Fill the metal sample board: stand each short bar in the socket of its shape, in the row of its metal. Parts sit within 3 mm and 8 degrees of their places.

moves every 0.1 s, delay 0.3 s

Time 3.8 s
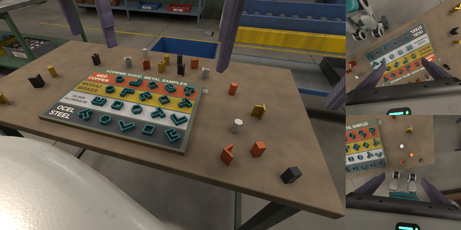C545 R533533298500600500582500442128e573478236 L450540357500600500418500557128e401493304 E535545

hold
R500498500 L500498500
R500493500e500493500 L500493500e500493500
R500485500e500484500 L500485500e500485500
R500479500e500479500 L500479500e500479500
R500475500e499478500 L500475500e501477500
R500474500e499478500 L500474500e502477499
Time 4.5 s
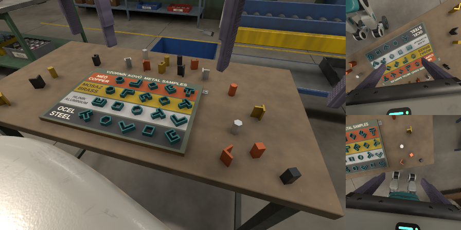C545 R533532298500600500582500442128e573479235 L450540357500600500418500557128e401494304 E535545

R500478500e499479500 L500477500e501478500
R500481500e500480500 L500480500e500480500
R500481500e500480500 L500482500e499481500
R500480500e500480500 L500481500e500480500
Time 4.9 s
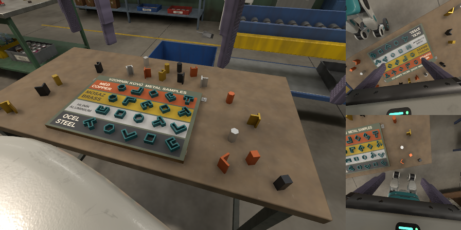C545 R533531298500600500582500442128e572478235 L450538357500600500418500557128e401492304 E535545

R500480500e500480500 L500480500e500480500
R500480500e500480500 L500479500e500480500
R500481500e501480500 L500481500e500480500
R500483500e502480500 L500483500e499481500
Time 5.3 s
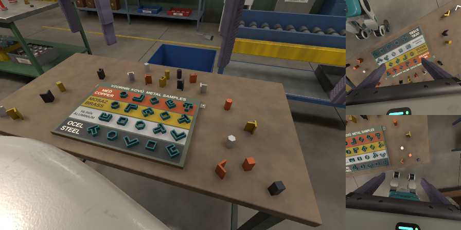C545 R533531298500600500582500442128e572478235 L450539357500600500418500557128e401492304 E535545

R500488500e503483500 L500488500e498485501
L500495500
hold
hold
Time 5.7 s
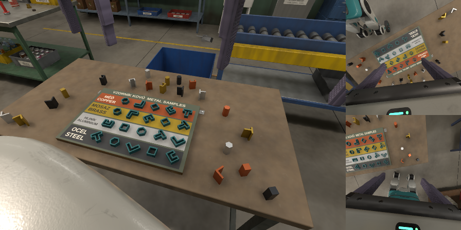C545 R533532298500600500582500442128e573478236 L450540357500600500418500557128e401493304 E535545

hold
hold
hold
L499500501
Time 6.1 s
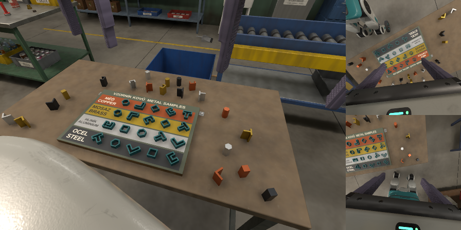C545 R533533298500600500582500442128e573479236 L450540357500600500418500557128e401493304 E535545

L496500503501498500500
L491500507502496499500e496500496
L486500510502494498500e494500494
L480500513503492498500e493501493
L475500516504490498500e491503492
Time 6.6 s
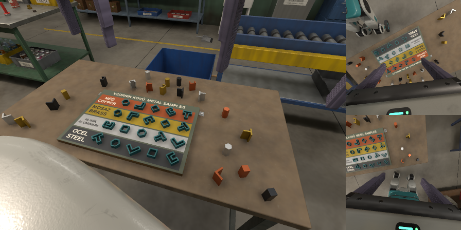C545 R533533298500600500582500442128e573478236 L448540359500600501416500555128e400493304 E535545

L470501518504489497500e489504491
L464502519505487497500e488505490
L458504519505485497500e487506488
L453506519505484497500e487507488
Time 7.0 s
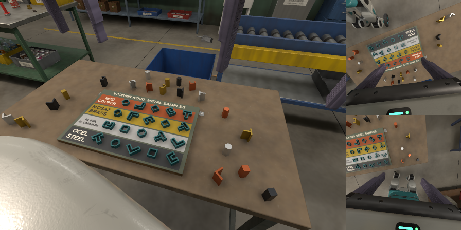C545 R533533298500600500582500442128e573479236 L437541366504600507409501542128e396494300 E535545

L449509518505484498500e486509488
L445512516505483498500e485511488
L441515513505483498500e485512487
L438519510504483499500e486514488
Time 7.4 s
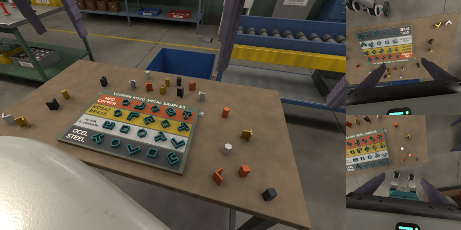C545 R533533298500600500582500442128e573479236 L417543374507599515402503520128e390498295 E535545

L438524507504483499500e487515489
L439527503503483499500e487516489
L440530499502484500500e488517491
L442533497501485501500e490517492
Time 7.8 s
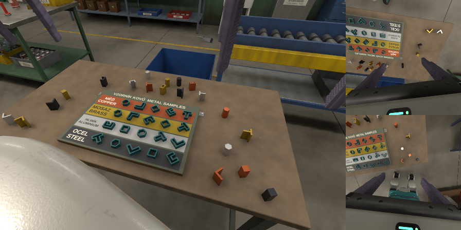C545 R533533298500600500582500442128e573479236 L390552378505597523400507494128e383504290 E535545

L445535494501486502500e491517494
L450536492500487502500e492518494
L455536490499488502500e493519497
L460534489499490502500e495515496
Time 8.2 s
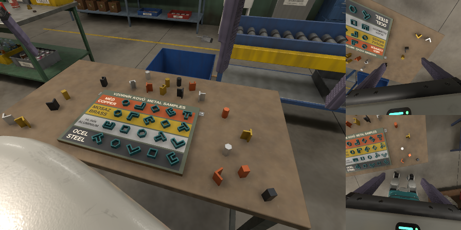C545 R533533298500600500582500442128e573479236 L365566377500597526404508472128e378513286 E535545

L465533489499491502500e496514497
L470530489499492503500e496513498
L474526490498494503500e498512499
L478523490498495502500e498512501
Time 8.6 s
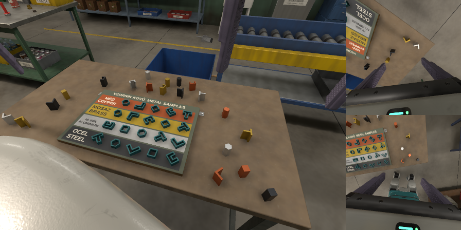C545 R533533298500600500582500442128e573479236 L347582372494597525410506457128e376520285 E535545

L483519492498496502500e499510500
L487515494499497502500e499506500
L491511495499498502500e499505500
L494507497
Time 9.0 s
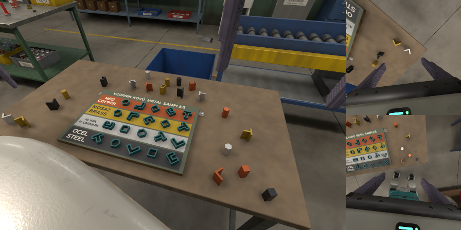C545 R533533298500600500582500442128e573479236 L337593368489597522414502450128e375525285 E535545

L498503499500499500500
hold
hold
R505500496500501500460 L500505500500500500460
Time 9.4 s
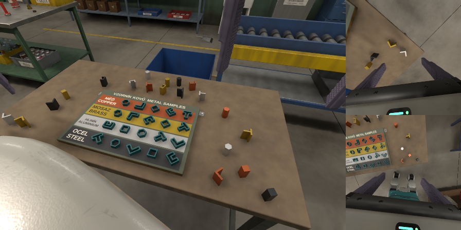C545 R533533298500600500582500442128e573479236 L334596367487597521415500448128e375527285 E535545

R511500492500502500460 L500512500500500500460
R521500485500504500460 L500522500500500500460
R531500479500505500460 L500529500
R540500473500507500460e531498468 L500529500
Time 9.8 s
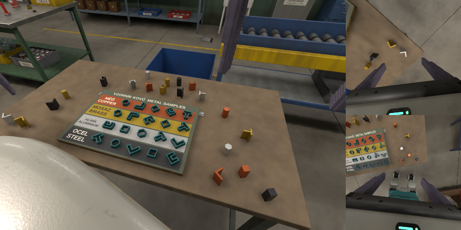C545 R536533295500600500581500441103e575478234 L334600367488597521415500447128e375527285 E535545

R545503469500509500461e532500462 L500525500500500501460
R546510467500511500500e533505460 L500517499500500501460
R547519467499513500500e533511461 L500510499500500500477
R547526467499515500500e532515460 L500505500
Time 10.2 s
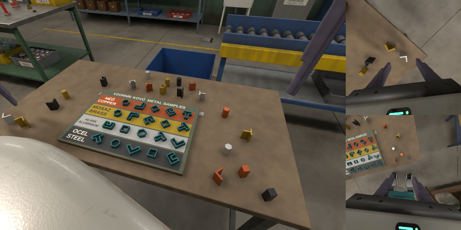C545 R554534283500600501573501431048e589478220 L334612367487597520415500447061e375530287 E535545

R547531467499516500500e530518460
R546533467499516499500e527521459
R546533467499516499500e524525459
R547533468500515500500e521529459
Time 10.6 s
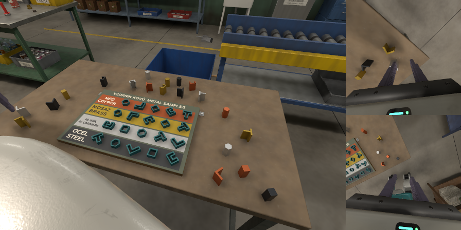C545 R572544270499600500558501418048e603485202 L334614367487597520415500447048e375531288 E535545

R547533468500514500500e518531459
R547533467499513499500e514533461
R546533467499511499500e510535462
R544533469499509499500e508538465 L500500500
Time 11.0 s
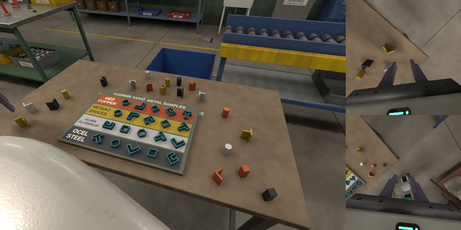C545 R593559256499600501537501407048e613498183 L334614367487597521415500447048e375531288 E535545

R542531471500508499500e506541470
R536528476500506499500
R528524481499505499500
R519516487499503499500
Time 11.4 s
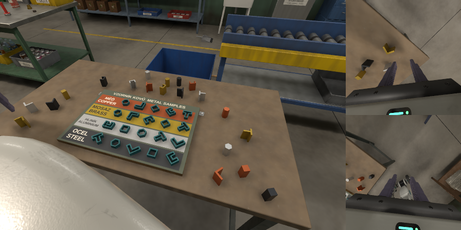C545 R612574242499600501523501403048e617515167 L334614367487597520415500447048e375531287 E535545

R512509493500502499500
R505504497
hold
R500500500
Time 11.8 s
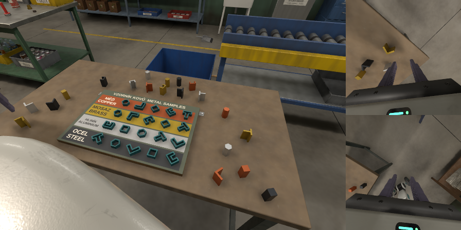C545 R621582236500600501517501402048e617523161 L334614367487597521415500447048e375531287 E535545

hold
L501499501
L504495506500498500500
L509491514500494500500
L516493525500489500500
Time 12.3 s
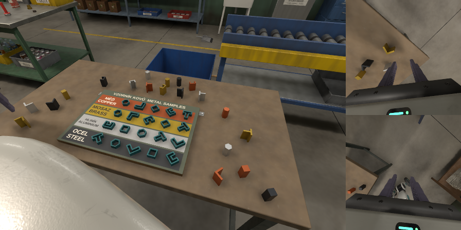C545 R622582235500600500517500401048e617523161 L334614367487597521415500447048e375531287 E535545

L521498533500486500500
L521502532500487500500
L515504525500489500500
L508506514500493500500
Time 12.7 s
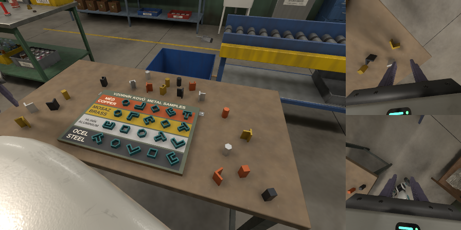C545 R622582235500600500517500401048e617523161 L341611377485597519424500435048e379532296 E535545

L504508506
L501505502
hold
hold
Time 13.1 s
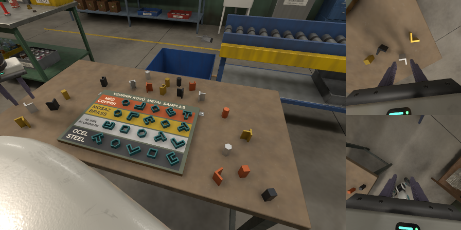C545 R622582235500600500517500401048e617523161 L345613384483597516431500427048e384535304 E535545

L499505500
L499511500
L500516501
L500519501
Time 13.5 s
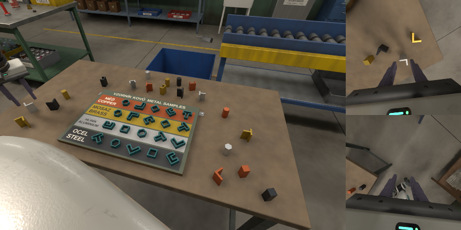C545 R622582235500600500517500401048e617523161 L345614384483597517431500428048e384536304 E535545

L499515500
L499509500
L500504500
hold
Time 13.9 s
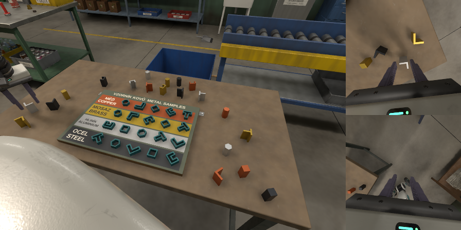C545 R622582235500600500517500401048e617523161 L345621384483597516431500428048e386537307 E535545

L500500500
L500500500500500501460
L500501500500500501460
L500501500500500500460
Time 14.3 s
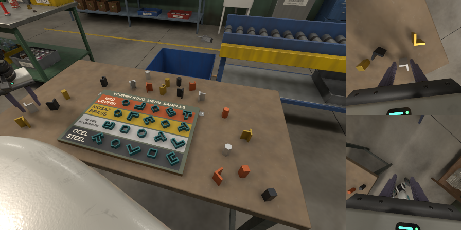C545 R622582235500600500517500401048e617523161 L345623385483597517431500428048e386538307 E535545

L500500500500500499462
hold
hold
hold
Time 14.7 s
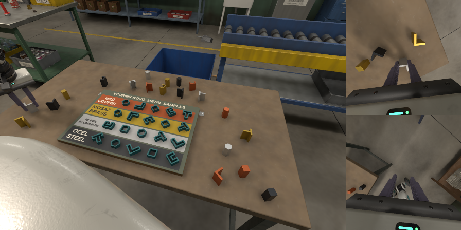C545 R622582235500600500517500401048e617523161 L345623385482597517431500428029e386538307 E535545

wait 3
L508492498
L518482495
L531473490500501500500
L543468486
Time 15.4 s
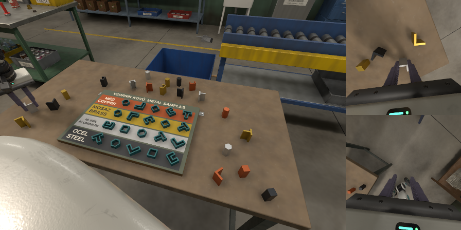C545 R622582235500600500517500401048e617523160 L346622384483597517431500428029e385537306 E535545

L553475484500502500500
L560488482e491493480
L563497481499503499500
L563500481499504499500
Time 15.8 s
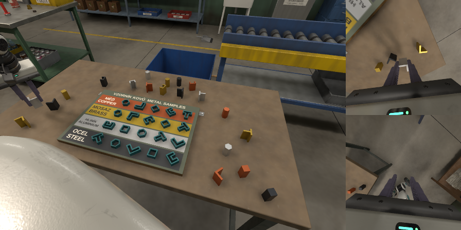C545 R622582235500600500517500401048e617523161 L364610379482597518430500429029e378530294 E535545

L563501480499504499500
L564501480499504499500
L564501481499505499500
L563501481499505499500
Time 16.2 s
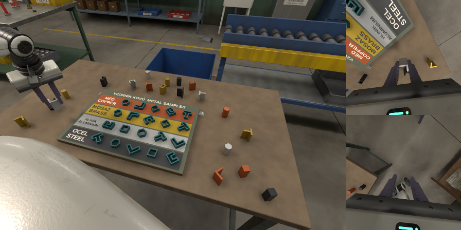C545 R622582235500600500517500401048e617523161 L391609371482597519426500432029e376528290 E535545

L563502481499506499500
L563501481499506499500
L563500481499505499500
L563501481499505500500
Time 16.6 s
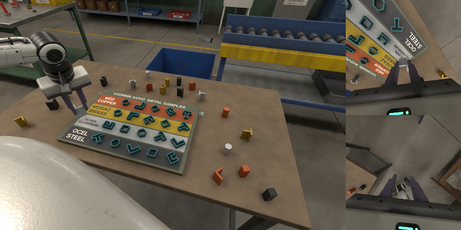C545 R622582235500600500517500401048e617523161 L419609363484597520421500438029e379530296 E535545

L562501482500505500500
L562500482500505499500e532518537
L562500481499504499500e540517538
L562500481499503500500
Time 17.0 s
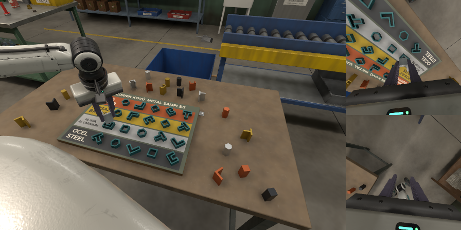C545 R622582235500600500517500401048e617523161 L447609354486597520417499445029e388537310 E535545

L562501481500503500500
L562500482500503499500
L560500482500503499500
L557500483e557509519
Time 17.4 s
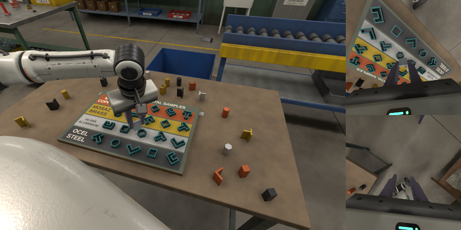C545 R622582235500600500517500401048e617523161 L474609346487597521414499449029e408546326 E535545

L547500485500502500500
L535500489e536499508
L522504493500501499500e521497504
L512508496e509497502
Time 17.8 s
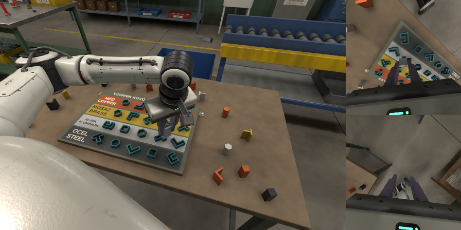C545 R622582235500600500517500401048e616523161 L498609339487597521412499452029e433550335 E535545

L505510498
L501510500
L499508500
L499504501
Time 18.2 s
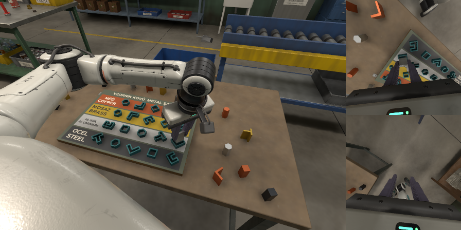C545 R622582235500600500517500401048e617523161 L505612337488597521412500452029e439549336 E535545

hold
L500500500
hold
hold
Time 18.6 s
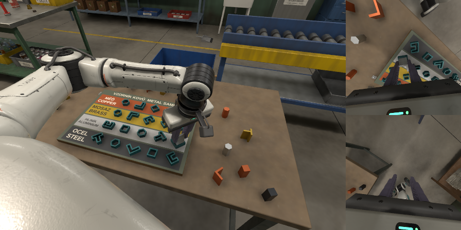C545 R622582235500600500517500401048e617523161 L505614337488597521412500452029e439550336 E535545

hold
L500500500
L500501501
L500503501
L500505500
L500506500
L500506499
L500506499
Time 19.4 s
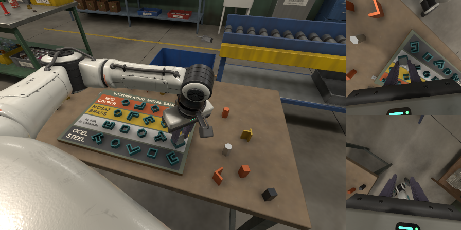C545 R622582235500600500517500401048e617523161 L505615337488597521412500452029e439551336 E535545

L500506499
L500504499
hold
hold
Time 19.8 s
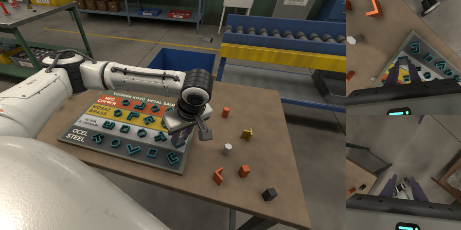C545 R622582235500600500517500401048e617523161 L505618337488597521412500452029e439552335 E535545

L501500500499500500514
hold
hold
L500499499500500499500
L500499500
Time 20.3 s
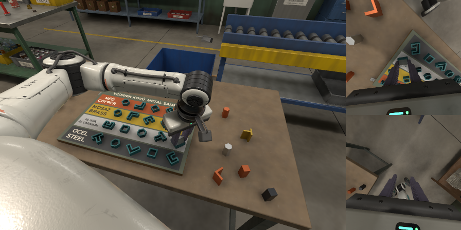C545 R622582235500600500517500401048e617523161 L505618337488597521412499452029e439552335 E535545

hold
hold
L500499500
L500497500
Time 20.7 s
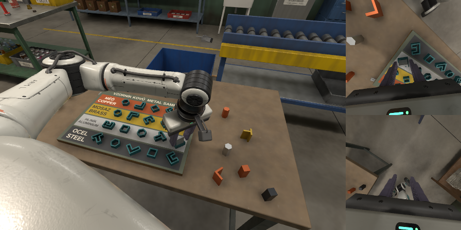C545 R622582235500600500517500401048e617523161 L505618337489597521412500452043e438552335 E535545

L500491500
L500484500500500500495
L501479499
L504478497
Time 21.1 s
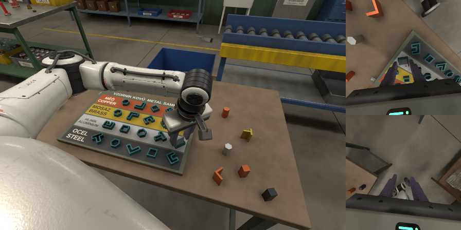C545 R622582235500600500517500401048e617523161 L505616337489597521412500452043e438552336 E535545

L512486492499502500500
L522496485498503500500e523496502
L535500476497504499500e535491502
L544500469496506498500e543492500
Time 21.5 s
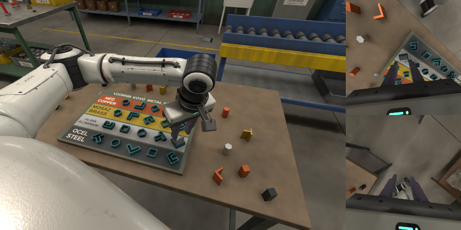C545 R622582235500600500517500401048e617523161 L507608336489597520412500453038e441549336 E535545

L549500466495507497500e546499496
L551501465494509497500e547503492
L552500464494510497500
L552500464494510497500
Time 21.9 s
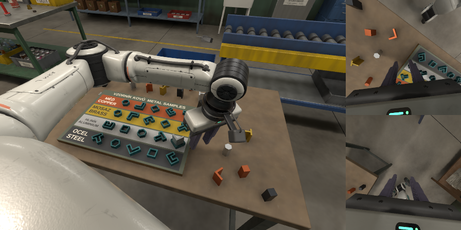C545 R622582235500600500517500401048e617523161 L525609323493599516408499461038e459547336 E535545

L551500464494509497500
L549500465494507498500
L545501468495506498500
L539503472496505498500e533498479
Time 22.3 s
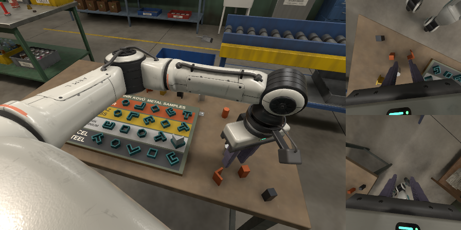C545 R622582235500600500517500401048e617523161 L548609307498600507403499475038e480549329 E535545

L529509480497504499500
L520513487499503499500
L511513493
L505510497
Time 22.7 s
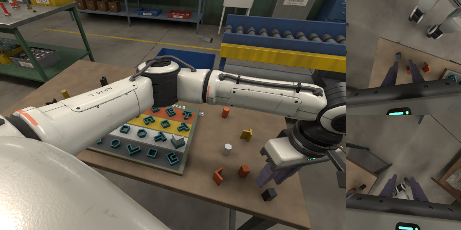C545 R622582235500600500517500401048e617523161 L565610295499600501402499482038e495549320 E535545

L501505500499500499500
hold
hold
hold
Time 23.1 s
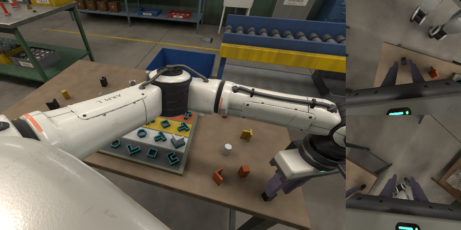C545 R622582235500600500517500401048e617523161 L568615293499600500401499484038e498551317 E535545

L500505500
L499510500
L499515501
L499518501
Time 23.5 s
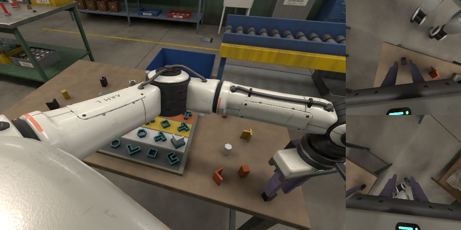C545 R622582235500600500517500401048e617523161 L568616293500600500401500484038e497551318 E535545

L499515501500499500500
L499509501
L500504501
hold
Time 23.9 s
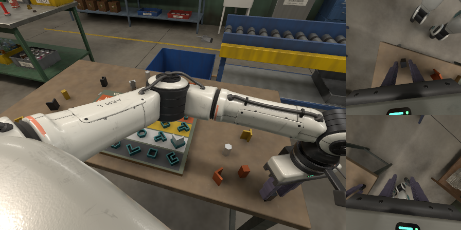C545 R622582235500600500517500401048e617523161 L568622293500600500401500483038e497555317 E535545

hold
L500500500500500500462
hold
hold
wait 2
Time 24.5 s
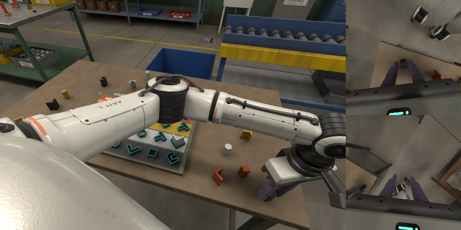C545 R622582235500600500517500401048e617523161 L568623294500600500402500483038e496556317 E535545

hold
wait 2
L493492502500501500500
L484482506500502500500
L471470512500503500500
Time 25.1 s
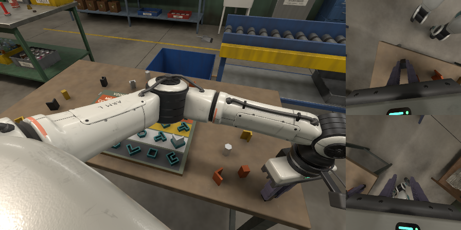C545 R622582235500600500517500401048e617523161 L568623294500600500402500483019e496556317 E535545

L458464516500505500500e464483528
L448469520500507500500e455484529
L442479522500509501500
L440490523499510502500
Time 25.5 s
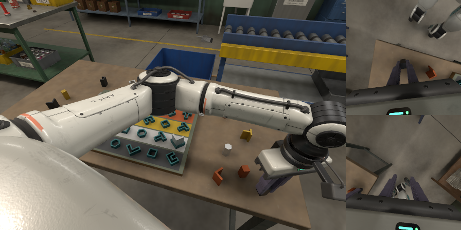C545 R622582235500600500517500401048e617523161 L558614297501600500401501486019e485551326 E535545

L440497523499512502500
L440500523500513501500
L440501523500512501500
L440501523500511501500e433492499
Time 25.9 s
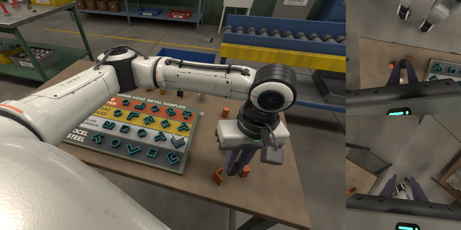C545 R622582235500600501517501401048e617523161 L533606307501600500400501500019e460549336 E535545

L441500523499510501500
L443499522500508501500
L448500519500507501500
L458502516500505501500
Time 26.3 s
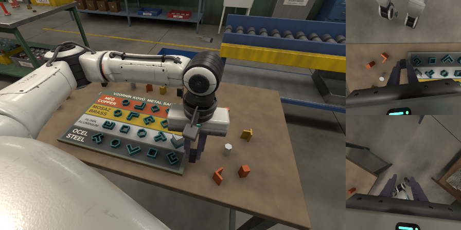C545 R622582235500600500517500401048e617523161 L507606317501600500402501518019e431546335 E535545

L469504512500504501500
L481510507
L491516504500501501500
L497516502
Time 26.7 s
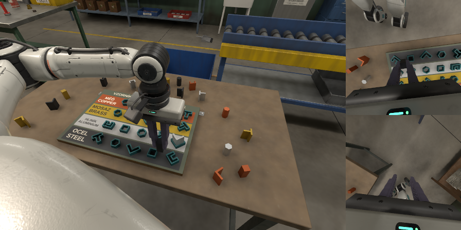C545 R622582235500600501517501401048e617523161 L487606325501600500404501527019e410543328 E535545

L499512501
L500506500
L500503500
hold
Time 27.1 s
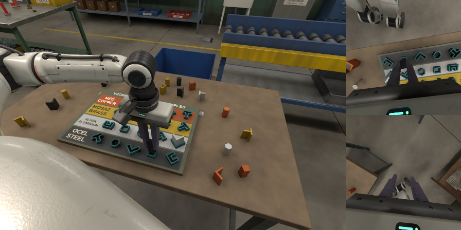C545 R622582235500600500517500401048e617523161 L483613327499600499404500529019e408545326 E535545

hold
hold
L500500500
L500501501
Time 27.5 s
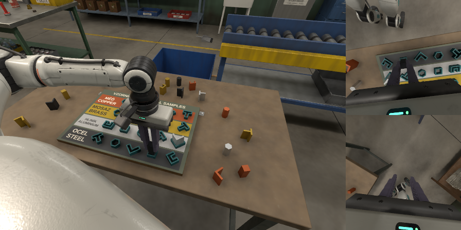C545 R622582235500600500517500401048e617523161 L482614327500600499404500529019e408545326 E535545

L499503501
L499504500
L500505500
L500506500
L500506500
L500505500
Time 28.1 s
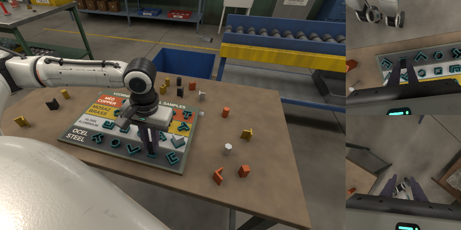C545 R622582235500600500517500401048e617523161 L482616327500600500404500529019e408546326 E535545

L500504499
hold
hold
L500500500
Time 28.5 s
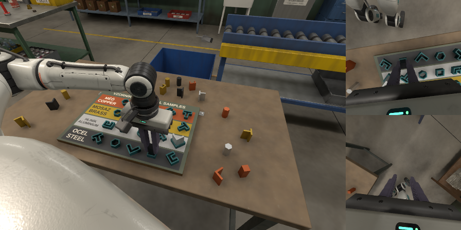C545 R622582235500600500517500401048e617523161 L482618327500600500404500529019e408547326 E535545

hold
L500501500500500500514
L500500500
hold
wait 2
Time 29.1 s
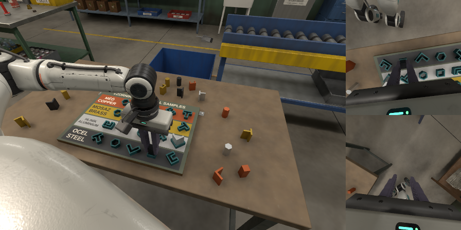C545 R622582235500600500517500401048e617523161 L482619327500600500404500529019e408547326 E535545

L500499500
L500496500
L500488500
L503479500500500500507
L510468501e510490507
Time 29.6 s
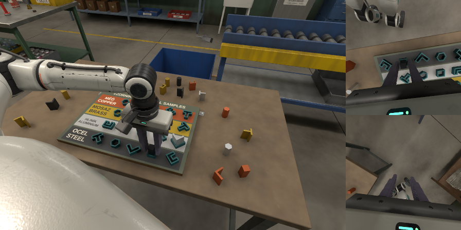C545 R622582235500600500517500401048e617523161 L482618327500600500404500529033e408546326 E535545

L520464501500499500500
L537473502500498500500
L551486503500498500500
L560494504500497500500
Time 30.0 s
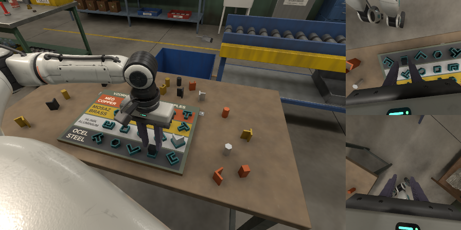C545 R622582235500600500517500401048e617523161 L485607327500600500404500529033e412543329 E535545

L564499503500496500500
L566500503501496500500e566500507
L565503503501497499500e563499501
L561510504501497498500e555502496
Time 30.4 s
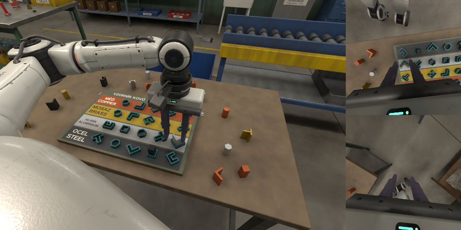C545 R622582235500600500517500401048e617523161 L508602328499600499403500525040e439545337 E535545

L553518503e548507492
L541524503501498499500e536509491
L528528502e524510492
L515522502
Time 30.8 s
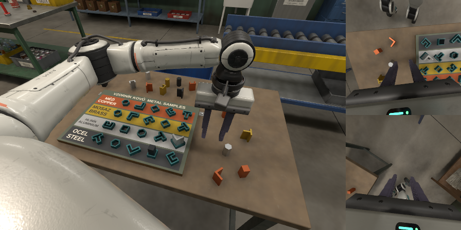C545 R622582235500600500517500401048e617523161 L536604329499600500402499520040e464546335 E535545

L506513502
hold
L500502500
hold
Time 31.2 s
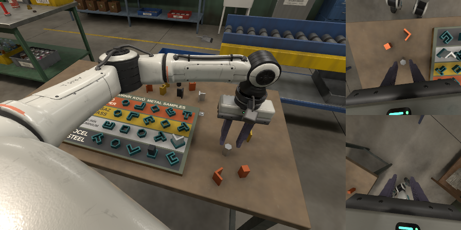C545 R622582235500600500517500401048e617523161 L546614330499600500402499518040e472549333 E535545

hold
L500504500
L500510500500499500500
L500515501
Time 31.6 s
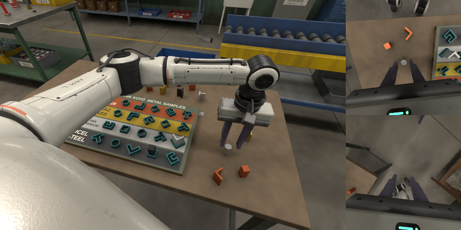C545 R622582235500600500517500401048e617523161 L546615330500600500402500519040e472550333 E535545

L499518501500499500500
L499515500500499500500
L500509500
L500504500
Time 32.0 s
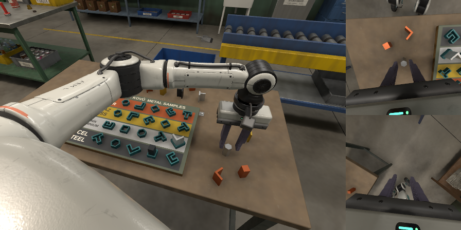C545 R622582235500600500517500401048e617523161 L546620330500600500402500518040e471553332 E535545

hold
L500500500
L500500500500500500460
hold
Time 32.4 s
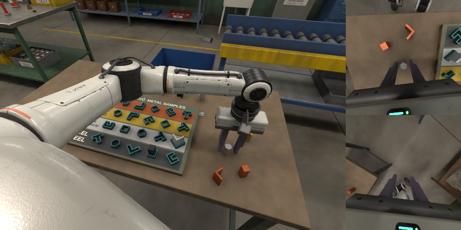C545 R622582235500600500517500401048e617523161 L546623330500600500401500517040e471554332 E535545

hold
L500501500
hold
hold
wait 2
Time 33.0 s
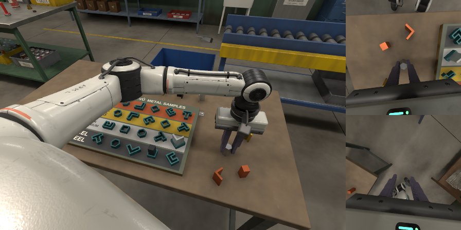C545 R622582235500600500517500401048e617523161 L546624330500600500401500517021e471554332 E535545

L494493501
L487485503
L475474506
L463466509499501500500
L453464511499502500500
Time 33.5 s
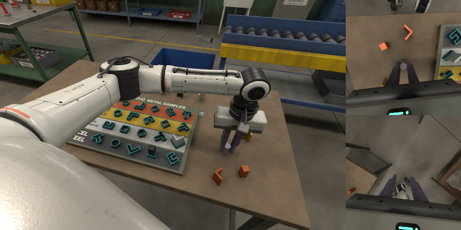C545 R622582235500600500517500401048e617523161 L543620331500600501401500517021e468553333 E535545

L447468512e450483507
L444478513500502501500e447485503
L443489514500503501500
L443497514500503501500
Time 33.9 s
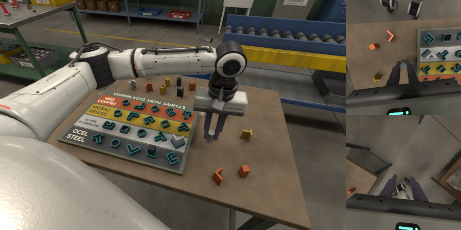C545 R622582235500600500517500401048e617523161 L524606335501600500402501519021e449546337 E535545

L444499513499503501500
L444500513
L445500513500502501500
L451501512
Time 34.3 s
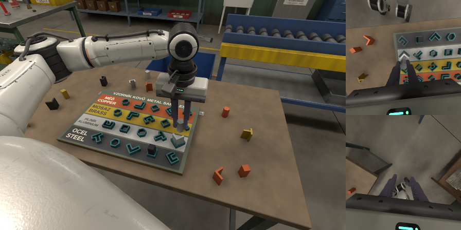C545 R622581235500600500517500401048e617523161 L499602341501600500403501523021e425543334 E535545

L458502510500502501500
L467507508
L476514506
L486519503e489499492
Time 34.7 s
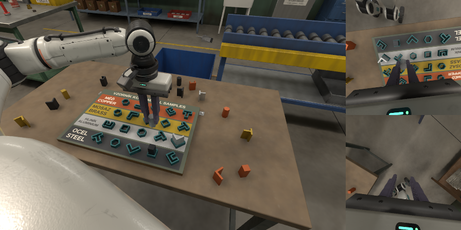C545 R622581235500600501517500401048e617523161 L478603346500600500403500526021e406541325 E535545

L494521501e494499496
L498517501
L500510501
L501505500
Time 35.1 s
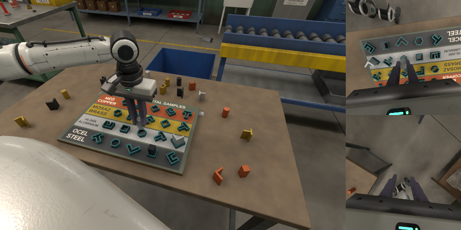C545 R622582235500600501517501401048e617523161 L470611348500600500404500526021e401541322 E535545

L500503500
L500501500
hold
hold
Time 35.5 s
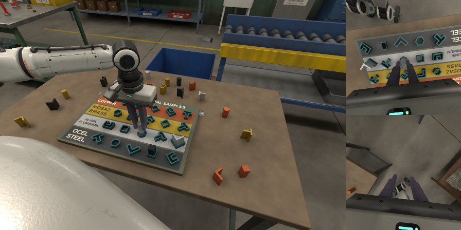C545 R622582235500600500517500401048e617523161 L470614348499600500403499526021e401542322 E535545

L500500500
L500502500
L499504500
L500505500
L500505500
L500506500
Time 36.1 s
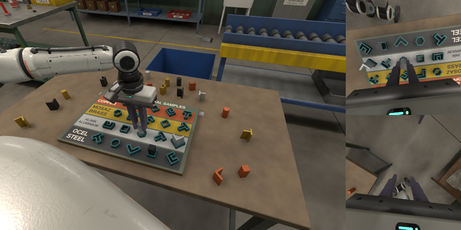C545 R622582235500600500517500401048e617523161 L470615348499600500403499526021e401542322 E535545

L500506500
L500505500
L500504500
hold
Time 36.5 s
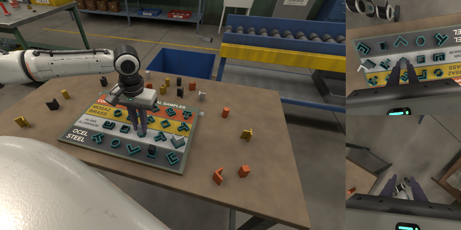C545 R622582235500600500517500401048e617523161 L470618348499600500403499526021e401543322 E535545

L500501500
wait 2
L500501500500501499514
L500500500
L500500500500500500500
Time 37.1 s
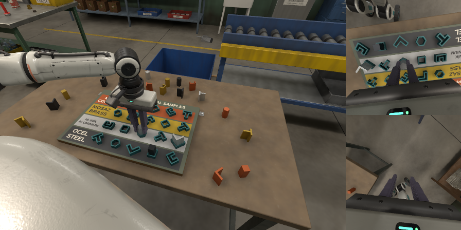C545 R622582235500600500517500401048e617523161 L470619348500600500403499526021e401543322 E535545

hold
hold
L500499500
L500496500
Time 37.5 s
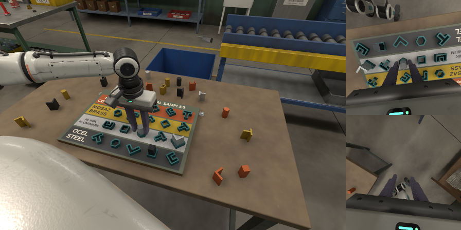C545 R622582235500600500517500401048e617523161 L470619348500600500404500527035e400543321 E535545

L500488500
L502480499500500500503
L508472496500499500500
L519471492500498500500
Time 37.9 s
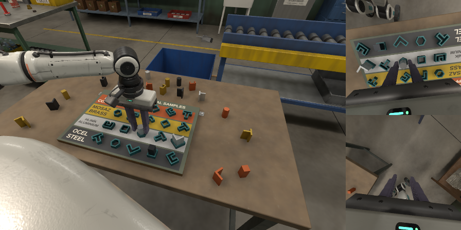C545 R622582235500600500517500401048e617523161 L470616348500600500404500527035e400542321 E535545

L534481485500497500500
L546493479500495500500
L554499476499494500500e548506524
L559500474499492500500e556505523
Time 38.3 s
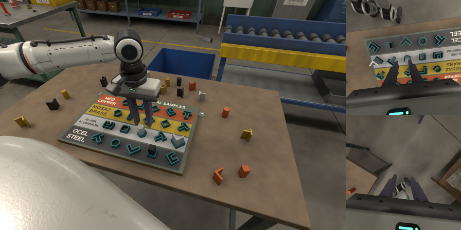C545 R622582235500600500517500401048e617523161 L481605343500600501403500523038e406542325 E535545

L560500473500490500500
L560500473500490500500
L560500473500490499500
L560500473500490499500
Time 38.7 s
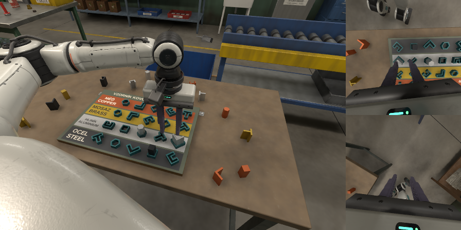C545 R622582235500600500517500401048e617523161 L504605333499600500401499512038e429545335 E535545

L560500473500491499500e561500497
L559501474500492499500
L555503476500494499500
L549507478500495499500
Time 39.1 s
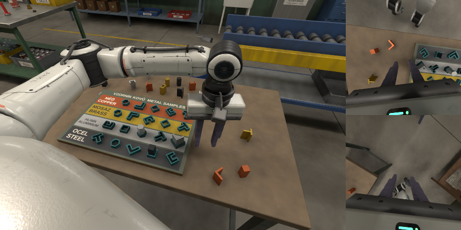C545 R622582235500600500517500401048e617523161 L530605321499600500400499497038e458547336 E535545

L538516484500496499500
L526522489500497499500
L513518495
L505511498
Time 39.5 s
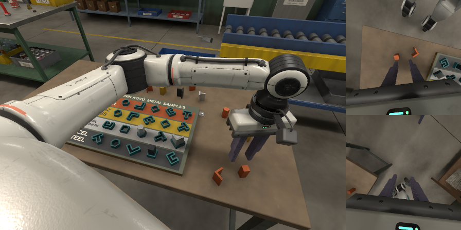C545 R622582235500600500517500401048e617523161 L551609312499600500401499489038e480548330 E535545

L502505500
hold
hold
L499505500
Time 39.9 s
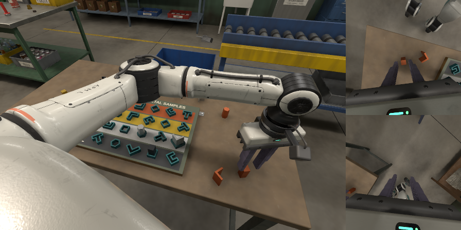C545 R622582235500600500517500401048e617523161 L555615310499600500401499487038e483551328 E535545

L499510500
L500515501
L500518501500501500500
L500515501
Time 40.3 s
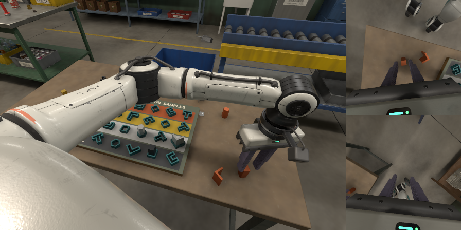C545 R622582235500600500517500401048e617523161 L555617310500600500401500488038e482552328 E535545

L500509500e499501500
L500504500
hold
hold
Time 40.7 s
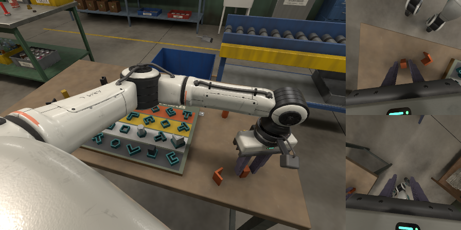C545 R622582235500600500517500401048e617523161 L555623311500600500401500489038e482555327 E535545

L500500500500500499462
hold
L500500500500500500500
hold
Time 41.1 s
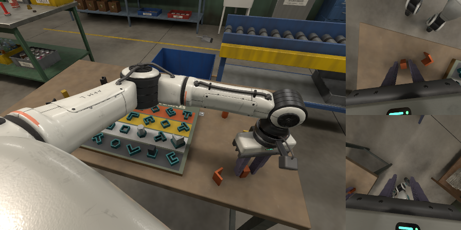C545 R622582235500600500517500401048e617523161 L555623311500600500401500489038e482555327 E535545

hold
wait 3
L495493505
L489483511500499500500
L478472521500497500500
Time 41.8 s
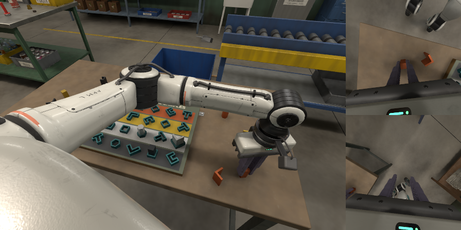C545 R622582235500600500517500401048e617523161 L555623311500600500401500489019e482555327 E535545

L468467530500496500500
L460474538500496500500
L456487542500495501500e454491513
L455495543499493501500e455494509
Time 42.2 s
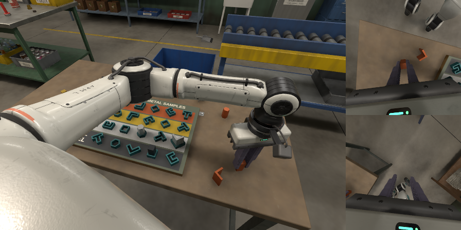C545 R622582235500600500517500401048e617523161 L548615318501600501401501486019e472550333 E535545

L455498543500492501500e455494506
L454500543500491501500
L455500543500491500500
L455500543500491500500
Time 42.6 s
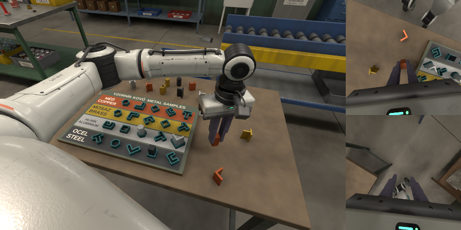C545 R622582235500600501517501401048e617523161 L529609336501600500403500477019e451547337 E535545

L455500543501492500500
L455499543501493501500
L456499542500494501500e475492495
L458500540500494500500
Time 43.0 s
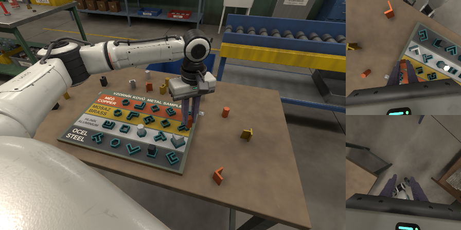C545 R622581235500600501517500401048e617523161 L509609355501600500407500464019e434546336 E535545

L461500537501495500500
L469500530501497501500
L477500523501498501500
L486504514
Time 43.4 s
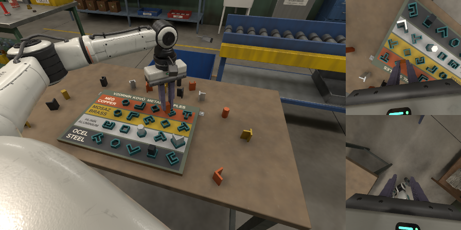C545 R622582235500600501517500401048e617523161 L489609373501600499411500455019e424544334 E535545

L493508506500499500500
L498509502
L500509500
L501506500
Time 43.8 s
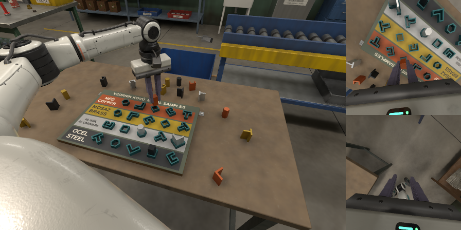C545 R622582235500600500517500401048e617523161 L480611381500600500412500453019e423545333 E535545

L501502500
L500500500
hold
hold
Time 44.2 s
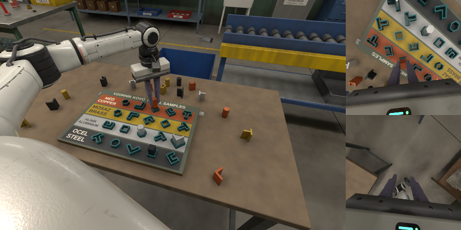C545 R622582235500600500517500401048e617523161 L480614382500600500412500453019e423546333 E535545

L500500500
L500502500
L501504500
L501505500
L500505499
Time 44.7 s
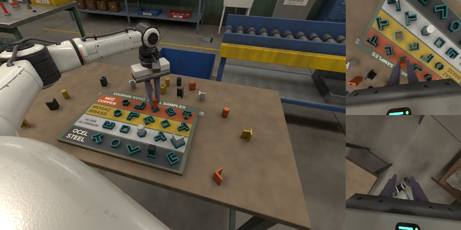C545 R622582235500600500517500401048e617523161 L480615382500600500412500453019e423546333 E535545

L500505499
L500505500
L500505500
L500504500
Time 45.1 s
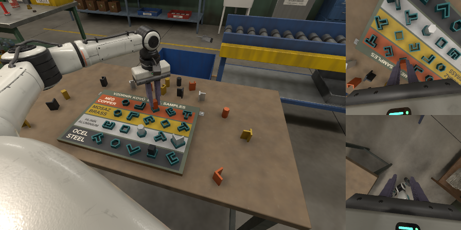C545 R622582235500600500517500401048e617523161 L480617382500600500412500453019e423547333 E535545

hold
hold
L500501500500500500514
hold
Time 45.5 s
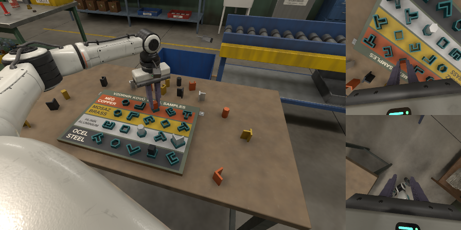C545 R622582235500600500517500401048e617523161 L480619382500600500412500453019e423547333 E535545

L500500500
hold
hold
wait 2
L500499500
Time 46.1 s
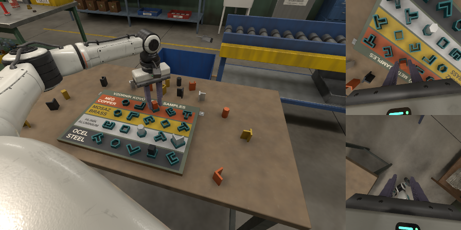C545 R622582235500600500517500401048e617523161 L480619382500600500412500453033e423547333 E535545

L500496500
L500488500
L500481501500500500515
L502477501501501500500
L507479503502502501500
L518488508504506502500e517493506
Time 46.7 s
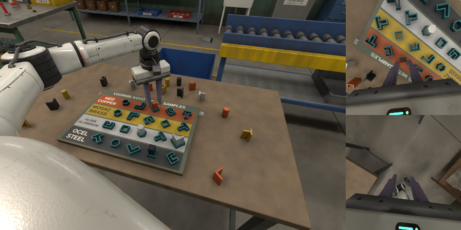C545 R622582235500600500517500401048e617523161 L480614382500600500412500453033e423546333 E535545

L533497513507511503500e530494509
L547499519511516504500
L556499524514520505500
L561499526516522504500
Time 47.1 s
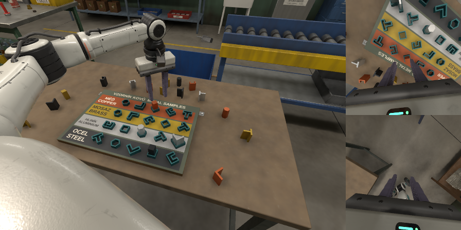C545 R622582235500600500517500401048e617523161 L488608385498600506408500461048e430543335 E535545

L562499526517522502500
L558499524516521501500
L551500521514518500500
L540507516511513499500
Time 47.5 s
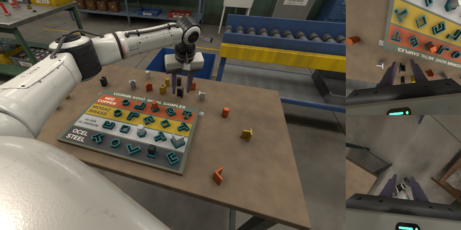C545 R622582235500600500517500401048e617523161 L514608396498596529400500492048e452543337 E535545

L528514511508509498500e516505497
L514514506504505499500
L505510503502502499500
hold
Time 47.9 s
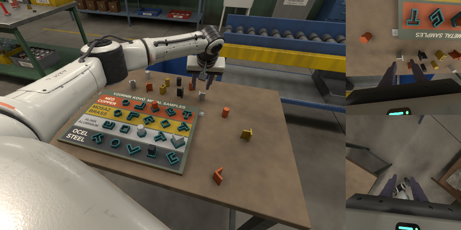C545 R622582235500600500517500401048e617523161 L532610403505590544401500513048e464545335 E535545

L500502500
hold
hold
L500505500
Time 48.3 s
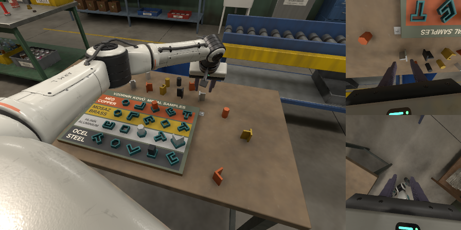C545 R622582235500600500517500401048e617523161 L533613404507589545401500515048e465546335 E535545

L500511500
L499517500
L499519501
L500516500
L500510500
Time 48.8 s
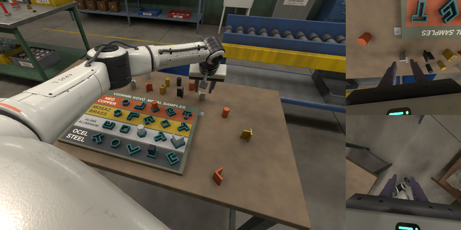C545 R622582235500600500517500401048e617523161 L533616404507589545401500515048e465549335 E535545

hold
L500501500
L500500500500500500460
L500501500500500500460
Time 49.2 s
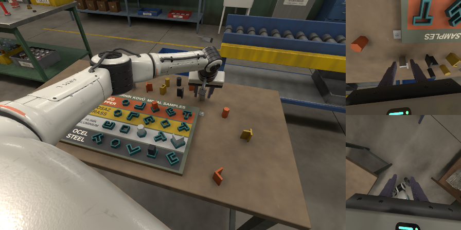C545 R622582235500600500517500401048e617523161 L533622404507589545401500515048e466551334 E535545

L500501500500500500460
hold
L500500500500500500462
hold
hold
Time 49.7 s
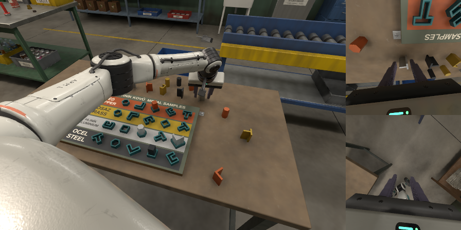C545 R622582235500600500517500401048e617523161 L533623404507589545401500515029e466551334 E535545

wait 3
L498492497500505500500
L495484492500512500500
L491473486500522500500
L487468478499532500500
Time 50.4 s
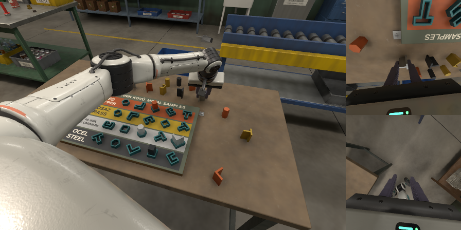C545 R622582235500600500517500401048e616523161 L533621403508589545402500518029e464551335 E535545

L481474470499538500500e438488501
L476486464499541500500e440491496
L473495461499543500500
L472498459499543500500
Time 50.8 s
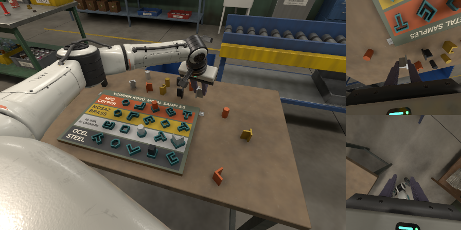C545 R622582235500600500517500401048e617523161 L527610394526589538419500558029e441546337 E535545

L471500458500543500500
L471500458500543500500
L470501457499543500500
L469501457499543500500
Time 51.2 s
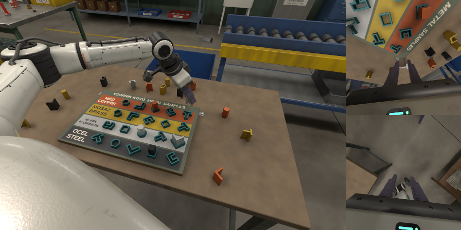C545 R622582235500600500517500401048e617523161 L515609377543589514470499595029e419545332 E535545

L468500459499543500500
L469500461500542500500e490496495
L472500465500542500500
L475500470499540501500
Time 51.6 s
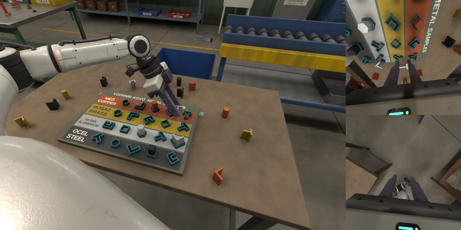C545 R622582235500600500517500401048e617523161 L501609358543589485533500594029e409545327 E535545

L481500477499534501500
L486501484499526500500
L491505491500516500500
L496509496500507500500
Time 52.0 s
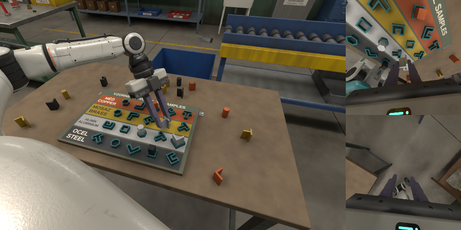C545 R622582235500600500517500401048e617523161 L490609345528589464580500560029e410545327 E535545

L498511498
L500509500
L500506500500500500500
L500503500
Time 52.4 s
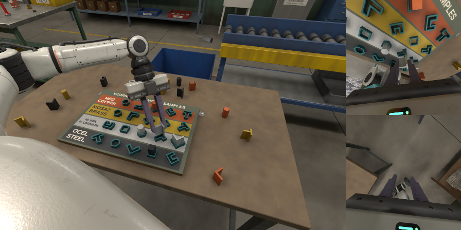C545 R622582235500600500517500401048e617523161 L488612342522589460588500548029e411546328 E535545

hold
hold
hold
L500502501
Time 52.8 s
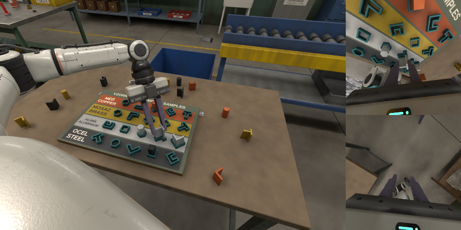C545 R622582235500600500517500401048e617523161 L488614342522589460588500547029e411547328 E535545

L499503501
L499505500
L500505500
L500506500
L500506499
L500505499
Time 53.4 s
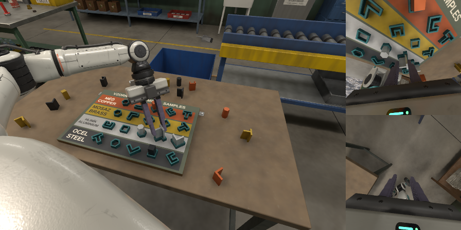C545 R622582235500600500517500401048e617523161 L487615343522589460588500548029e411547328 E535545

L500505500500500500500
L501504500
hold
hold
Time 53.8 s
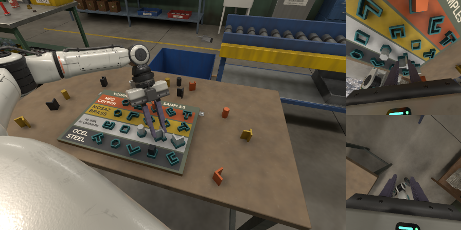C545 R622582235500600500517500401048e617523161 L487617343522589460588500548029e411548328 E535545

L500501500500500500514
hold
L500500500
hold
hold
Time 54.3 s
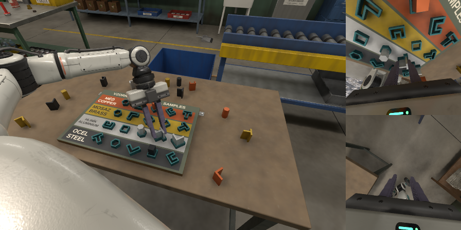C545 R622582235500600500517500401048e617523161 L487618343521589460588501548029e412548328 E535545

L500499500
L500496500
L500488500
L502480498501500500505
L507472495502500501500e499489501
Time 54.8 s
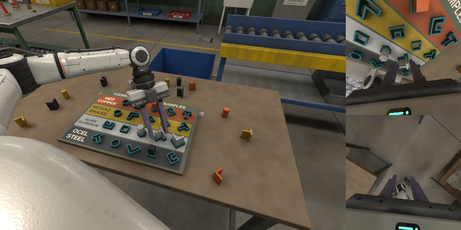C545 R622582235500600500517500401048e617523161 L487618343521589460588500548043e412548328 E535545

L515471489503499502500e505490504
L527482480505499503500e512493507
L537494472508499504500
L545499467511498506500
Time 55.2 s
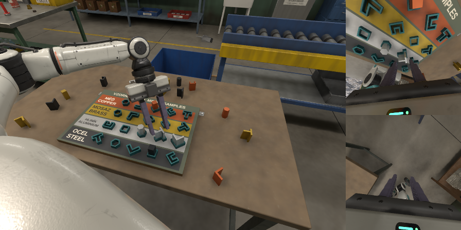C545 R622582235500600500517500401048e617523161 L490608341521590462588500548048e412544328 E535545

L549501465513498508500
L549501464513498508500
L548501465513497507500
L544503468511497506500e567495505
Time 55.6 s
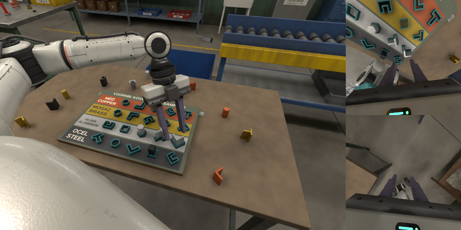C545 R622582235500600500517500401048e617523161 L507605329514596476587500550048e427544334 E535545

L539508471509498505500e561497499
L530516478506499504500e548503495
L521521485504499502500
L511518492502500501500
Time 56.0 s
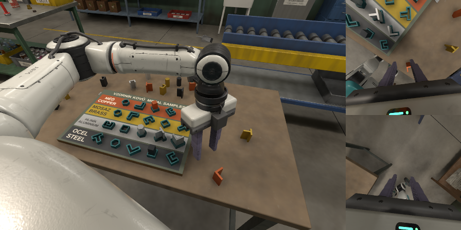C545 R622582235500600500517500401048e617523161 L527606314504600494585500553048e456542337 E535545

L504511496
L501505499
hold
hold
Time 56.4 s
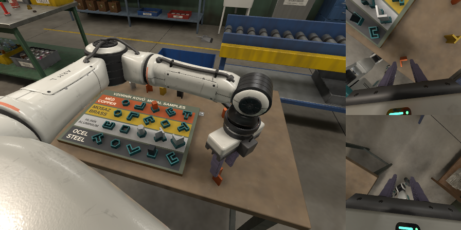C545 R622582235500600500517500401048e617523161 L535614308500600500585500553048e465546335 E535545

L500505501
L499510501
L499515501
L499518501500501500500
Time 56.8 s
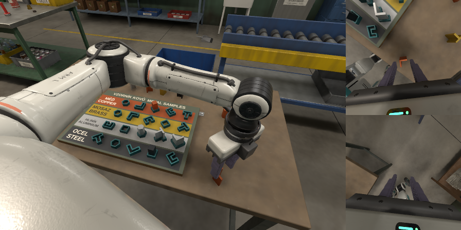C545 R622582235500600500517500401048e617523161 L535615308500600500585500553048e465546335 E535545

L499515501
L500509501501501500500
hold
L500501500
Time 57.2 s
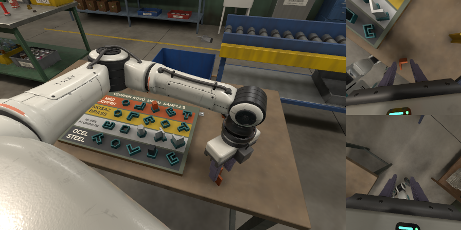C545 R622582235500600500517500401048e617523161 L535622308500600500585500552048e465550335 E535545

L500500500500500500460
L500501500500500500460
L500501500500500500460
L500500500500500500460
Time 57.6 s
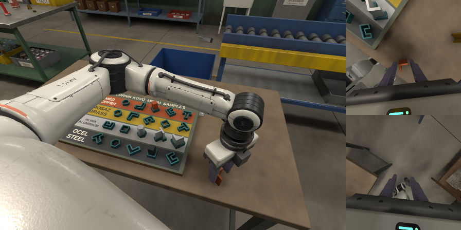C545 R622582235500600500517500401048e617523161 L535623309500600500585500552048e465550334 E535545

L500500500500500500490
L500500500500500500490
L500500500500500500490
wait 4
L496493505500496500500
L491485511500491500500
L482473519500483499500
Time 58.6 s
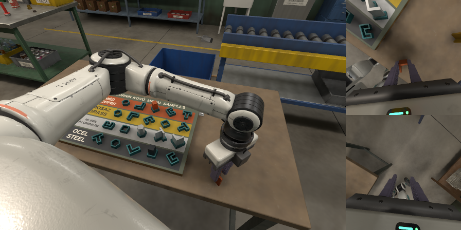C545 R622582235500600500517500401048e617523161 L535624309500600500585500552029e465550334 E535545

L473465527499476500500
L466463536499470500500e458478506
L462468541500466501500
L461480542500465501500
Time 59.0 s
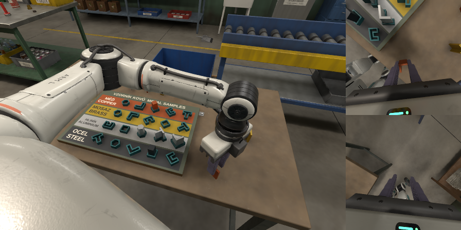C545 R622582235500600500517500401048e617523161 L529615315501600501574499567029e454545337 E535545

L461491542500465501500
L460497542500464501500
L460499542500464501500
L460500543500465500500e468497491
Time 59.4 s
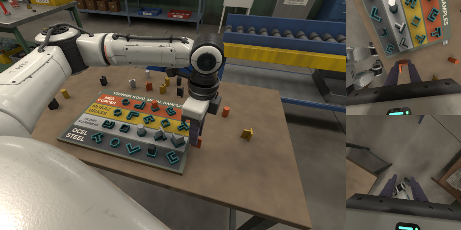C545 R622581235500600500517500401048e617523161 L512603333501600500531500595029e435539337 E535545

L461500543500465500500e472495491
L461500542501465500500
L461500542501465501500
L460500543500464501500
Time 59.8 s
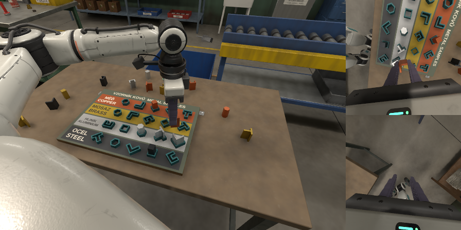C545 R622581235500600501517500401048e617523161 L495603351500600499477501597029e420539333 E535545

L461499542500465500500
L465500538501467500500
L469501532501470501500
L476507525500476501500
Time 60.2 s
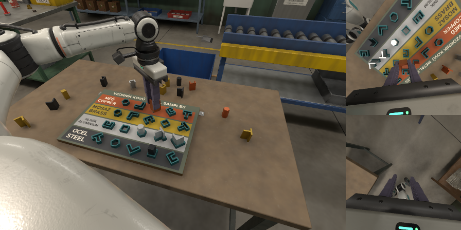C545 R622582235500600500517500401048e617523161 L477603370500600499429501570029e413539330 E535545

L483513519500483500500
L490519512501490500500e500501500
L496521505501495500500
L499516501
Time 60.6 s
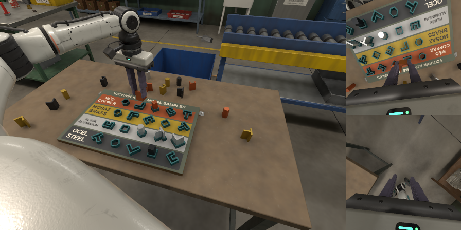C545 R622582235500600500517500401048e617523161 L465605383500600499407501536029e413540329 E535545

L500511500
L500505500
L501502500
hold
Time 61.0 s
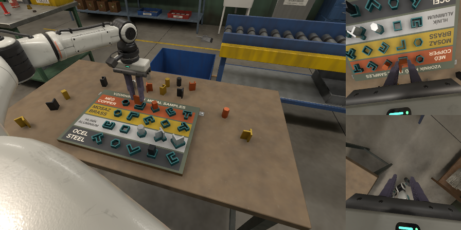C545 R622582235500600500517500401048e617523161 L463613385500600500404500529029e413541329 E535545

L500500500
hold
hold
hold
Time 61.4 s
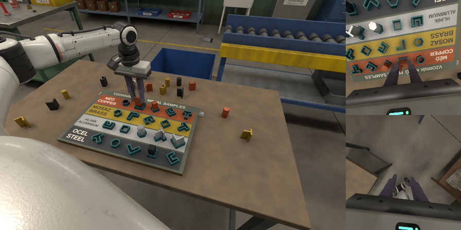C545 R622582235500600500517500401048e617523161 L463614385500600500404500529029e413541329 E535545

L500501499
L500502499
L500504500
L500505500
L500505500
L500505500
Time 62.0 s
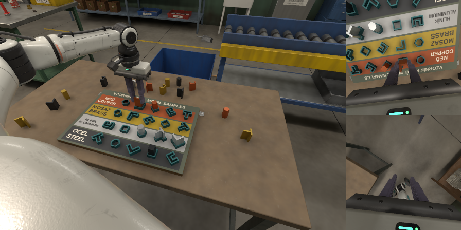C545 R622582235500600500517500401048e617523161 L463616385500600500404500529029e413542329 E535545

L500505500
L500505500
L500504500
hold
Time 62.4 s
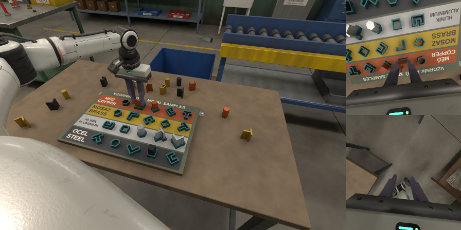C545 R622582235500600500517500401048e617523161 L463618385500600500404500529029e413542329 E535545

hold
L500501500500500500514
hold
L500500500
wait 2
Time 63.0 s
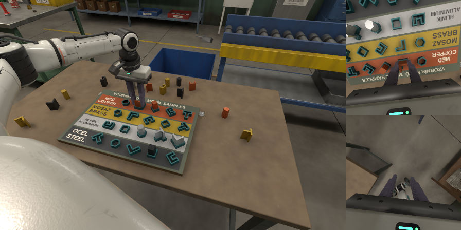C545 R622582235500600500517500401048e617523161 L463619385500600500404500529029e413543329 E535545

L500499500
L500498500
L500492500
L500484500500500500505
L501478507502499500500
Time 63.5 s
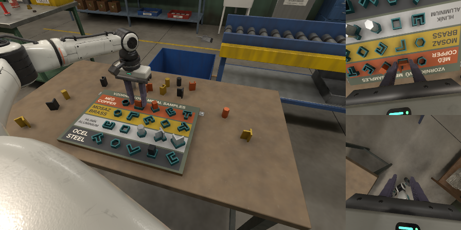C545 R622582235500600500517500401048e617523161 L463619385500600500404500529043e413543329 E535545

L504476516505496499500
L508482531510492497500
L510493546516488497500
L512498555520486497500
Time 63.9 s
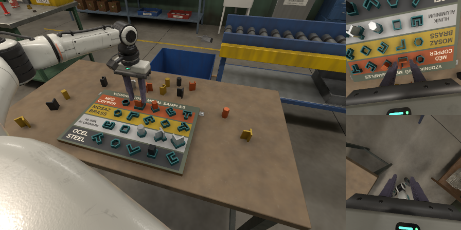C545 R622582235500600500517500401048e617523161 L463610388501600503404500527048e413541330 E535545

L512499557522485497500e514500506
L510503550520487498500e515501506
L507510539515490499500e516508505
L504514525510494500500e513510504
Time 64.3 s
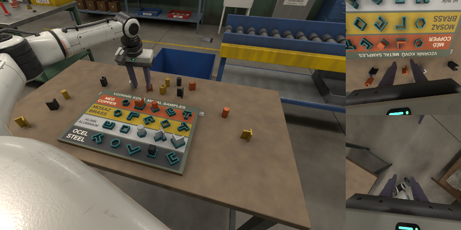C545 R622582235500600500517500401048e617523161 L467608408502596527400500510048e419541332 E535545

L502512512505497500500
L501508504
L500504501501500500500
L500501500
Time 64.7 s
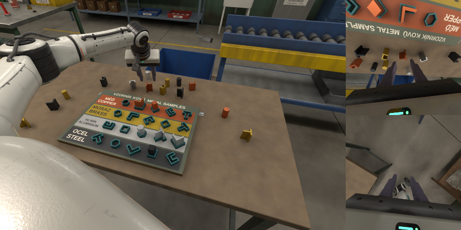C545 R622582235500600500517500401048e617523160 L470612422498590544400500496048e425544334 E535545

hold
hold
L499504500
L499509500
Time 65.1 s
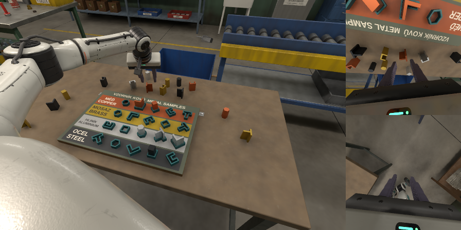C545 R622582235500600500517500401048e617523161 L470614423498589545400500496048e425545334 E535545

L499515500500499500500
L500519500500498500500
L499517500
L500511500
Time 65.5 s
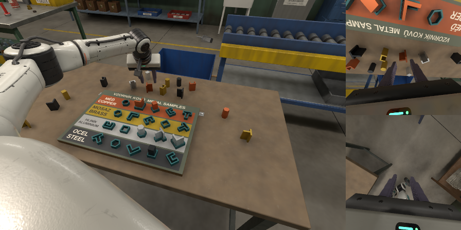C545 R622582235500600500517500401048e617523161 L470616423498589545400500496048e425546334 E535545

L500506499
L500502500
hold
L500500500500500500460
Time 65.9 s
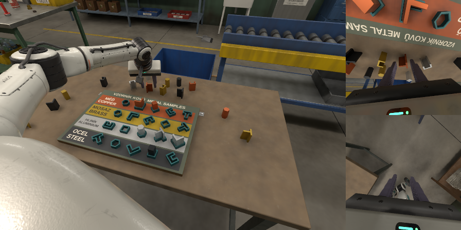C545 R622582235500600500517500401048e617523161 L470623423497589545400500494048e426548334 E535545

L501500500500500500460
L500501500500500500460
hold
L500500500500500500490
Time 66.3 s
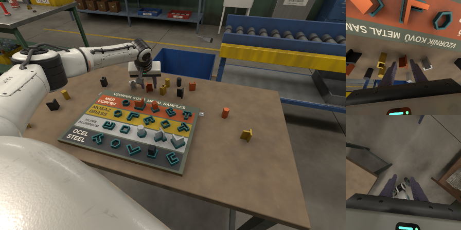C545 R622582235500600500517500401048e617523161 L470623423498589545400500494048e426548334 E535545

L500500500500500500490
L500500500500500500490
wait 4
L504492496500505500500
L510483491500512500500
L518470483500523500500
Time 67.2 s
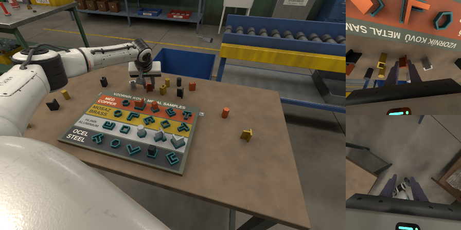C545 R622582235500600500517500401048e617523161 L470623422498589545400500495029e426548334 E535545

L526462474500533500500
L534462465500540500500e476484492
L539469459500543500500
L541481456499543500500
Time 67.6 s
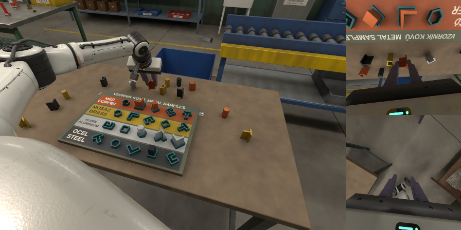C545 R622582235500600500517500401048e617523161 L477612415512589544404500527029e418544331 E535545

L541492455499543500500
L541499454500544500500
L539500454500544500500
L534500459500543500500
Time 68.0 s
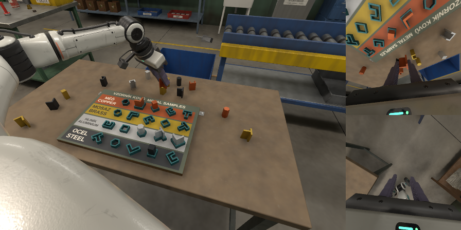C545 R622581235500600500517500401048e617523161 L495602397536589527440500580029e413541330 E535545

L528500464500541500500e521503508
L522506471500535500500e521502507
L516511479500527500500
L509519487500517500500
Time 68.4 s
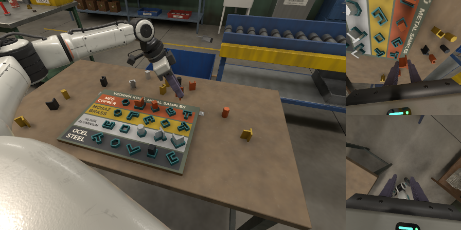C545 R622582235500600500517500401048e617523161 L510602378545589500501500600029e420543332 E535545

L504522494501508499500
L501518498
L500511500
L500506500
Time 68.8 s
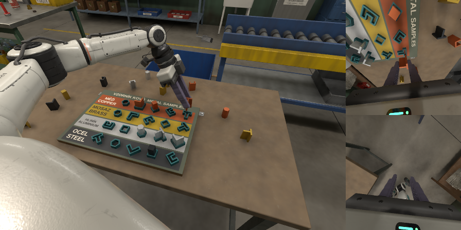C545 R622582235500600500517500401048e617523161 L515611372544589487529500596029e427547334 E535545

L500503500
hold
hold
hold
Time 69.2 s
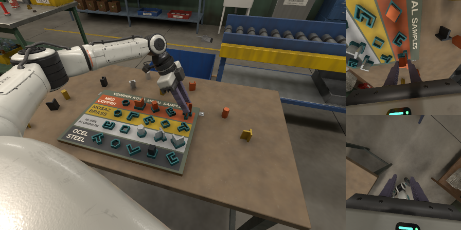C545 R622582235500600500517500401048e617523161 L515614372544589487529500596029e426548334 E535545

L500500500
L500502500
L499504500
L499505500
L500505500
L500505500
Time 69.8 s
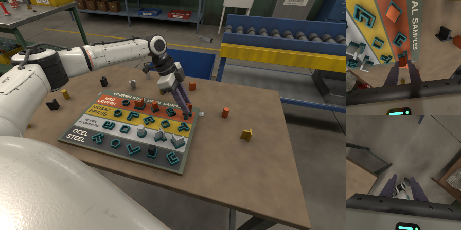C545 R622582235500600500517500401048e617523161 L515615372544589487529500596029e427549334 E535545

L500505500
L500505500
L500504500
L500502500
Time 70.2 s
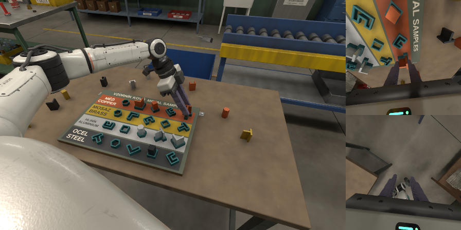C545 R622582235500600500517500401048e617523161 L514617372544589487529500596029e427550334 E535545

hold
hold
L500500500500500501514
hold
hold
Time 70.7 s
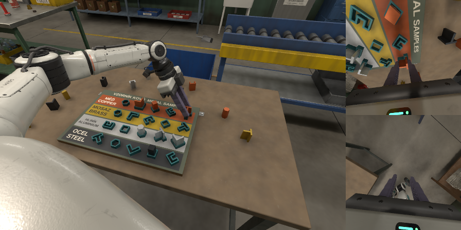C545 R622582235500600500517500401048e617523161 L514618372544589487529500596029e427550334 E535545

hold
hold
hold
L500499500
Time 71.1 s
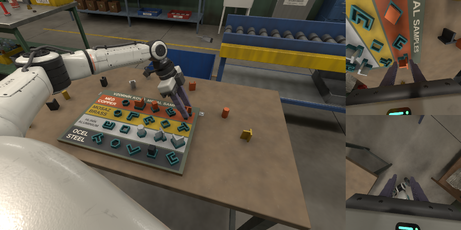C545 R622582235500600500517500401048e617523161 L515618372543589487529500596043e427550334 E535545

hold
L500496500
L500489500
L502480500500499500497
L508472501500496501500
L518470503500490502500e510484505
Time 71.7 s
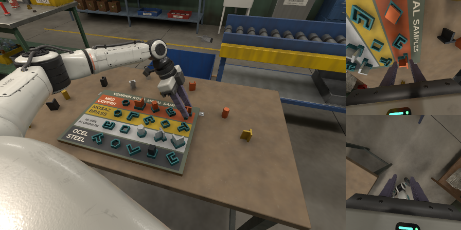C545 R622582235500600500517500401048e617523161 L515616372543589487529500596043e427549334 E535545

L532480504500482504500
L543492505500474507500
L549499506500468508500
L550501507500466508500
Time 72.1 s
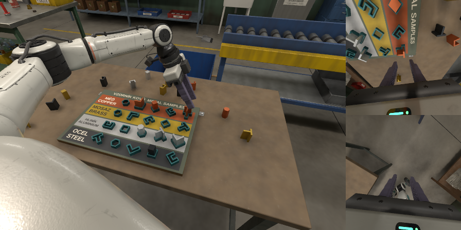C545 R622582235500600500517500401048e617523161 L523605373542591494513500599040e432543336 E535545

L548504506499467508500
L543508505498470507500
L534516504498477505500
L524522503498484503500
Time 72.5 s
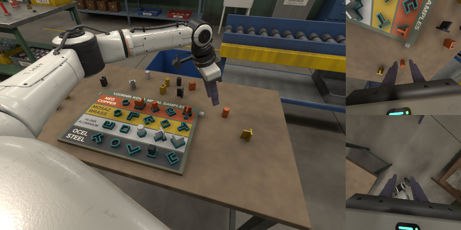C545 R622582235500600500517500401048e617523161 L544605376528595510465500594040e457540337 E535545

L513519501499491501500
L505512501
hold
L500502500500500500500
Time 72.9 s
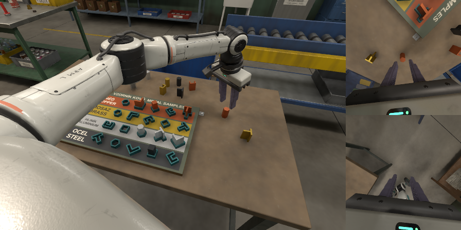C545 R622582235500600500517500401048e617523161 L555612377519597514442500582040e476542332 E535545

L500500500
hold
L499501500
L500506500
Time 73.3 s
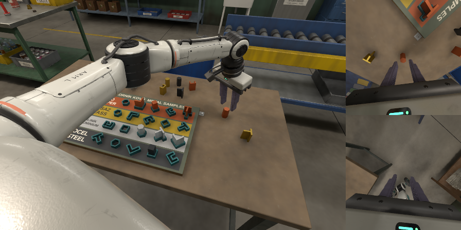C545 R622582235500600500517500401048e617523161 L556614377519597514442500581040e477543332 E535545

L500511500
L500517499500501500500
L500519500
L500514500500501500500e500504498
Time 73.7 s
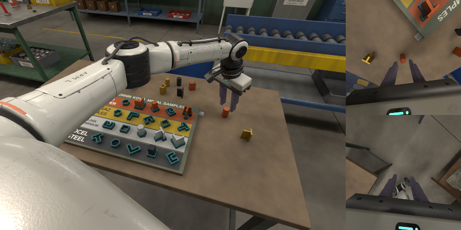C545 R622582235500600500517500401048e617523161 L555616377519597514442500581040e477545332 E535545

L500508500e498500499
hold
hold
L500500500500500500460
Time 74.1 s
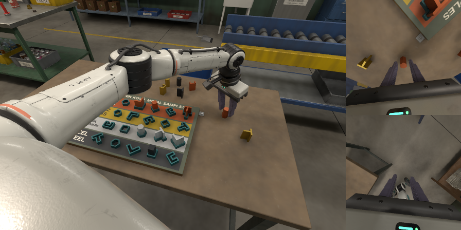C545 R622582235500600500517500401048e617523161 L555623377520597514443500582040e477547331 E535545

hold
hold
hold
hold
L500501500
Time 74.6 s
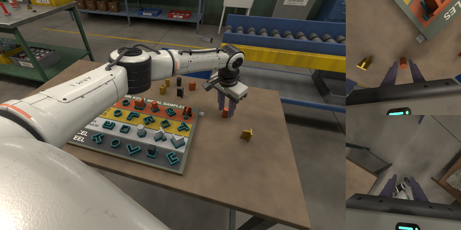C545 R622582235500600500517500401048e617523161 L555623377520597514443500582023e477547331 E535545

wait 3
L494493501500503500500
L486485502500506500500
L473471505500510500500
L460462506500515500500
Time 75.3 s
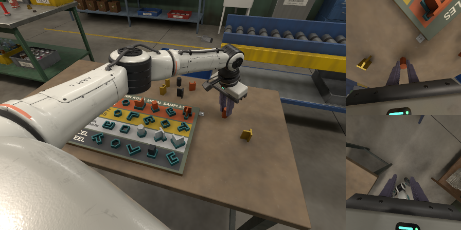C545 R622582235500600500517500401048e617523161 L555623377520597513443500583021e476547332 E535545

L450462507500521500500
L444468507499525500500
L442479507499527500500e452492503
L441489508500528500500e456493500
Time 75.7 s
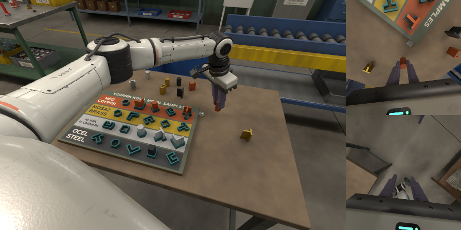C545 R622582235500600500517500401048e617523161 L541610379522597510460499592021e457541337 E535545

L441496508500528500500
L441499507500528500500
L441500508500529501500
L440500508500529501500
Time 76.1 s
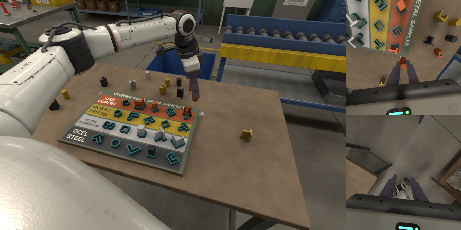C545 R622582235500600500517500401048e617523161 L515603382524597500500500600021e437539337 E535545

L440500508500528500500
L440500508500528500500
L441500508500528501500
L442500508501527501500e490495497
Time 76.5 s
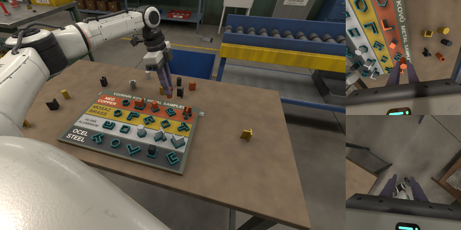C545 R622582235500600500517500401048e617523161 L489603385522597490542500591021e425540334 E535545

L446499508501524500500e492493498
L451500507501521500500
L461506505500516501500
L472513504500512501500
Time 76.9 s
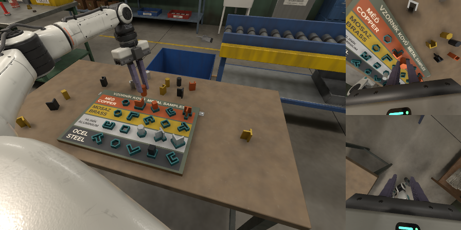C545 R622582235500600500517500401048e617523160 L463603389516597482575500567021e421538333 E535545

L484520503500507501500
L493522502501503500500
L498517500
L499510500
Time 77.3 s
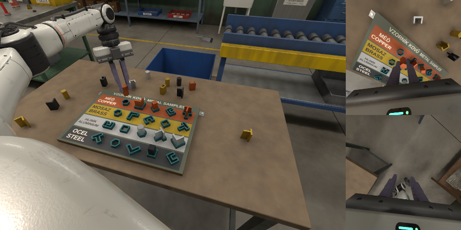C545 R622582235500600500517500401048e617523161 L448606391512597479587500549021e421540333 E535545

L500505500500500500500
hold
L500501500
L500500500
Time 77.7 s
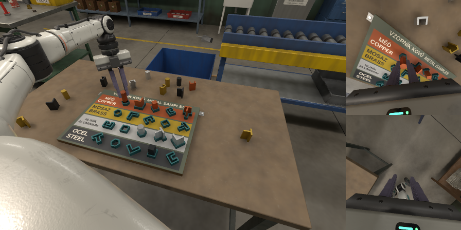C545 R622582235500600500517500401048e617523161 L447613391511597479588500547021e421542333 E535545

hold
hold
L500500500
L500501500500499500500
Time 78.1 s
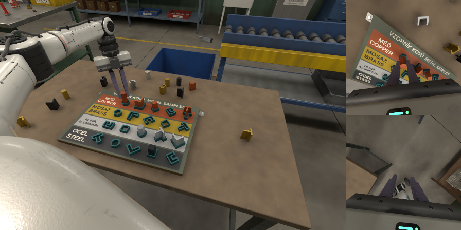C545 R622582235500600500517500401048e617523161 L447614391511597479588500547021e421542333 E535545

L500503500
L499505500
L500505500
L500505500
L500505500
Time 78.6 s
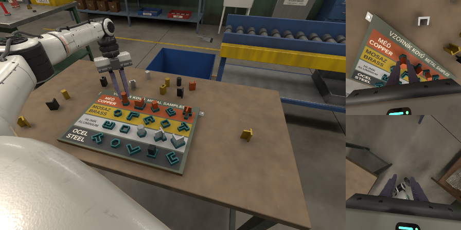C545 R622582235500600500517500401048e617523161 L447615391511597479588500548021e421543333 E535545

L500505500
L500504500
hold
hold
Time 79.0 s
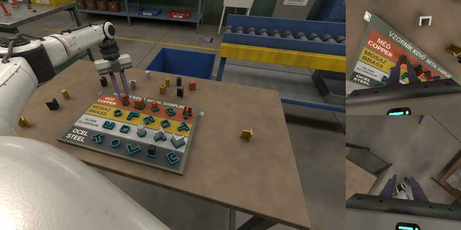C545 R622582235500600500517500401048e617523161 L447618391512597479588500548021e422544333 E535545

L500501500500500500514
L500500500
hold
hold
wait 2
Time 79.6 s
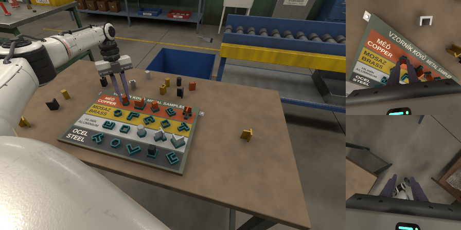C545 R622582235500600500517500401048e617523161 L447618391512597479588500548029e422544333 E535545

hold
L500499500
L500496500
L500490500
L502482499500501500513
L506473497501503501500
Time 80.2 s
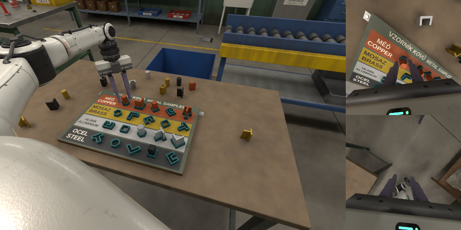C545 R622582235500600500517500401048e617523161 L447617391512597479588500548035e421544333 E535545

L513470495503507502500
L525479489504510502500
L536490485505512502500e496494499
L543497483505513502500e502496501
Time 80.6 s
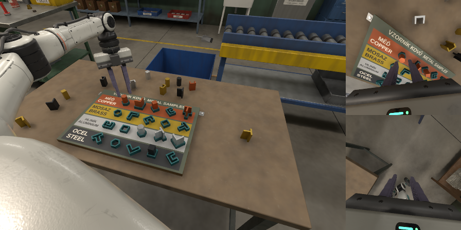C545 R622582235500600500517500401048e617523161 L450607390509598481590500543035e419540332 E535545

L546500482505514501500e507498503
L546500481505514501500e510500504
L545500482505513501500e514500505
L544500483505513500500e515500505
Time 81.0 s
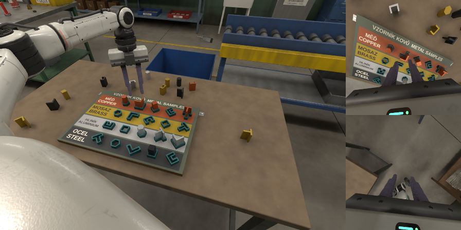C545 R622582235500600500517500401048e617523161 L467605383503599488597500524047e419538332 E535545

L540501484505513500500e514500504
L531503488505512500500
L522505492504510499500
L511507496502506499500
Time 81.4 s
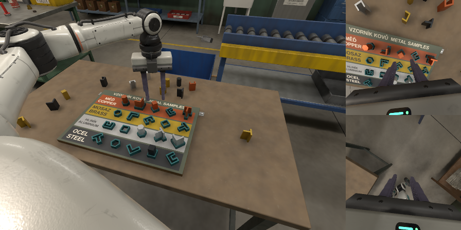C545 R622582235500600500517500401048e617523161 L488605375499600497600501502048e426539335 E535545

L504507499501503500500
L501504500
hold
hold
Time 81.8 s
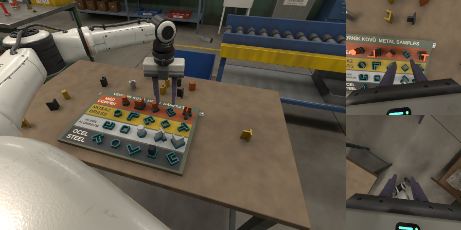C545 R622582235500600500517500401048e617523161 L493608373500600500600500494048e428540335 E535545

B500500501
B500500505
B500500513
B500500522
L499501500 B500500531
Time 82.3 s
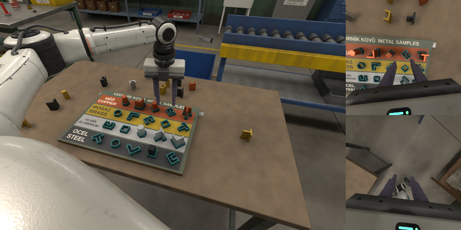C545 R622582235500600500517500401048e617523161 L493608373500600500600500494048e428540335 E535545

R500500501 B500500538
L499500500 B500500545
B500500552
L499500500 B500500559
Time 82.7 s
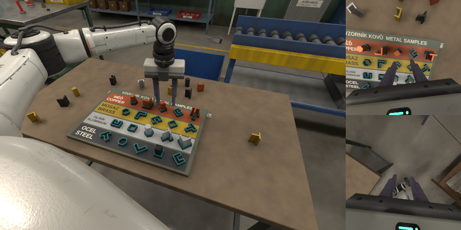C545 R622582235500600500517500401048e618523163 L492608373500600500600500494048e426540334 E535545

R499499501 B500500564
B500500569
B500500573
L499500500 B500500576
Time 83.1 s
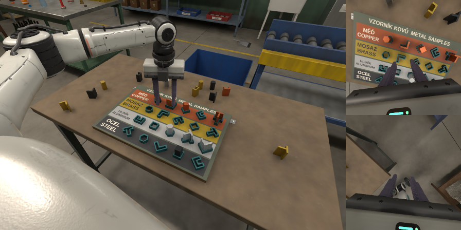C545 R622582236500600500517500401048e618523164 L492608373500600500600500494048e424540333 E535545

R500500500 B500500579
B500500580
B500500581
B500500581
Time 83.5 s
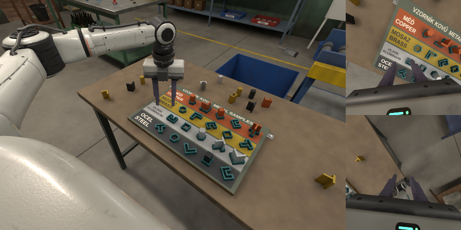C545 R621582236500600500517500401048e618523165 L492608373500600500600500494048e424540333 E535545

B500500580
B500500578
B500500575
B500500572
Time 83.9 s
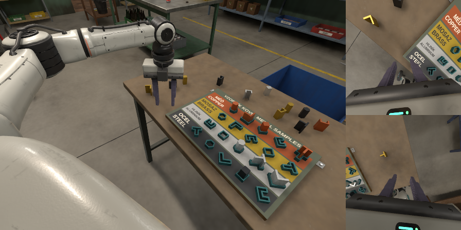C545 R621582236500600500517500401048e618523165 L492608373500600500600500494048e424540333 E535545

B500500567
B500500562
L501500500 B500500556
B500500550
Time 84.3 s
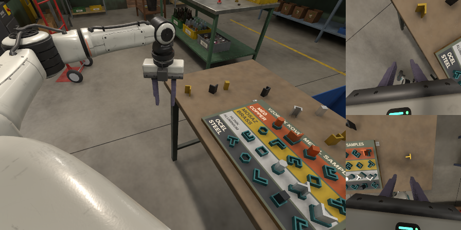C545 R621582236500600500517500401048e618523164 L492608373500600500600500494048e424540333 E535545

B500500543
R500500499500500500500 B500500535
B500500527
L501499500 B500500519
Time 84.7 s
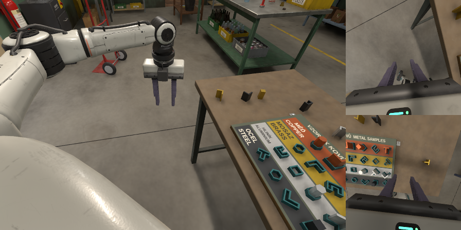C545 R621582236500600500517500401048e618523163 L492608373500600500600500494048e426540334 E535545

B500500511
R501500499 L502500500 B502500504
B511500500
B525500499
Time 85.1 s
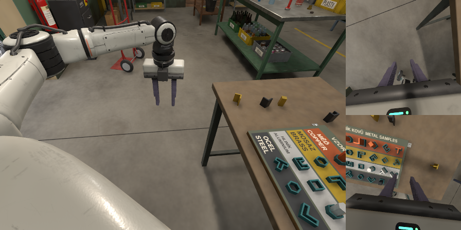C545 R621582236500600500517500401048e617523161 L492608373500600500600500494048e428540335 E535545

B540500500
B550500500
L500501501 B556500500
B558500500
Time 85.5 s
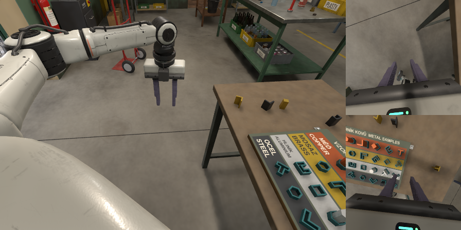C545 R622582236500600500517500401048e619523163 L493608374500600501600500494048e430540338 E535545

B555500500
B547500500
R499500499 B537500500
B524500500
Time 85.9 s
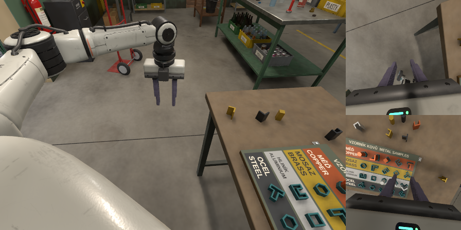C545 R622582235500600500517500401048e618523163 L493608373500600500600500494048e430540337 E535545

B509500499
B500500490
B498500475
R501500499 L501499499 B499500459
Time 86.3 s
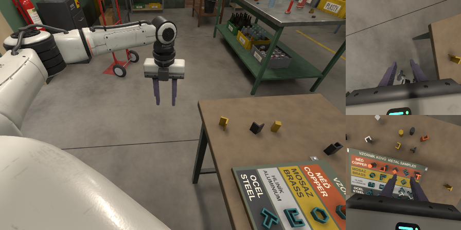C545 R621582235500600500517500401048e616523160 L492608373499600500600501494048e428540335 E535545

L503501500 B500500447
R500500499 L502500500 B501500438
B501500435
B500500437
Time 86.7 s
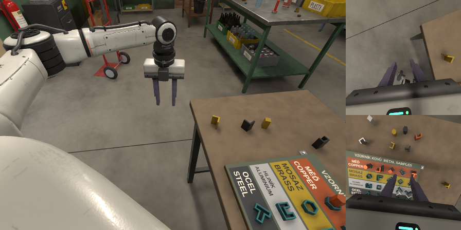C545 R622582235500600500517500401048e615523158 L493608373500600500600500494048e431540336 E535545

B500500445
B500500457
B500500472
R500500501 L499501500 B500500488
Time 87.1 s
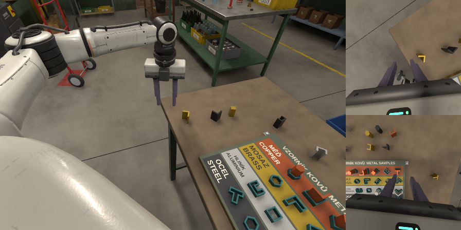C545 R622582235500600500517500401048e616523160 L493608373499600500600501494048e429540335 E535545

R500500502 L498500500
hold
R500500500
hold
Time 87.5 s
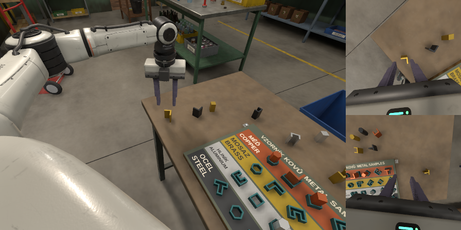C545 R622582235500600500517500401048e617523161 L493608373499600500600501494048e428540335 E535545

hold
hold
E498500
E482503
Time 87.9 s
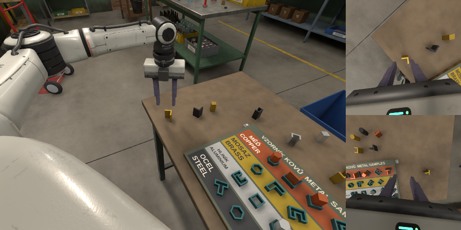C545 R622582235500600500517500401048e617523161 L493608373500600500600500494048e428540335 E535545

E454509
E420516
E392521
E378524
E381523
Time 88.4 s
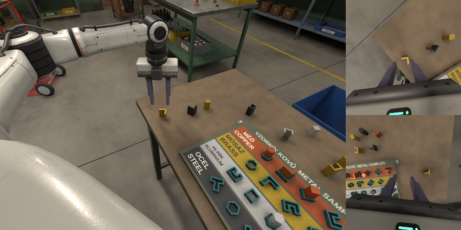C546 R620582249500600500528500404048e624523175 L477607372500600500600500505048e417539327 E529546

E401519
E434513
hold
hold
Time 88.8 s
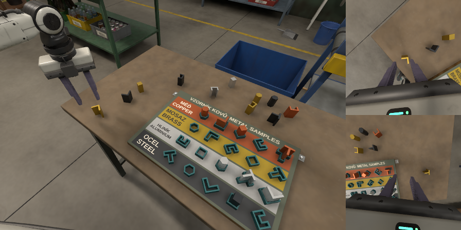C552 R596580307500600500571500430048e635521243 L411605344500600500585500553048e380537276 E500552

hold
hold
hold
hold
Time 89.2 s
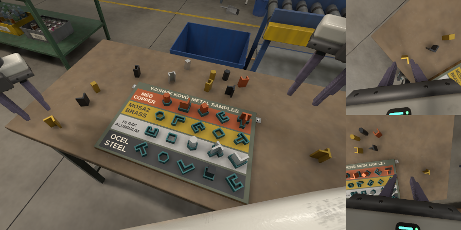C554 R582579322500600500582500442048e631520266 L393605328500600500575500566048e374537256 E490554

L500505500
L501511501
L501520502500501500500
L501526503
L502526503500501500500
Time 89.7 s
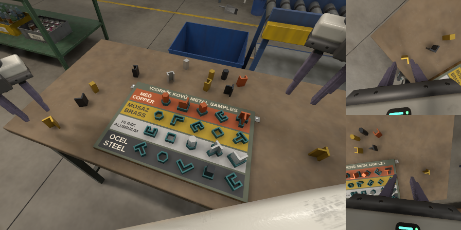C554 R581579322500600500582500443048e631520266 L393607328500600500575500566048e374538255 E490554

L502522503500502500500
L501516501
L500510501
hold
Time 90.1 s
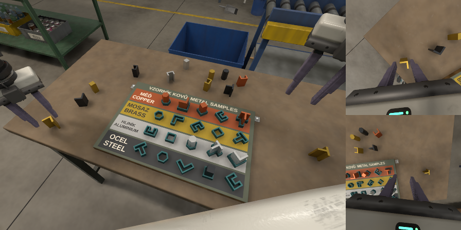C554 R581579322500600500582500443048e631520266 L394618329500600500576501565048e376542257 E490554

hold
L500500500501500500460
L500500500501500500460
L500501500500500500460
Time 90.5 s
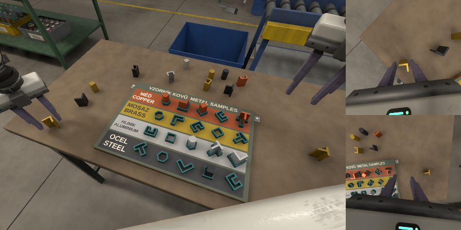C554 R581579322500600500582500443048e631520266 L394620329500600500577500564048e376543257 E490554

L500501500500500500464
hold
hold
hold
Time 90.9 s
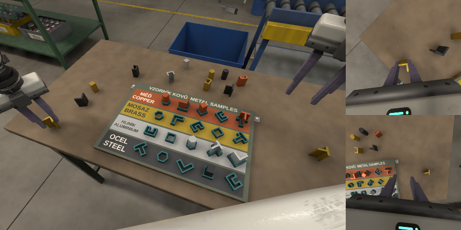C554 R581579322500600500582500443048e631520266 L394621329500600500577500564029e376543257 E490554

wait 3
L507492500499499500500
L517482500500498500500
L533471502500497500500
L547466501500496500500e508487514
L558474501500494500500e513488520
L563488501500492500500
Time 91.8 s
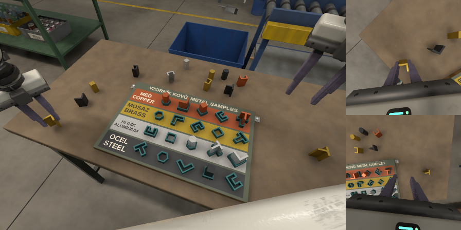C554 R581579322500600500582500443048e631520266 L399615329500600500575500566029e377541259 E490554

L564497501499491499500
L565499501500489499500
L565500501500487499500
L565499501500487500500e536502529
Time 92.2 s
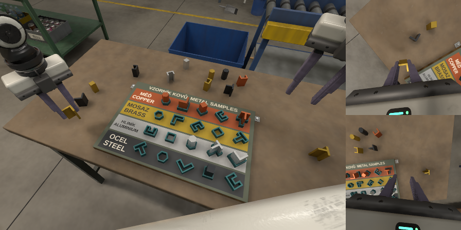C554 R581579322500600500582500443048e631520266 L425606330499600500568500573029e385538269 E490554

L564499501500488500500e539498528
L564500501500488499500
L564500501500489499500
L564500501501491500500
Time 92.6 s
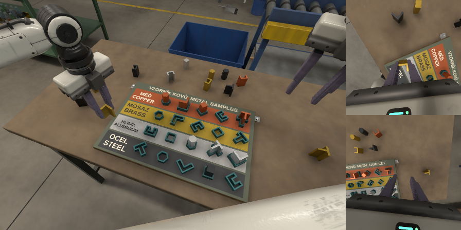C554 R581579322500600500582500443048e631520266 L453607331499600500553501585029e401540282 E490554

L562500502501493500500
L557500502501494499500
L546499501500495499500e541498508
L535500500500497499500e530497504
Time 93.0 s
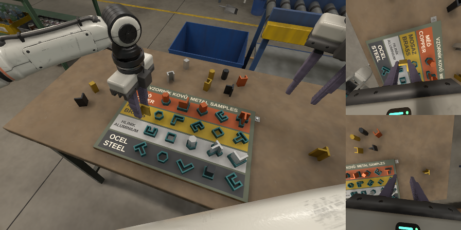C554 R581579322500600500582500443048e631520266 L482607331499600500540501592029e422541291 E490554

L522504501501498499500
L511508501
L503510500
L501509500500500500500
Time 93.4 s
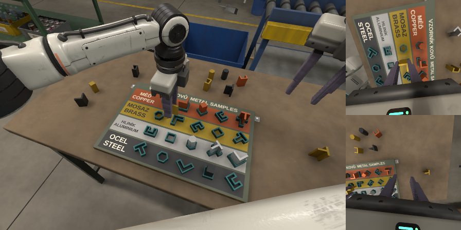C554 R581579322500600500582500443048e631520266 L500607331500600500534500594029e437540293 E490554

L500506500
L500503500
hold
hold
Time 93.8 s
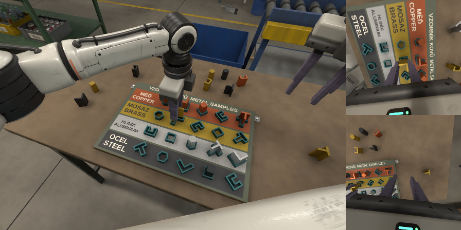C554 R581579322500600500582500443048e631520266 L502611332500600500533500594029e438542293 E490554

hold
L499501500
L499502500
L500503500500501500500
L500504501
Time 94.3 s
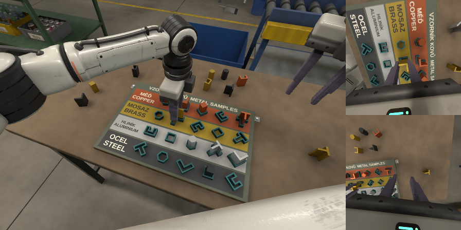C554 R581579322500600500582500443048e631520266 L502612332500600500533500594029e438543293 E490554

L500505500
L500505500
L500505500
L500505500
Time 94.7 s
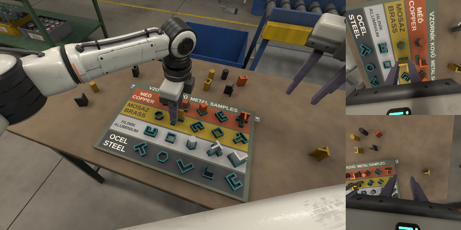C554 R581579322500600500582500443048e631520266 L502614332500600500534500594029e438544293 E490554

L500505499
hold
hold
L500501500500500500514
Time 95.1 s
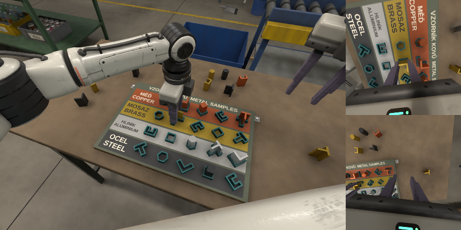C554 R581579322500600500582500443048e631520266 L502616332500600500534500594029e438545293 E490554

hold
L500500500
hold
hold
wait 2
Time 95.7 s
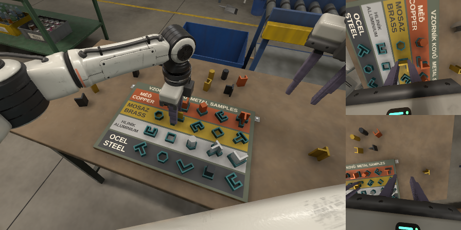C554 R581579322500600500582500443048e631520266 L502616332500600500534500594043e438545293 E490554

L500499500
L500496500
L500488500
L498482501500500500505
L492479502500499500500
L481480505500498500500
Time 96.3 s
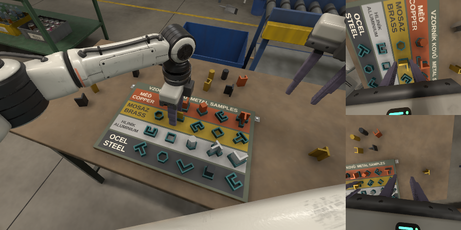C554 R581579322500600500582500443048e631520266 L502615332500600500534500594043e437544293 E490554

L465488510500496500500
L452497513499494500500e467495496
L444500516499492500500
L439500517500491500500
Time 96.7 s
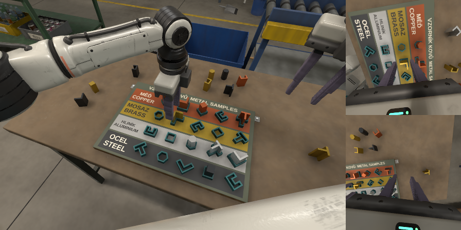C554 R581579322500600500582500443048e631520266 L493606334500600501531499595048e430540293 E490554

L437500517500489500500
L437500517500488500500
L438500517500487501500e473497488
L438501517500488501500e477495489
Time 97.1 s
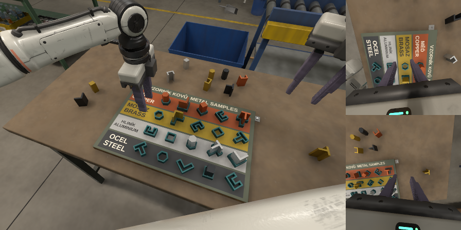C554 R581579322500600500582500443048e631520266 L470605340500600500519500598048e414540288 E490554

L437500518500490500500
L438500517500491500500
L444500516500492501500
L451503514500494501500
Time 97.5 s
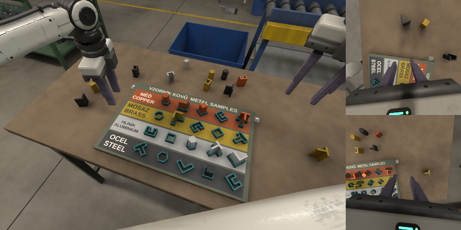C554 R581580322500600500582500443048e631520266 L443606348500600500501500600048e403539283 E490554

L463508511501496500500
L474514507501497501500
L486513504500498501500
L495510502
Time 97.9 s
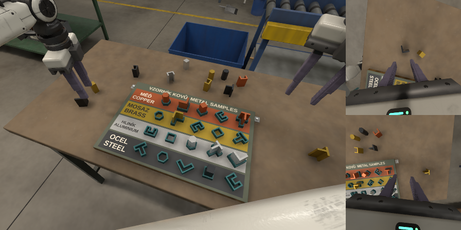C554 R581579322500600500582500443048e631520266 L419607354500600499490501599048e400540282 E490554

hold
hold
hold
L500504500
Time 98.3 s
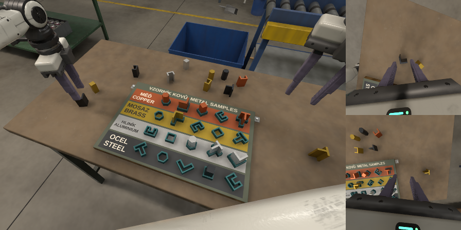C554 R581579322500600500582500443048e631520266 L414612356500600499488501599048e401542282 E490554

L500510500
L499516500500501500500
L499518500501502500500
L499515500501502500500
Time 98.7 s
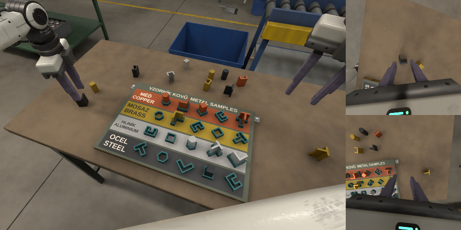C554 R581579322500600500582500443048e631520266 L414613356500600500488500599048e401543282 E490554

L499509500
L500504500
hold
L500500500500500500460
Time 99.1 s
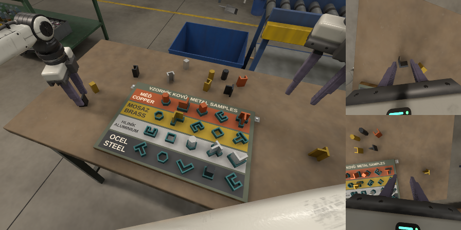C554 R581579322500600500582500443048e631520266 L413620356500600500490500600048e402546282 E490554

L500500500500500500460
L500500500500500500460
L500500500500500500460
L500501500500500500470
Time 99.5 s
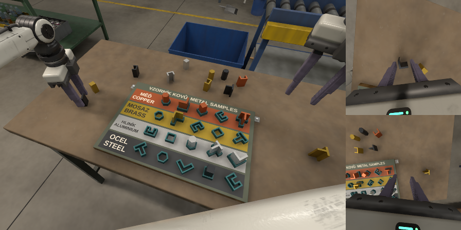C554 R581579322500600500582500443048e631520266 L413621356500600500490500600047e402546282 E490554

hold
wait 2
L506493496500502500500e495494499
L514484491500504500500e490488497
L525472483500506500500e485487492
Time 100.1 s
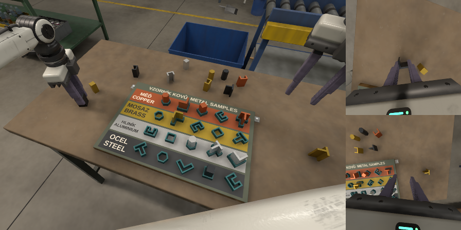C554 R581579322500600500582500443048e631520266 L413621356500600500490500600029e402546282 E490554

L536466475500509500500
L544474470499513500500
L549486466499516500500
L551494465499519499500
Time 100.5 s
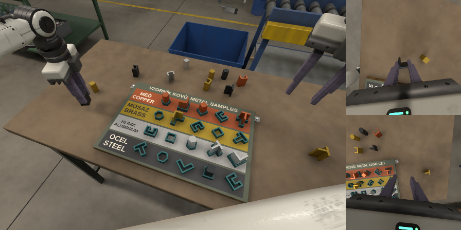C554 R581579322500600500582500443048e631520266 L424610349499600501500499600029e396540279 E490554

L552498465499522499500
L552500465499522500500e508499506
L552500465499522500500
L552499465499522500500
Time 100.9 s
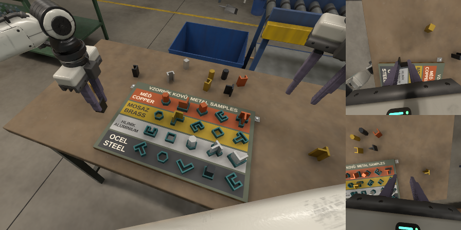C554 R581579322500600500582500443048e631520266 L449606332500600501532499595029e395540278 E490554

L552500464499522499500
L551500465500522499500
L551500466500522500500
L551500465499520500500
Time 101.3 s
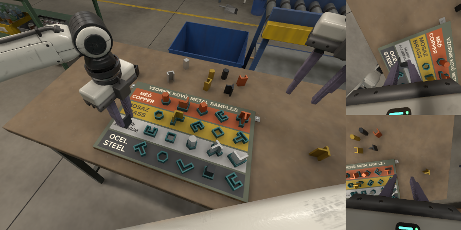C554 R581579322500600500582500443048e631520266 L469606318500600501558500581029e403540283 E490554

L551500465499518499500e538500514
L548500467500515499500
L543500471500513499500
L535500477500510500500
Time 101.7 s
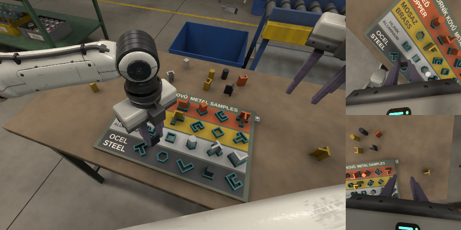C554 R581579322500600500582500443048e631520266 L494607301500600500582500557029e418542290 E490554

L526500483500507500500
L515504489500504499500
L507509495
L503510498
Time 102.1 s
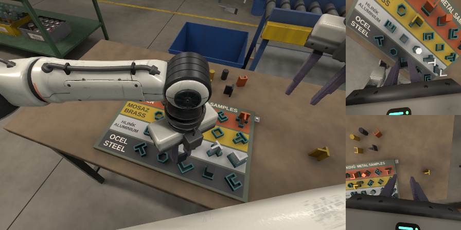C554 R581579322500600500582500443048e631520266 L507607293499600501589500546029e432542293 E490554

L501509500
L500506500
L499503500
hold
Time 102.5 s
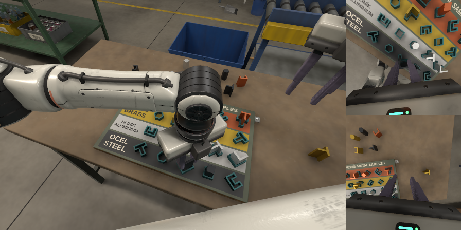C554 R581579322500600500582500443048e631520266 L509611291500600501589499545029e434544293 E490554

hold
hold
L500500501500501500500
L500501501
L499503501
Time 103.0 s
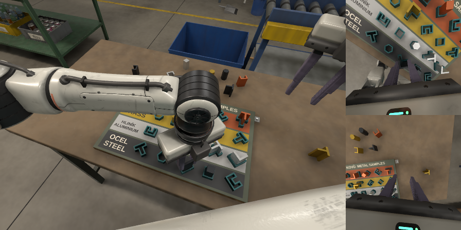C554 R581579322500600500582500443048e631520266 L509612291501600501589499545029e434545292 E490554

L499505500
L500505500
L500505500
L500505500
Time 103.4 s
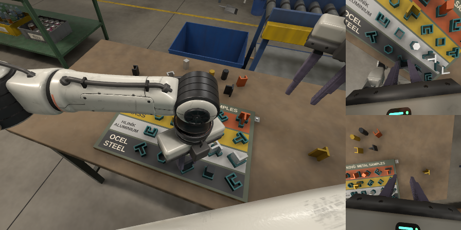C554 R581579322500600500582500443048e631520266 L509613291501600501590499544029e433546292 E490554

L500506500
L500505500
hold
hold
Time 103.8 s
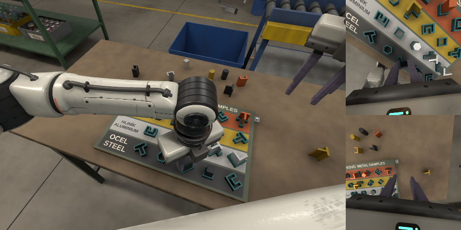C554 R581579322500600500582500443048e631520266 L509616291501600501590499544029e433547292 E490554

R498500505499506500492 L500501500499500500514
R495500512499513501500 L500500500
R491500523498523502500 L500499500500500500500
R487500533498533503500e484489526 L500497500
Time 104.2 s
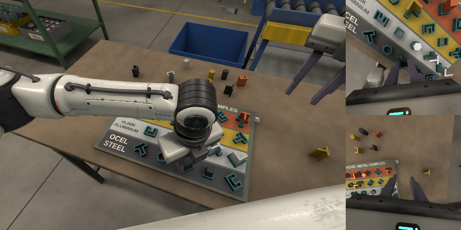C554 R581579323500600500580500440048e630519267 L509616292500600500590500544029e433547292 E490554

R482500542498540504500e479488531 L500490500
R480501549498543505500e474486533 L500482500500500500504
R479501553500543505500 L498471500
R479505553501543504500 L495463500
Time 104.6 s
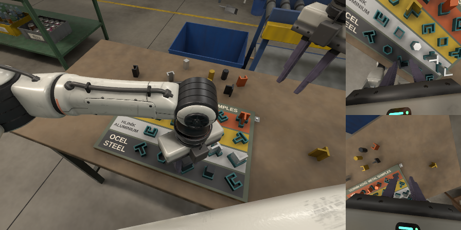C554 R574579339494600497537499407040e623514278 L509613291500600500590500544048e434546292 E490554

R479515554501543505500 L484467500500499500500
R480526555502544505500 L470478499500497500500
R481533555503544504500e468508527 L455489499499496500500
R482535553504543504500 L444497499499495500500e445497484
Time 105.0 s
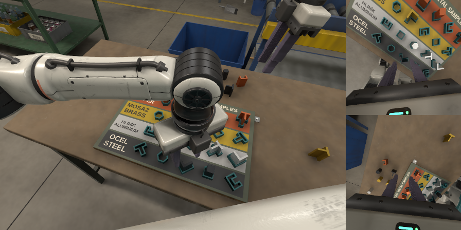C554 R565584363487599503472499404040e610511293 L504599291501600501589499545047e430539293 E490554

R484536548505542503500 L438500499500493501500
R487536541505540503500 L437500498500492501500
R491533532505532502500e479522514 L437500498499491501500
R495528523504524501500 L436500499499490501500
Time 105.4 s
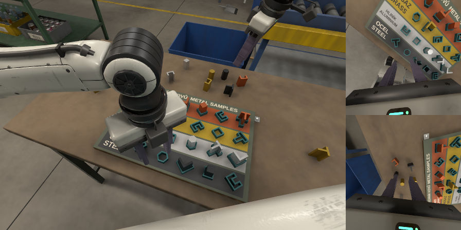C554 R558598382487598514424499435040e595517305 L482597291501600501585499552047e408538286 E490554

R498520513503514500500 L436501499499489501500
R500512505502506500500 L436501498500488501500
L436500498500488501500
R501501500 L436500499500489501500
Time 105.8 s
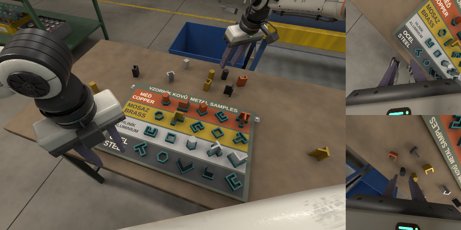C554 R555610392492597522406500467040e586525310 L454597290501600500577499564047e383538267 E490554

L436500499500491501500
L436500499499492501500
R500500500 L438500499499493501500
L441500499500494501500
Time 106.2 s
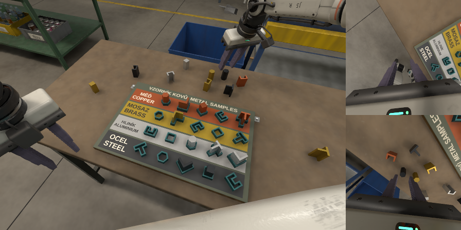C554 R555611393492597523405500469040e586525310 L426598289500600501565499576047e368537242 E490554

L448500499500495501500
L459500499500496501500
L473500500
L483500500
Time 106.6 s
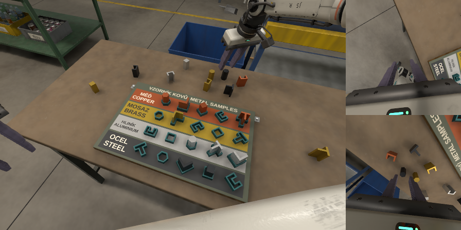C554 R555611393492597523405500469040e586525310 L400597289500600500558500582047e364535224 E490554

L492500500500499500500
hold
hold
hold
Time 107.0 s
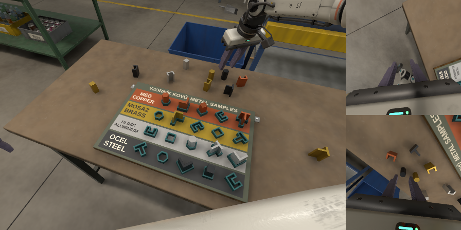C554 R555611393492597523405500469040e586525310 L392597289500600500556500583047e364535219 E490554

hold
R500497500500501500500
R501496500500503500500
R502504500500506500500
R502515500500508500500
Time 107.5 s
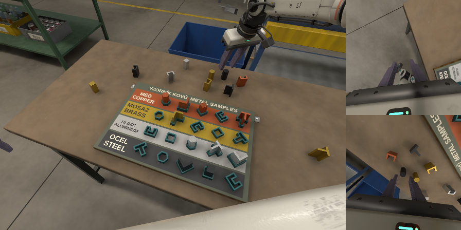C554 R555611393492597523405500469040e586525310 L392597289500600500556500583047e364535219 E490554

R502521500500509500500
R502520499500508500500
R502514499500505500500
R501509500500503500500
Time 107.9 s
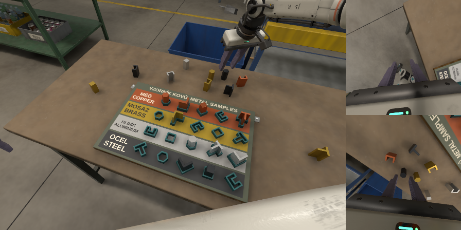C554 R556615393495597524402500478040e585527310 L392597289500600500556500583047e364535219 E490554

R501504501500502500500
R500501500
hold
R500500500500500500460
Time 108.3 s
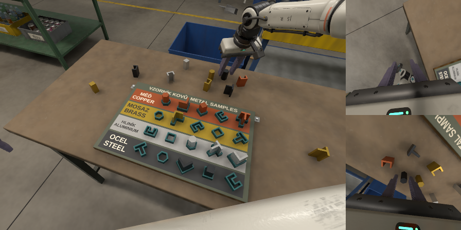C554 R556620393496597524401500486040e584529311 L392597289500600500556500583047e364535219 E490554

hold
R500501500
hold
hold
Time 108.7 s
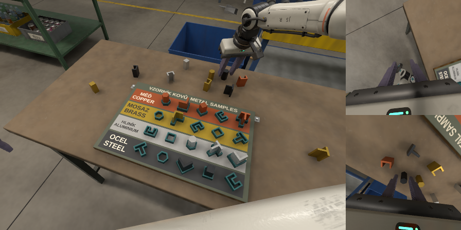C554 R557620393496597524401500486034e584529311 L392597289500600500556500583047e364535219 E490554

hold
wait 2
R497494495
R492486488e511488495
R486473479e519482491
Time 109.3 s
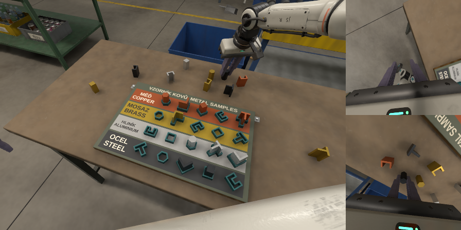C554 R557620393497597524401500486021e584529311 L392597289500600500556500583047e364535219 E490554

R479465470e519478490
R473463462500499500500e516472488
R469467455
R468477453
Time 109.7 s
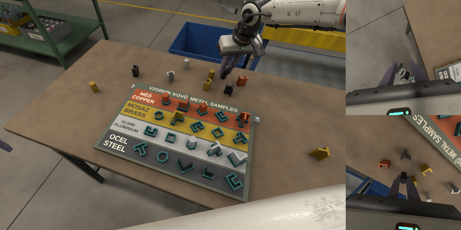C554 R551610384497597524401500486021e591521307 L392597289500600500556500583047e364535219 E490554

R468489452
R467497452499499500500
R467499453
R468500453499499500500
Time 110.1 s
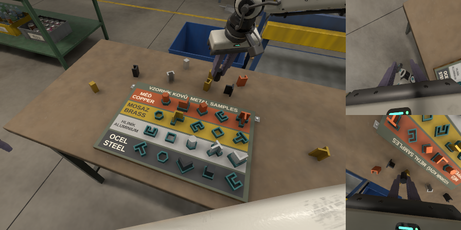C554 R537600364497597525401500485021e595511303 L392597289500600500556500583047e364535219 E490554

R468500453e484487503
R467500453e480487504
R467500453499499500500e476489505
R468500453e473490505
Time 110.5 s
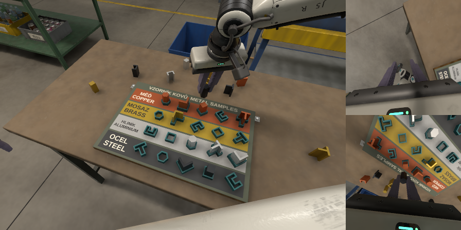C554 R522600343497597525401501484021e590506303 L392597289500600500556500583047e364535219 E490554

R468499454e470490505
R468500453e466492505
R468500454e463493504
R472500459499499500500e463494502
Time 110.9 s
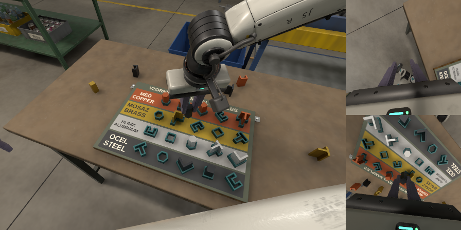C554 R508600323497597524401501483021e578501306 L392597289500600500556500583047e364535219 E490554

R476502465
R481508472 L500500500
R486515480
R492519489500500501500
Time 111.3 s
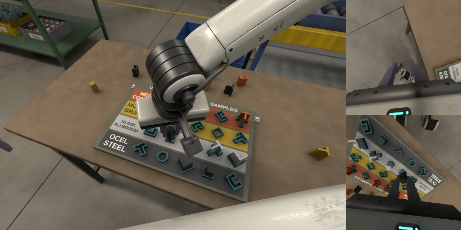C554 R496600305497597524402501482021e561498307 L392597289500600500556500583047e364535220 E490554

R497520495
R500515498
R500510500
R500505500
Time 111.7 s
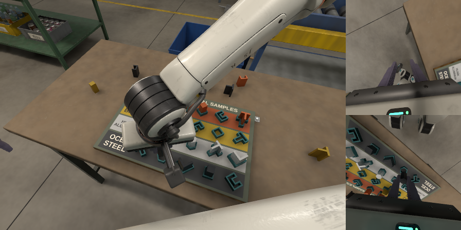C554 R492608299496597524402500482021e553503308 L392597289500600500556500583047e364535219 E490554

R500503500
hold
hold
hold
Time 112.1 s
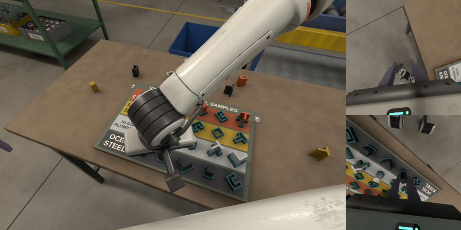C554 R492611299496597524402500482021e552505309 L392597289500600500556500583047e364535219 E490554

hold
R501501500
R502503500
R501505500
R500505500
R500505500
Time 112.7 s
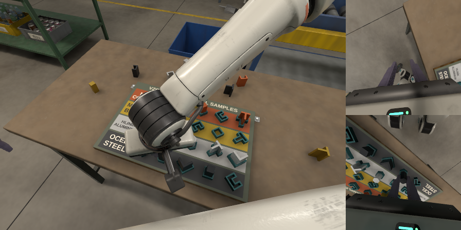C554 R492612299496597524402500482021e552505309 L392597289500600500556500583047e364535219 E490554

R500505500
R500505500
R500505500e497500500
hold
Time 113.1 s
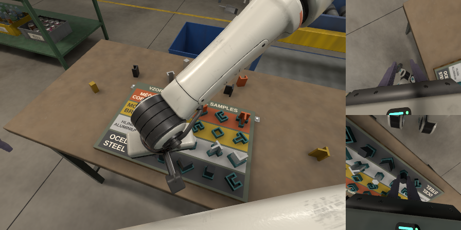C554 R492615299496597524402500482021e551507310 L392597289500600500556500583047e364535219 E490554

hold
hold
R500500500
hold
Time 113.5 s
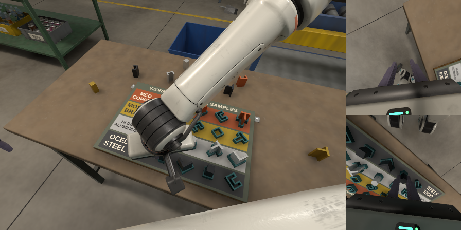C554 R492616299496597524402500482021e550507310 L392597289500600500556500583047e364535219 E490554

hold
hold
hold
R500500500500500500514
hold
R500501500
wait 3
R500499500
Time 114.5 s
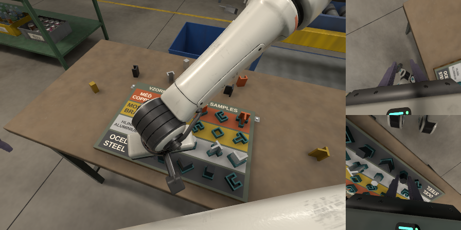C554 R492616299496597524402500482035e550507310 L392597289500600500556500583047e364535219 E490554

R500498500
R500494500
R500486500
R501480501500500500513
R502478502
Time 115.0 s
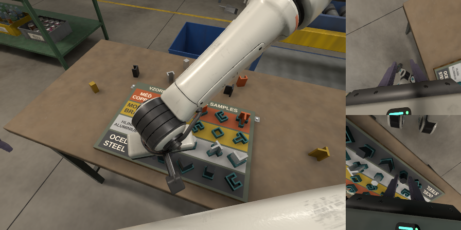C554 R492615299496597524402500482035e551506309 L392597289500600500556500583047e364535219 E490554

R508483508499500500500
R518492519
R529499530498501499500
R538500540498501499500e548502497
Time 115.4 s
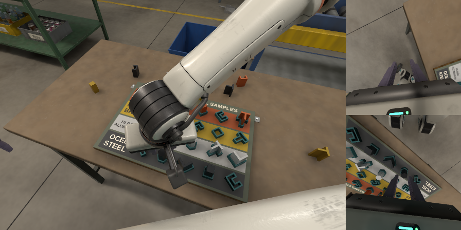C554 R494606300496597523402500482048e556501308 L392597289500600500556500583047e364535220 E490554

R543500546497501500500e552504493
R545500548496501499500e550507491
R546500548496501499500e543510490
R546500547496502499500e537513490
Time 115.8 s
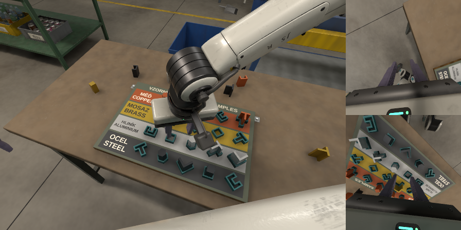C554 R509606317496598520401500483048e577503307 L392598289500600500556500583047e364535219 E490554

R545501546495502499500e533522493
R545501547495501498500e524524496
R546501547495501498500e514515497
R545500547496501499500
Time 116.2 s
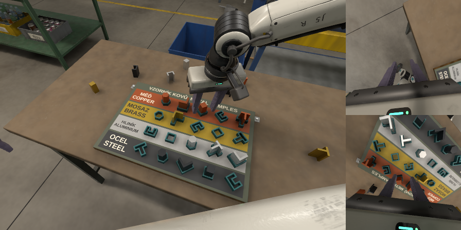C554 R529606338497599512401499486048e595510303 L392597289500600500556500583047e364535219 E490554

R545499548497501499500
R545499548497501499500
R543500546497501499500
R540500544498501499500
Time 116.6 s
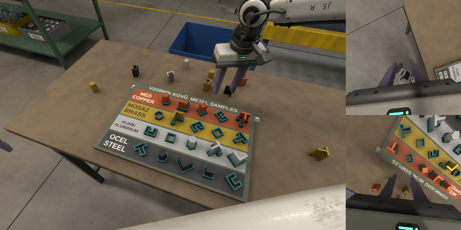C554 R549606358499600505401500488048e599516303 L392597289500600500556500583047e364535219 E490554

R534504537
R525511528500500499500
R516514519
R507512510
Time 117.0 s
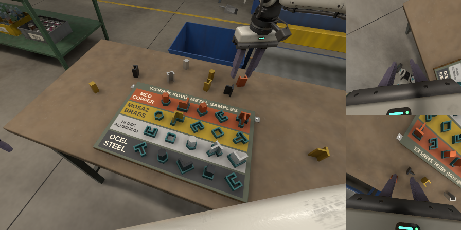C554 R569607378499600500401499490048e592523307 L392597289500600500556500583047e364535219 E490554

R503508504
hold
R500501501
hold
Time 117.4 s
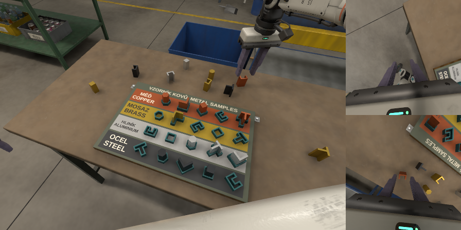C554 R572612382500600500401500489048e587529310 L392597289500600500556500583047e364535219 E490554

hold
R500505500
R500510500
R501515501
R502517501
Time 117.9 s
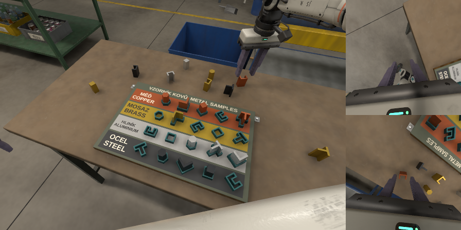C554 R572612382500600500401500489048e587529310 L392597289500600500556500583047e364535219 E490554

R501515500500499500500
R500509500
R500504500
hold
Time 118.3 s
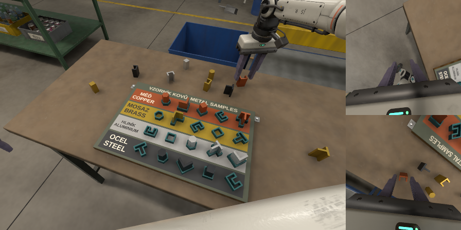C554 R572619382500600500401500489048e586533310 L392597289500600500556500583047e364535219 E490554

hold
R500500500500500500460
R500500500500500500460
R500501500500500500460
hold
R500500500500500500460
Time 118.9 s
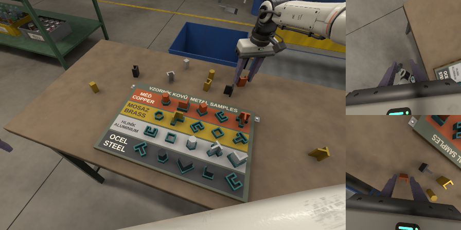C554 R572621382500600500401500488048e586534311 L392597289500600500556500583047e364535219 E490554

R500500500500500500490
R500500500500500500490
R500500500500500500490
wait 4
R499493499500501500500
R498484497500502500500
R493472489500508500500
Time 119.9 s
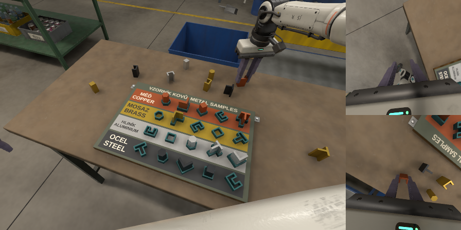C554 R572621382500600500401500488030e586534311 L392597289500600500556500583047e364535219 E490554

R487465479500514500500
R481468470499521500500e521467486
R476477462499528501500
R473488459499532501500
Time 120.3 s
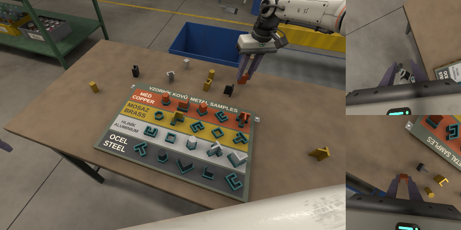C554 R570612379500600501400500497030e592525307 L392597289500600500556500583047e364535219 E490554

R473496458499534500500e514489489
R473500459499535500500e511496492
R473500459499534501500
R474500460499532501500
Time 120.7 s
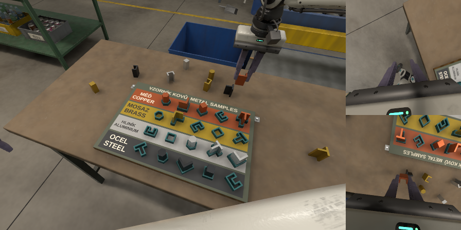C554 R559604362500600501408500539030e600515301 L392597289500600500556500583047e364535220 E490554

R476500463499529500500
R480502470499523500500
R485505478499517501500
R492512487499510501500
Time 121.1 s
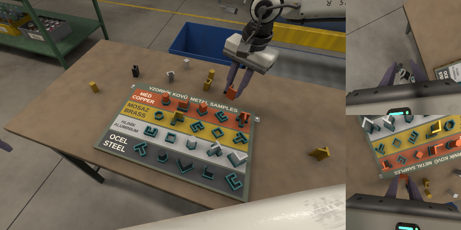C554 R548604345500600501437500578030e603512299 L392597289500600500556500583047e364535219 E490554

R496517494499505500500
R498515497e500512504
R500510499e503513502
R500506500
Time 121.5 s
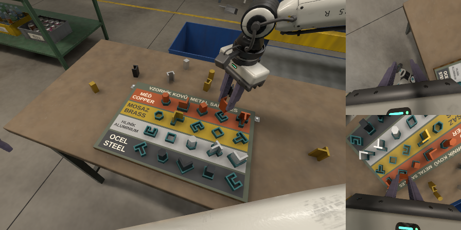C554 R542608337500600500456500590030e601513300 L392597289500600500556500583047e364535220 E490554

R500503501
hold
hold
hold
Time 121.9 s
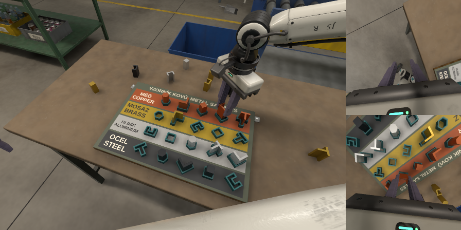C554 R542612336500600499457501590030e602517301 L392597289500600500556500583047e364535219 E490554

R501501499
R501502499
R501504500
R501505500
R500506500
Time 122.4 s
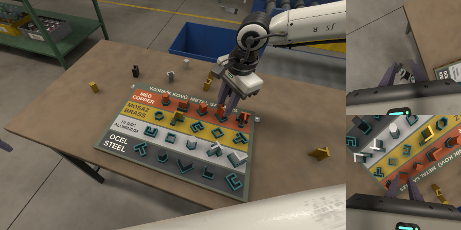C554 R542613336500600499457501590030e602517300 L392597289500600500556500583047e364535219 E490554

R500508500
R500510500500499500500
R500500501
R499496501
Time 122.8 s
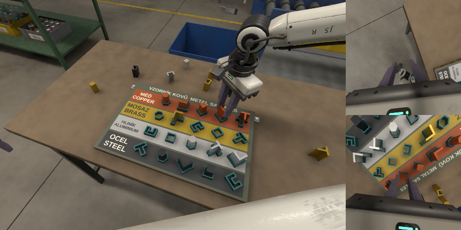C554 R543613336501600500457500590030e602518301 L392597289500600500556500583047e364535220 E490554

hold
hold
hold
hold
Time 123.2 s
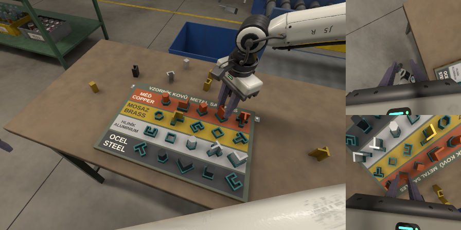C554 R543614336501600499456501590030e602518301 L392597289500600500556500583047e364535220 E490554

R499500501
R499501501
R499503501
R499504501
R499503501
R499502501
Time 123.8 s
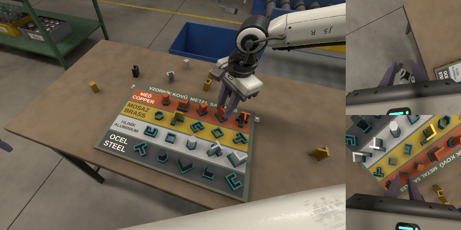C554 R543614336501600499456501590030e602518301 L392597289500600500556500583047e364535219 E490554

R499502501
R499503501
R499503501
R499502501
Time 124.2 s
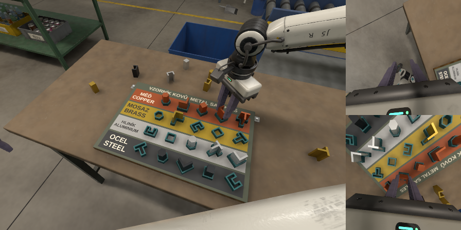C554 R543616336501600499456501590030e602519301 L392597289500600500556500583047e364535219 E490554

R499502501
R499503501
hold
hold
hold
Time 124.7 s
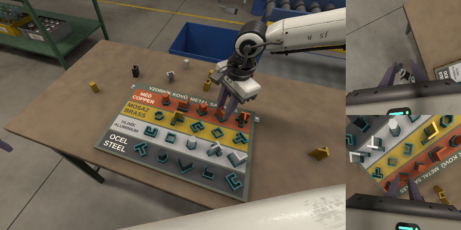C554 R543616336501600500456500590030e602519301 L392597289500600500556500583047e364535220 E490554

R500503500
hold
R500503499
hold
R500503500
hold
R501503500
R501503499
R500503499
hold
R499503499
hold
R499504500
R498504501
R499503501
hold
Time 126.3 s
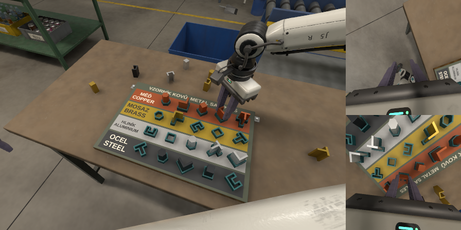C554 R543616336501600500456500590030e602519301 L392597289500600500556500583047e364535220 E490554

R500503502
hold
R501503502
hold
R502503501
hold
R502503500
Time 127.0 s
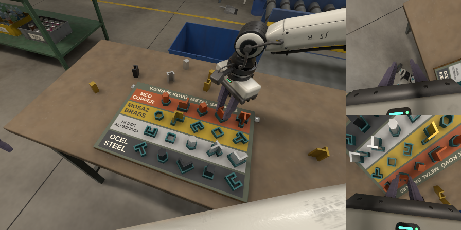C554 R543616336500600500456501590030e602519301 L392597289500600500556500583047e364535220 E490554

R502503499
R501503499
R501504498
hold
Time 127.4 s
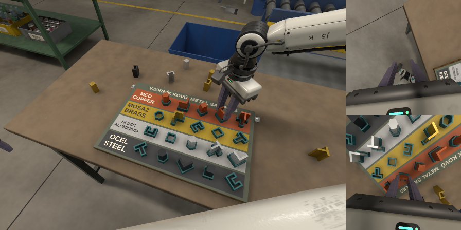C554 R543616336500600500456500590030e603519301 L392597289500600500556500583047e364535220 E490554

R500504497
R499504497
R498503498
R498504498
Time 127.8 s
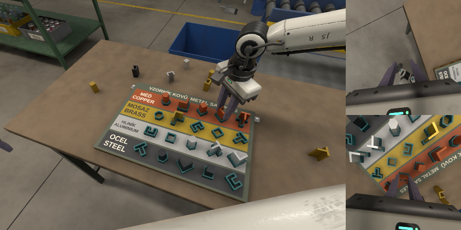C554 R543616336500600500456500590030e602519301 L392597289500600500556500583047e364535220 E490554

R497504498
R496503498
R496503499
R496503500
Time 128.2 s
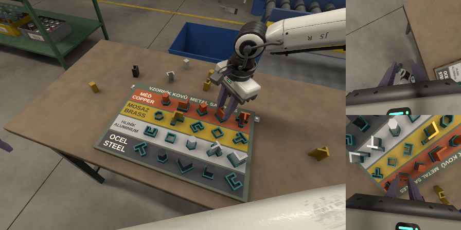C554 R543616336501600500456500590030e602519301 L392597289500600500556500583047e364535220 E490554

R495503501
R495503502
R496503502
R497503502
R498502502
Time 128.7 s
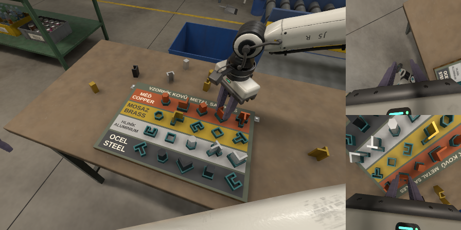C554 R543616336502600500457501590030e601519302 L392597289500600500556500583047e364535220 E490554

R500502501500500502500
R500502500501501501500
R501503500
R502503499
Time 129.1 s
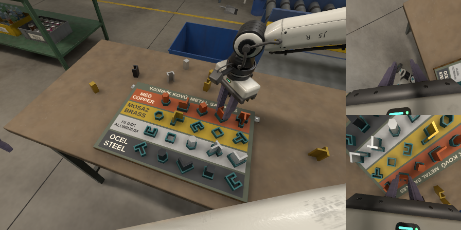C554 R543616336501600499457501590030e602519301 L392597289500600500556500583047e364535220 E490554

hold
hold
R502503500499500500500
R503504499
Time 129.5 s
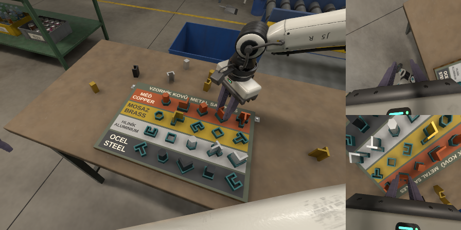C554 R543616336500600500457500590030e603519301 L392597289500600500556500583047e364535220 E490554

R504504499
R505504499
R504504498
R505504497
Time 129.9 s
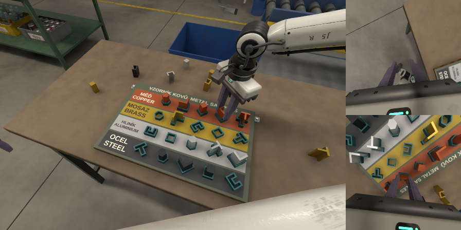C554 R543616336500600500457500590030e603520301 L392597289500600500556500583047e364535220 E490554

hold
R505504497
R506504496
R506505495
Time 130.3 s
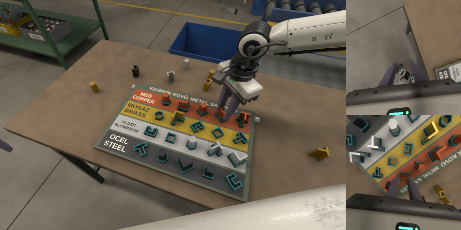C554 R543616336499600500457499590030e604520300 L392598289500600500556500583047e364535220 E490554

R506505494
R506505493
R506505492
R504506493498500499500
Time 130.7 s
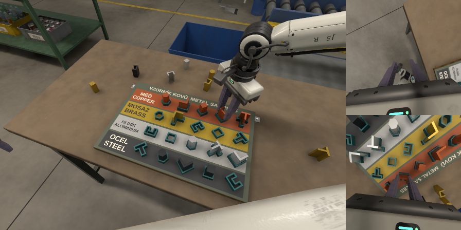C554 R544616336499600502457498590030e604520300 L392598289500600500556500583047e364535219 E490554

R503506495499500500500
R502505496
R501504498
R500503499498499499500
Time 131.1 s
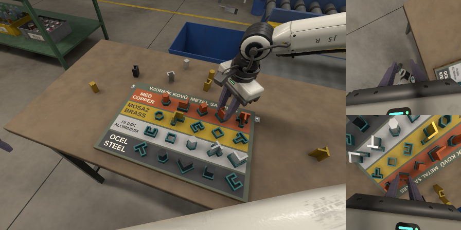C554 R543616336498600503457497590030e605520299 L392598289500600500556500583047e364535220 E490554

hold
R500503500
R500503500500499500500
hold
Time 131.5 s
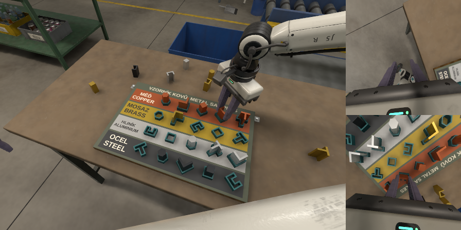C554 R543616336499600501456498590030e604520300 L392597289500600500556500583047e364535219 E490554

R500504499
R499504499
R498503498
hold
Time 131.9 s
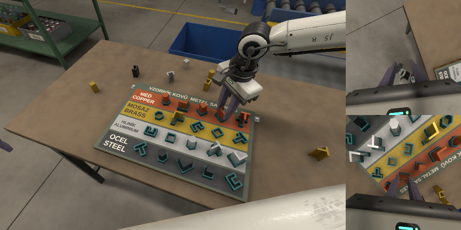C554 R543616336499600501456498590030e604520300 L392597289500600500556500583047e364535220 E490554

R498503498
R497504498
R496503498
R495503498
R494503498
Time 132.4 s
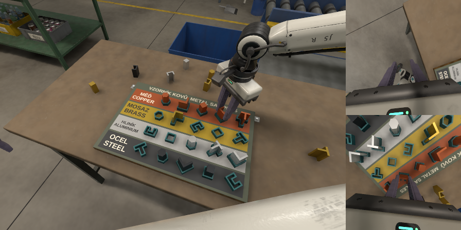C554 R543616336500600502456498590030e603520300 L392597289500600500556500583047e364535220 E490554

R492503498499499502500
R493503499
R496503499500499502500
R498503499500499501500
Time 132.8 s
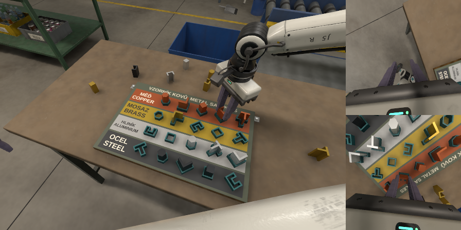C554 R543616336501600502456499590030e602519301 L392597289500600500556500583047e363535220 E490554

R499500500500500500500
hold
hold
R499500500
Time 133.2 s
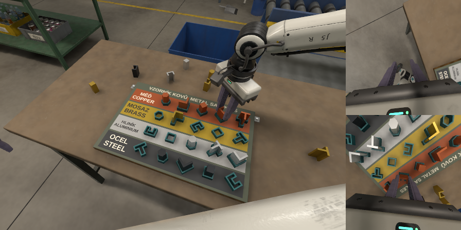C554 R543616336501600501456499590030e602519301 L392597289500600500556500583047e364535219 E490554

hold
R499500500500500500514
hold
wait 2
R500499500
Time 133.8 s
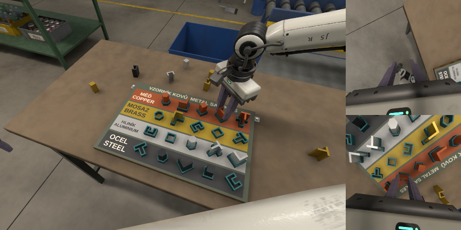C554 R543616336502600501456500590033e602519301 L392597289500600500556500583047e364535219 E490554

hold
R501497500
R501493500
R500488500500500500507
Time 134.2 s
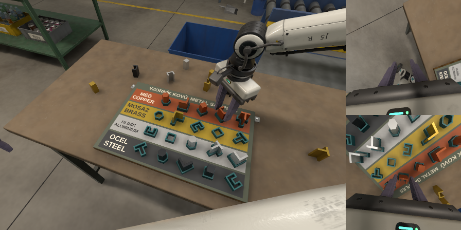C554 R542616336501600501456499590044e602519301 L392597289500600500556500583047e364535219 E490554

R500480500
R500476500
R500480499
R500487499
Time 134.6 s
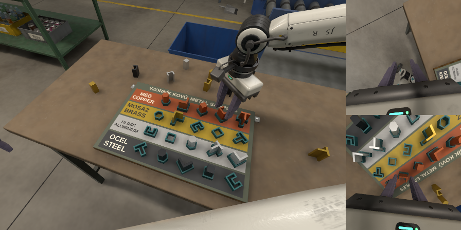C554 R543610336501600501456499590044e603517300 L392597289500600500556500583047e364535219 E490554

hold
hold
hold
hold
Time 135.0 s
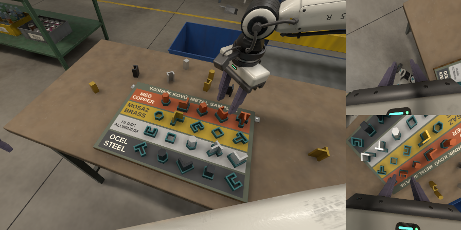C554 R543604336501600501456499590051e604515299 L392597289500600500556500583047e364535219 E490554

hold
R502500506500496500497
R505500513500492501500
R509500524500485501500
R512500534500478500500
R515501541500473500500
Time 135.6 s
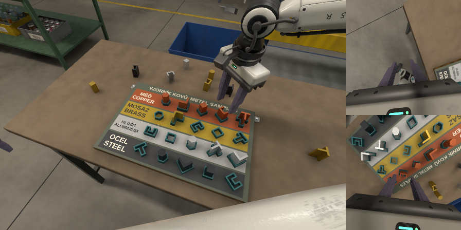C554 R543604337501600501452499588050e604516299 L392597289500600500556500583047e364535219 E490554

R516501543500469500500
R515503541500470500500
R513506537500473500500
R511513530500479500500
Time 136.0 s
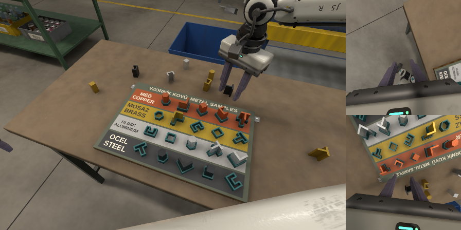C554 R549604353500600500425500566048e601519302 L392597289500600500556500583047e364535219 E490554

R508518521501486500500
R504515511501492500500
R501509505
R500504502
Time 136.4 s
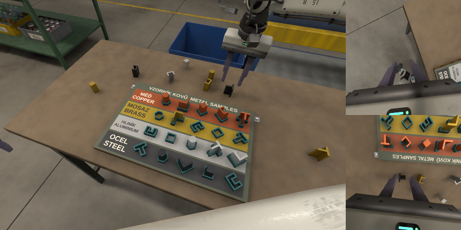C554 R554609367499600499407500536048e594525307 L392597289500600500556500583047e364535219 E490554

hold
hold
R501505499
R501510500e499501500
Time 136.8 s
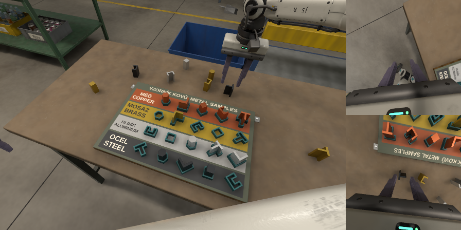C554 R555612370499600499405500531048e593526307 L392597289500600500556500583047e364535219 E490554

R501516500500499500500
R501517501
R501515500
R500509500
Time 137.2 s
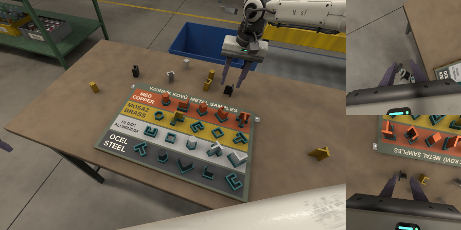C554 R555615369499600500405499531048e592527308 L392597289500600500556500583047e364535219 E490554

R500504500
hold
hold
R500500500501500499460
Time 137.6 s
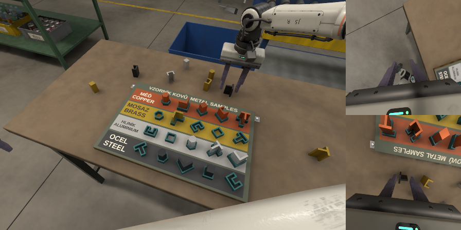C554 R556621369499600499405500530048e592529308 L392597289500600500556500583047e364535219 E490554

R500500500501500499460
R500500500500499500460
hold
R500501500
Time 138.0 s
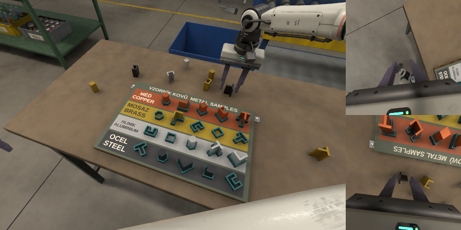C554 R556621369500600500405500530048e592529308 L392597289500600500556500583047e364535219 E490554

R499500500500501500471
hold
R500500500
hold
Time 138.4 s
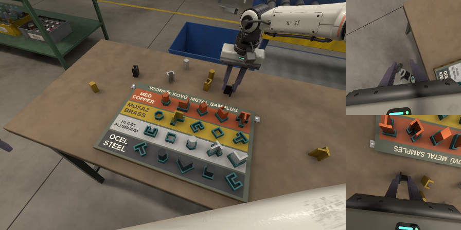C554 R556621370500600500405500530029e592529308 L392597289500600500556500583047e364535219 E490554

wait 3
R495494496500496500500
R489485491500490500500
R480473484500483500500
R471465476500475500500
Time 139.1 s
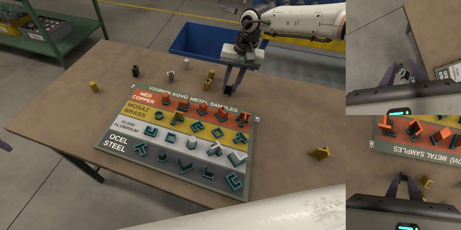C554 R556620369500600500405500530029e592529308 L392597289500600500556500583047e364535219 E490554

R463464469500469500500
R458468465499466500500
R455479464499464500500
R455490463499464500500e485490505
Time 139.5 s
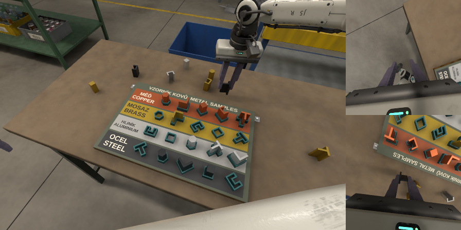C554 R545608361500600501400500499029e594521306 L392597289500600500556500583047e364535219 E490554

R455497463499464500500e480492507
R455499464500464500500
R455500464500464500500
R455500464499464500500
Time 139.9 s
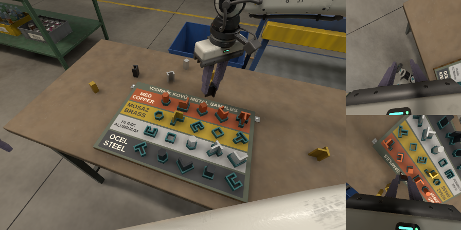C554 R523601343500600500419500441029e588517308 L392598289500600500556500583047e364535219 E490554

R455500463499464500500
R455500463500465501500
R456500464500465501500
R457500465500464500500
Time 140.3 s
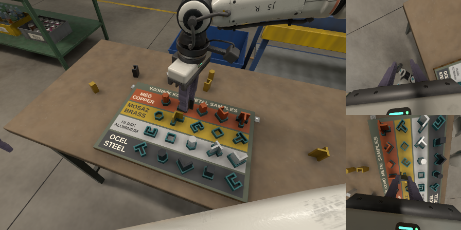C554 R506601329501600500456500410029e575517312 L392598289500600500556500583047e364535219 E490554

R460500468500466500500e461501501
R466501472499470500500e466500499
R473506478499476501500
R481514484500482501500
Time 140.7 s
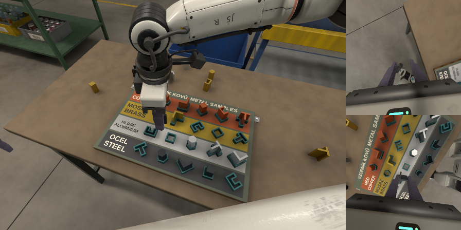C554 R486601313500600501510501400029e557517313 L392598289500600500556500583047e364535219 E490554

R489520491500490500500
R495521496500496500500
R498516499
R500510500
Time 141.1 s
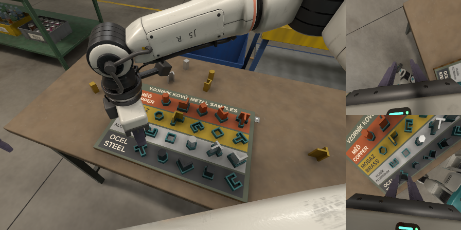C554 R476605304500600500542500409029e548521313 L392598289500600500556500583047e364535219 E490554

R500505501
R500502500
R500501500
R500500500500499500500
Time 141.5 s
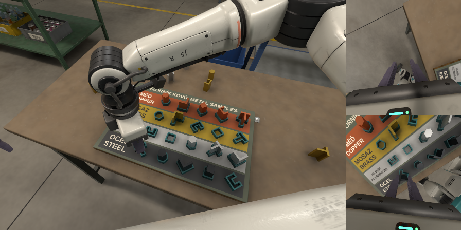C554 R475612304500600500544500410029e547524313 L392598289500600500556500583047e364535219 E490554

hold
hold
R501500500
R501501500500501500500
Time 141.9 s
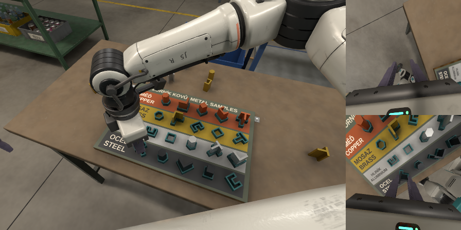C554 R475612304500600500544500410029e547524313 L392598289500600500556500583047e364535219 E490554

R501502499
R501504499
R501505500
R500506500
R500505500
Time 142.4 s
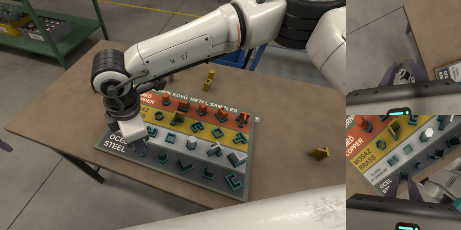C554 R475613304500600500544500410029e547524313 L392598289500600500556500583047e364535219 E490554

R500505500
R500505501
R500504501
hold
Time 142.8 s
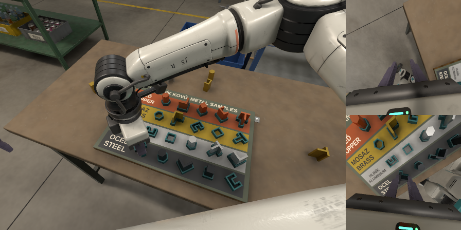C554 R475615304500600500544500410029e547526313 L392598289500600500556500583047e364535219 E490554

hold
R500501500500500500514
hold
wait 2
R500499500
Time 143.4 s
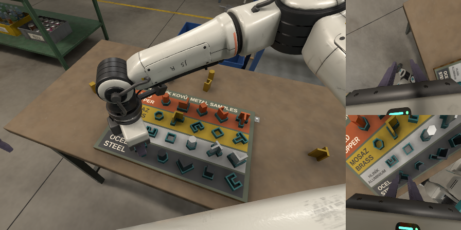C554 R475616304500600500544500410029e546526313 L392598289500600500556500583047e364535219 E490554

hold
R500495500
R500488500
R502481502500501500497
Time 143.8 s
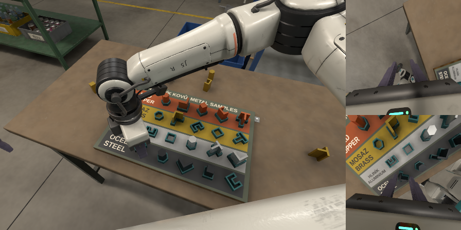C554 R475616304500600500544500410043e547526313 L392598289500600500556500583047e364535219 E490554

R506477507500502500500
R513479516500504501500
R522488530499508502500
R531497541498512502500
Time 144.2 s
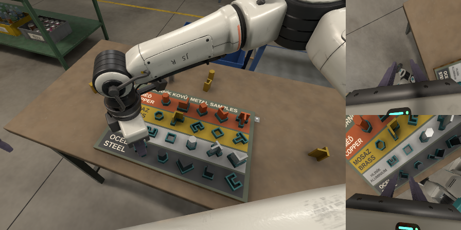C554 R476610305500600500543500410043e549522313 L392598289500600500556500583047e364535219 E490554

R537500548499516503500
R539500551499519504500
R539500553499522504500
R539500553500523505500e534502494
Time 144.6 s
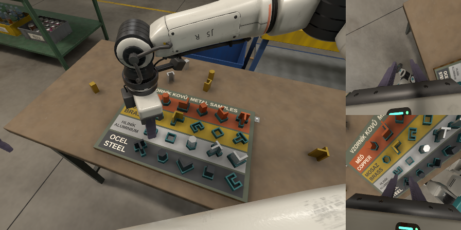C554 R487606319496600499529500404040e565522314 L392598289500600500556500583047e364535219 E490554

R539500553501523505500
R539499554501524505500
R539500554501524504500
R539500554502523504500
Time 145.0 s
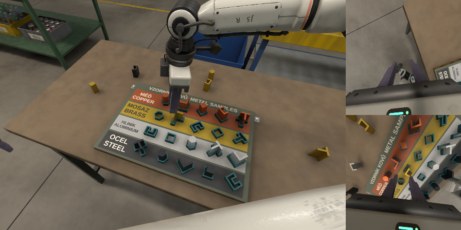C554 R504606342489599500496500400040e581524312 L392598289500600500556500583047e364535219 E490554

R539500554502521504500
R539499553503519504500
R536500549503516503500
R532502544502513502500
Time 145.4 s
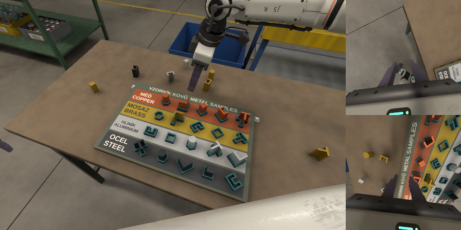C554 R522606366483598506461499408040e586528310 L392598289500600500556500583047e364535219 E490554

R524509534502509501500
R516514523502506500500
R508513513501503500500
R502509506501501500500
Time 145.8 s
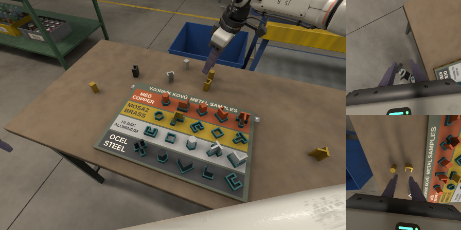C554 R537606386481597513441499419040e583532311 L392598289500600500556500583047e364535219 E490554

R500505501
hold
R500500500
hold
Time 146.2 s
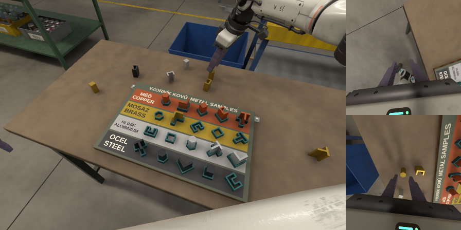C554 R541612391481597515438500422040e581535312 L392598289500600500556500583047e364535219 E490554

R500502500
R500506500
R500511500500499500500
R500516501500498500500
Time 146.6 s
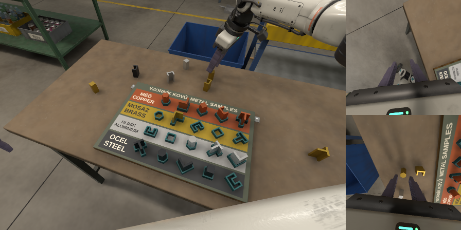C554 R541612391481597515438500422040e581535312 L392598289500600500556500583047e364535219 E490554

R500519501500497500500
R500514500
R501508500500499500500
R501503500
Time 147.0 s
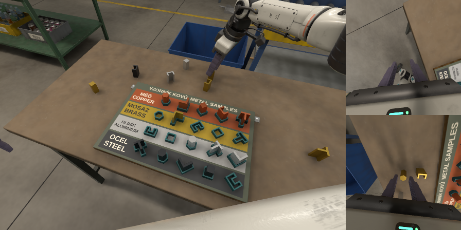C554 R541618392481597514440500420040e579539312 L392598289500600500556500583047e364535219 E490554

hold
hold
R500500500500500500460
hold
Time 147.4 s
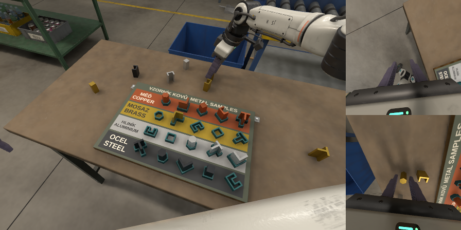C554 R541620391480597514441500419040e578540312 L392598289500600500556500583047e364535219 E490554

R500501500
hold
hold
hold
hold
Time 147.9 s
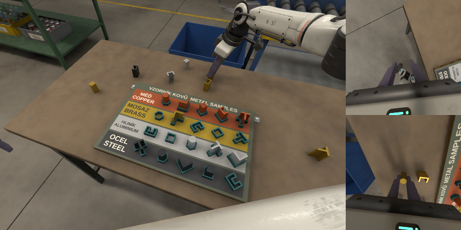C554 R541621392480597514441500419021e578540312 L392598289500600500556500583047e364535219 E490554

hold
R500493500
R499483499
R495469496500499500500
R489460490
R479461479500498500500
R469469469500496500500e515476494
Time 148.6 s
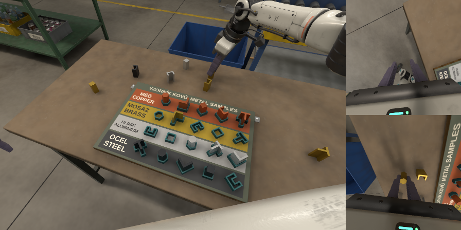C554 R539611390480597514442500419021e580536312 L392598289500600500556500583047e364535219 E490554

R462482461500494500500e510482496
R457493457499493501500e505488497
R455499455499492501500
R454500454499491500500
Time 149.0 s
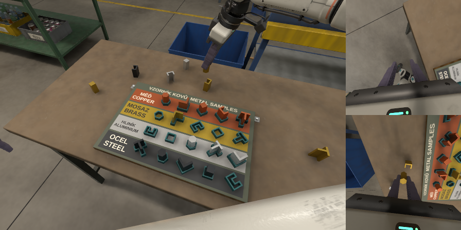C554 R527600378480597514446501416021e586526310 L392597289500600500556500583047e364535219 E490554

R454499454499491500500
R455499455499492501500
R458500458500493501500
R462501461500494500500
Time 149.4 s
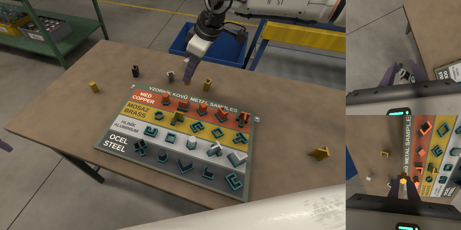C554 R507600358479597510457500410021e584523310 L392597289500600500556500583047e364535219 E490554

R469505468500496500500
R476510477499497501500
R486518486499498501500e489506503
R493523493e493506502
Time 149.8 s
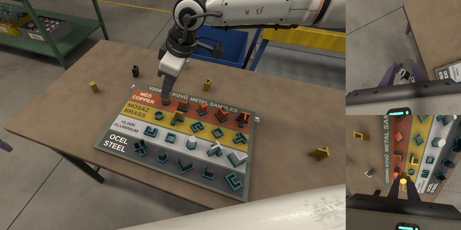C554 R491601341478597509465501406021e576522312 L392597289500600500556500583047e364535220 E490554

R497519497e495509502
R500512500e498506501
R501506500e501502500
R500502500e500501500
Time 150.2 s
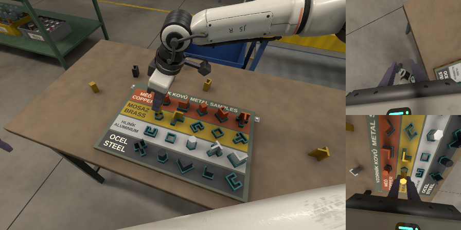C554 R487610337477597508467500406021e572525313 L392598289500600500556500583047e364535219 E490554

hold
hold
hold
hold
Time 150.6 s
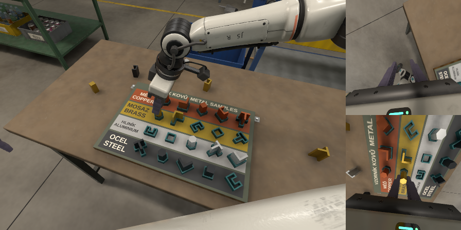C554 R487611337477597508467500406021e572526314 L392597289500600500556500583047e364535219 E490554

hold
R501501500
R501503500
R501504500
R500505500
R500505500
R500506500
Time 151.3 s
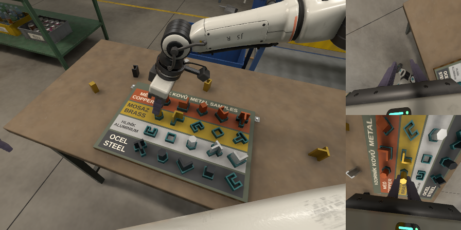C554 R487613337477597508467500406021e572526314 L392597289500600500556500583047e364535219 E490554

R500505500
R500505500
R500504500
hold
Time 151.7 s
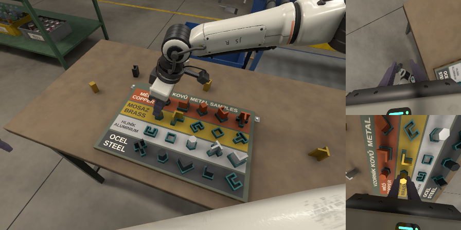C554 R487615337477597508467500406021e572528314 L392597289500600500556500583047e364535219 E490554

hold
R500501500500500500514
hold
R500500500
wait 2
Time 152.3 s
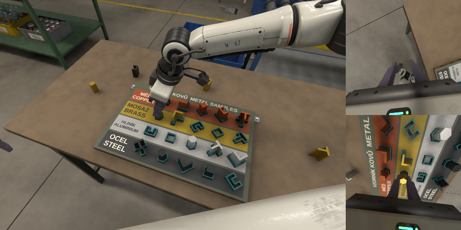C554 R487616337477597508467500406021e572528314 L392597289500600500556500583047e364535219 E490554

R500499500
R500496500
R500490500
R500484500500500500513
R501479501
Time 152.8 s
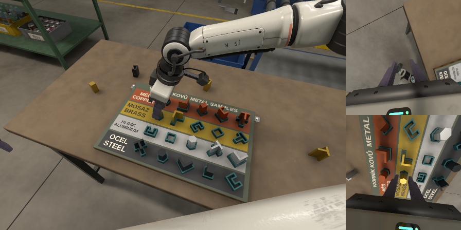C554 R487616337477597508467500406035e572528314 L392597289500600500556500583047e364535219 E490554

R504479503500500499500
R512487509499501498500
R522496517499503497500
R533500527499505496500
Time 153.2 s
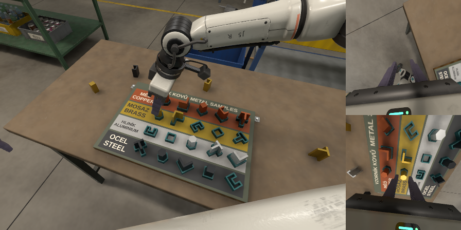C554 R487608338477597508467500406049e574524313 L392597289500600500556500583047e364535219 E490554

R542501534498507495500
R546501537497508494500
R548501538496509493500
R549500538497509492500
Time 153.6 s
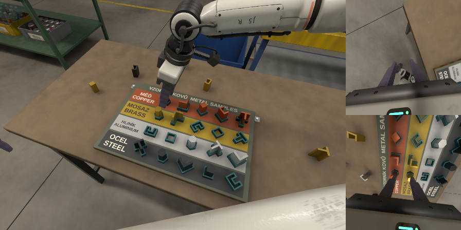C554 R499606347482598508461500408048e579524312 L392597289500600500556500583047e364535219 E490554

R547500536497508493500
R541501532497507494500
R535504528498505495500
R526510522499504496500
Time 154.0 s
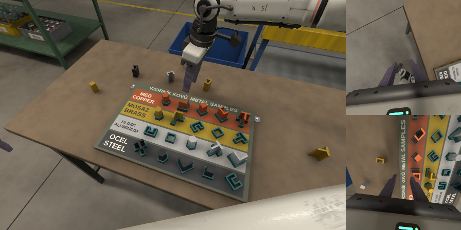C554 R520606363493600504450500414048e580526312 L392597289500600500556500583047e364535219 E490554

R517514514
R509513507500501499500
R504508504
R500504501
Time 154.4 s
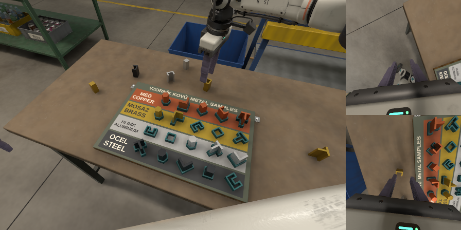C554 R534609374499600500443499418048e576529313 L392597289500600500556500583047e364535219 E490554

hold
R500500500
hold
hold
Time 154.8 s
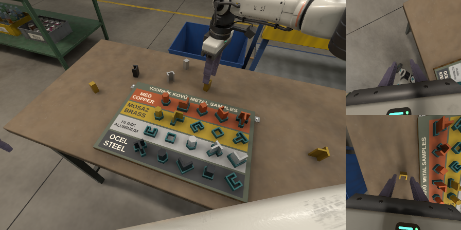C554 R535612376500600500443500418048e575531313 L392597289500600500556500583047e364535219 E490554

R500504500
R500510500
R500516501
R500518501500499500500
R500515501e495503501
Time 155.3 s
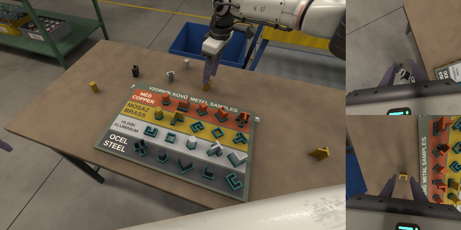C554 R536613376500600500443500418048e575532313 L392597289500600500556500583047e364535219 E490554

R500509501e496502501
R500504500
hold
hold
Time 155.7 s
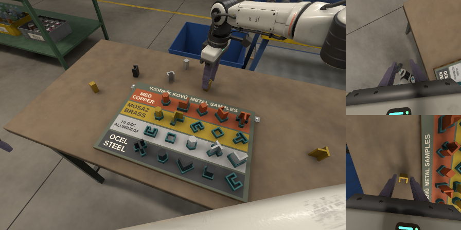C554 R535620376500600500444500417048e573534314 L392597289500600500556500583047e364535219 E490554

R500499500500500500460
R500500500500500500460
R500500500500500500460
R500501500
hold
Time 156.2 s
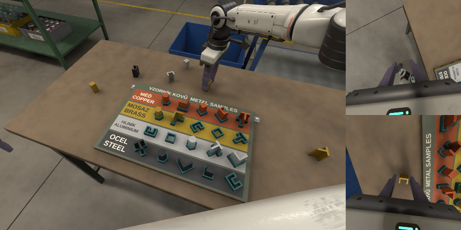C554 R536621376500600500444500417048e574535314 L392598289500600500556500583047e364535219 E490554

hold
R499500500500500500460
hold
hold
hold
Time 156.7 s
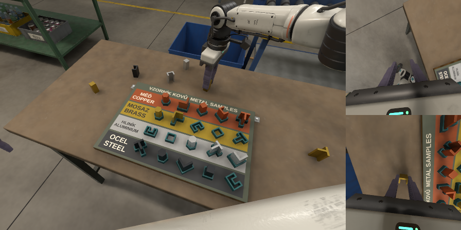C554 R535621376500600500444500417030e573535314 L392598289500600500556500583047e364535219 E490554

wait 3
R499492497500494500500
R498482493500487500500
R497470487500476500500
R495462481500467500500
R492463475500461500500
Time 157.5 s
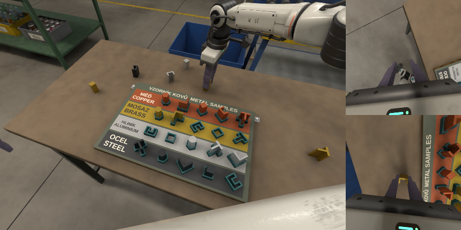C554 R535616374500600500456500410030e575533313 L392598289500600500556500583047e364535219 E490554

R491470470499458499500
R490482467499457499500
R490493467499457500500e514493494
R490499467499457500500e511495495
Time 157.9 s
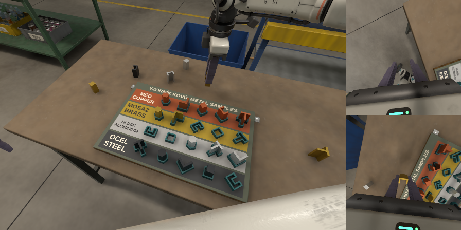C554 R532603364500600501507501400030e584524311 L392598289500600500556500583047e364535219 E490554

R490500467499457500500
R490501467499457499500
R490500467499457500500
R490500467499457500500
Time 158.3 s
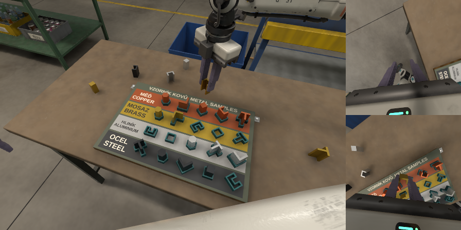C554 R527601348500600501573500431030e589522308 L392597289500600500556500583047e364535219 E490554

R491500469500457500500
R491500472500457500500e501497499
R492501476499459500500
R494505481499465499500
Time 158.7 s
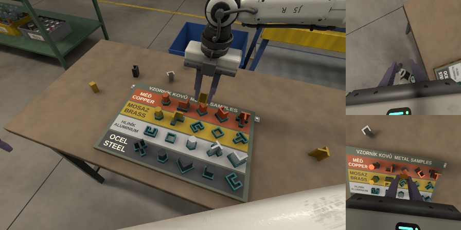C554 R523601335500600501598500483030e592522307 L392597289500600500556500583047e364535219 E490554

R496511487500473500500
R497518492500483500500
R499523496500492500500
R500519498500497500500
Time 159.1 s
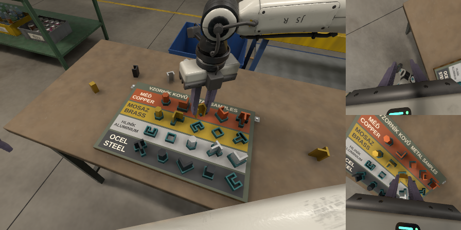C554 R520603327500600500594500535030e592523307 L392597289500600500556500583047e364535219 E490554

R500511500
R500506500
R500503500
R500501501500500500500
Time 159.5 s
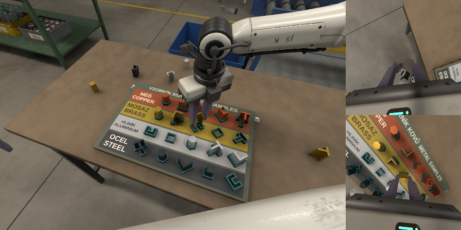C554 R520611326500600500590500543030e591527308 L392597289500600500556500583047e364535219 E490554

hold
hold
hold
R500500499
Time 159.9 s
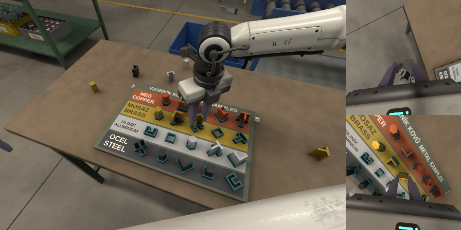C554 R520612326500600500590500543030e591527308 L392597289500600500556500583047e364535219 E490554

R501501499
R502503499
R501505500
R500506500
R500506500
R500507501
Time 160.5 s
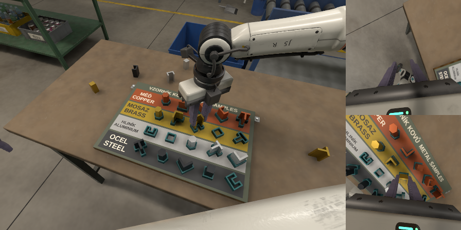C554 R520613326500600500591500543030e591528308 L392597289500600500556500583047e364535219 E490554

R499505501
R499504501
R500502501
hold
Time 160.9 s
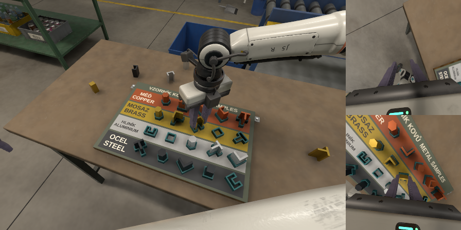C554 R520616325500600500590500543030e591529308 L392597289500600500556500583047e364535219 E490554

hold
R500501501501500500514
hold
R500500501
hold
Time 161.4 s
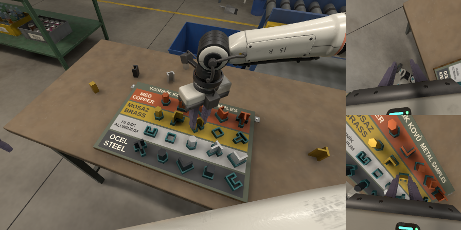C554 R520616325500600500590500543030e591530309 L392597289500600500556500583047e364535220 E490554

hold
hold
hold
R500499500
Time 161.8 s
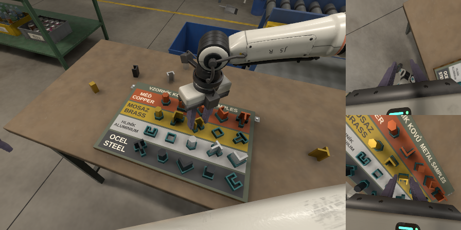C554 R520616326500600500590500543044e591529308 L392597289500600500556500583047e364535219 E490554

R500497500
R500491500
R500484500500500500505
R500477500e502486498
R502476502
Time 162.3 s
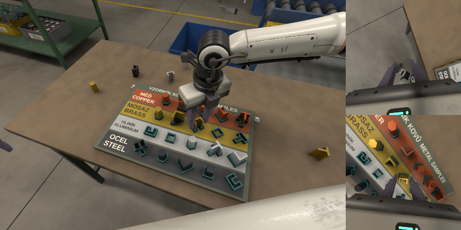C554 R520614326500600500591500543044e591529308 L392597289500600500556500583047e364535219 E490554

R508484510499501500500
R514493519499502500500
R521498527500503500500
R525500533500504500500
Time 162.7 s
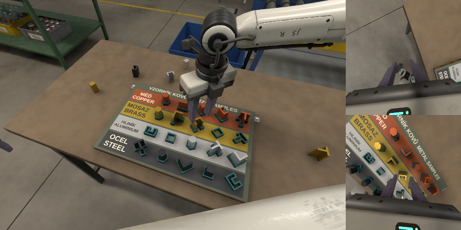C554 R522606328500600500591500542049e593524307 L392597289500600500556500583047e364535220 E490554

R526501534500504500500
R524500531501504500500
R519500524501503500500
R513500516500502499500
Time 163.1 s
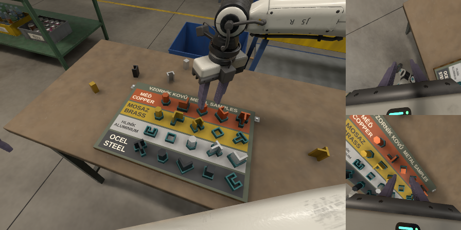C554 R532605341500600499593501537049e597525305 L392597289500600500556500583047e364535219 E490554

R506500509
hold
R500500501
hold
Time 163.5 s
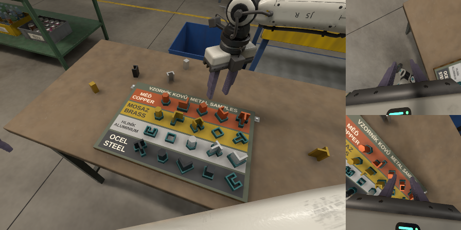C554 R538605349500600499594500534049e598526305 L392597289500600500556500583047e364535219 E490554

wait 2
B500500495
B500500485
R501500500 B500500473
R502500500 L501500501 B500500461
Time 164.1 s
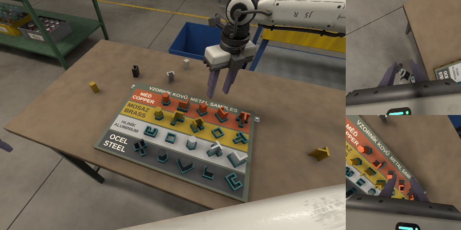C554 R538605349500600500594500534049e598526305 L392597289500600500556500583047e364535219 E490554

B500500450
R501500500 B500500440
R501500499500501501500 B500500433
B500500429
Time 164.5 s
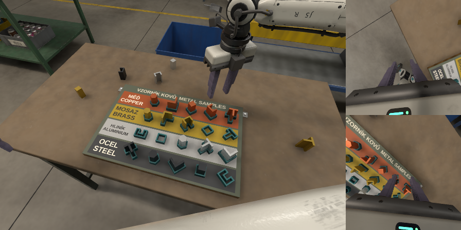C554 R538605349500600500594500534049e596526307 L392598289500600500556500583047e364535216 E490554

R500500500500500500500 L501500501 B500500426
B500500426
L500500500 B500500428
B500500433
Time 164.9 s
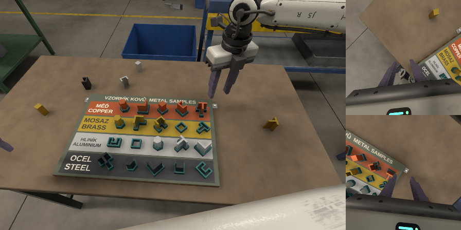C554 R539605349500600500594500533049e596526307 L392598289500600500556500583047e364535216 E490554

B500500439
B500500448
B500500459
R499500500 L499500499 B500500471
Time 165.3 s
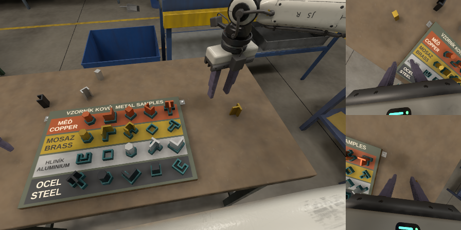C554 R539605349500600500594500533049e598526304 L392598289500600499556500583047e364535220 E490554

B500500483
R498500500 L499500499
hold
hold
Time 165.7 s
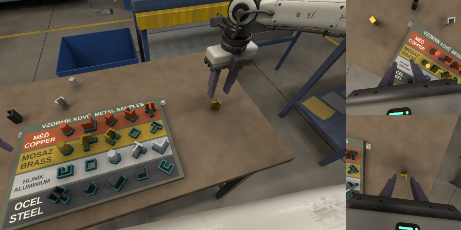C554 R538605349500600500594500534049e598526305 L392597289500600499556500583047e364535220 E490554

hold
hold
R500505500
R499511500
R499520501
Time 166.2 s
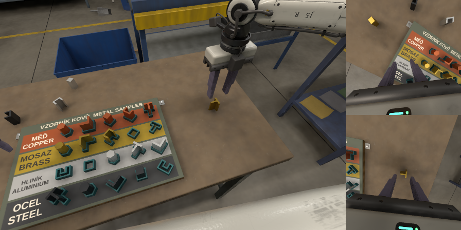C554 R538605349500600500594500533049e598526305 L392597289500600500556500583047e364535219 E490554

R499526502
R500526501
R499522500
R499515501
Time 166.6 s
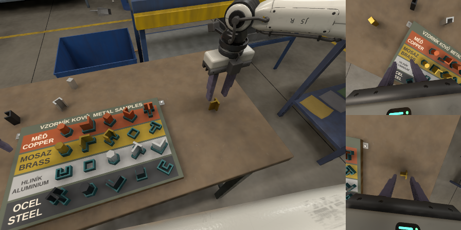C554 R538612349500600500594500533049e597530306 L392597289500600500556500583047e364535219 E490554

R499509501
R500504500
hold
hold
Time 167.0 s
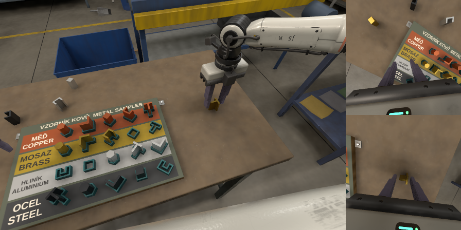C554 R537620349500600500594500533049e595533306 L392597289500600500556500583047e364535219 E490554

R500500500500499500460
R500501500500499500460
R500501500500500500460
hold
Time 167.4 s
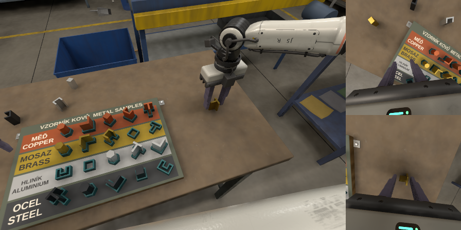C554 R537621349500600500594500534049e596533306 L392597289500600500556500583047e364535219 E490554

hold
R500500500500500500470
hold
hold
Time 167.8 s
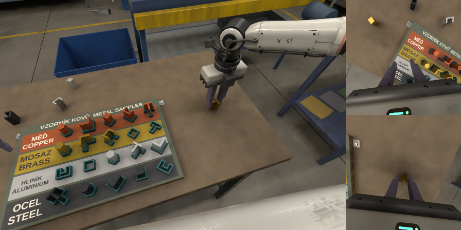C554 R538621349500600500594500534029e596533306 L392597289500600500556500583047e364535219 E490554

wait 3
R494492497500498500500
R486483493500495500500
R472473488500491500500
R461468482500487500500
R452474477500482500500e472486511
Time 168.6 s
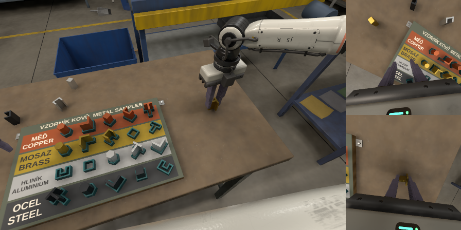C554 R535617348500600500593500537029e595532307 L392597289500600500556500583047e364535219 E490554

R446486475500478500500e465490512
R444495474500476500500
R445499474499476500500
R449500476499478500500
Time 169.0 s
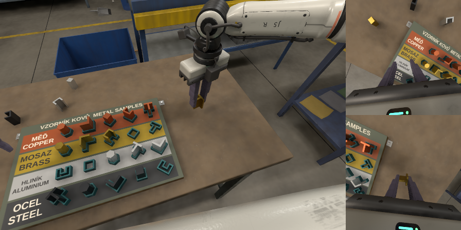C554 R514607339500600500580500560029e583527311 L392598289500600500556500583047e364535220 E490554

R454500479500482501500
R463500483500486501500
R472500487500490500500
R483504492500494500500
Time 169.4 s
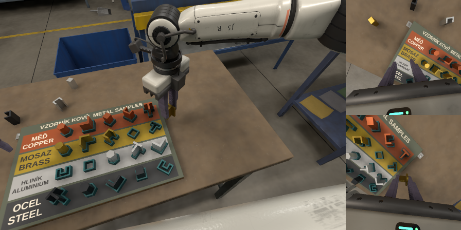C554 R492607328501600499556500583029e564527315 L392597289500600500556500583047e364535220 E490554

R492509497500497501500
R498510499
R500509500
R500506500
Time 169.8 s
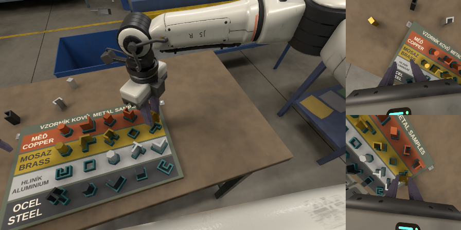C554 R483609324500600499547500589029e557529315 L392597289500600500556500583047e364535220 E490554

R500503500
hold
hold
hold
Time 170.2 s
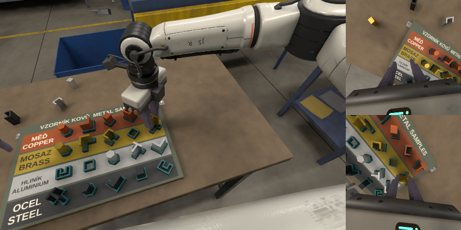C554 R483612324500600499546501589029e557531315 L392597289500600500556500583047e364535219 E490554

R501500500
R501502500
R501504499
R501505500
R501505500501500500500
R500505500
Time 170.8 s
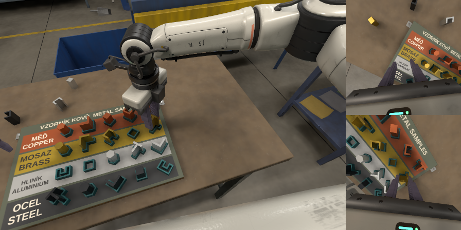C554 R484613324500600499546501589029e557531315 L392597289500600500556500583047e364535219 E490554

R500505500
R500505500
R500505500
hold
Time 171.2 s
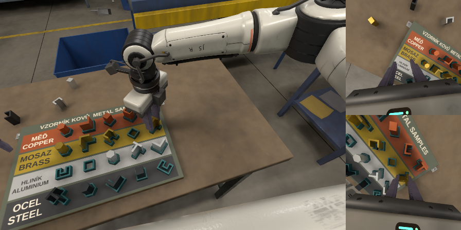C554 R484615324500600500546500589029e557532315 L392597289500600500556500583047e364535219 E490554

hold
R500501500500500500514 L495500500500494500490
R500500500 L489500501500486500500
R500499500 L478500501500474500500
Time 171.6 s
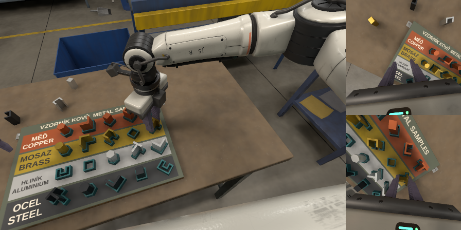C554 R484616324500600500546500589029e557533315 L392597289500600500556500583047e364535220 E490554

R500497500 L469500502500463500500
R500491500 L462500502500457500500
R500483500500500500505 L459500502500455500500
R501472500500501500500e503481499 L457500502500455501500
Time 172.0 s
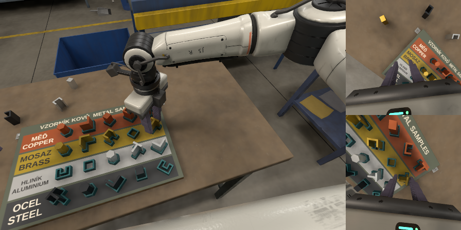C554 R484616324500600500546500589043e557533315 L383597289500600500521500598037e364535217 E490554

R504464500500502499500 L457500503500455501500
R514467500500507499500 L457500503500454501500e500499502
R526475499499513500500 L458502502500454501500e500498504
R541487499499521501500 L461511502500456501500e499500506
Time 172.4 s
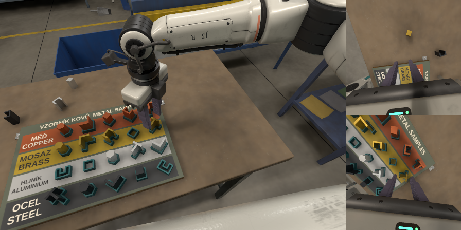C554 R485604324500600500548500588048e558525314 L364597290501600500454500589037e364534215 E490554

R553496499500527500500 L466521502500458500500
R559500499500531499500 L473526502500465501500
R561500499499533500500 L481528501500474501500
R562501499499534500500 L490522501500485501500
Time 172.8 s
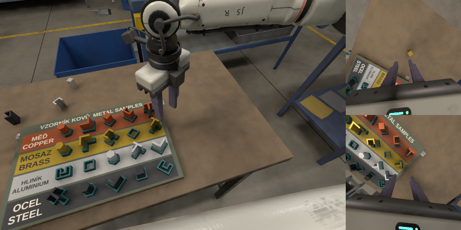C554 R502598324500600500572500570048e575521312 L347602291501600500408501540037e364535218 E490554

R562501499499534499500 L496513500500494501500
R562500499500534499500 L498506500
R562500499500534499500
R562500498499533500500e544505460 L500500500500500500500
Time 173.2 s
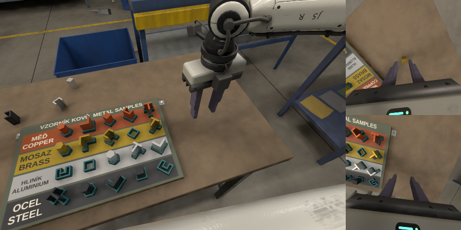C554 R528598323499600500597501525048e601522302 L342612291500600499401500514037e364537220 E490554

R562500499499533500500e539506458
R560500499500533499500e534509458
R557500499500531499500e527510460
R549500499500526499500e520509466
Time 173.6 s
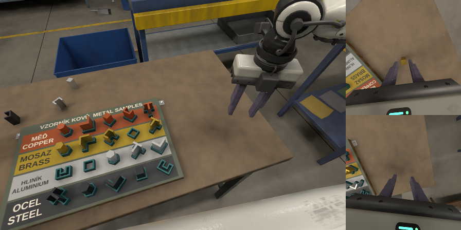C554 R556597323499600500597501474048e621524284 L341612291500600499401500514037e364537220 E490554

R538500499499520499500
R526500500500514499500
R516501500500508499500
R507500500500504500500
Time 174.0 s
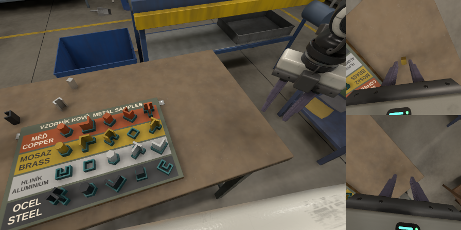C554 R579598322500600500577500436048e631529269 L341612291500600500401500514037e364537220 E490554

hold
hold
hold
hold
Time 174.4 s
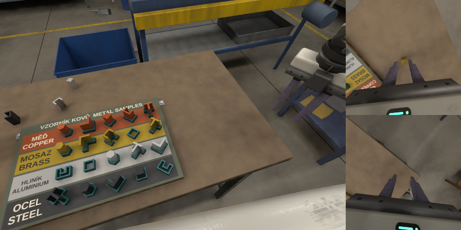C554 R582598322499600500573501432048e632530266 L341612291500600499401500514037e364537220 E490554

hold
R499500501
hold
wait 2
L500505500
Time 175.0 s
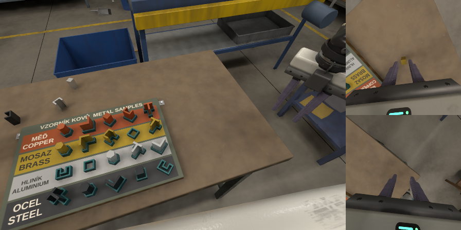C554 R581598322500600500573500432048e632530266 L341612291500600499401500514037e364537220 E490554

L500510500
L500515500500499500500
L499518500
L499515500
L500509500501500500500
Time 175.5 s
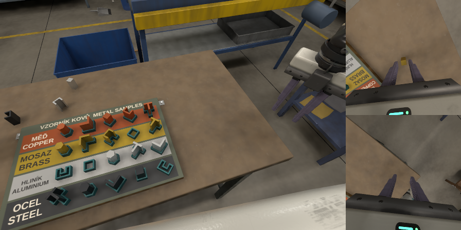C554 R581598322500600500573500432048e632530266 L341616291500600499401500513037e364538221 E490554

L500504500
hold
hold
L500500500500500500462
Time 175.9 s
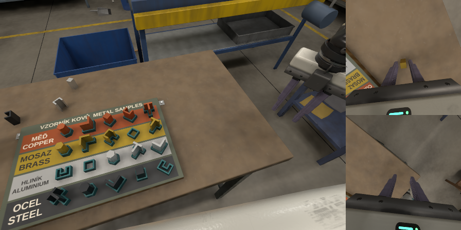C554 R581598322500600500573500432048e632530266 L341621291500600500401500513037e364539221 E490554

hold
hold
L500501500
hold
hold
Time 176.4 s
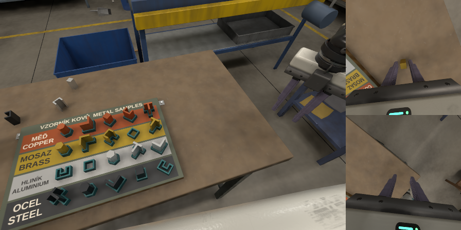C554 R581598322500600500573500432048e632530266 L341621291500600500401500513021e364539221 E490554

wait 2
L506494501
L514486503
L525473507500501500500
L537464508500502500500
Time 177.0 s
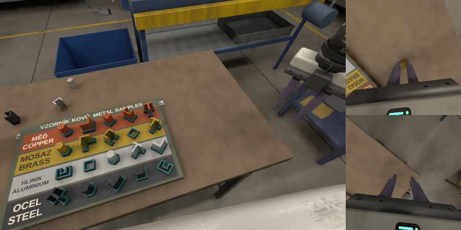C554 R581598322500600500573500432048e632530266 L341621291500600500401500513019e364539221 E490554

L547463510500503500500
L553467512500503499500
L556478512499504499500
L557489512499505499500e501498519
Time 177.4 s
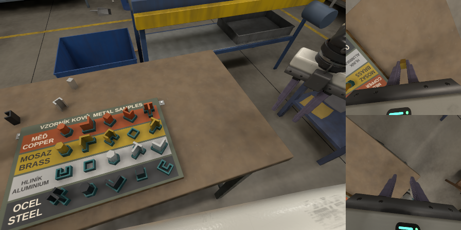C554 R581598322500600500573500432048e632530266 L354609294499600501401499515019e364537220 E490554

L557496513500505499500e503500523
L556499513500506499500e504504525
L556501511500507499500e506504529
L556500512500507499500
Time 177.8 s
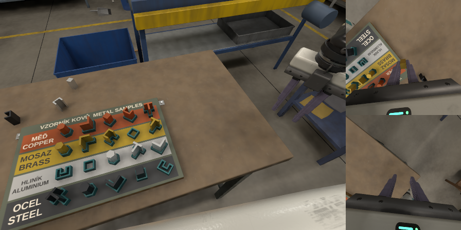C554 R581598322500600500573500432048e632529266 L379600300499600500402499521019e365536228 E490554

L557499512500507499500
L557499512500506499500
L556500512500506500500
L556500512500506500500
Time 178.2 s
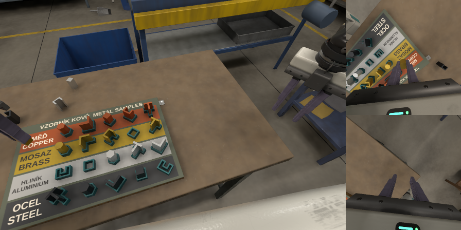C554 R581597322500600500573500432048e632529266 L404600305500600500405500531019e368538242 E490554

L556500512500505499500
L556499512501504499500e528502539
L556499512501504499500e530500537
L554499513500504500500e535500537
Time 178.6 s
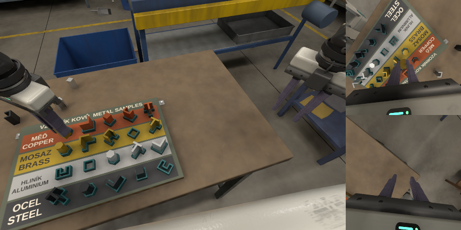C554 R581597322500600500573500432048e632529266 L429600310500600500408500539019e378541260 E490554

L549500511500503500500e535502532
L543501509501502499500e530502524
L534507507e524504517
L524514505500501499500
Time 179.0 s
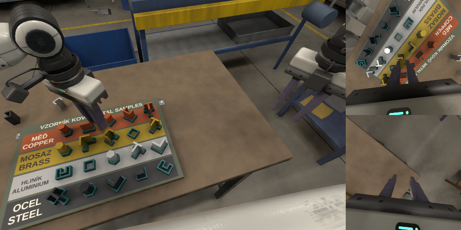C554 R581598322500600500573500432048e632530266 L453600316499600500411500545019e393542276 E490554

L513519503500501500500
L506520501
L502516501
L500510500
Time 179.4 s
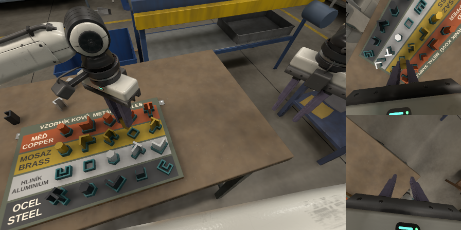C554 R581597322500600500573500432048e632529266 L466605319500600500411500546019e401544282 E490554

L500505500
L500502500
L500501500
hold
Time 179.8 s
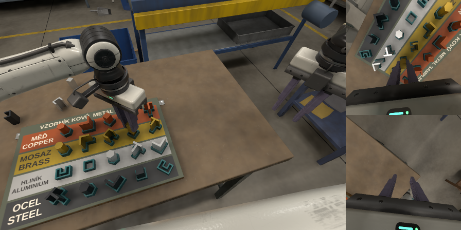C554 R581597322500600500573500432048e632529266 L467611319500600500412500547019e402547282 E490554

hold
hold
L500500500500501500500
L499501500
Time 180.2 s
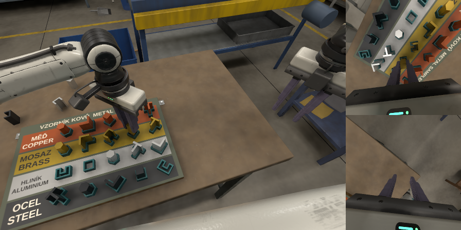C554 R581597322500600500573500432048e632529266 L467612319500600500412500547019e402547282 E490554

L499503499500501500500
L500504499
L500505500
L500505500
L500506500
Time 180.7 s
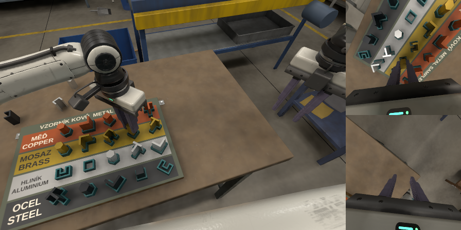C554 R581597322500600500573500432048e632529266 L467613319500600500412500548019e402548281 E490554

L500505500
L500504500
L500502500
hold
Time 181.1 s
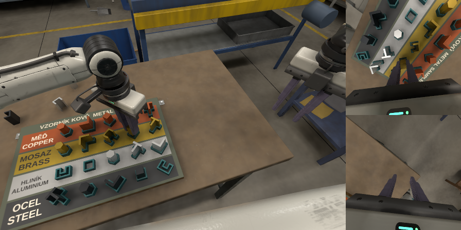C554 R581597322500600500573500432048e632529266 L467615319500600500412500548019e402549281 E490554

L500500500
hold
L500500500500500500514
hold
L500499500
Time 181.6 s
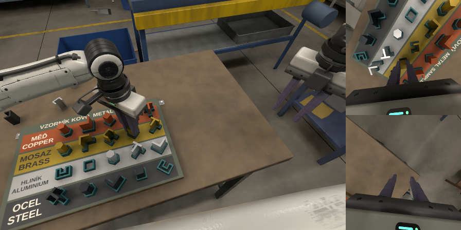C554 R581597322500600500573500432048e632529266 L467616319500600500412500548019e402549281 E490554

hold
hold
L500499500
L500496500
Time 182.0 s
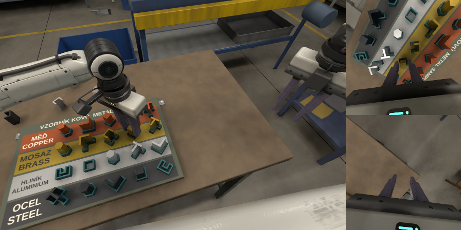C554 R581597322500600500573500432048e632529266 L467616319500600500412500548033e402549281 E490554

L500490500
L500483500500500500505
L499477501
L495478504
L487487511501499499500
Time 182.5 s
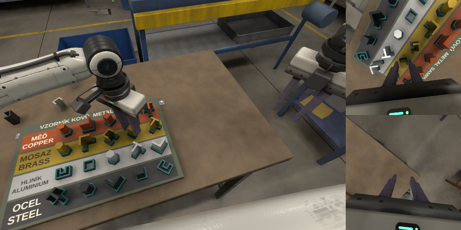C554 R581597322500600500573500432048e632529266 L467613319500600500412500548033e402547281 E490554

L477496519503498498500
L466500529505498497500e480495487
L458500536506497497500
L454499539507496497500
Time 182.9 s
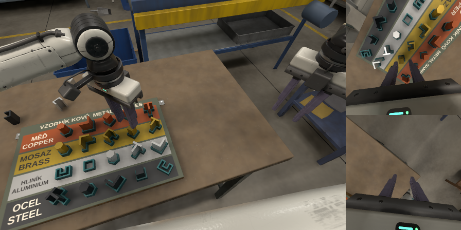C554 R581597322500600500573500432048e632529266 L463605322501600502412500547038e398545280 E490554

L452500541509495496500
L452500542511494495500
L452500541512494495500
L452499542512494496500
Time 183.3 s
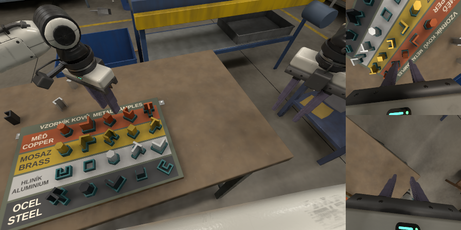C554 R581597322500600500573501432048e632530266 L444605338506599511410501543038e390544273 E490554

L452499542511494497500e494501493
L452499541510495498500e499500499
L453498540509495498500e503499503
L458499536507496498500
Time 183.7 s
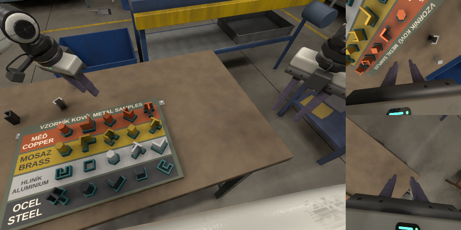C554 R581597322500600500573501432048e632529266 L423605356511595528406501534038e385545269 E490554

L464501531506497499500
L473509524505498499500
L483514517504498500500
L492513509
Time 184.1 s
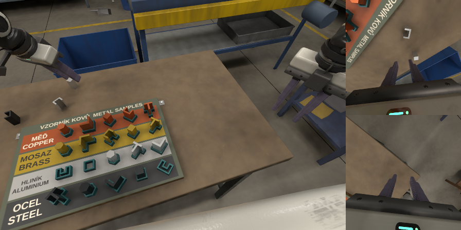C554 R581598322500600500573500432048e632530266 L403605373512591539404501528038e389545272 E490554

L498509504
L499505501
hold
hold
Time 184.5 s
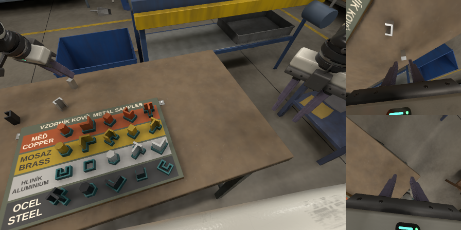C554 R581598322500600500573500432048e632530266 L396610378512589543404500527038e392548274 E490554

L501505500
L500511500
L500517501
L500519501500501499500
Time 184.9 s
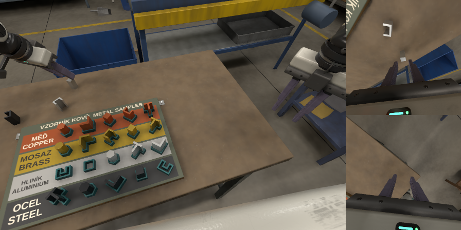C554 R581598322500600500573500432048e632530266 L396611379512589544404500526038e392548274 E490554

L500516500
L499509500
L499504500
hold
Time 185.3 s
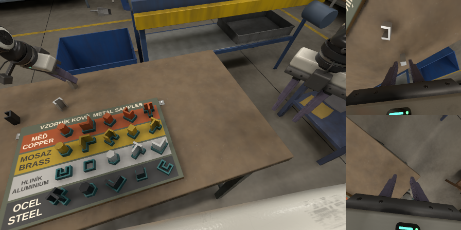C554 R581598322500600500573500432048e632530266 L396618379513589543404501527038e394552275 E490554

hold
L501500500500500500462
hold
L500501500
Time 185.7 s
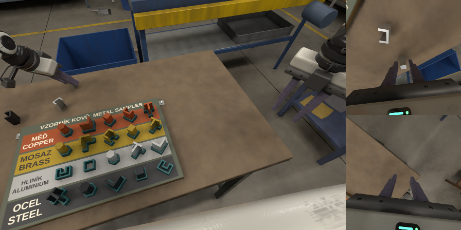C554 R581598322500600500573500432048e632530266 L395620379513589544404501527038e395552275 E490554

hold
hold
hold
hold
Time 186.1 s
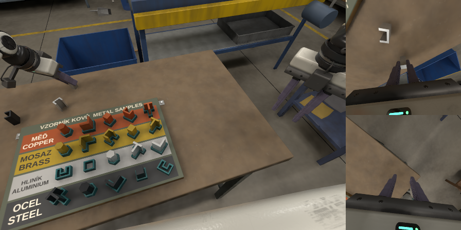C554 R581598322500600500573500432048e632530266 L395620379513589544404501527019e395552275 E490554

hold
L502494494500501500500
L506485487500503500500
L513473476500506500500
L519464465500510500500e467487469
L524463454500514500500e466485464
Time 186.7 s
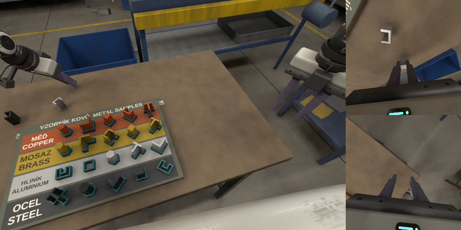C554 R581598322500600500573500432048e632530266 L397617376513589543404500529019e391552272 E490554

L527467448499516499500
L528479446499519499500
L529490445499522499500
L530497445499523499500
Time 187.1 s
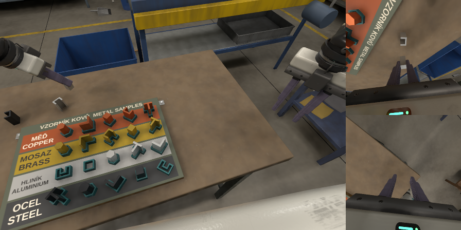C554 R581597322499600500573500432048e632529266 L406602358520589541411499546019e376546257 E490554

L529499445499523499500
L529499445499522499500e489494472
L529499444499522499500e491494474
L528500444499521499500e492494474
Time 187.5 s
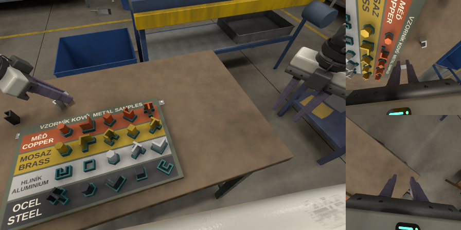C554 R581597322499600500573500432048e632529266 L419600334532589532431499572019e369545243 E490554

L527500446499518499500
L525500451499515499500
L522501456499513499500
L518506466499510499500
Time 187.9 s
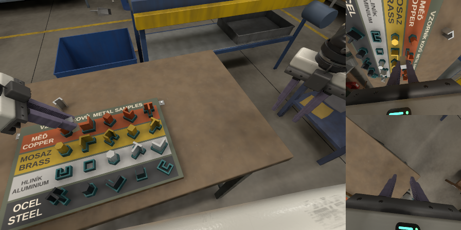C554 R581598322500600500573500432048e632530266 L431600309540589521455500589019e366543231 E490554

L513513476500507500500
L507520486500505500500
L503522493
L501517498
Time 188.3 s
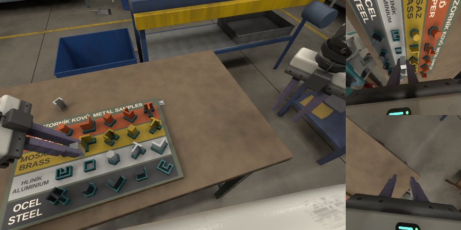C554 R581598322500600500573500432048e632530266 L439603294543589514469500595019e365542225 E490554

L500510500
L500505500
L500503500
hold
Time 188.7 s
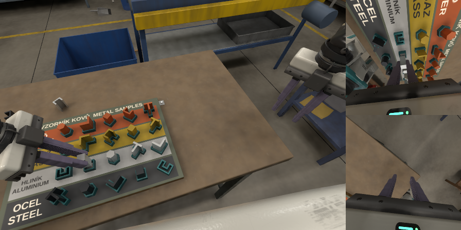C554 R581598322500600500573500432048e632530266 L440610292544589513471501596019e365544224 E490554

L500500501
hold
hold
hold
L500501500
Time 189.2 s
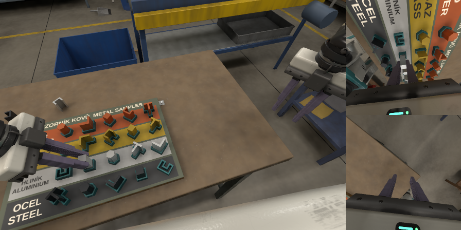C554 R581598322500600500573500432048e632530266 L440611292544589513471501596019e365544224 E490554

L499503500
L499505500
L500505500
L500505500
L500507500
L500509500
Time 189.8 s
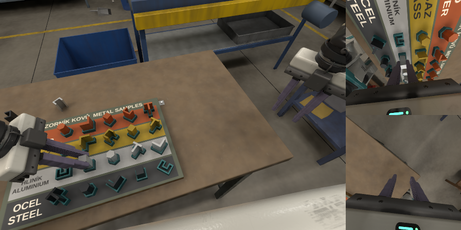C554 R581598322500600500573500432048e632530266 L439612292544589513471501596019e365544224 E490554

L500500501
L500500500
hold
hold
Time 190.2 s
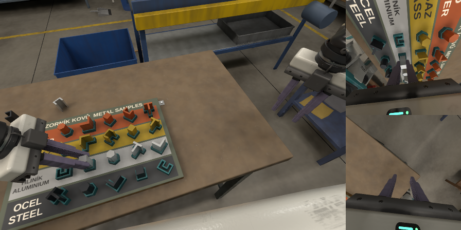C554 R581598322500600500573501432048e632530267 L439613292544589513471500596019e365544224 E490554

hold
hold
hold
L500501500
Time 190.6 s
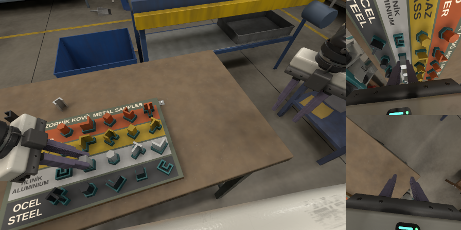C554 R581598322500600500573500432048e632530266 L439613292544589513471501596019e365544224 E490554

L500503500
L500504500
L500504500
L500503500
L500503500
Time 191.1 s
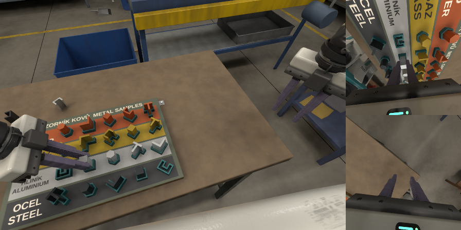C554 R581598322500600500573500432048e632530266 L439614292544589513471501596019e365545224 E490554

L501503500
L501504500
L500504500
L500503500
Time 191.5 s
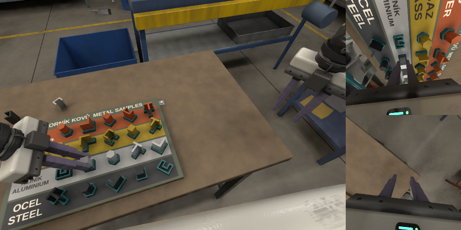C554 R581598322500600500573500432048e632530266 L439615292544589513471501596019e365545224 E490554

L500504500
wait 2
L500503500
L500503501
L501503500
L501503500500499500500
L501503499
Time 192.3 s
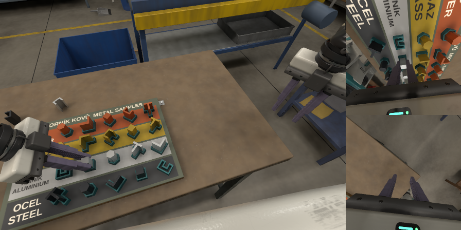C554 R581598322500600500573500432048e632530267 L439616292544589513471501596019e365545225 E490554

L500503499
L499503499
hold
L499503500
L499504501
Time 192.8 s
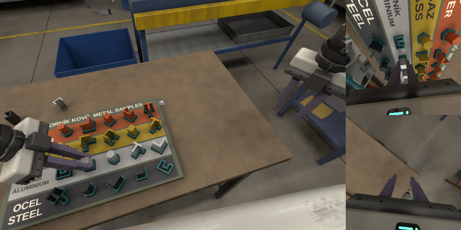C554 R581598322500600500573500432048e632530266 L439616292544589513470500595019e365545224 E490554

L498504501
L499503501
L500503502
hold
hold
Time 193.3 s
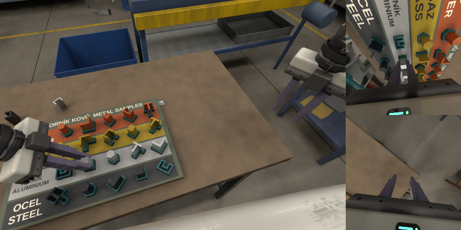C554 R581598322500600500573501432048e632530267 L439616292544589513470501596019e365545224 E490554

L501503502
L502503502
L502503501
hold
L503503500
L503503499
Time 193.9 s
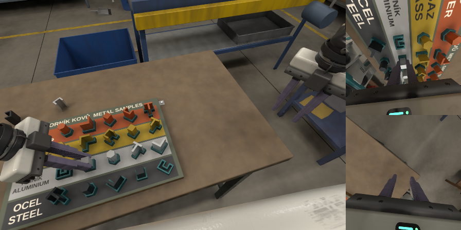C554 R581598322500600500573500432048e632530267 L439616292543589513470501596019e365545225 E490554

hold
L502503498
L502503497
hold
L501503497
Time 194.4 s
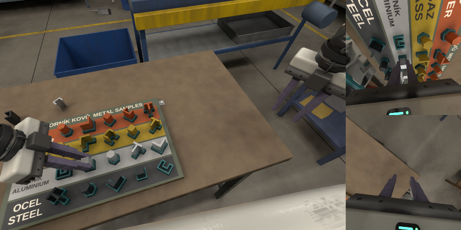C554 R581598322500600500573500432048e632530266 L439616292543589513470500595019e365545224 E490554

L500504497
L499504497
L498504498
L498504499
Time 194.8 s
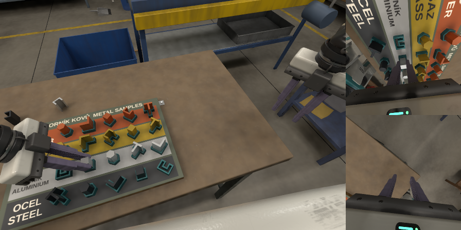C554 R581598322500600500573500432048e632530266 L439616292543589514470500595019e365545224 E490554

L497504499
L496504500
L496504502
L498504502
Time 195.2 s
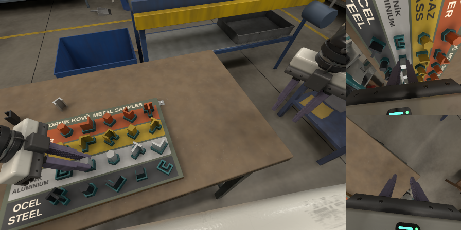C554 R581598322500600500573501432048e632530266 L439616292544589513470500595019e365545224 E490554

L498504503
L498503504
hold
L499503505
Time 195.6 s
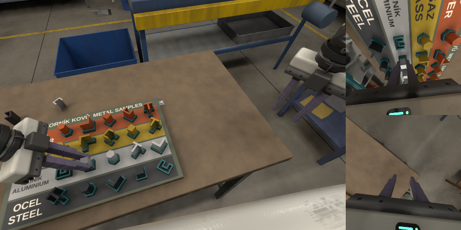C554 R581598322500600500573501432048e632530267 L439616292544589513470501596019e365545224 E490554

L500503506
L501503506
L502503506
L501502505
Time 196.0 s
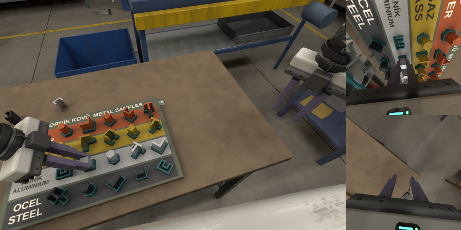C554 R581598322500600500573501432048e632530267 L439616293544589512471502596019e365546225 E490554

L500502503
L499502502
L499502500
L499502499
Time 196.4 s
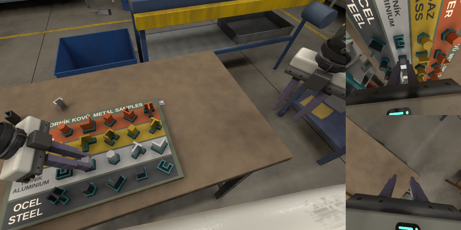C554 R581598322500600500573501432048e632530267 L439616293544589512470502595019e365546225 E490554

L499503499
L499503498
hold
L499504498
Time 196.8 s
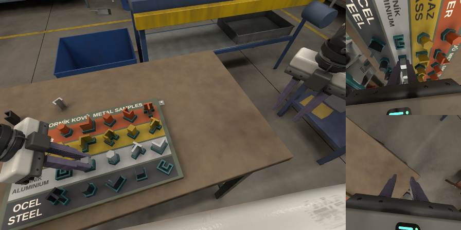C554 R581598322500600500573500432048e632530266 L439616292544589513470501595019e365545224 E490554

L500504498
hold
L501504497
L501504496499501500500
L502504495
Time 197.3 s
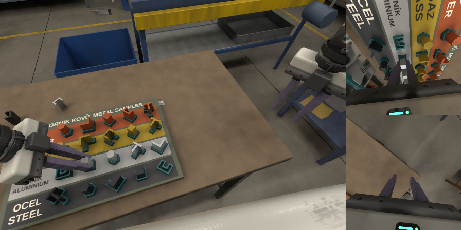C554 R581598322500600500573501432048e632530266 L439616292544589514470500595019e365545224 E490554

L501504495
L502504494
hold
L502504493
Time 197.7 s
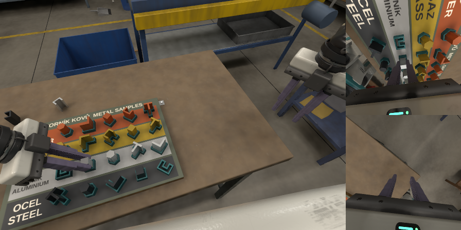C554 R581598322500600500573500432048e632530266 L439616292544589514470499596019e365545223 E490554

L501504491
L501504490
hold
L501505493498500500500
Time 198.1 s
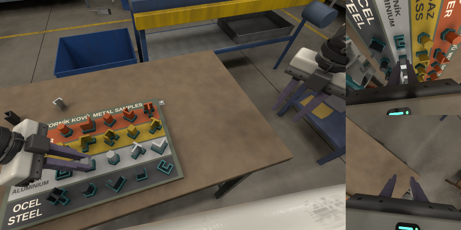C554 R581598322500600500573500432048e632530266 L439615292544589515470498595019e365545222 E490554

L501505495
L501503497
L500502499
L500502500
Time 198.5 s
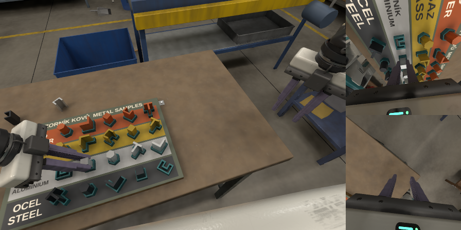C554 R581598322500600500573500432048e632530266 L439616292544588516470497595019e365544222 E490554

L500502501
hold
L499503501
L496503502
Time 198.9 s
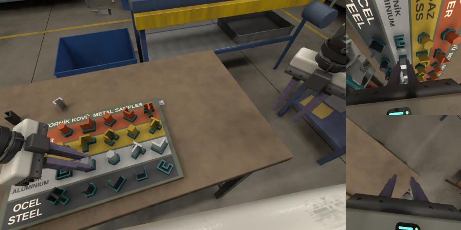C554 R581598322500600500573500432048e632530266 L439616292544589514470499595019e365545223 E490554

L494503504
L495503504501499501500
L495503504
L494503505
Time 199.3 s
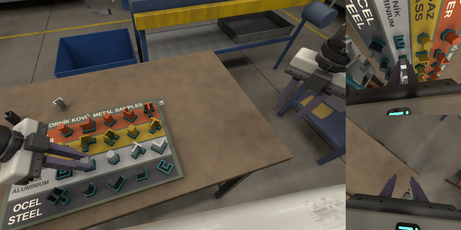C554 R581598322499600500573501432048e632530267 L439616292545588513471501596019e365545223 E490554

L493503506
L493503508
L494503508501499502500
L496503506501499501500
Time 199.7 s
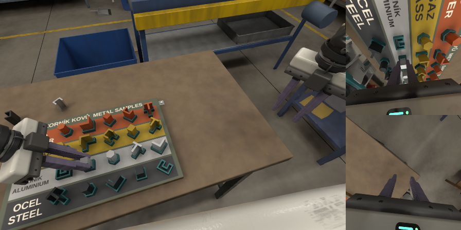C554 R581598322499600500573501432048e632530267 L439616292545588513471501596019e365545224 E490554

L497503504501500500500
L499501501500500500500
hold
hold
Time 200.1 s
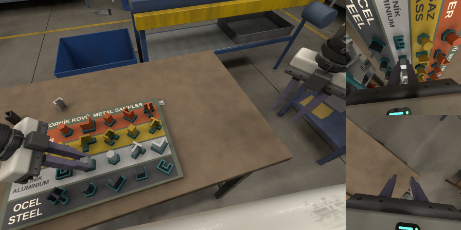C554 R581598322500600500573501432048e632530267 L439616292546588512471502596019e365545224 E490554

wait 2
L499501501500500500514
hold
L499500501
hold
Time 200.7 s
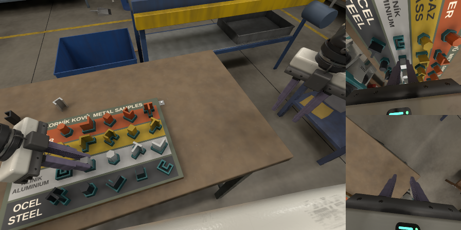C554 R581598322500600500573500432048e632530266 L439615292546588512471502596019e365545224 E490554

hold
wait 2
L500499500
L500497500
L500493500
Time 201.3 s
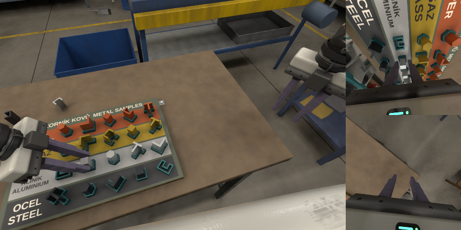C554 R581598322500600500573500432048e632530266 L439615292546588512471502596033e365545224 E490554

L500487500500500500507
L500479500
L500476500
L501481500
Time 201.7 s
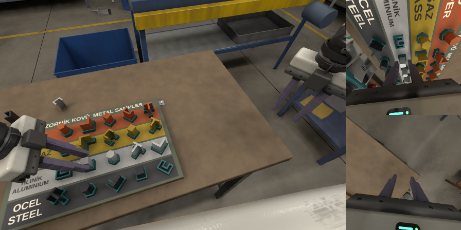C554 R581598322500600500573500432048e632530266 L439611292546588512471502596033e365544223 E490554

L501488500
L500495500
hold
hold
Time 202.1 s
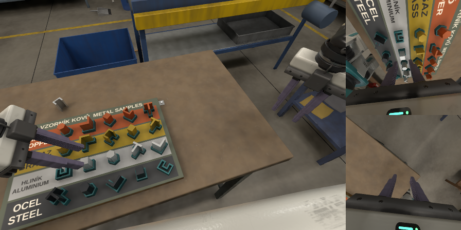C554 R581598322500600500573500432048e632530266 L439604292546588512471502596040e365543223 E490554

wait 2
L496501505500502502508
L490501512500505503500
L482501524499509505500
L474501534499514508500
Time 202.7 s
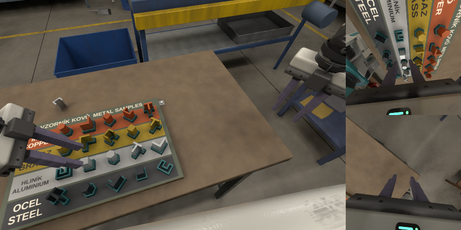C554 R581598322500600500573500432048e632530266 L439604293545588512471502596040e365543224 E490554

L467501542499519510500
L463501547500522512500e518503552
L461501549501524514500e521497551
L460501550503524515500
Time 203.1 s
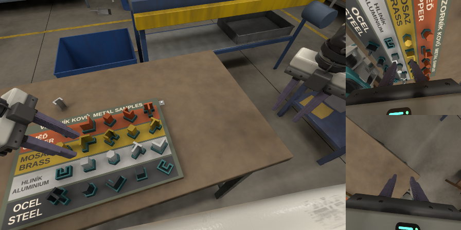C554 R581598322500600500573500432048e632530266 L429604304538592503488501599048e369547239 E490554

L460501551504524514500
L461501551505523514500
L464502548506520512500
L469504542506517510500
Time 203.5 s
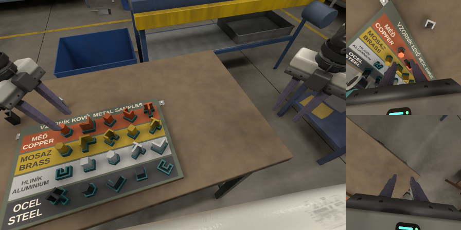C554 R581598322500600500573500432048e632530266 L412605326520598494524501597048e379545261 E490554

L475512533505513508500
L482518524504509505500
L489517514503505503500
L495512507502502502500
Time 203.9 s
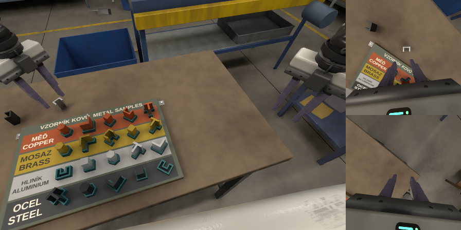C554 R581598322500600500573500432048e632530266 L398606345504600497550501586048e390543273 E490554

L498506503
L500502501501500501500
L500500500
hold
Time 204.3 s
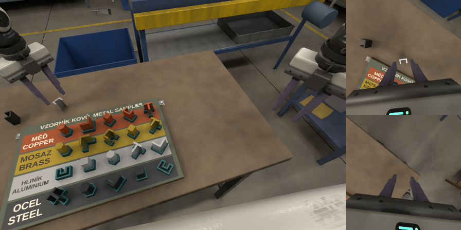C554 R581598322500600500573500432048e632530266 L394612350500600499556500583048e393545276 E490554

hold
hold
L499505500
L499510500
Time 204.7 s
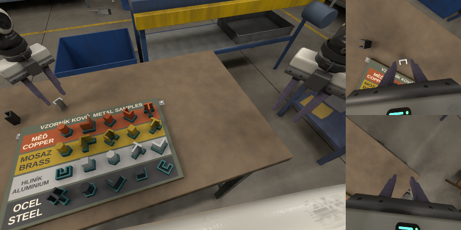C554 R581598322500600500573500432048e632530266 L394612350499600500556500583048e392545275 E490554

L499515500
L499518501
L499515500
L499509500
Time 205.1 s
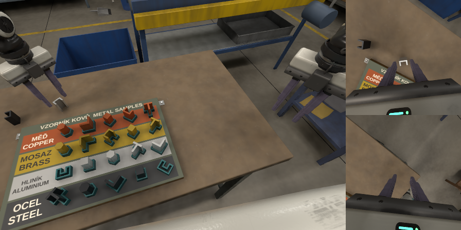C554 R581598322500600500573500432048e632530266 L394616350500600500556500583048e393546275 E490554

L499504500
hold
hold
L500500500500500500460
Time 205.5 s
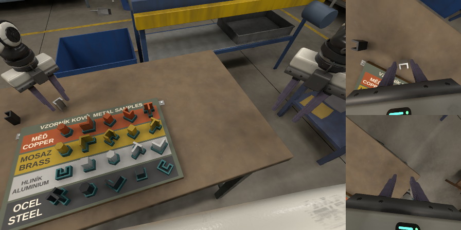C554 R581598322500600500573500432048e632530266 L393621350499600500556500583048e393548275 E490554

L500500500500500500460
L500501500500500500460
hold
hold
L500500500500500500467
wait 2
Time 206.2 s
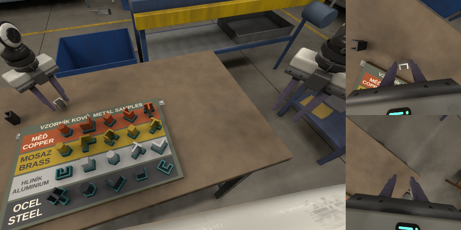C554 R581598322500600500573500432048e632530266 L394621350499600500556500583029e394549275 E490554

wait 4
L502491495500494500500e492494495
L505480489500486499500e484490488
L508468480500474499500
L513460472500464499500
L517463462499457500500
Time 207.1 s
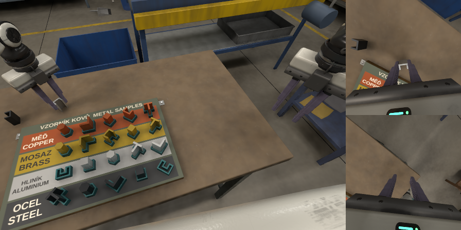C554 R581598322500600500573500432048e632530266 L394618349499600500550500586029e390546273 E490554

L520472455499454499500
L521486452499454499500
L521496451498454499500e482501471
L521500452498454499500e485499474
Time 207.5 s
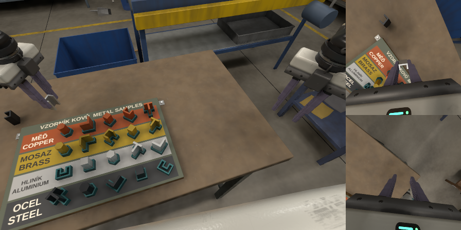C554 R581598322499600500573500432048e632530266 L400603335499600501496499600029e379543261 E490554

L522501451498454498500
L522501452499454499500
L521501453499453499500
L519500457499453499500
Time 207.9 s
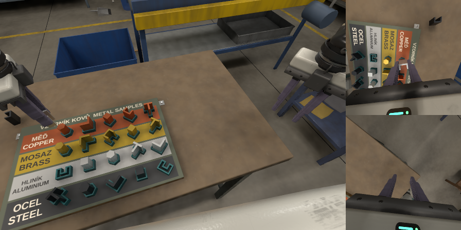C554 R581598322499600500573500432048e632530266 L411601312499600501427499568029e371544248 E490554

L517501463499455499500
L513505471499461499500
L510510479499468499500
L506518487499479499500
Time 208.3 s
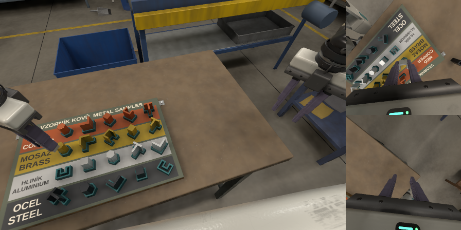C554 R581598322500600500573500432048e632530266 L418601295499600501401499513029e368544239 E490554

L504524493499489499500
L502521497500495499500e499503495
L500513499e500499498
L500506501
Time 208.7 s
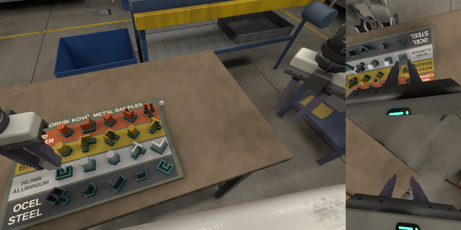C554 R581598322500600500573500432048e632530266 L422607287500600500404500473029e367546236 E490554

L500503501
hold
hold
hold
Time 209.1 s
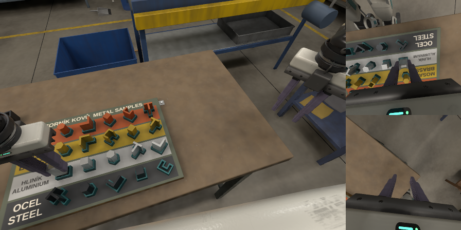C554 R581598322500600500573500432048e632530266 L422612286500600500405500470029e367546235 E490554

L500501500
L499502500
L499503500
L499505500
L500506500
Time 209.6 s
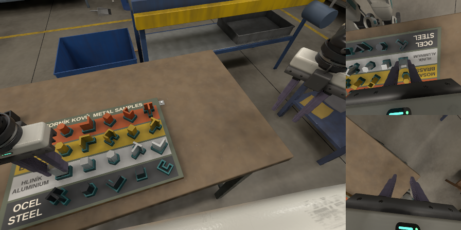C554 R581598322500600500573500432048e632530266 L422613286500600500405500470029e367546235 E490554

L500505500
L500505500
L500505500
L500505500
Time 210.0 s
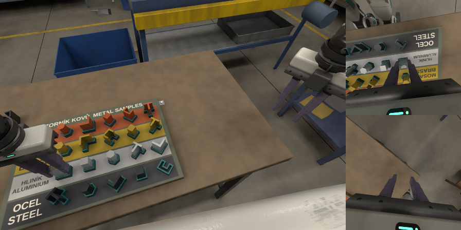C554 R581598322500600500573500432048e632530266 L422615286500600500405500470029e367547235 E490554

hold
L500501500
hold
hold
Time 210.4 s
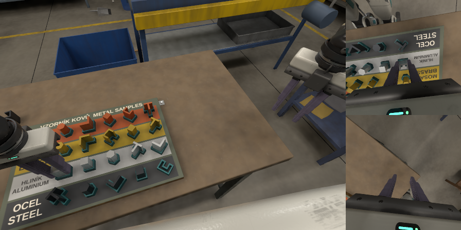C554 R581598322500600500573500432048e632530266 L422617286500600500405500470029e367547235 E490554

L500501500500500500514
hold
L500500500
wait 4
L500499500
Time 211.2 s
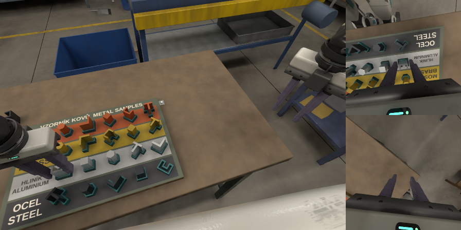C554 R581598322500600500573500432048e632530266 L422617286500600500405500470043e367547235 E490554

L500497500
L500490500
L499482501500501500505
L495474504500503500500
L488471509500506500500
L478479517500512500500
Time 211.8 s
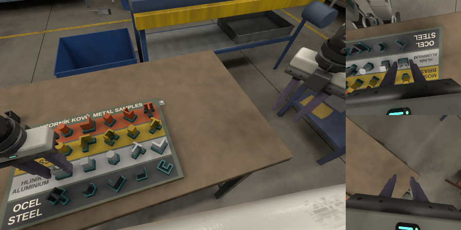C554 R581598322500600500573500432048e632530266 L422613286500600500405500470043e367546235 E490554

L468490525499518500500
L459497531499524501500
L454500535500528501500
L452500537501530500500
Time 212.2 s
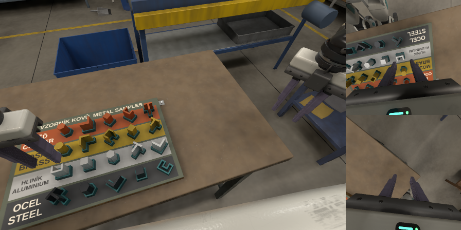C554 R581598322500600500573501432048e632530266 L414603292500600500401500484048e366543235 E490554

L451500537501531500500
L451500537501531501500
L451500538501531502500
L452500538502531502500e510497527
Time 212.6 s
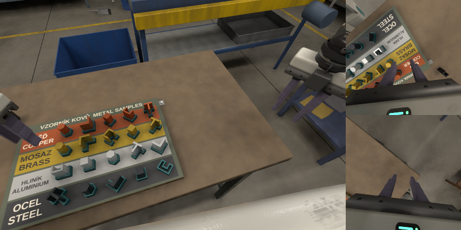C554 R581598322500600500573500432048e632530266 L392603309501600499405502531048e368543239 E490554

L453502536502529501500e512495529
L457505532501526501500
L464510528501522502500
L473517522501516502500
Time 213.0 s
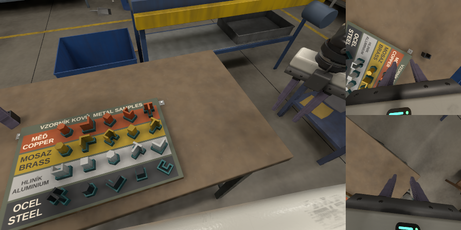C554 R581598322500600500573501432048e632530266 L373603323501600499425501566048e372542250 E490554

L481521514501510502500
L489517508501506502500
L496511504
hold
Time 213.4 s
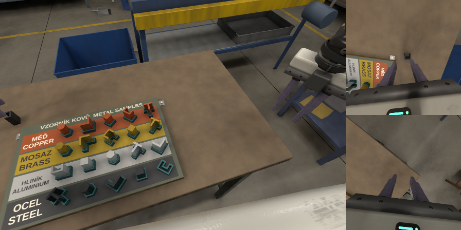C554 R581598322500600500573500432048e632530266 L360608333501600499447501585048e380543262 E490554

hold
hold
L499505500
L499510500
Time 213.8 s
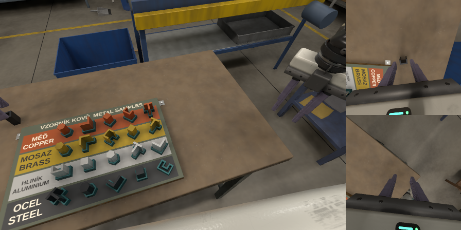C554 R581598322500600500573500432048e632530266 L358612335500600500451500587048e381544263 E490554

L500516501500501500500
L500518501
L500515500500501500500
L499509499
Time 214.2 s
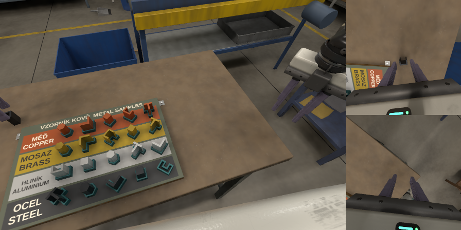C554 R581598322500600500573500432048e632530266 L358616335500600500451500587048e381546264 E490554

L500504500
hold
hold
L500500500500500500460
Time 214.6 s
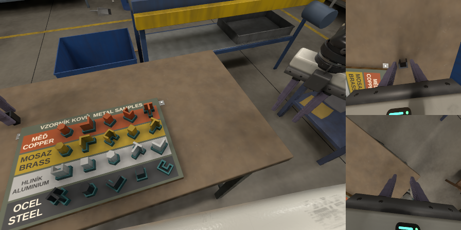C554 R581598322500600500573500432048e632530266 L357621335500600500452500588048e382548264 E490554

L500500500500500500460
L500501500500500500460
hold
L500500500
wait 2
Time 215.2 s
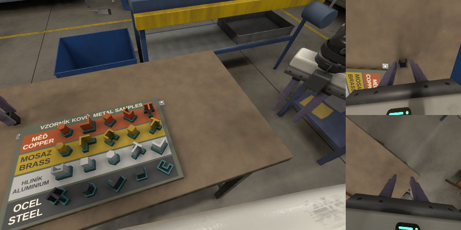C554 R581598322500600500573500432048e632530266 L357621335500600500452500588048e382548264 E490554

L500500500500500500460
L500500500500500500471
hold
hold
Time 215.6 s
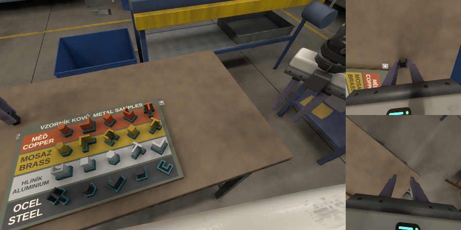C554 R581598322500600500573500432048e632530266 L357621335500600500452500588029e382548264 E490554

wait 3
L506493498500503500500
L513485495500507500500
L525473492500512500500
L537465488500518499500e484489479
L547463484500524499500e485487480
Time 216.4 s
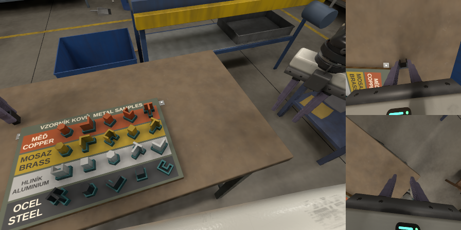C554 R581598322500600500573500432048e632530266 L360618334499600500456500590029e380547261 E490554

L553468482499528499500e490490485
L556479481499530499500e494494491
L556490482499530499500
L556497482499530499500
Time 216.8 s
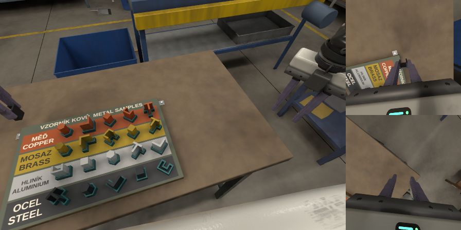C554 R581598322500600500573500432048e632530266 L379603328499600501489499599029e373542253 E490554

L557499482499531499500
L557500482499531500500
L556500482500531500500
L556500482500531499500
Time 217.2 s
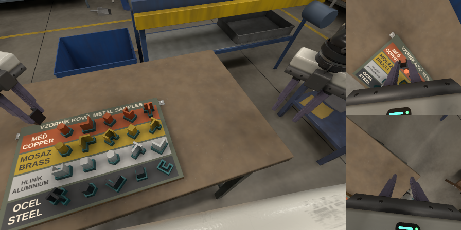C554 R581598322500600500573500432048e632529266 L404601320499600500534500594029e373542252 E490554

L556500481499530499500
L556500481499530499500e515501522
L555500482499530499500
L555499483500530500500
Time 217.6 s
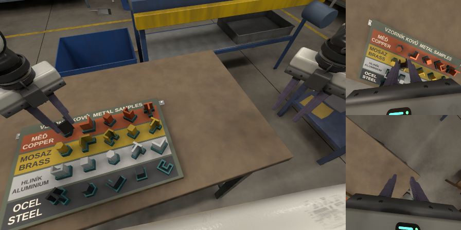C554 R581598322500600500573500432048e632530266 L428601312499600501573500568029e377545258 E490554

L555500483500530500500
L555500482500530500500
L555500482499530499500
L555499482499530499500
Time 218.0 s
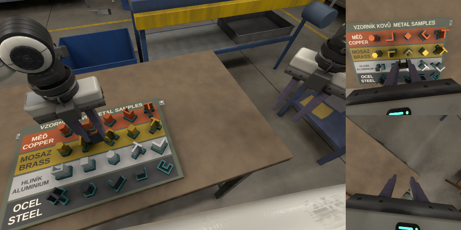C554 R581598322500600500573500432048e632530266 L453601304499600501596501528029e387546271 E490554

L554500482500529499500
L550500484500527499500
L543501486500523499500e536491518
L533507489500517499500e527486513
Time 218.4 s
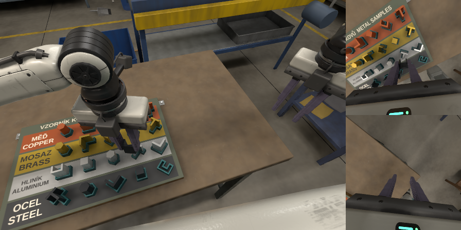C554 R581598322500600500573500432048e632530266 L480601295499600500597501477029e405547283 E490554

L524513492500512499500e521494508
L514519496500507499500e511508502
L506521499500503500500e503513499
L502517499500501500500e501509499
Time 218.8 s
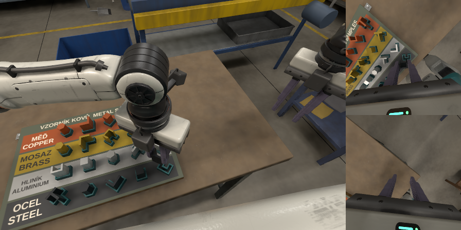C554 R581598322500600500573500432048e632530266 L492604291500600500589501455029e418543290 E490554

L500510499
L500505500
hold
L500501500
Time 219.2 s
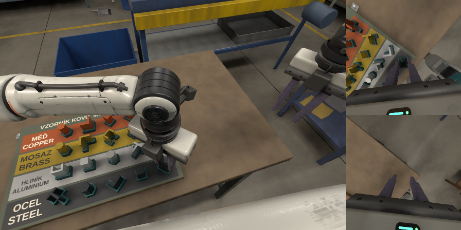C554 R581598322500600500573500432048e632530266 L494611290500600500588501452029e419548289 E490554

hold
hold
hold
L499500501
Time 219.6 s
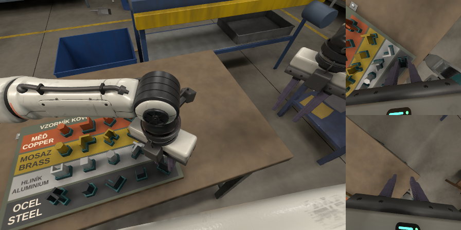C554 R581598322500600500573500432048e632530266 L494612290500600500588500453029e420548289 E490554

L499501501
L499503500
L500504500
L500505500
L500505500
L500506500
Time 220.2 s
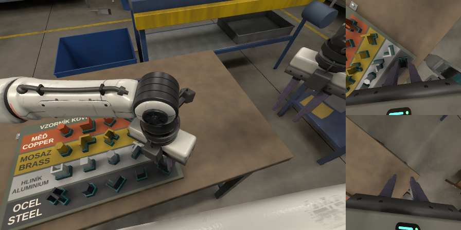C554 R581598322500600500573500432048e632530266 L494613291500600500588500453029e419549289 E490554

L500506500
L500504500
L500502500
hold
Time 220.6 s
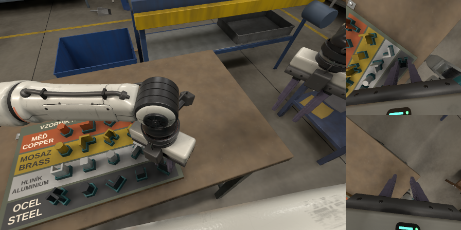C554 R581598322500600500573500432048e632530266 L494616291500600500588501453029e419550289 E490554

hold
L500500500500499500514
hold
hold
hold
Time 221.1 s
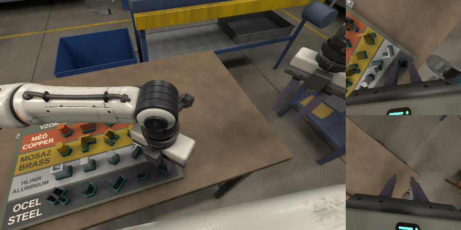C554 R581598322500600500573500432048e632530266 L494616291500600500588500453029e419550289 E490554

hold
L500499500
L500496500
L500491500
L499484500500500500521
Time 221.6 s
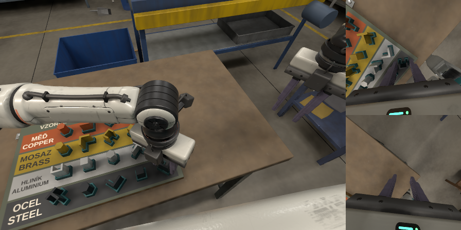C554 R581598322500600500573500432048e632530266 L494616291500600500589500453043e419550289 E490554

L495473500
L488465500
L477463499
L466466499
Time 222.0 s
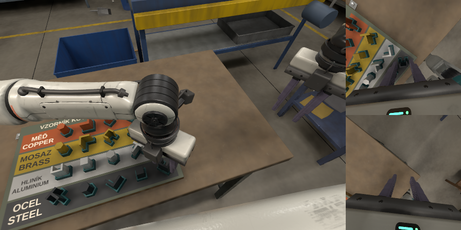C554 R581598322500600500573500432048e632530266 L493609291500600501589500454043e418546289 E490554

L458474499
L454484499
L453493499
L453499499
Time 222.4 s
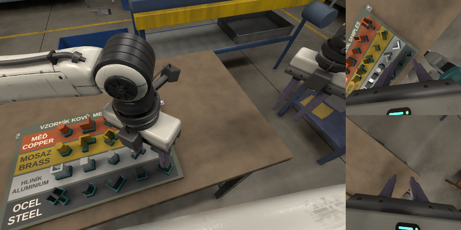C554 R581598322499600500573501432048e632530266 L482595291500600501589500453064e405539285 E490554

L454501499
L456501499
L462500500
L470500500
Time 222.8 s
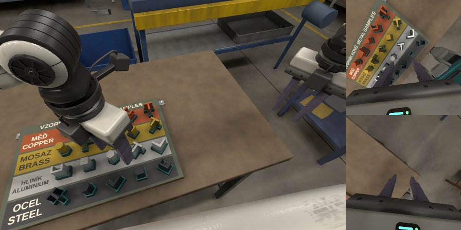C554 R581598322499600500573501432048e632530266 L461593290500600501588500453064e387539271 E490554

L480500500e487496483
L489500500
L496500500
hold
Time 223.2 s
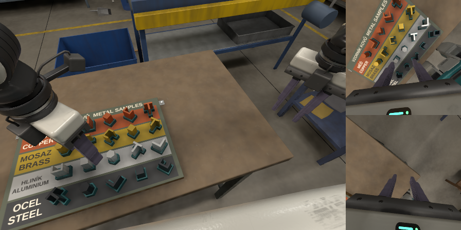C554 R581598322499600500573501432048e632529266 L446593290500600500589500453064e377538260 E490554

hold
L500500500
hold
hold
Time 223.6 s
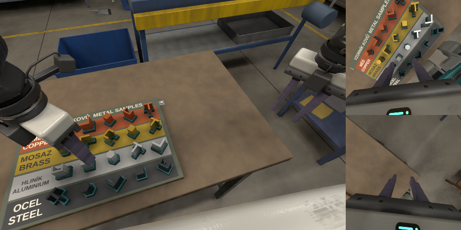C554 R581598322500600500573500432048e632530266 L444593290500600500588500453064e377538259 E490554

hold
hold
hold
hold
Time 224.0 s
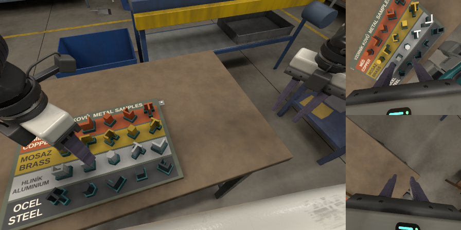C554 R581598322500600500573500432048e632530266 L444593290500600500589500453064e377538259 E490554

hold
hold
hold
hold
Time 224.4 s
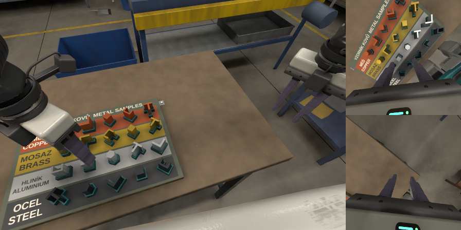C554 R581598322500600500573500432048e632530266 L444593290500600500589500453064e377538259 E490554

done
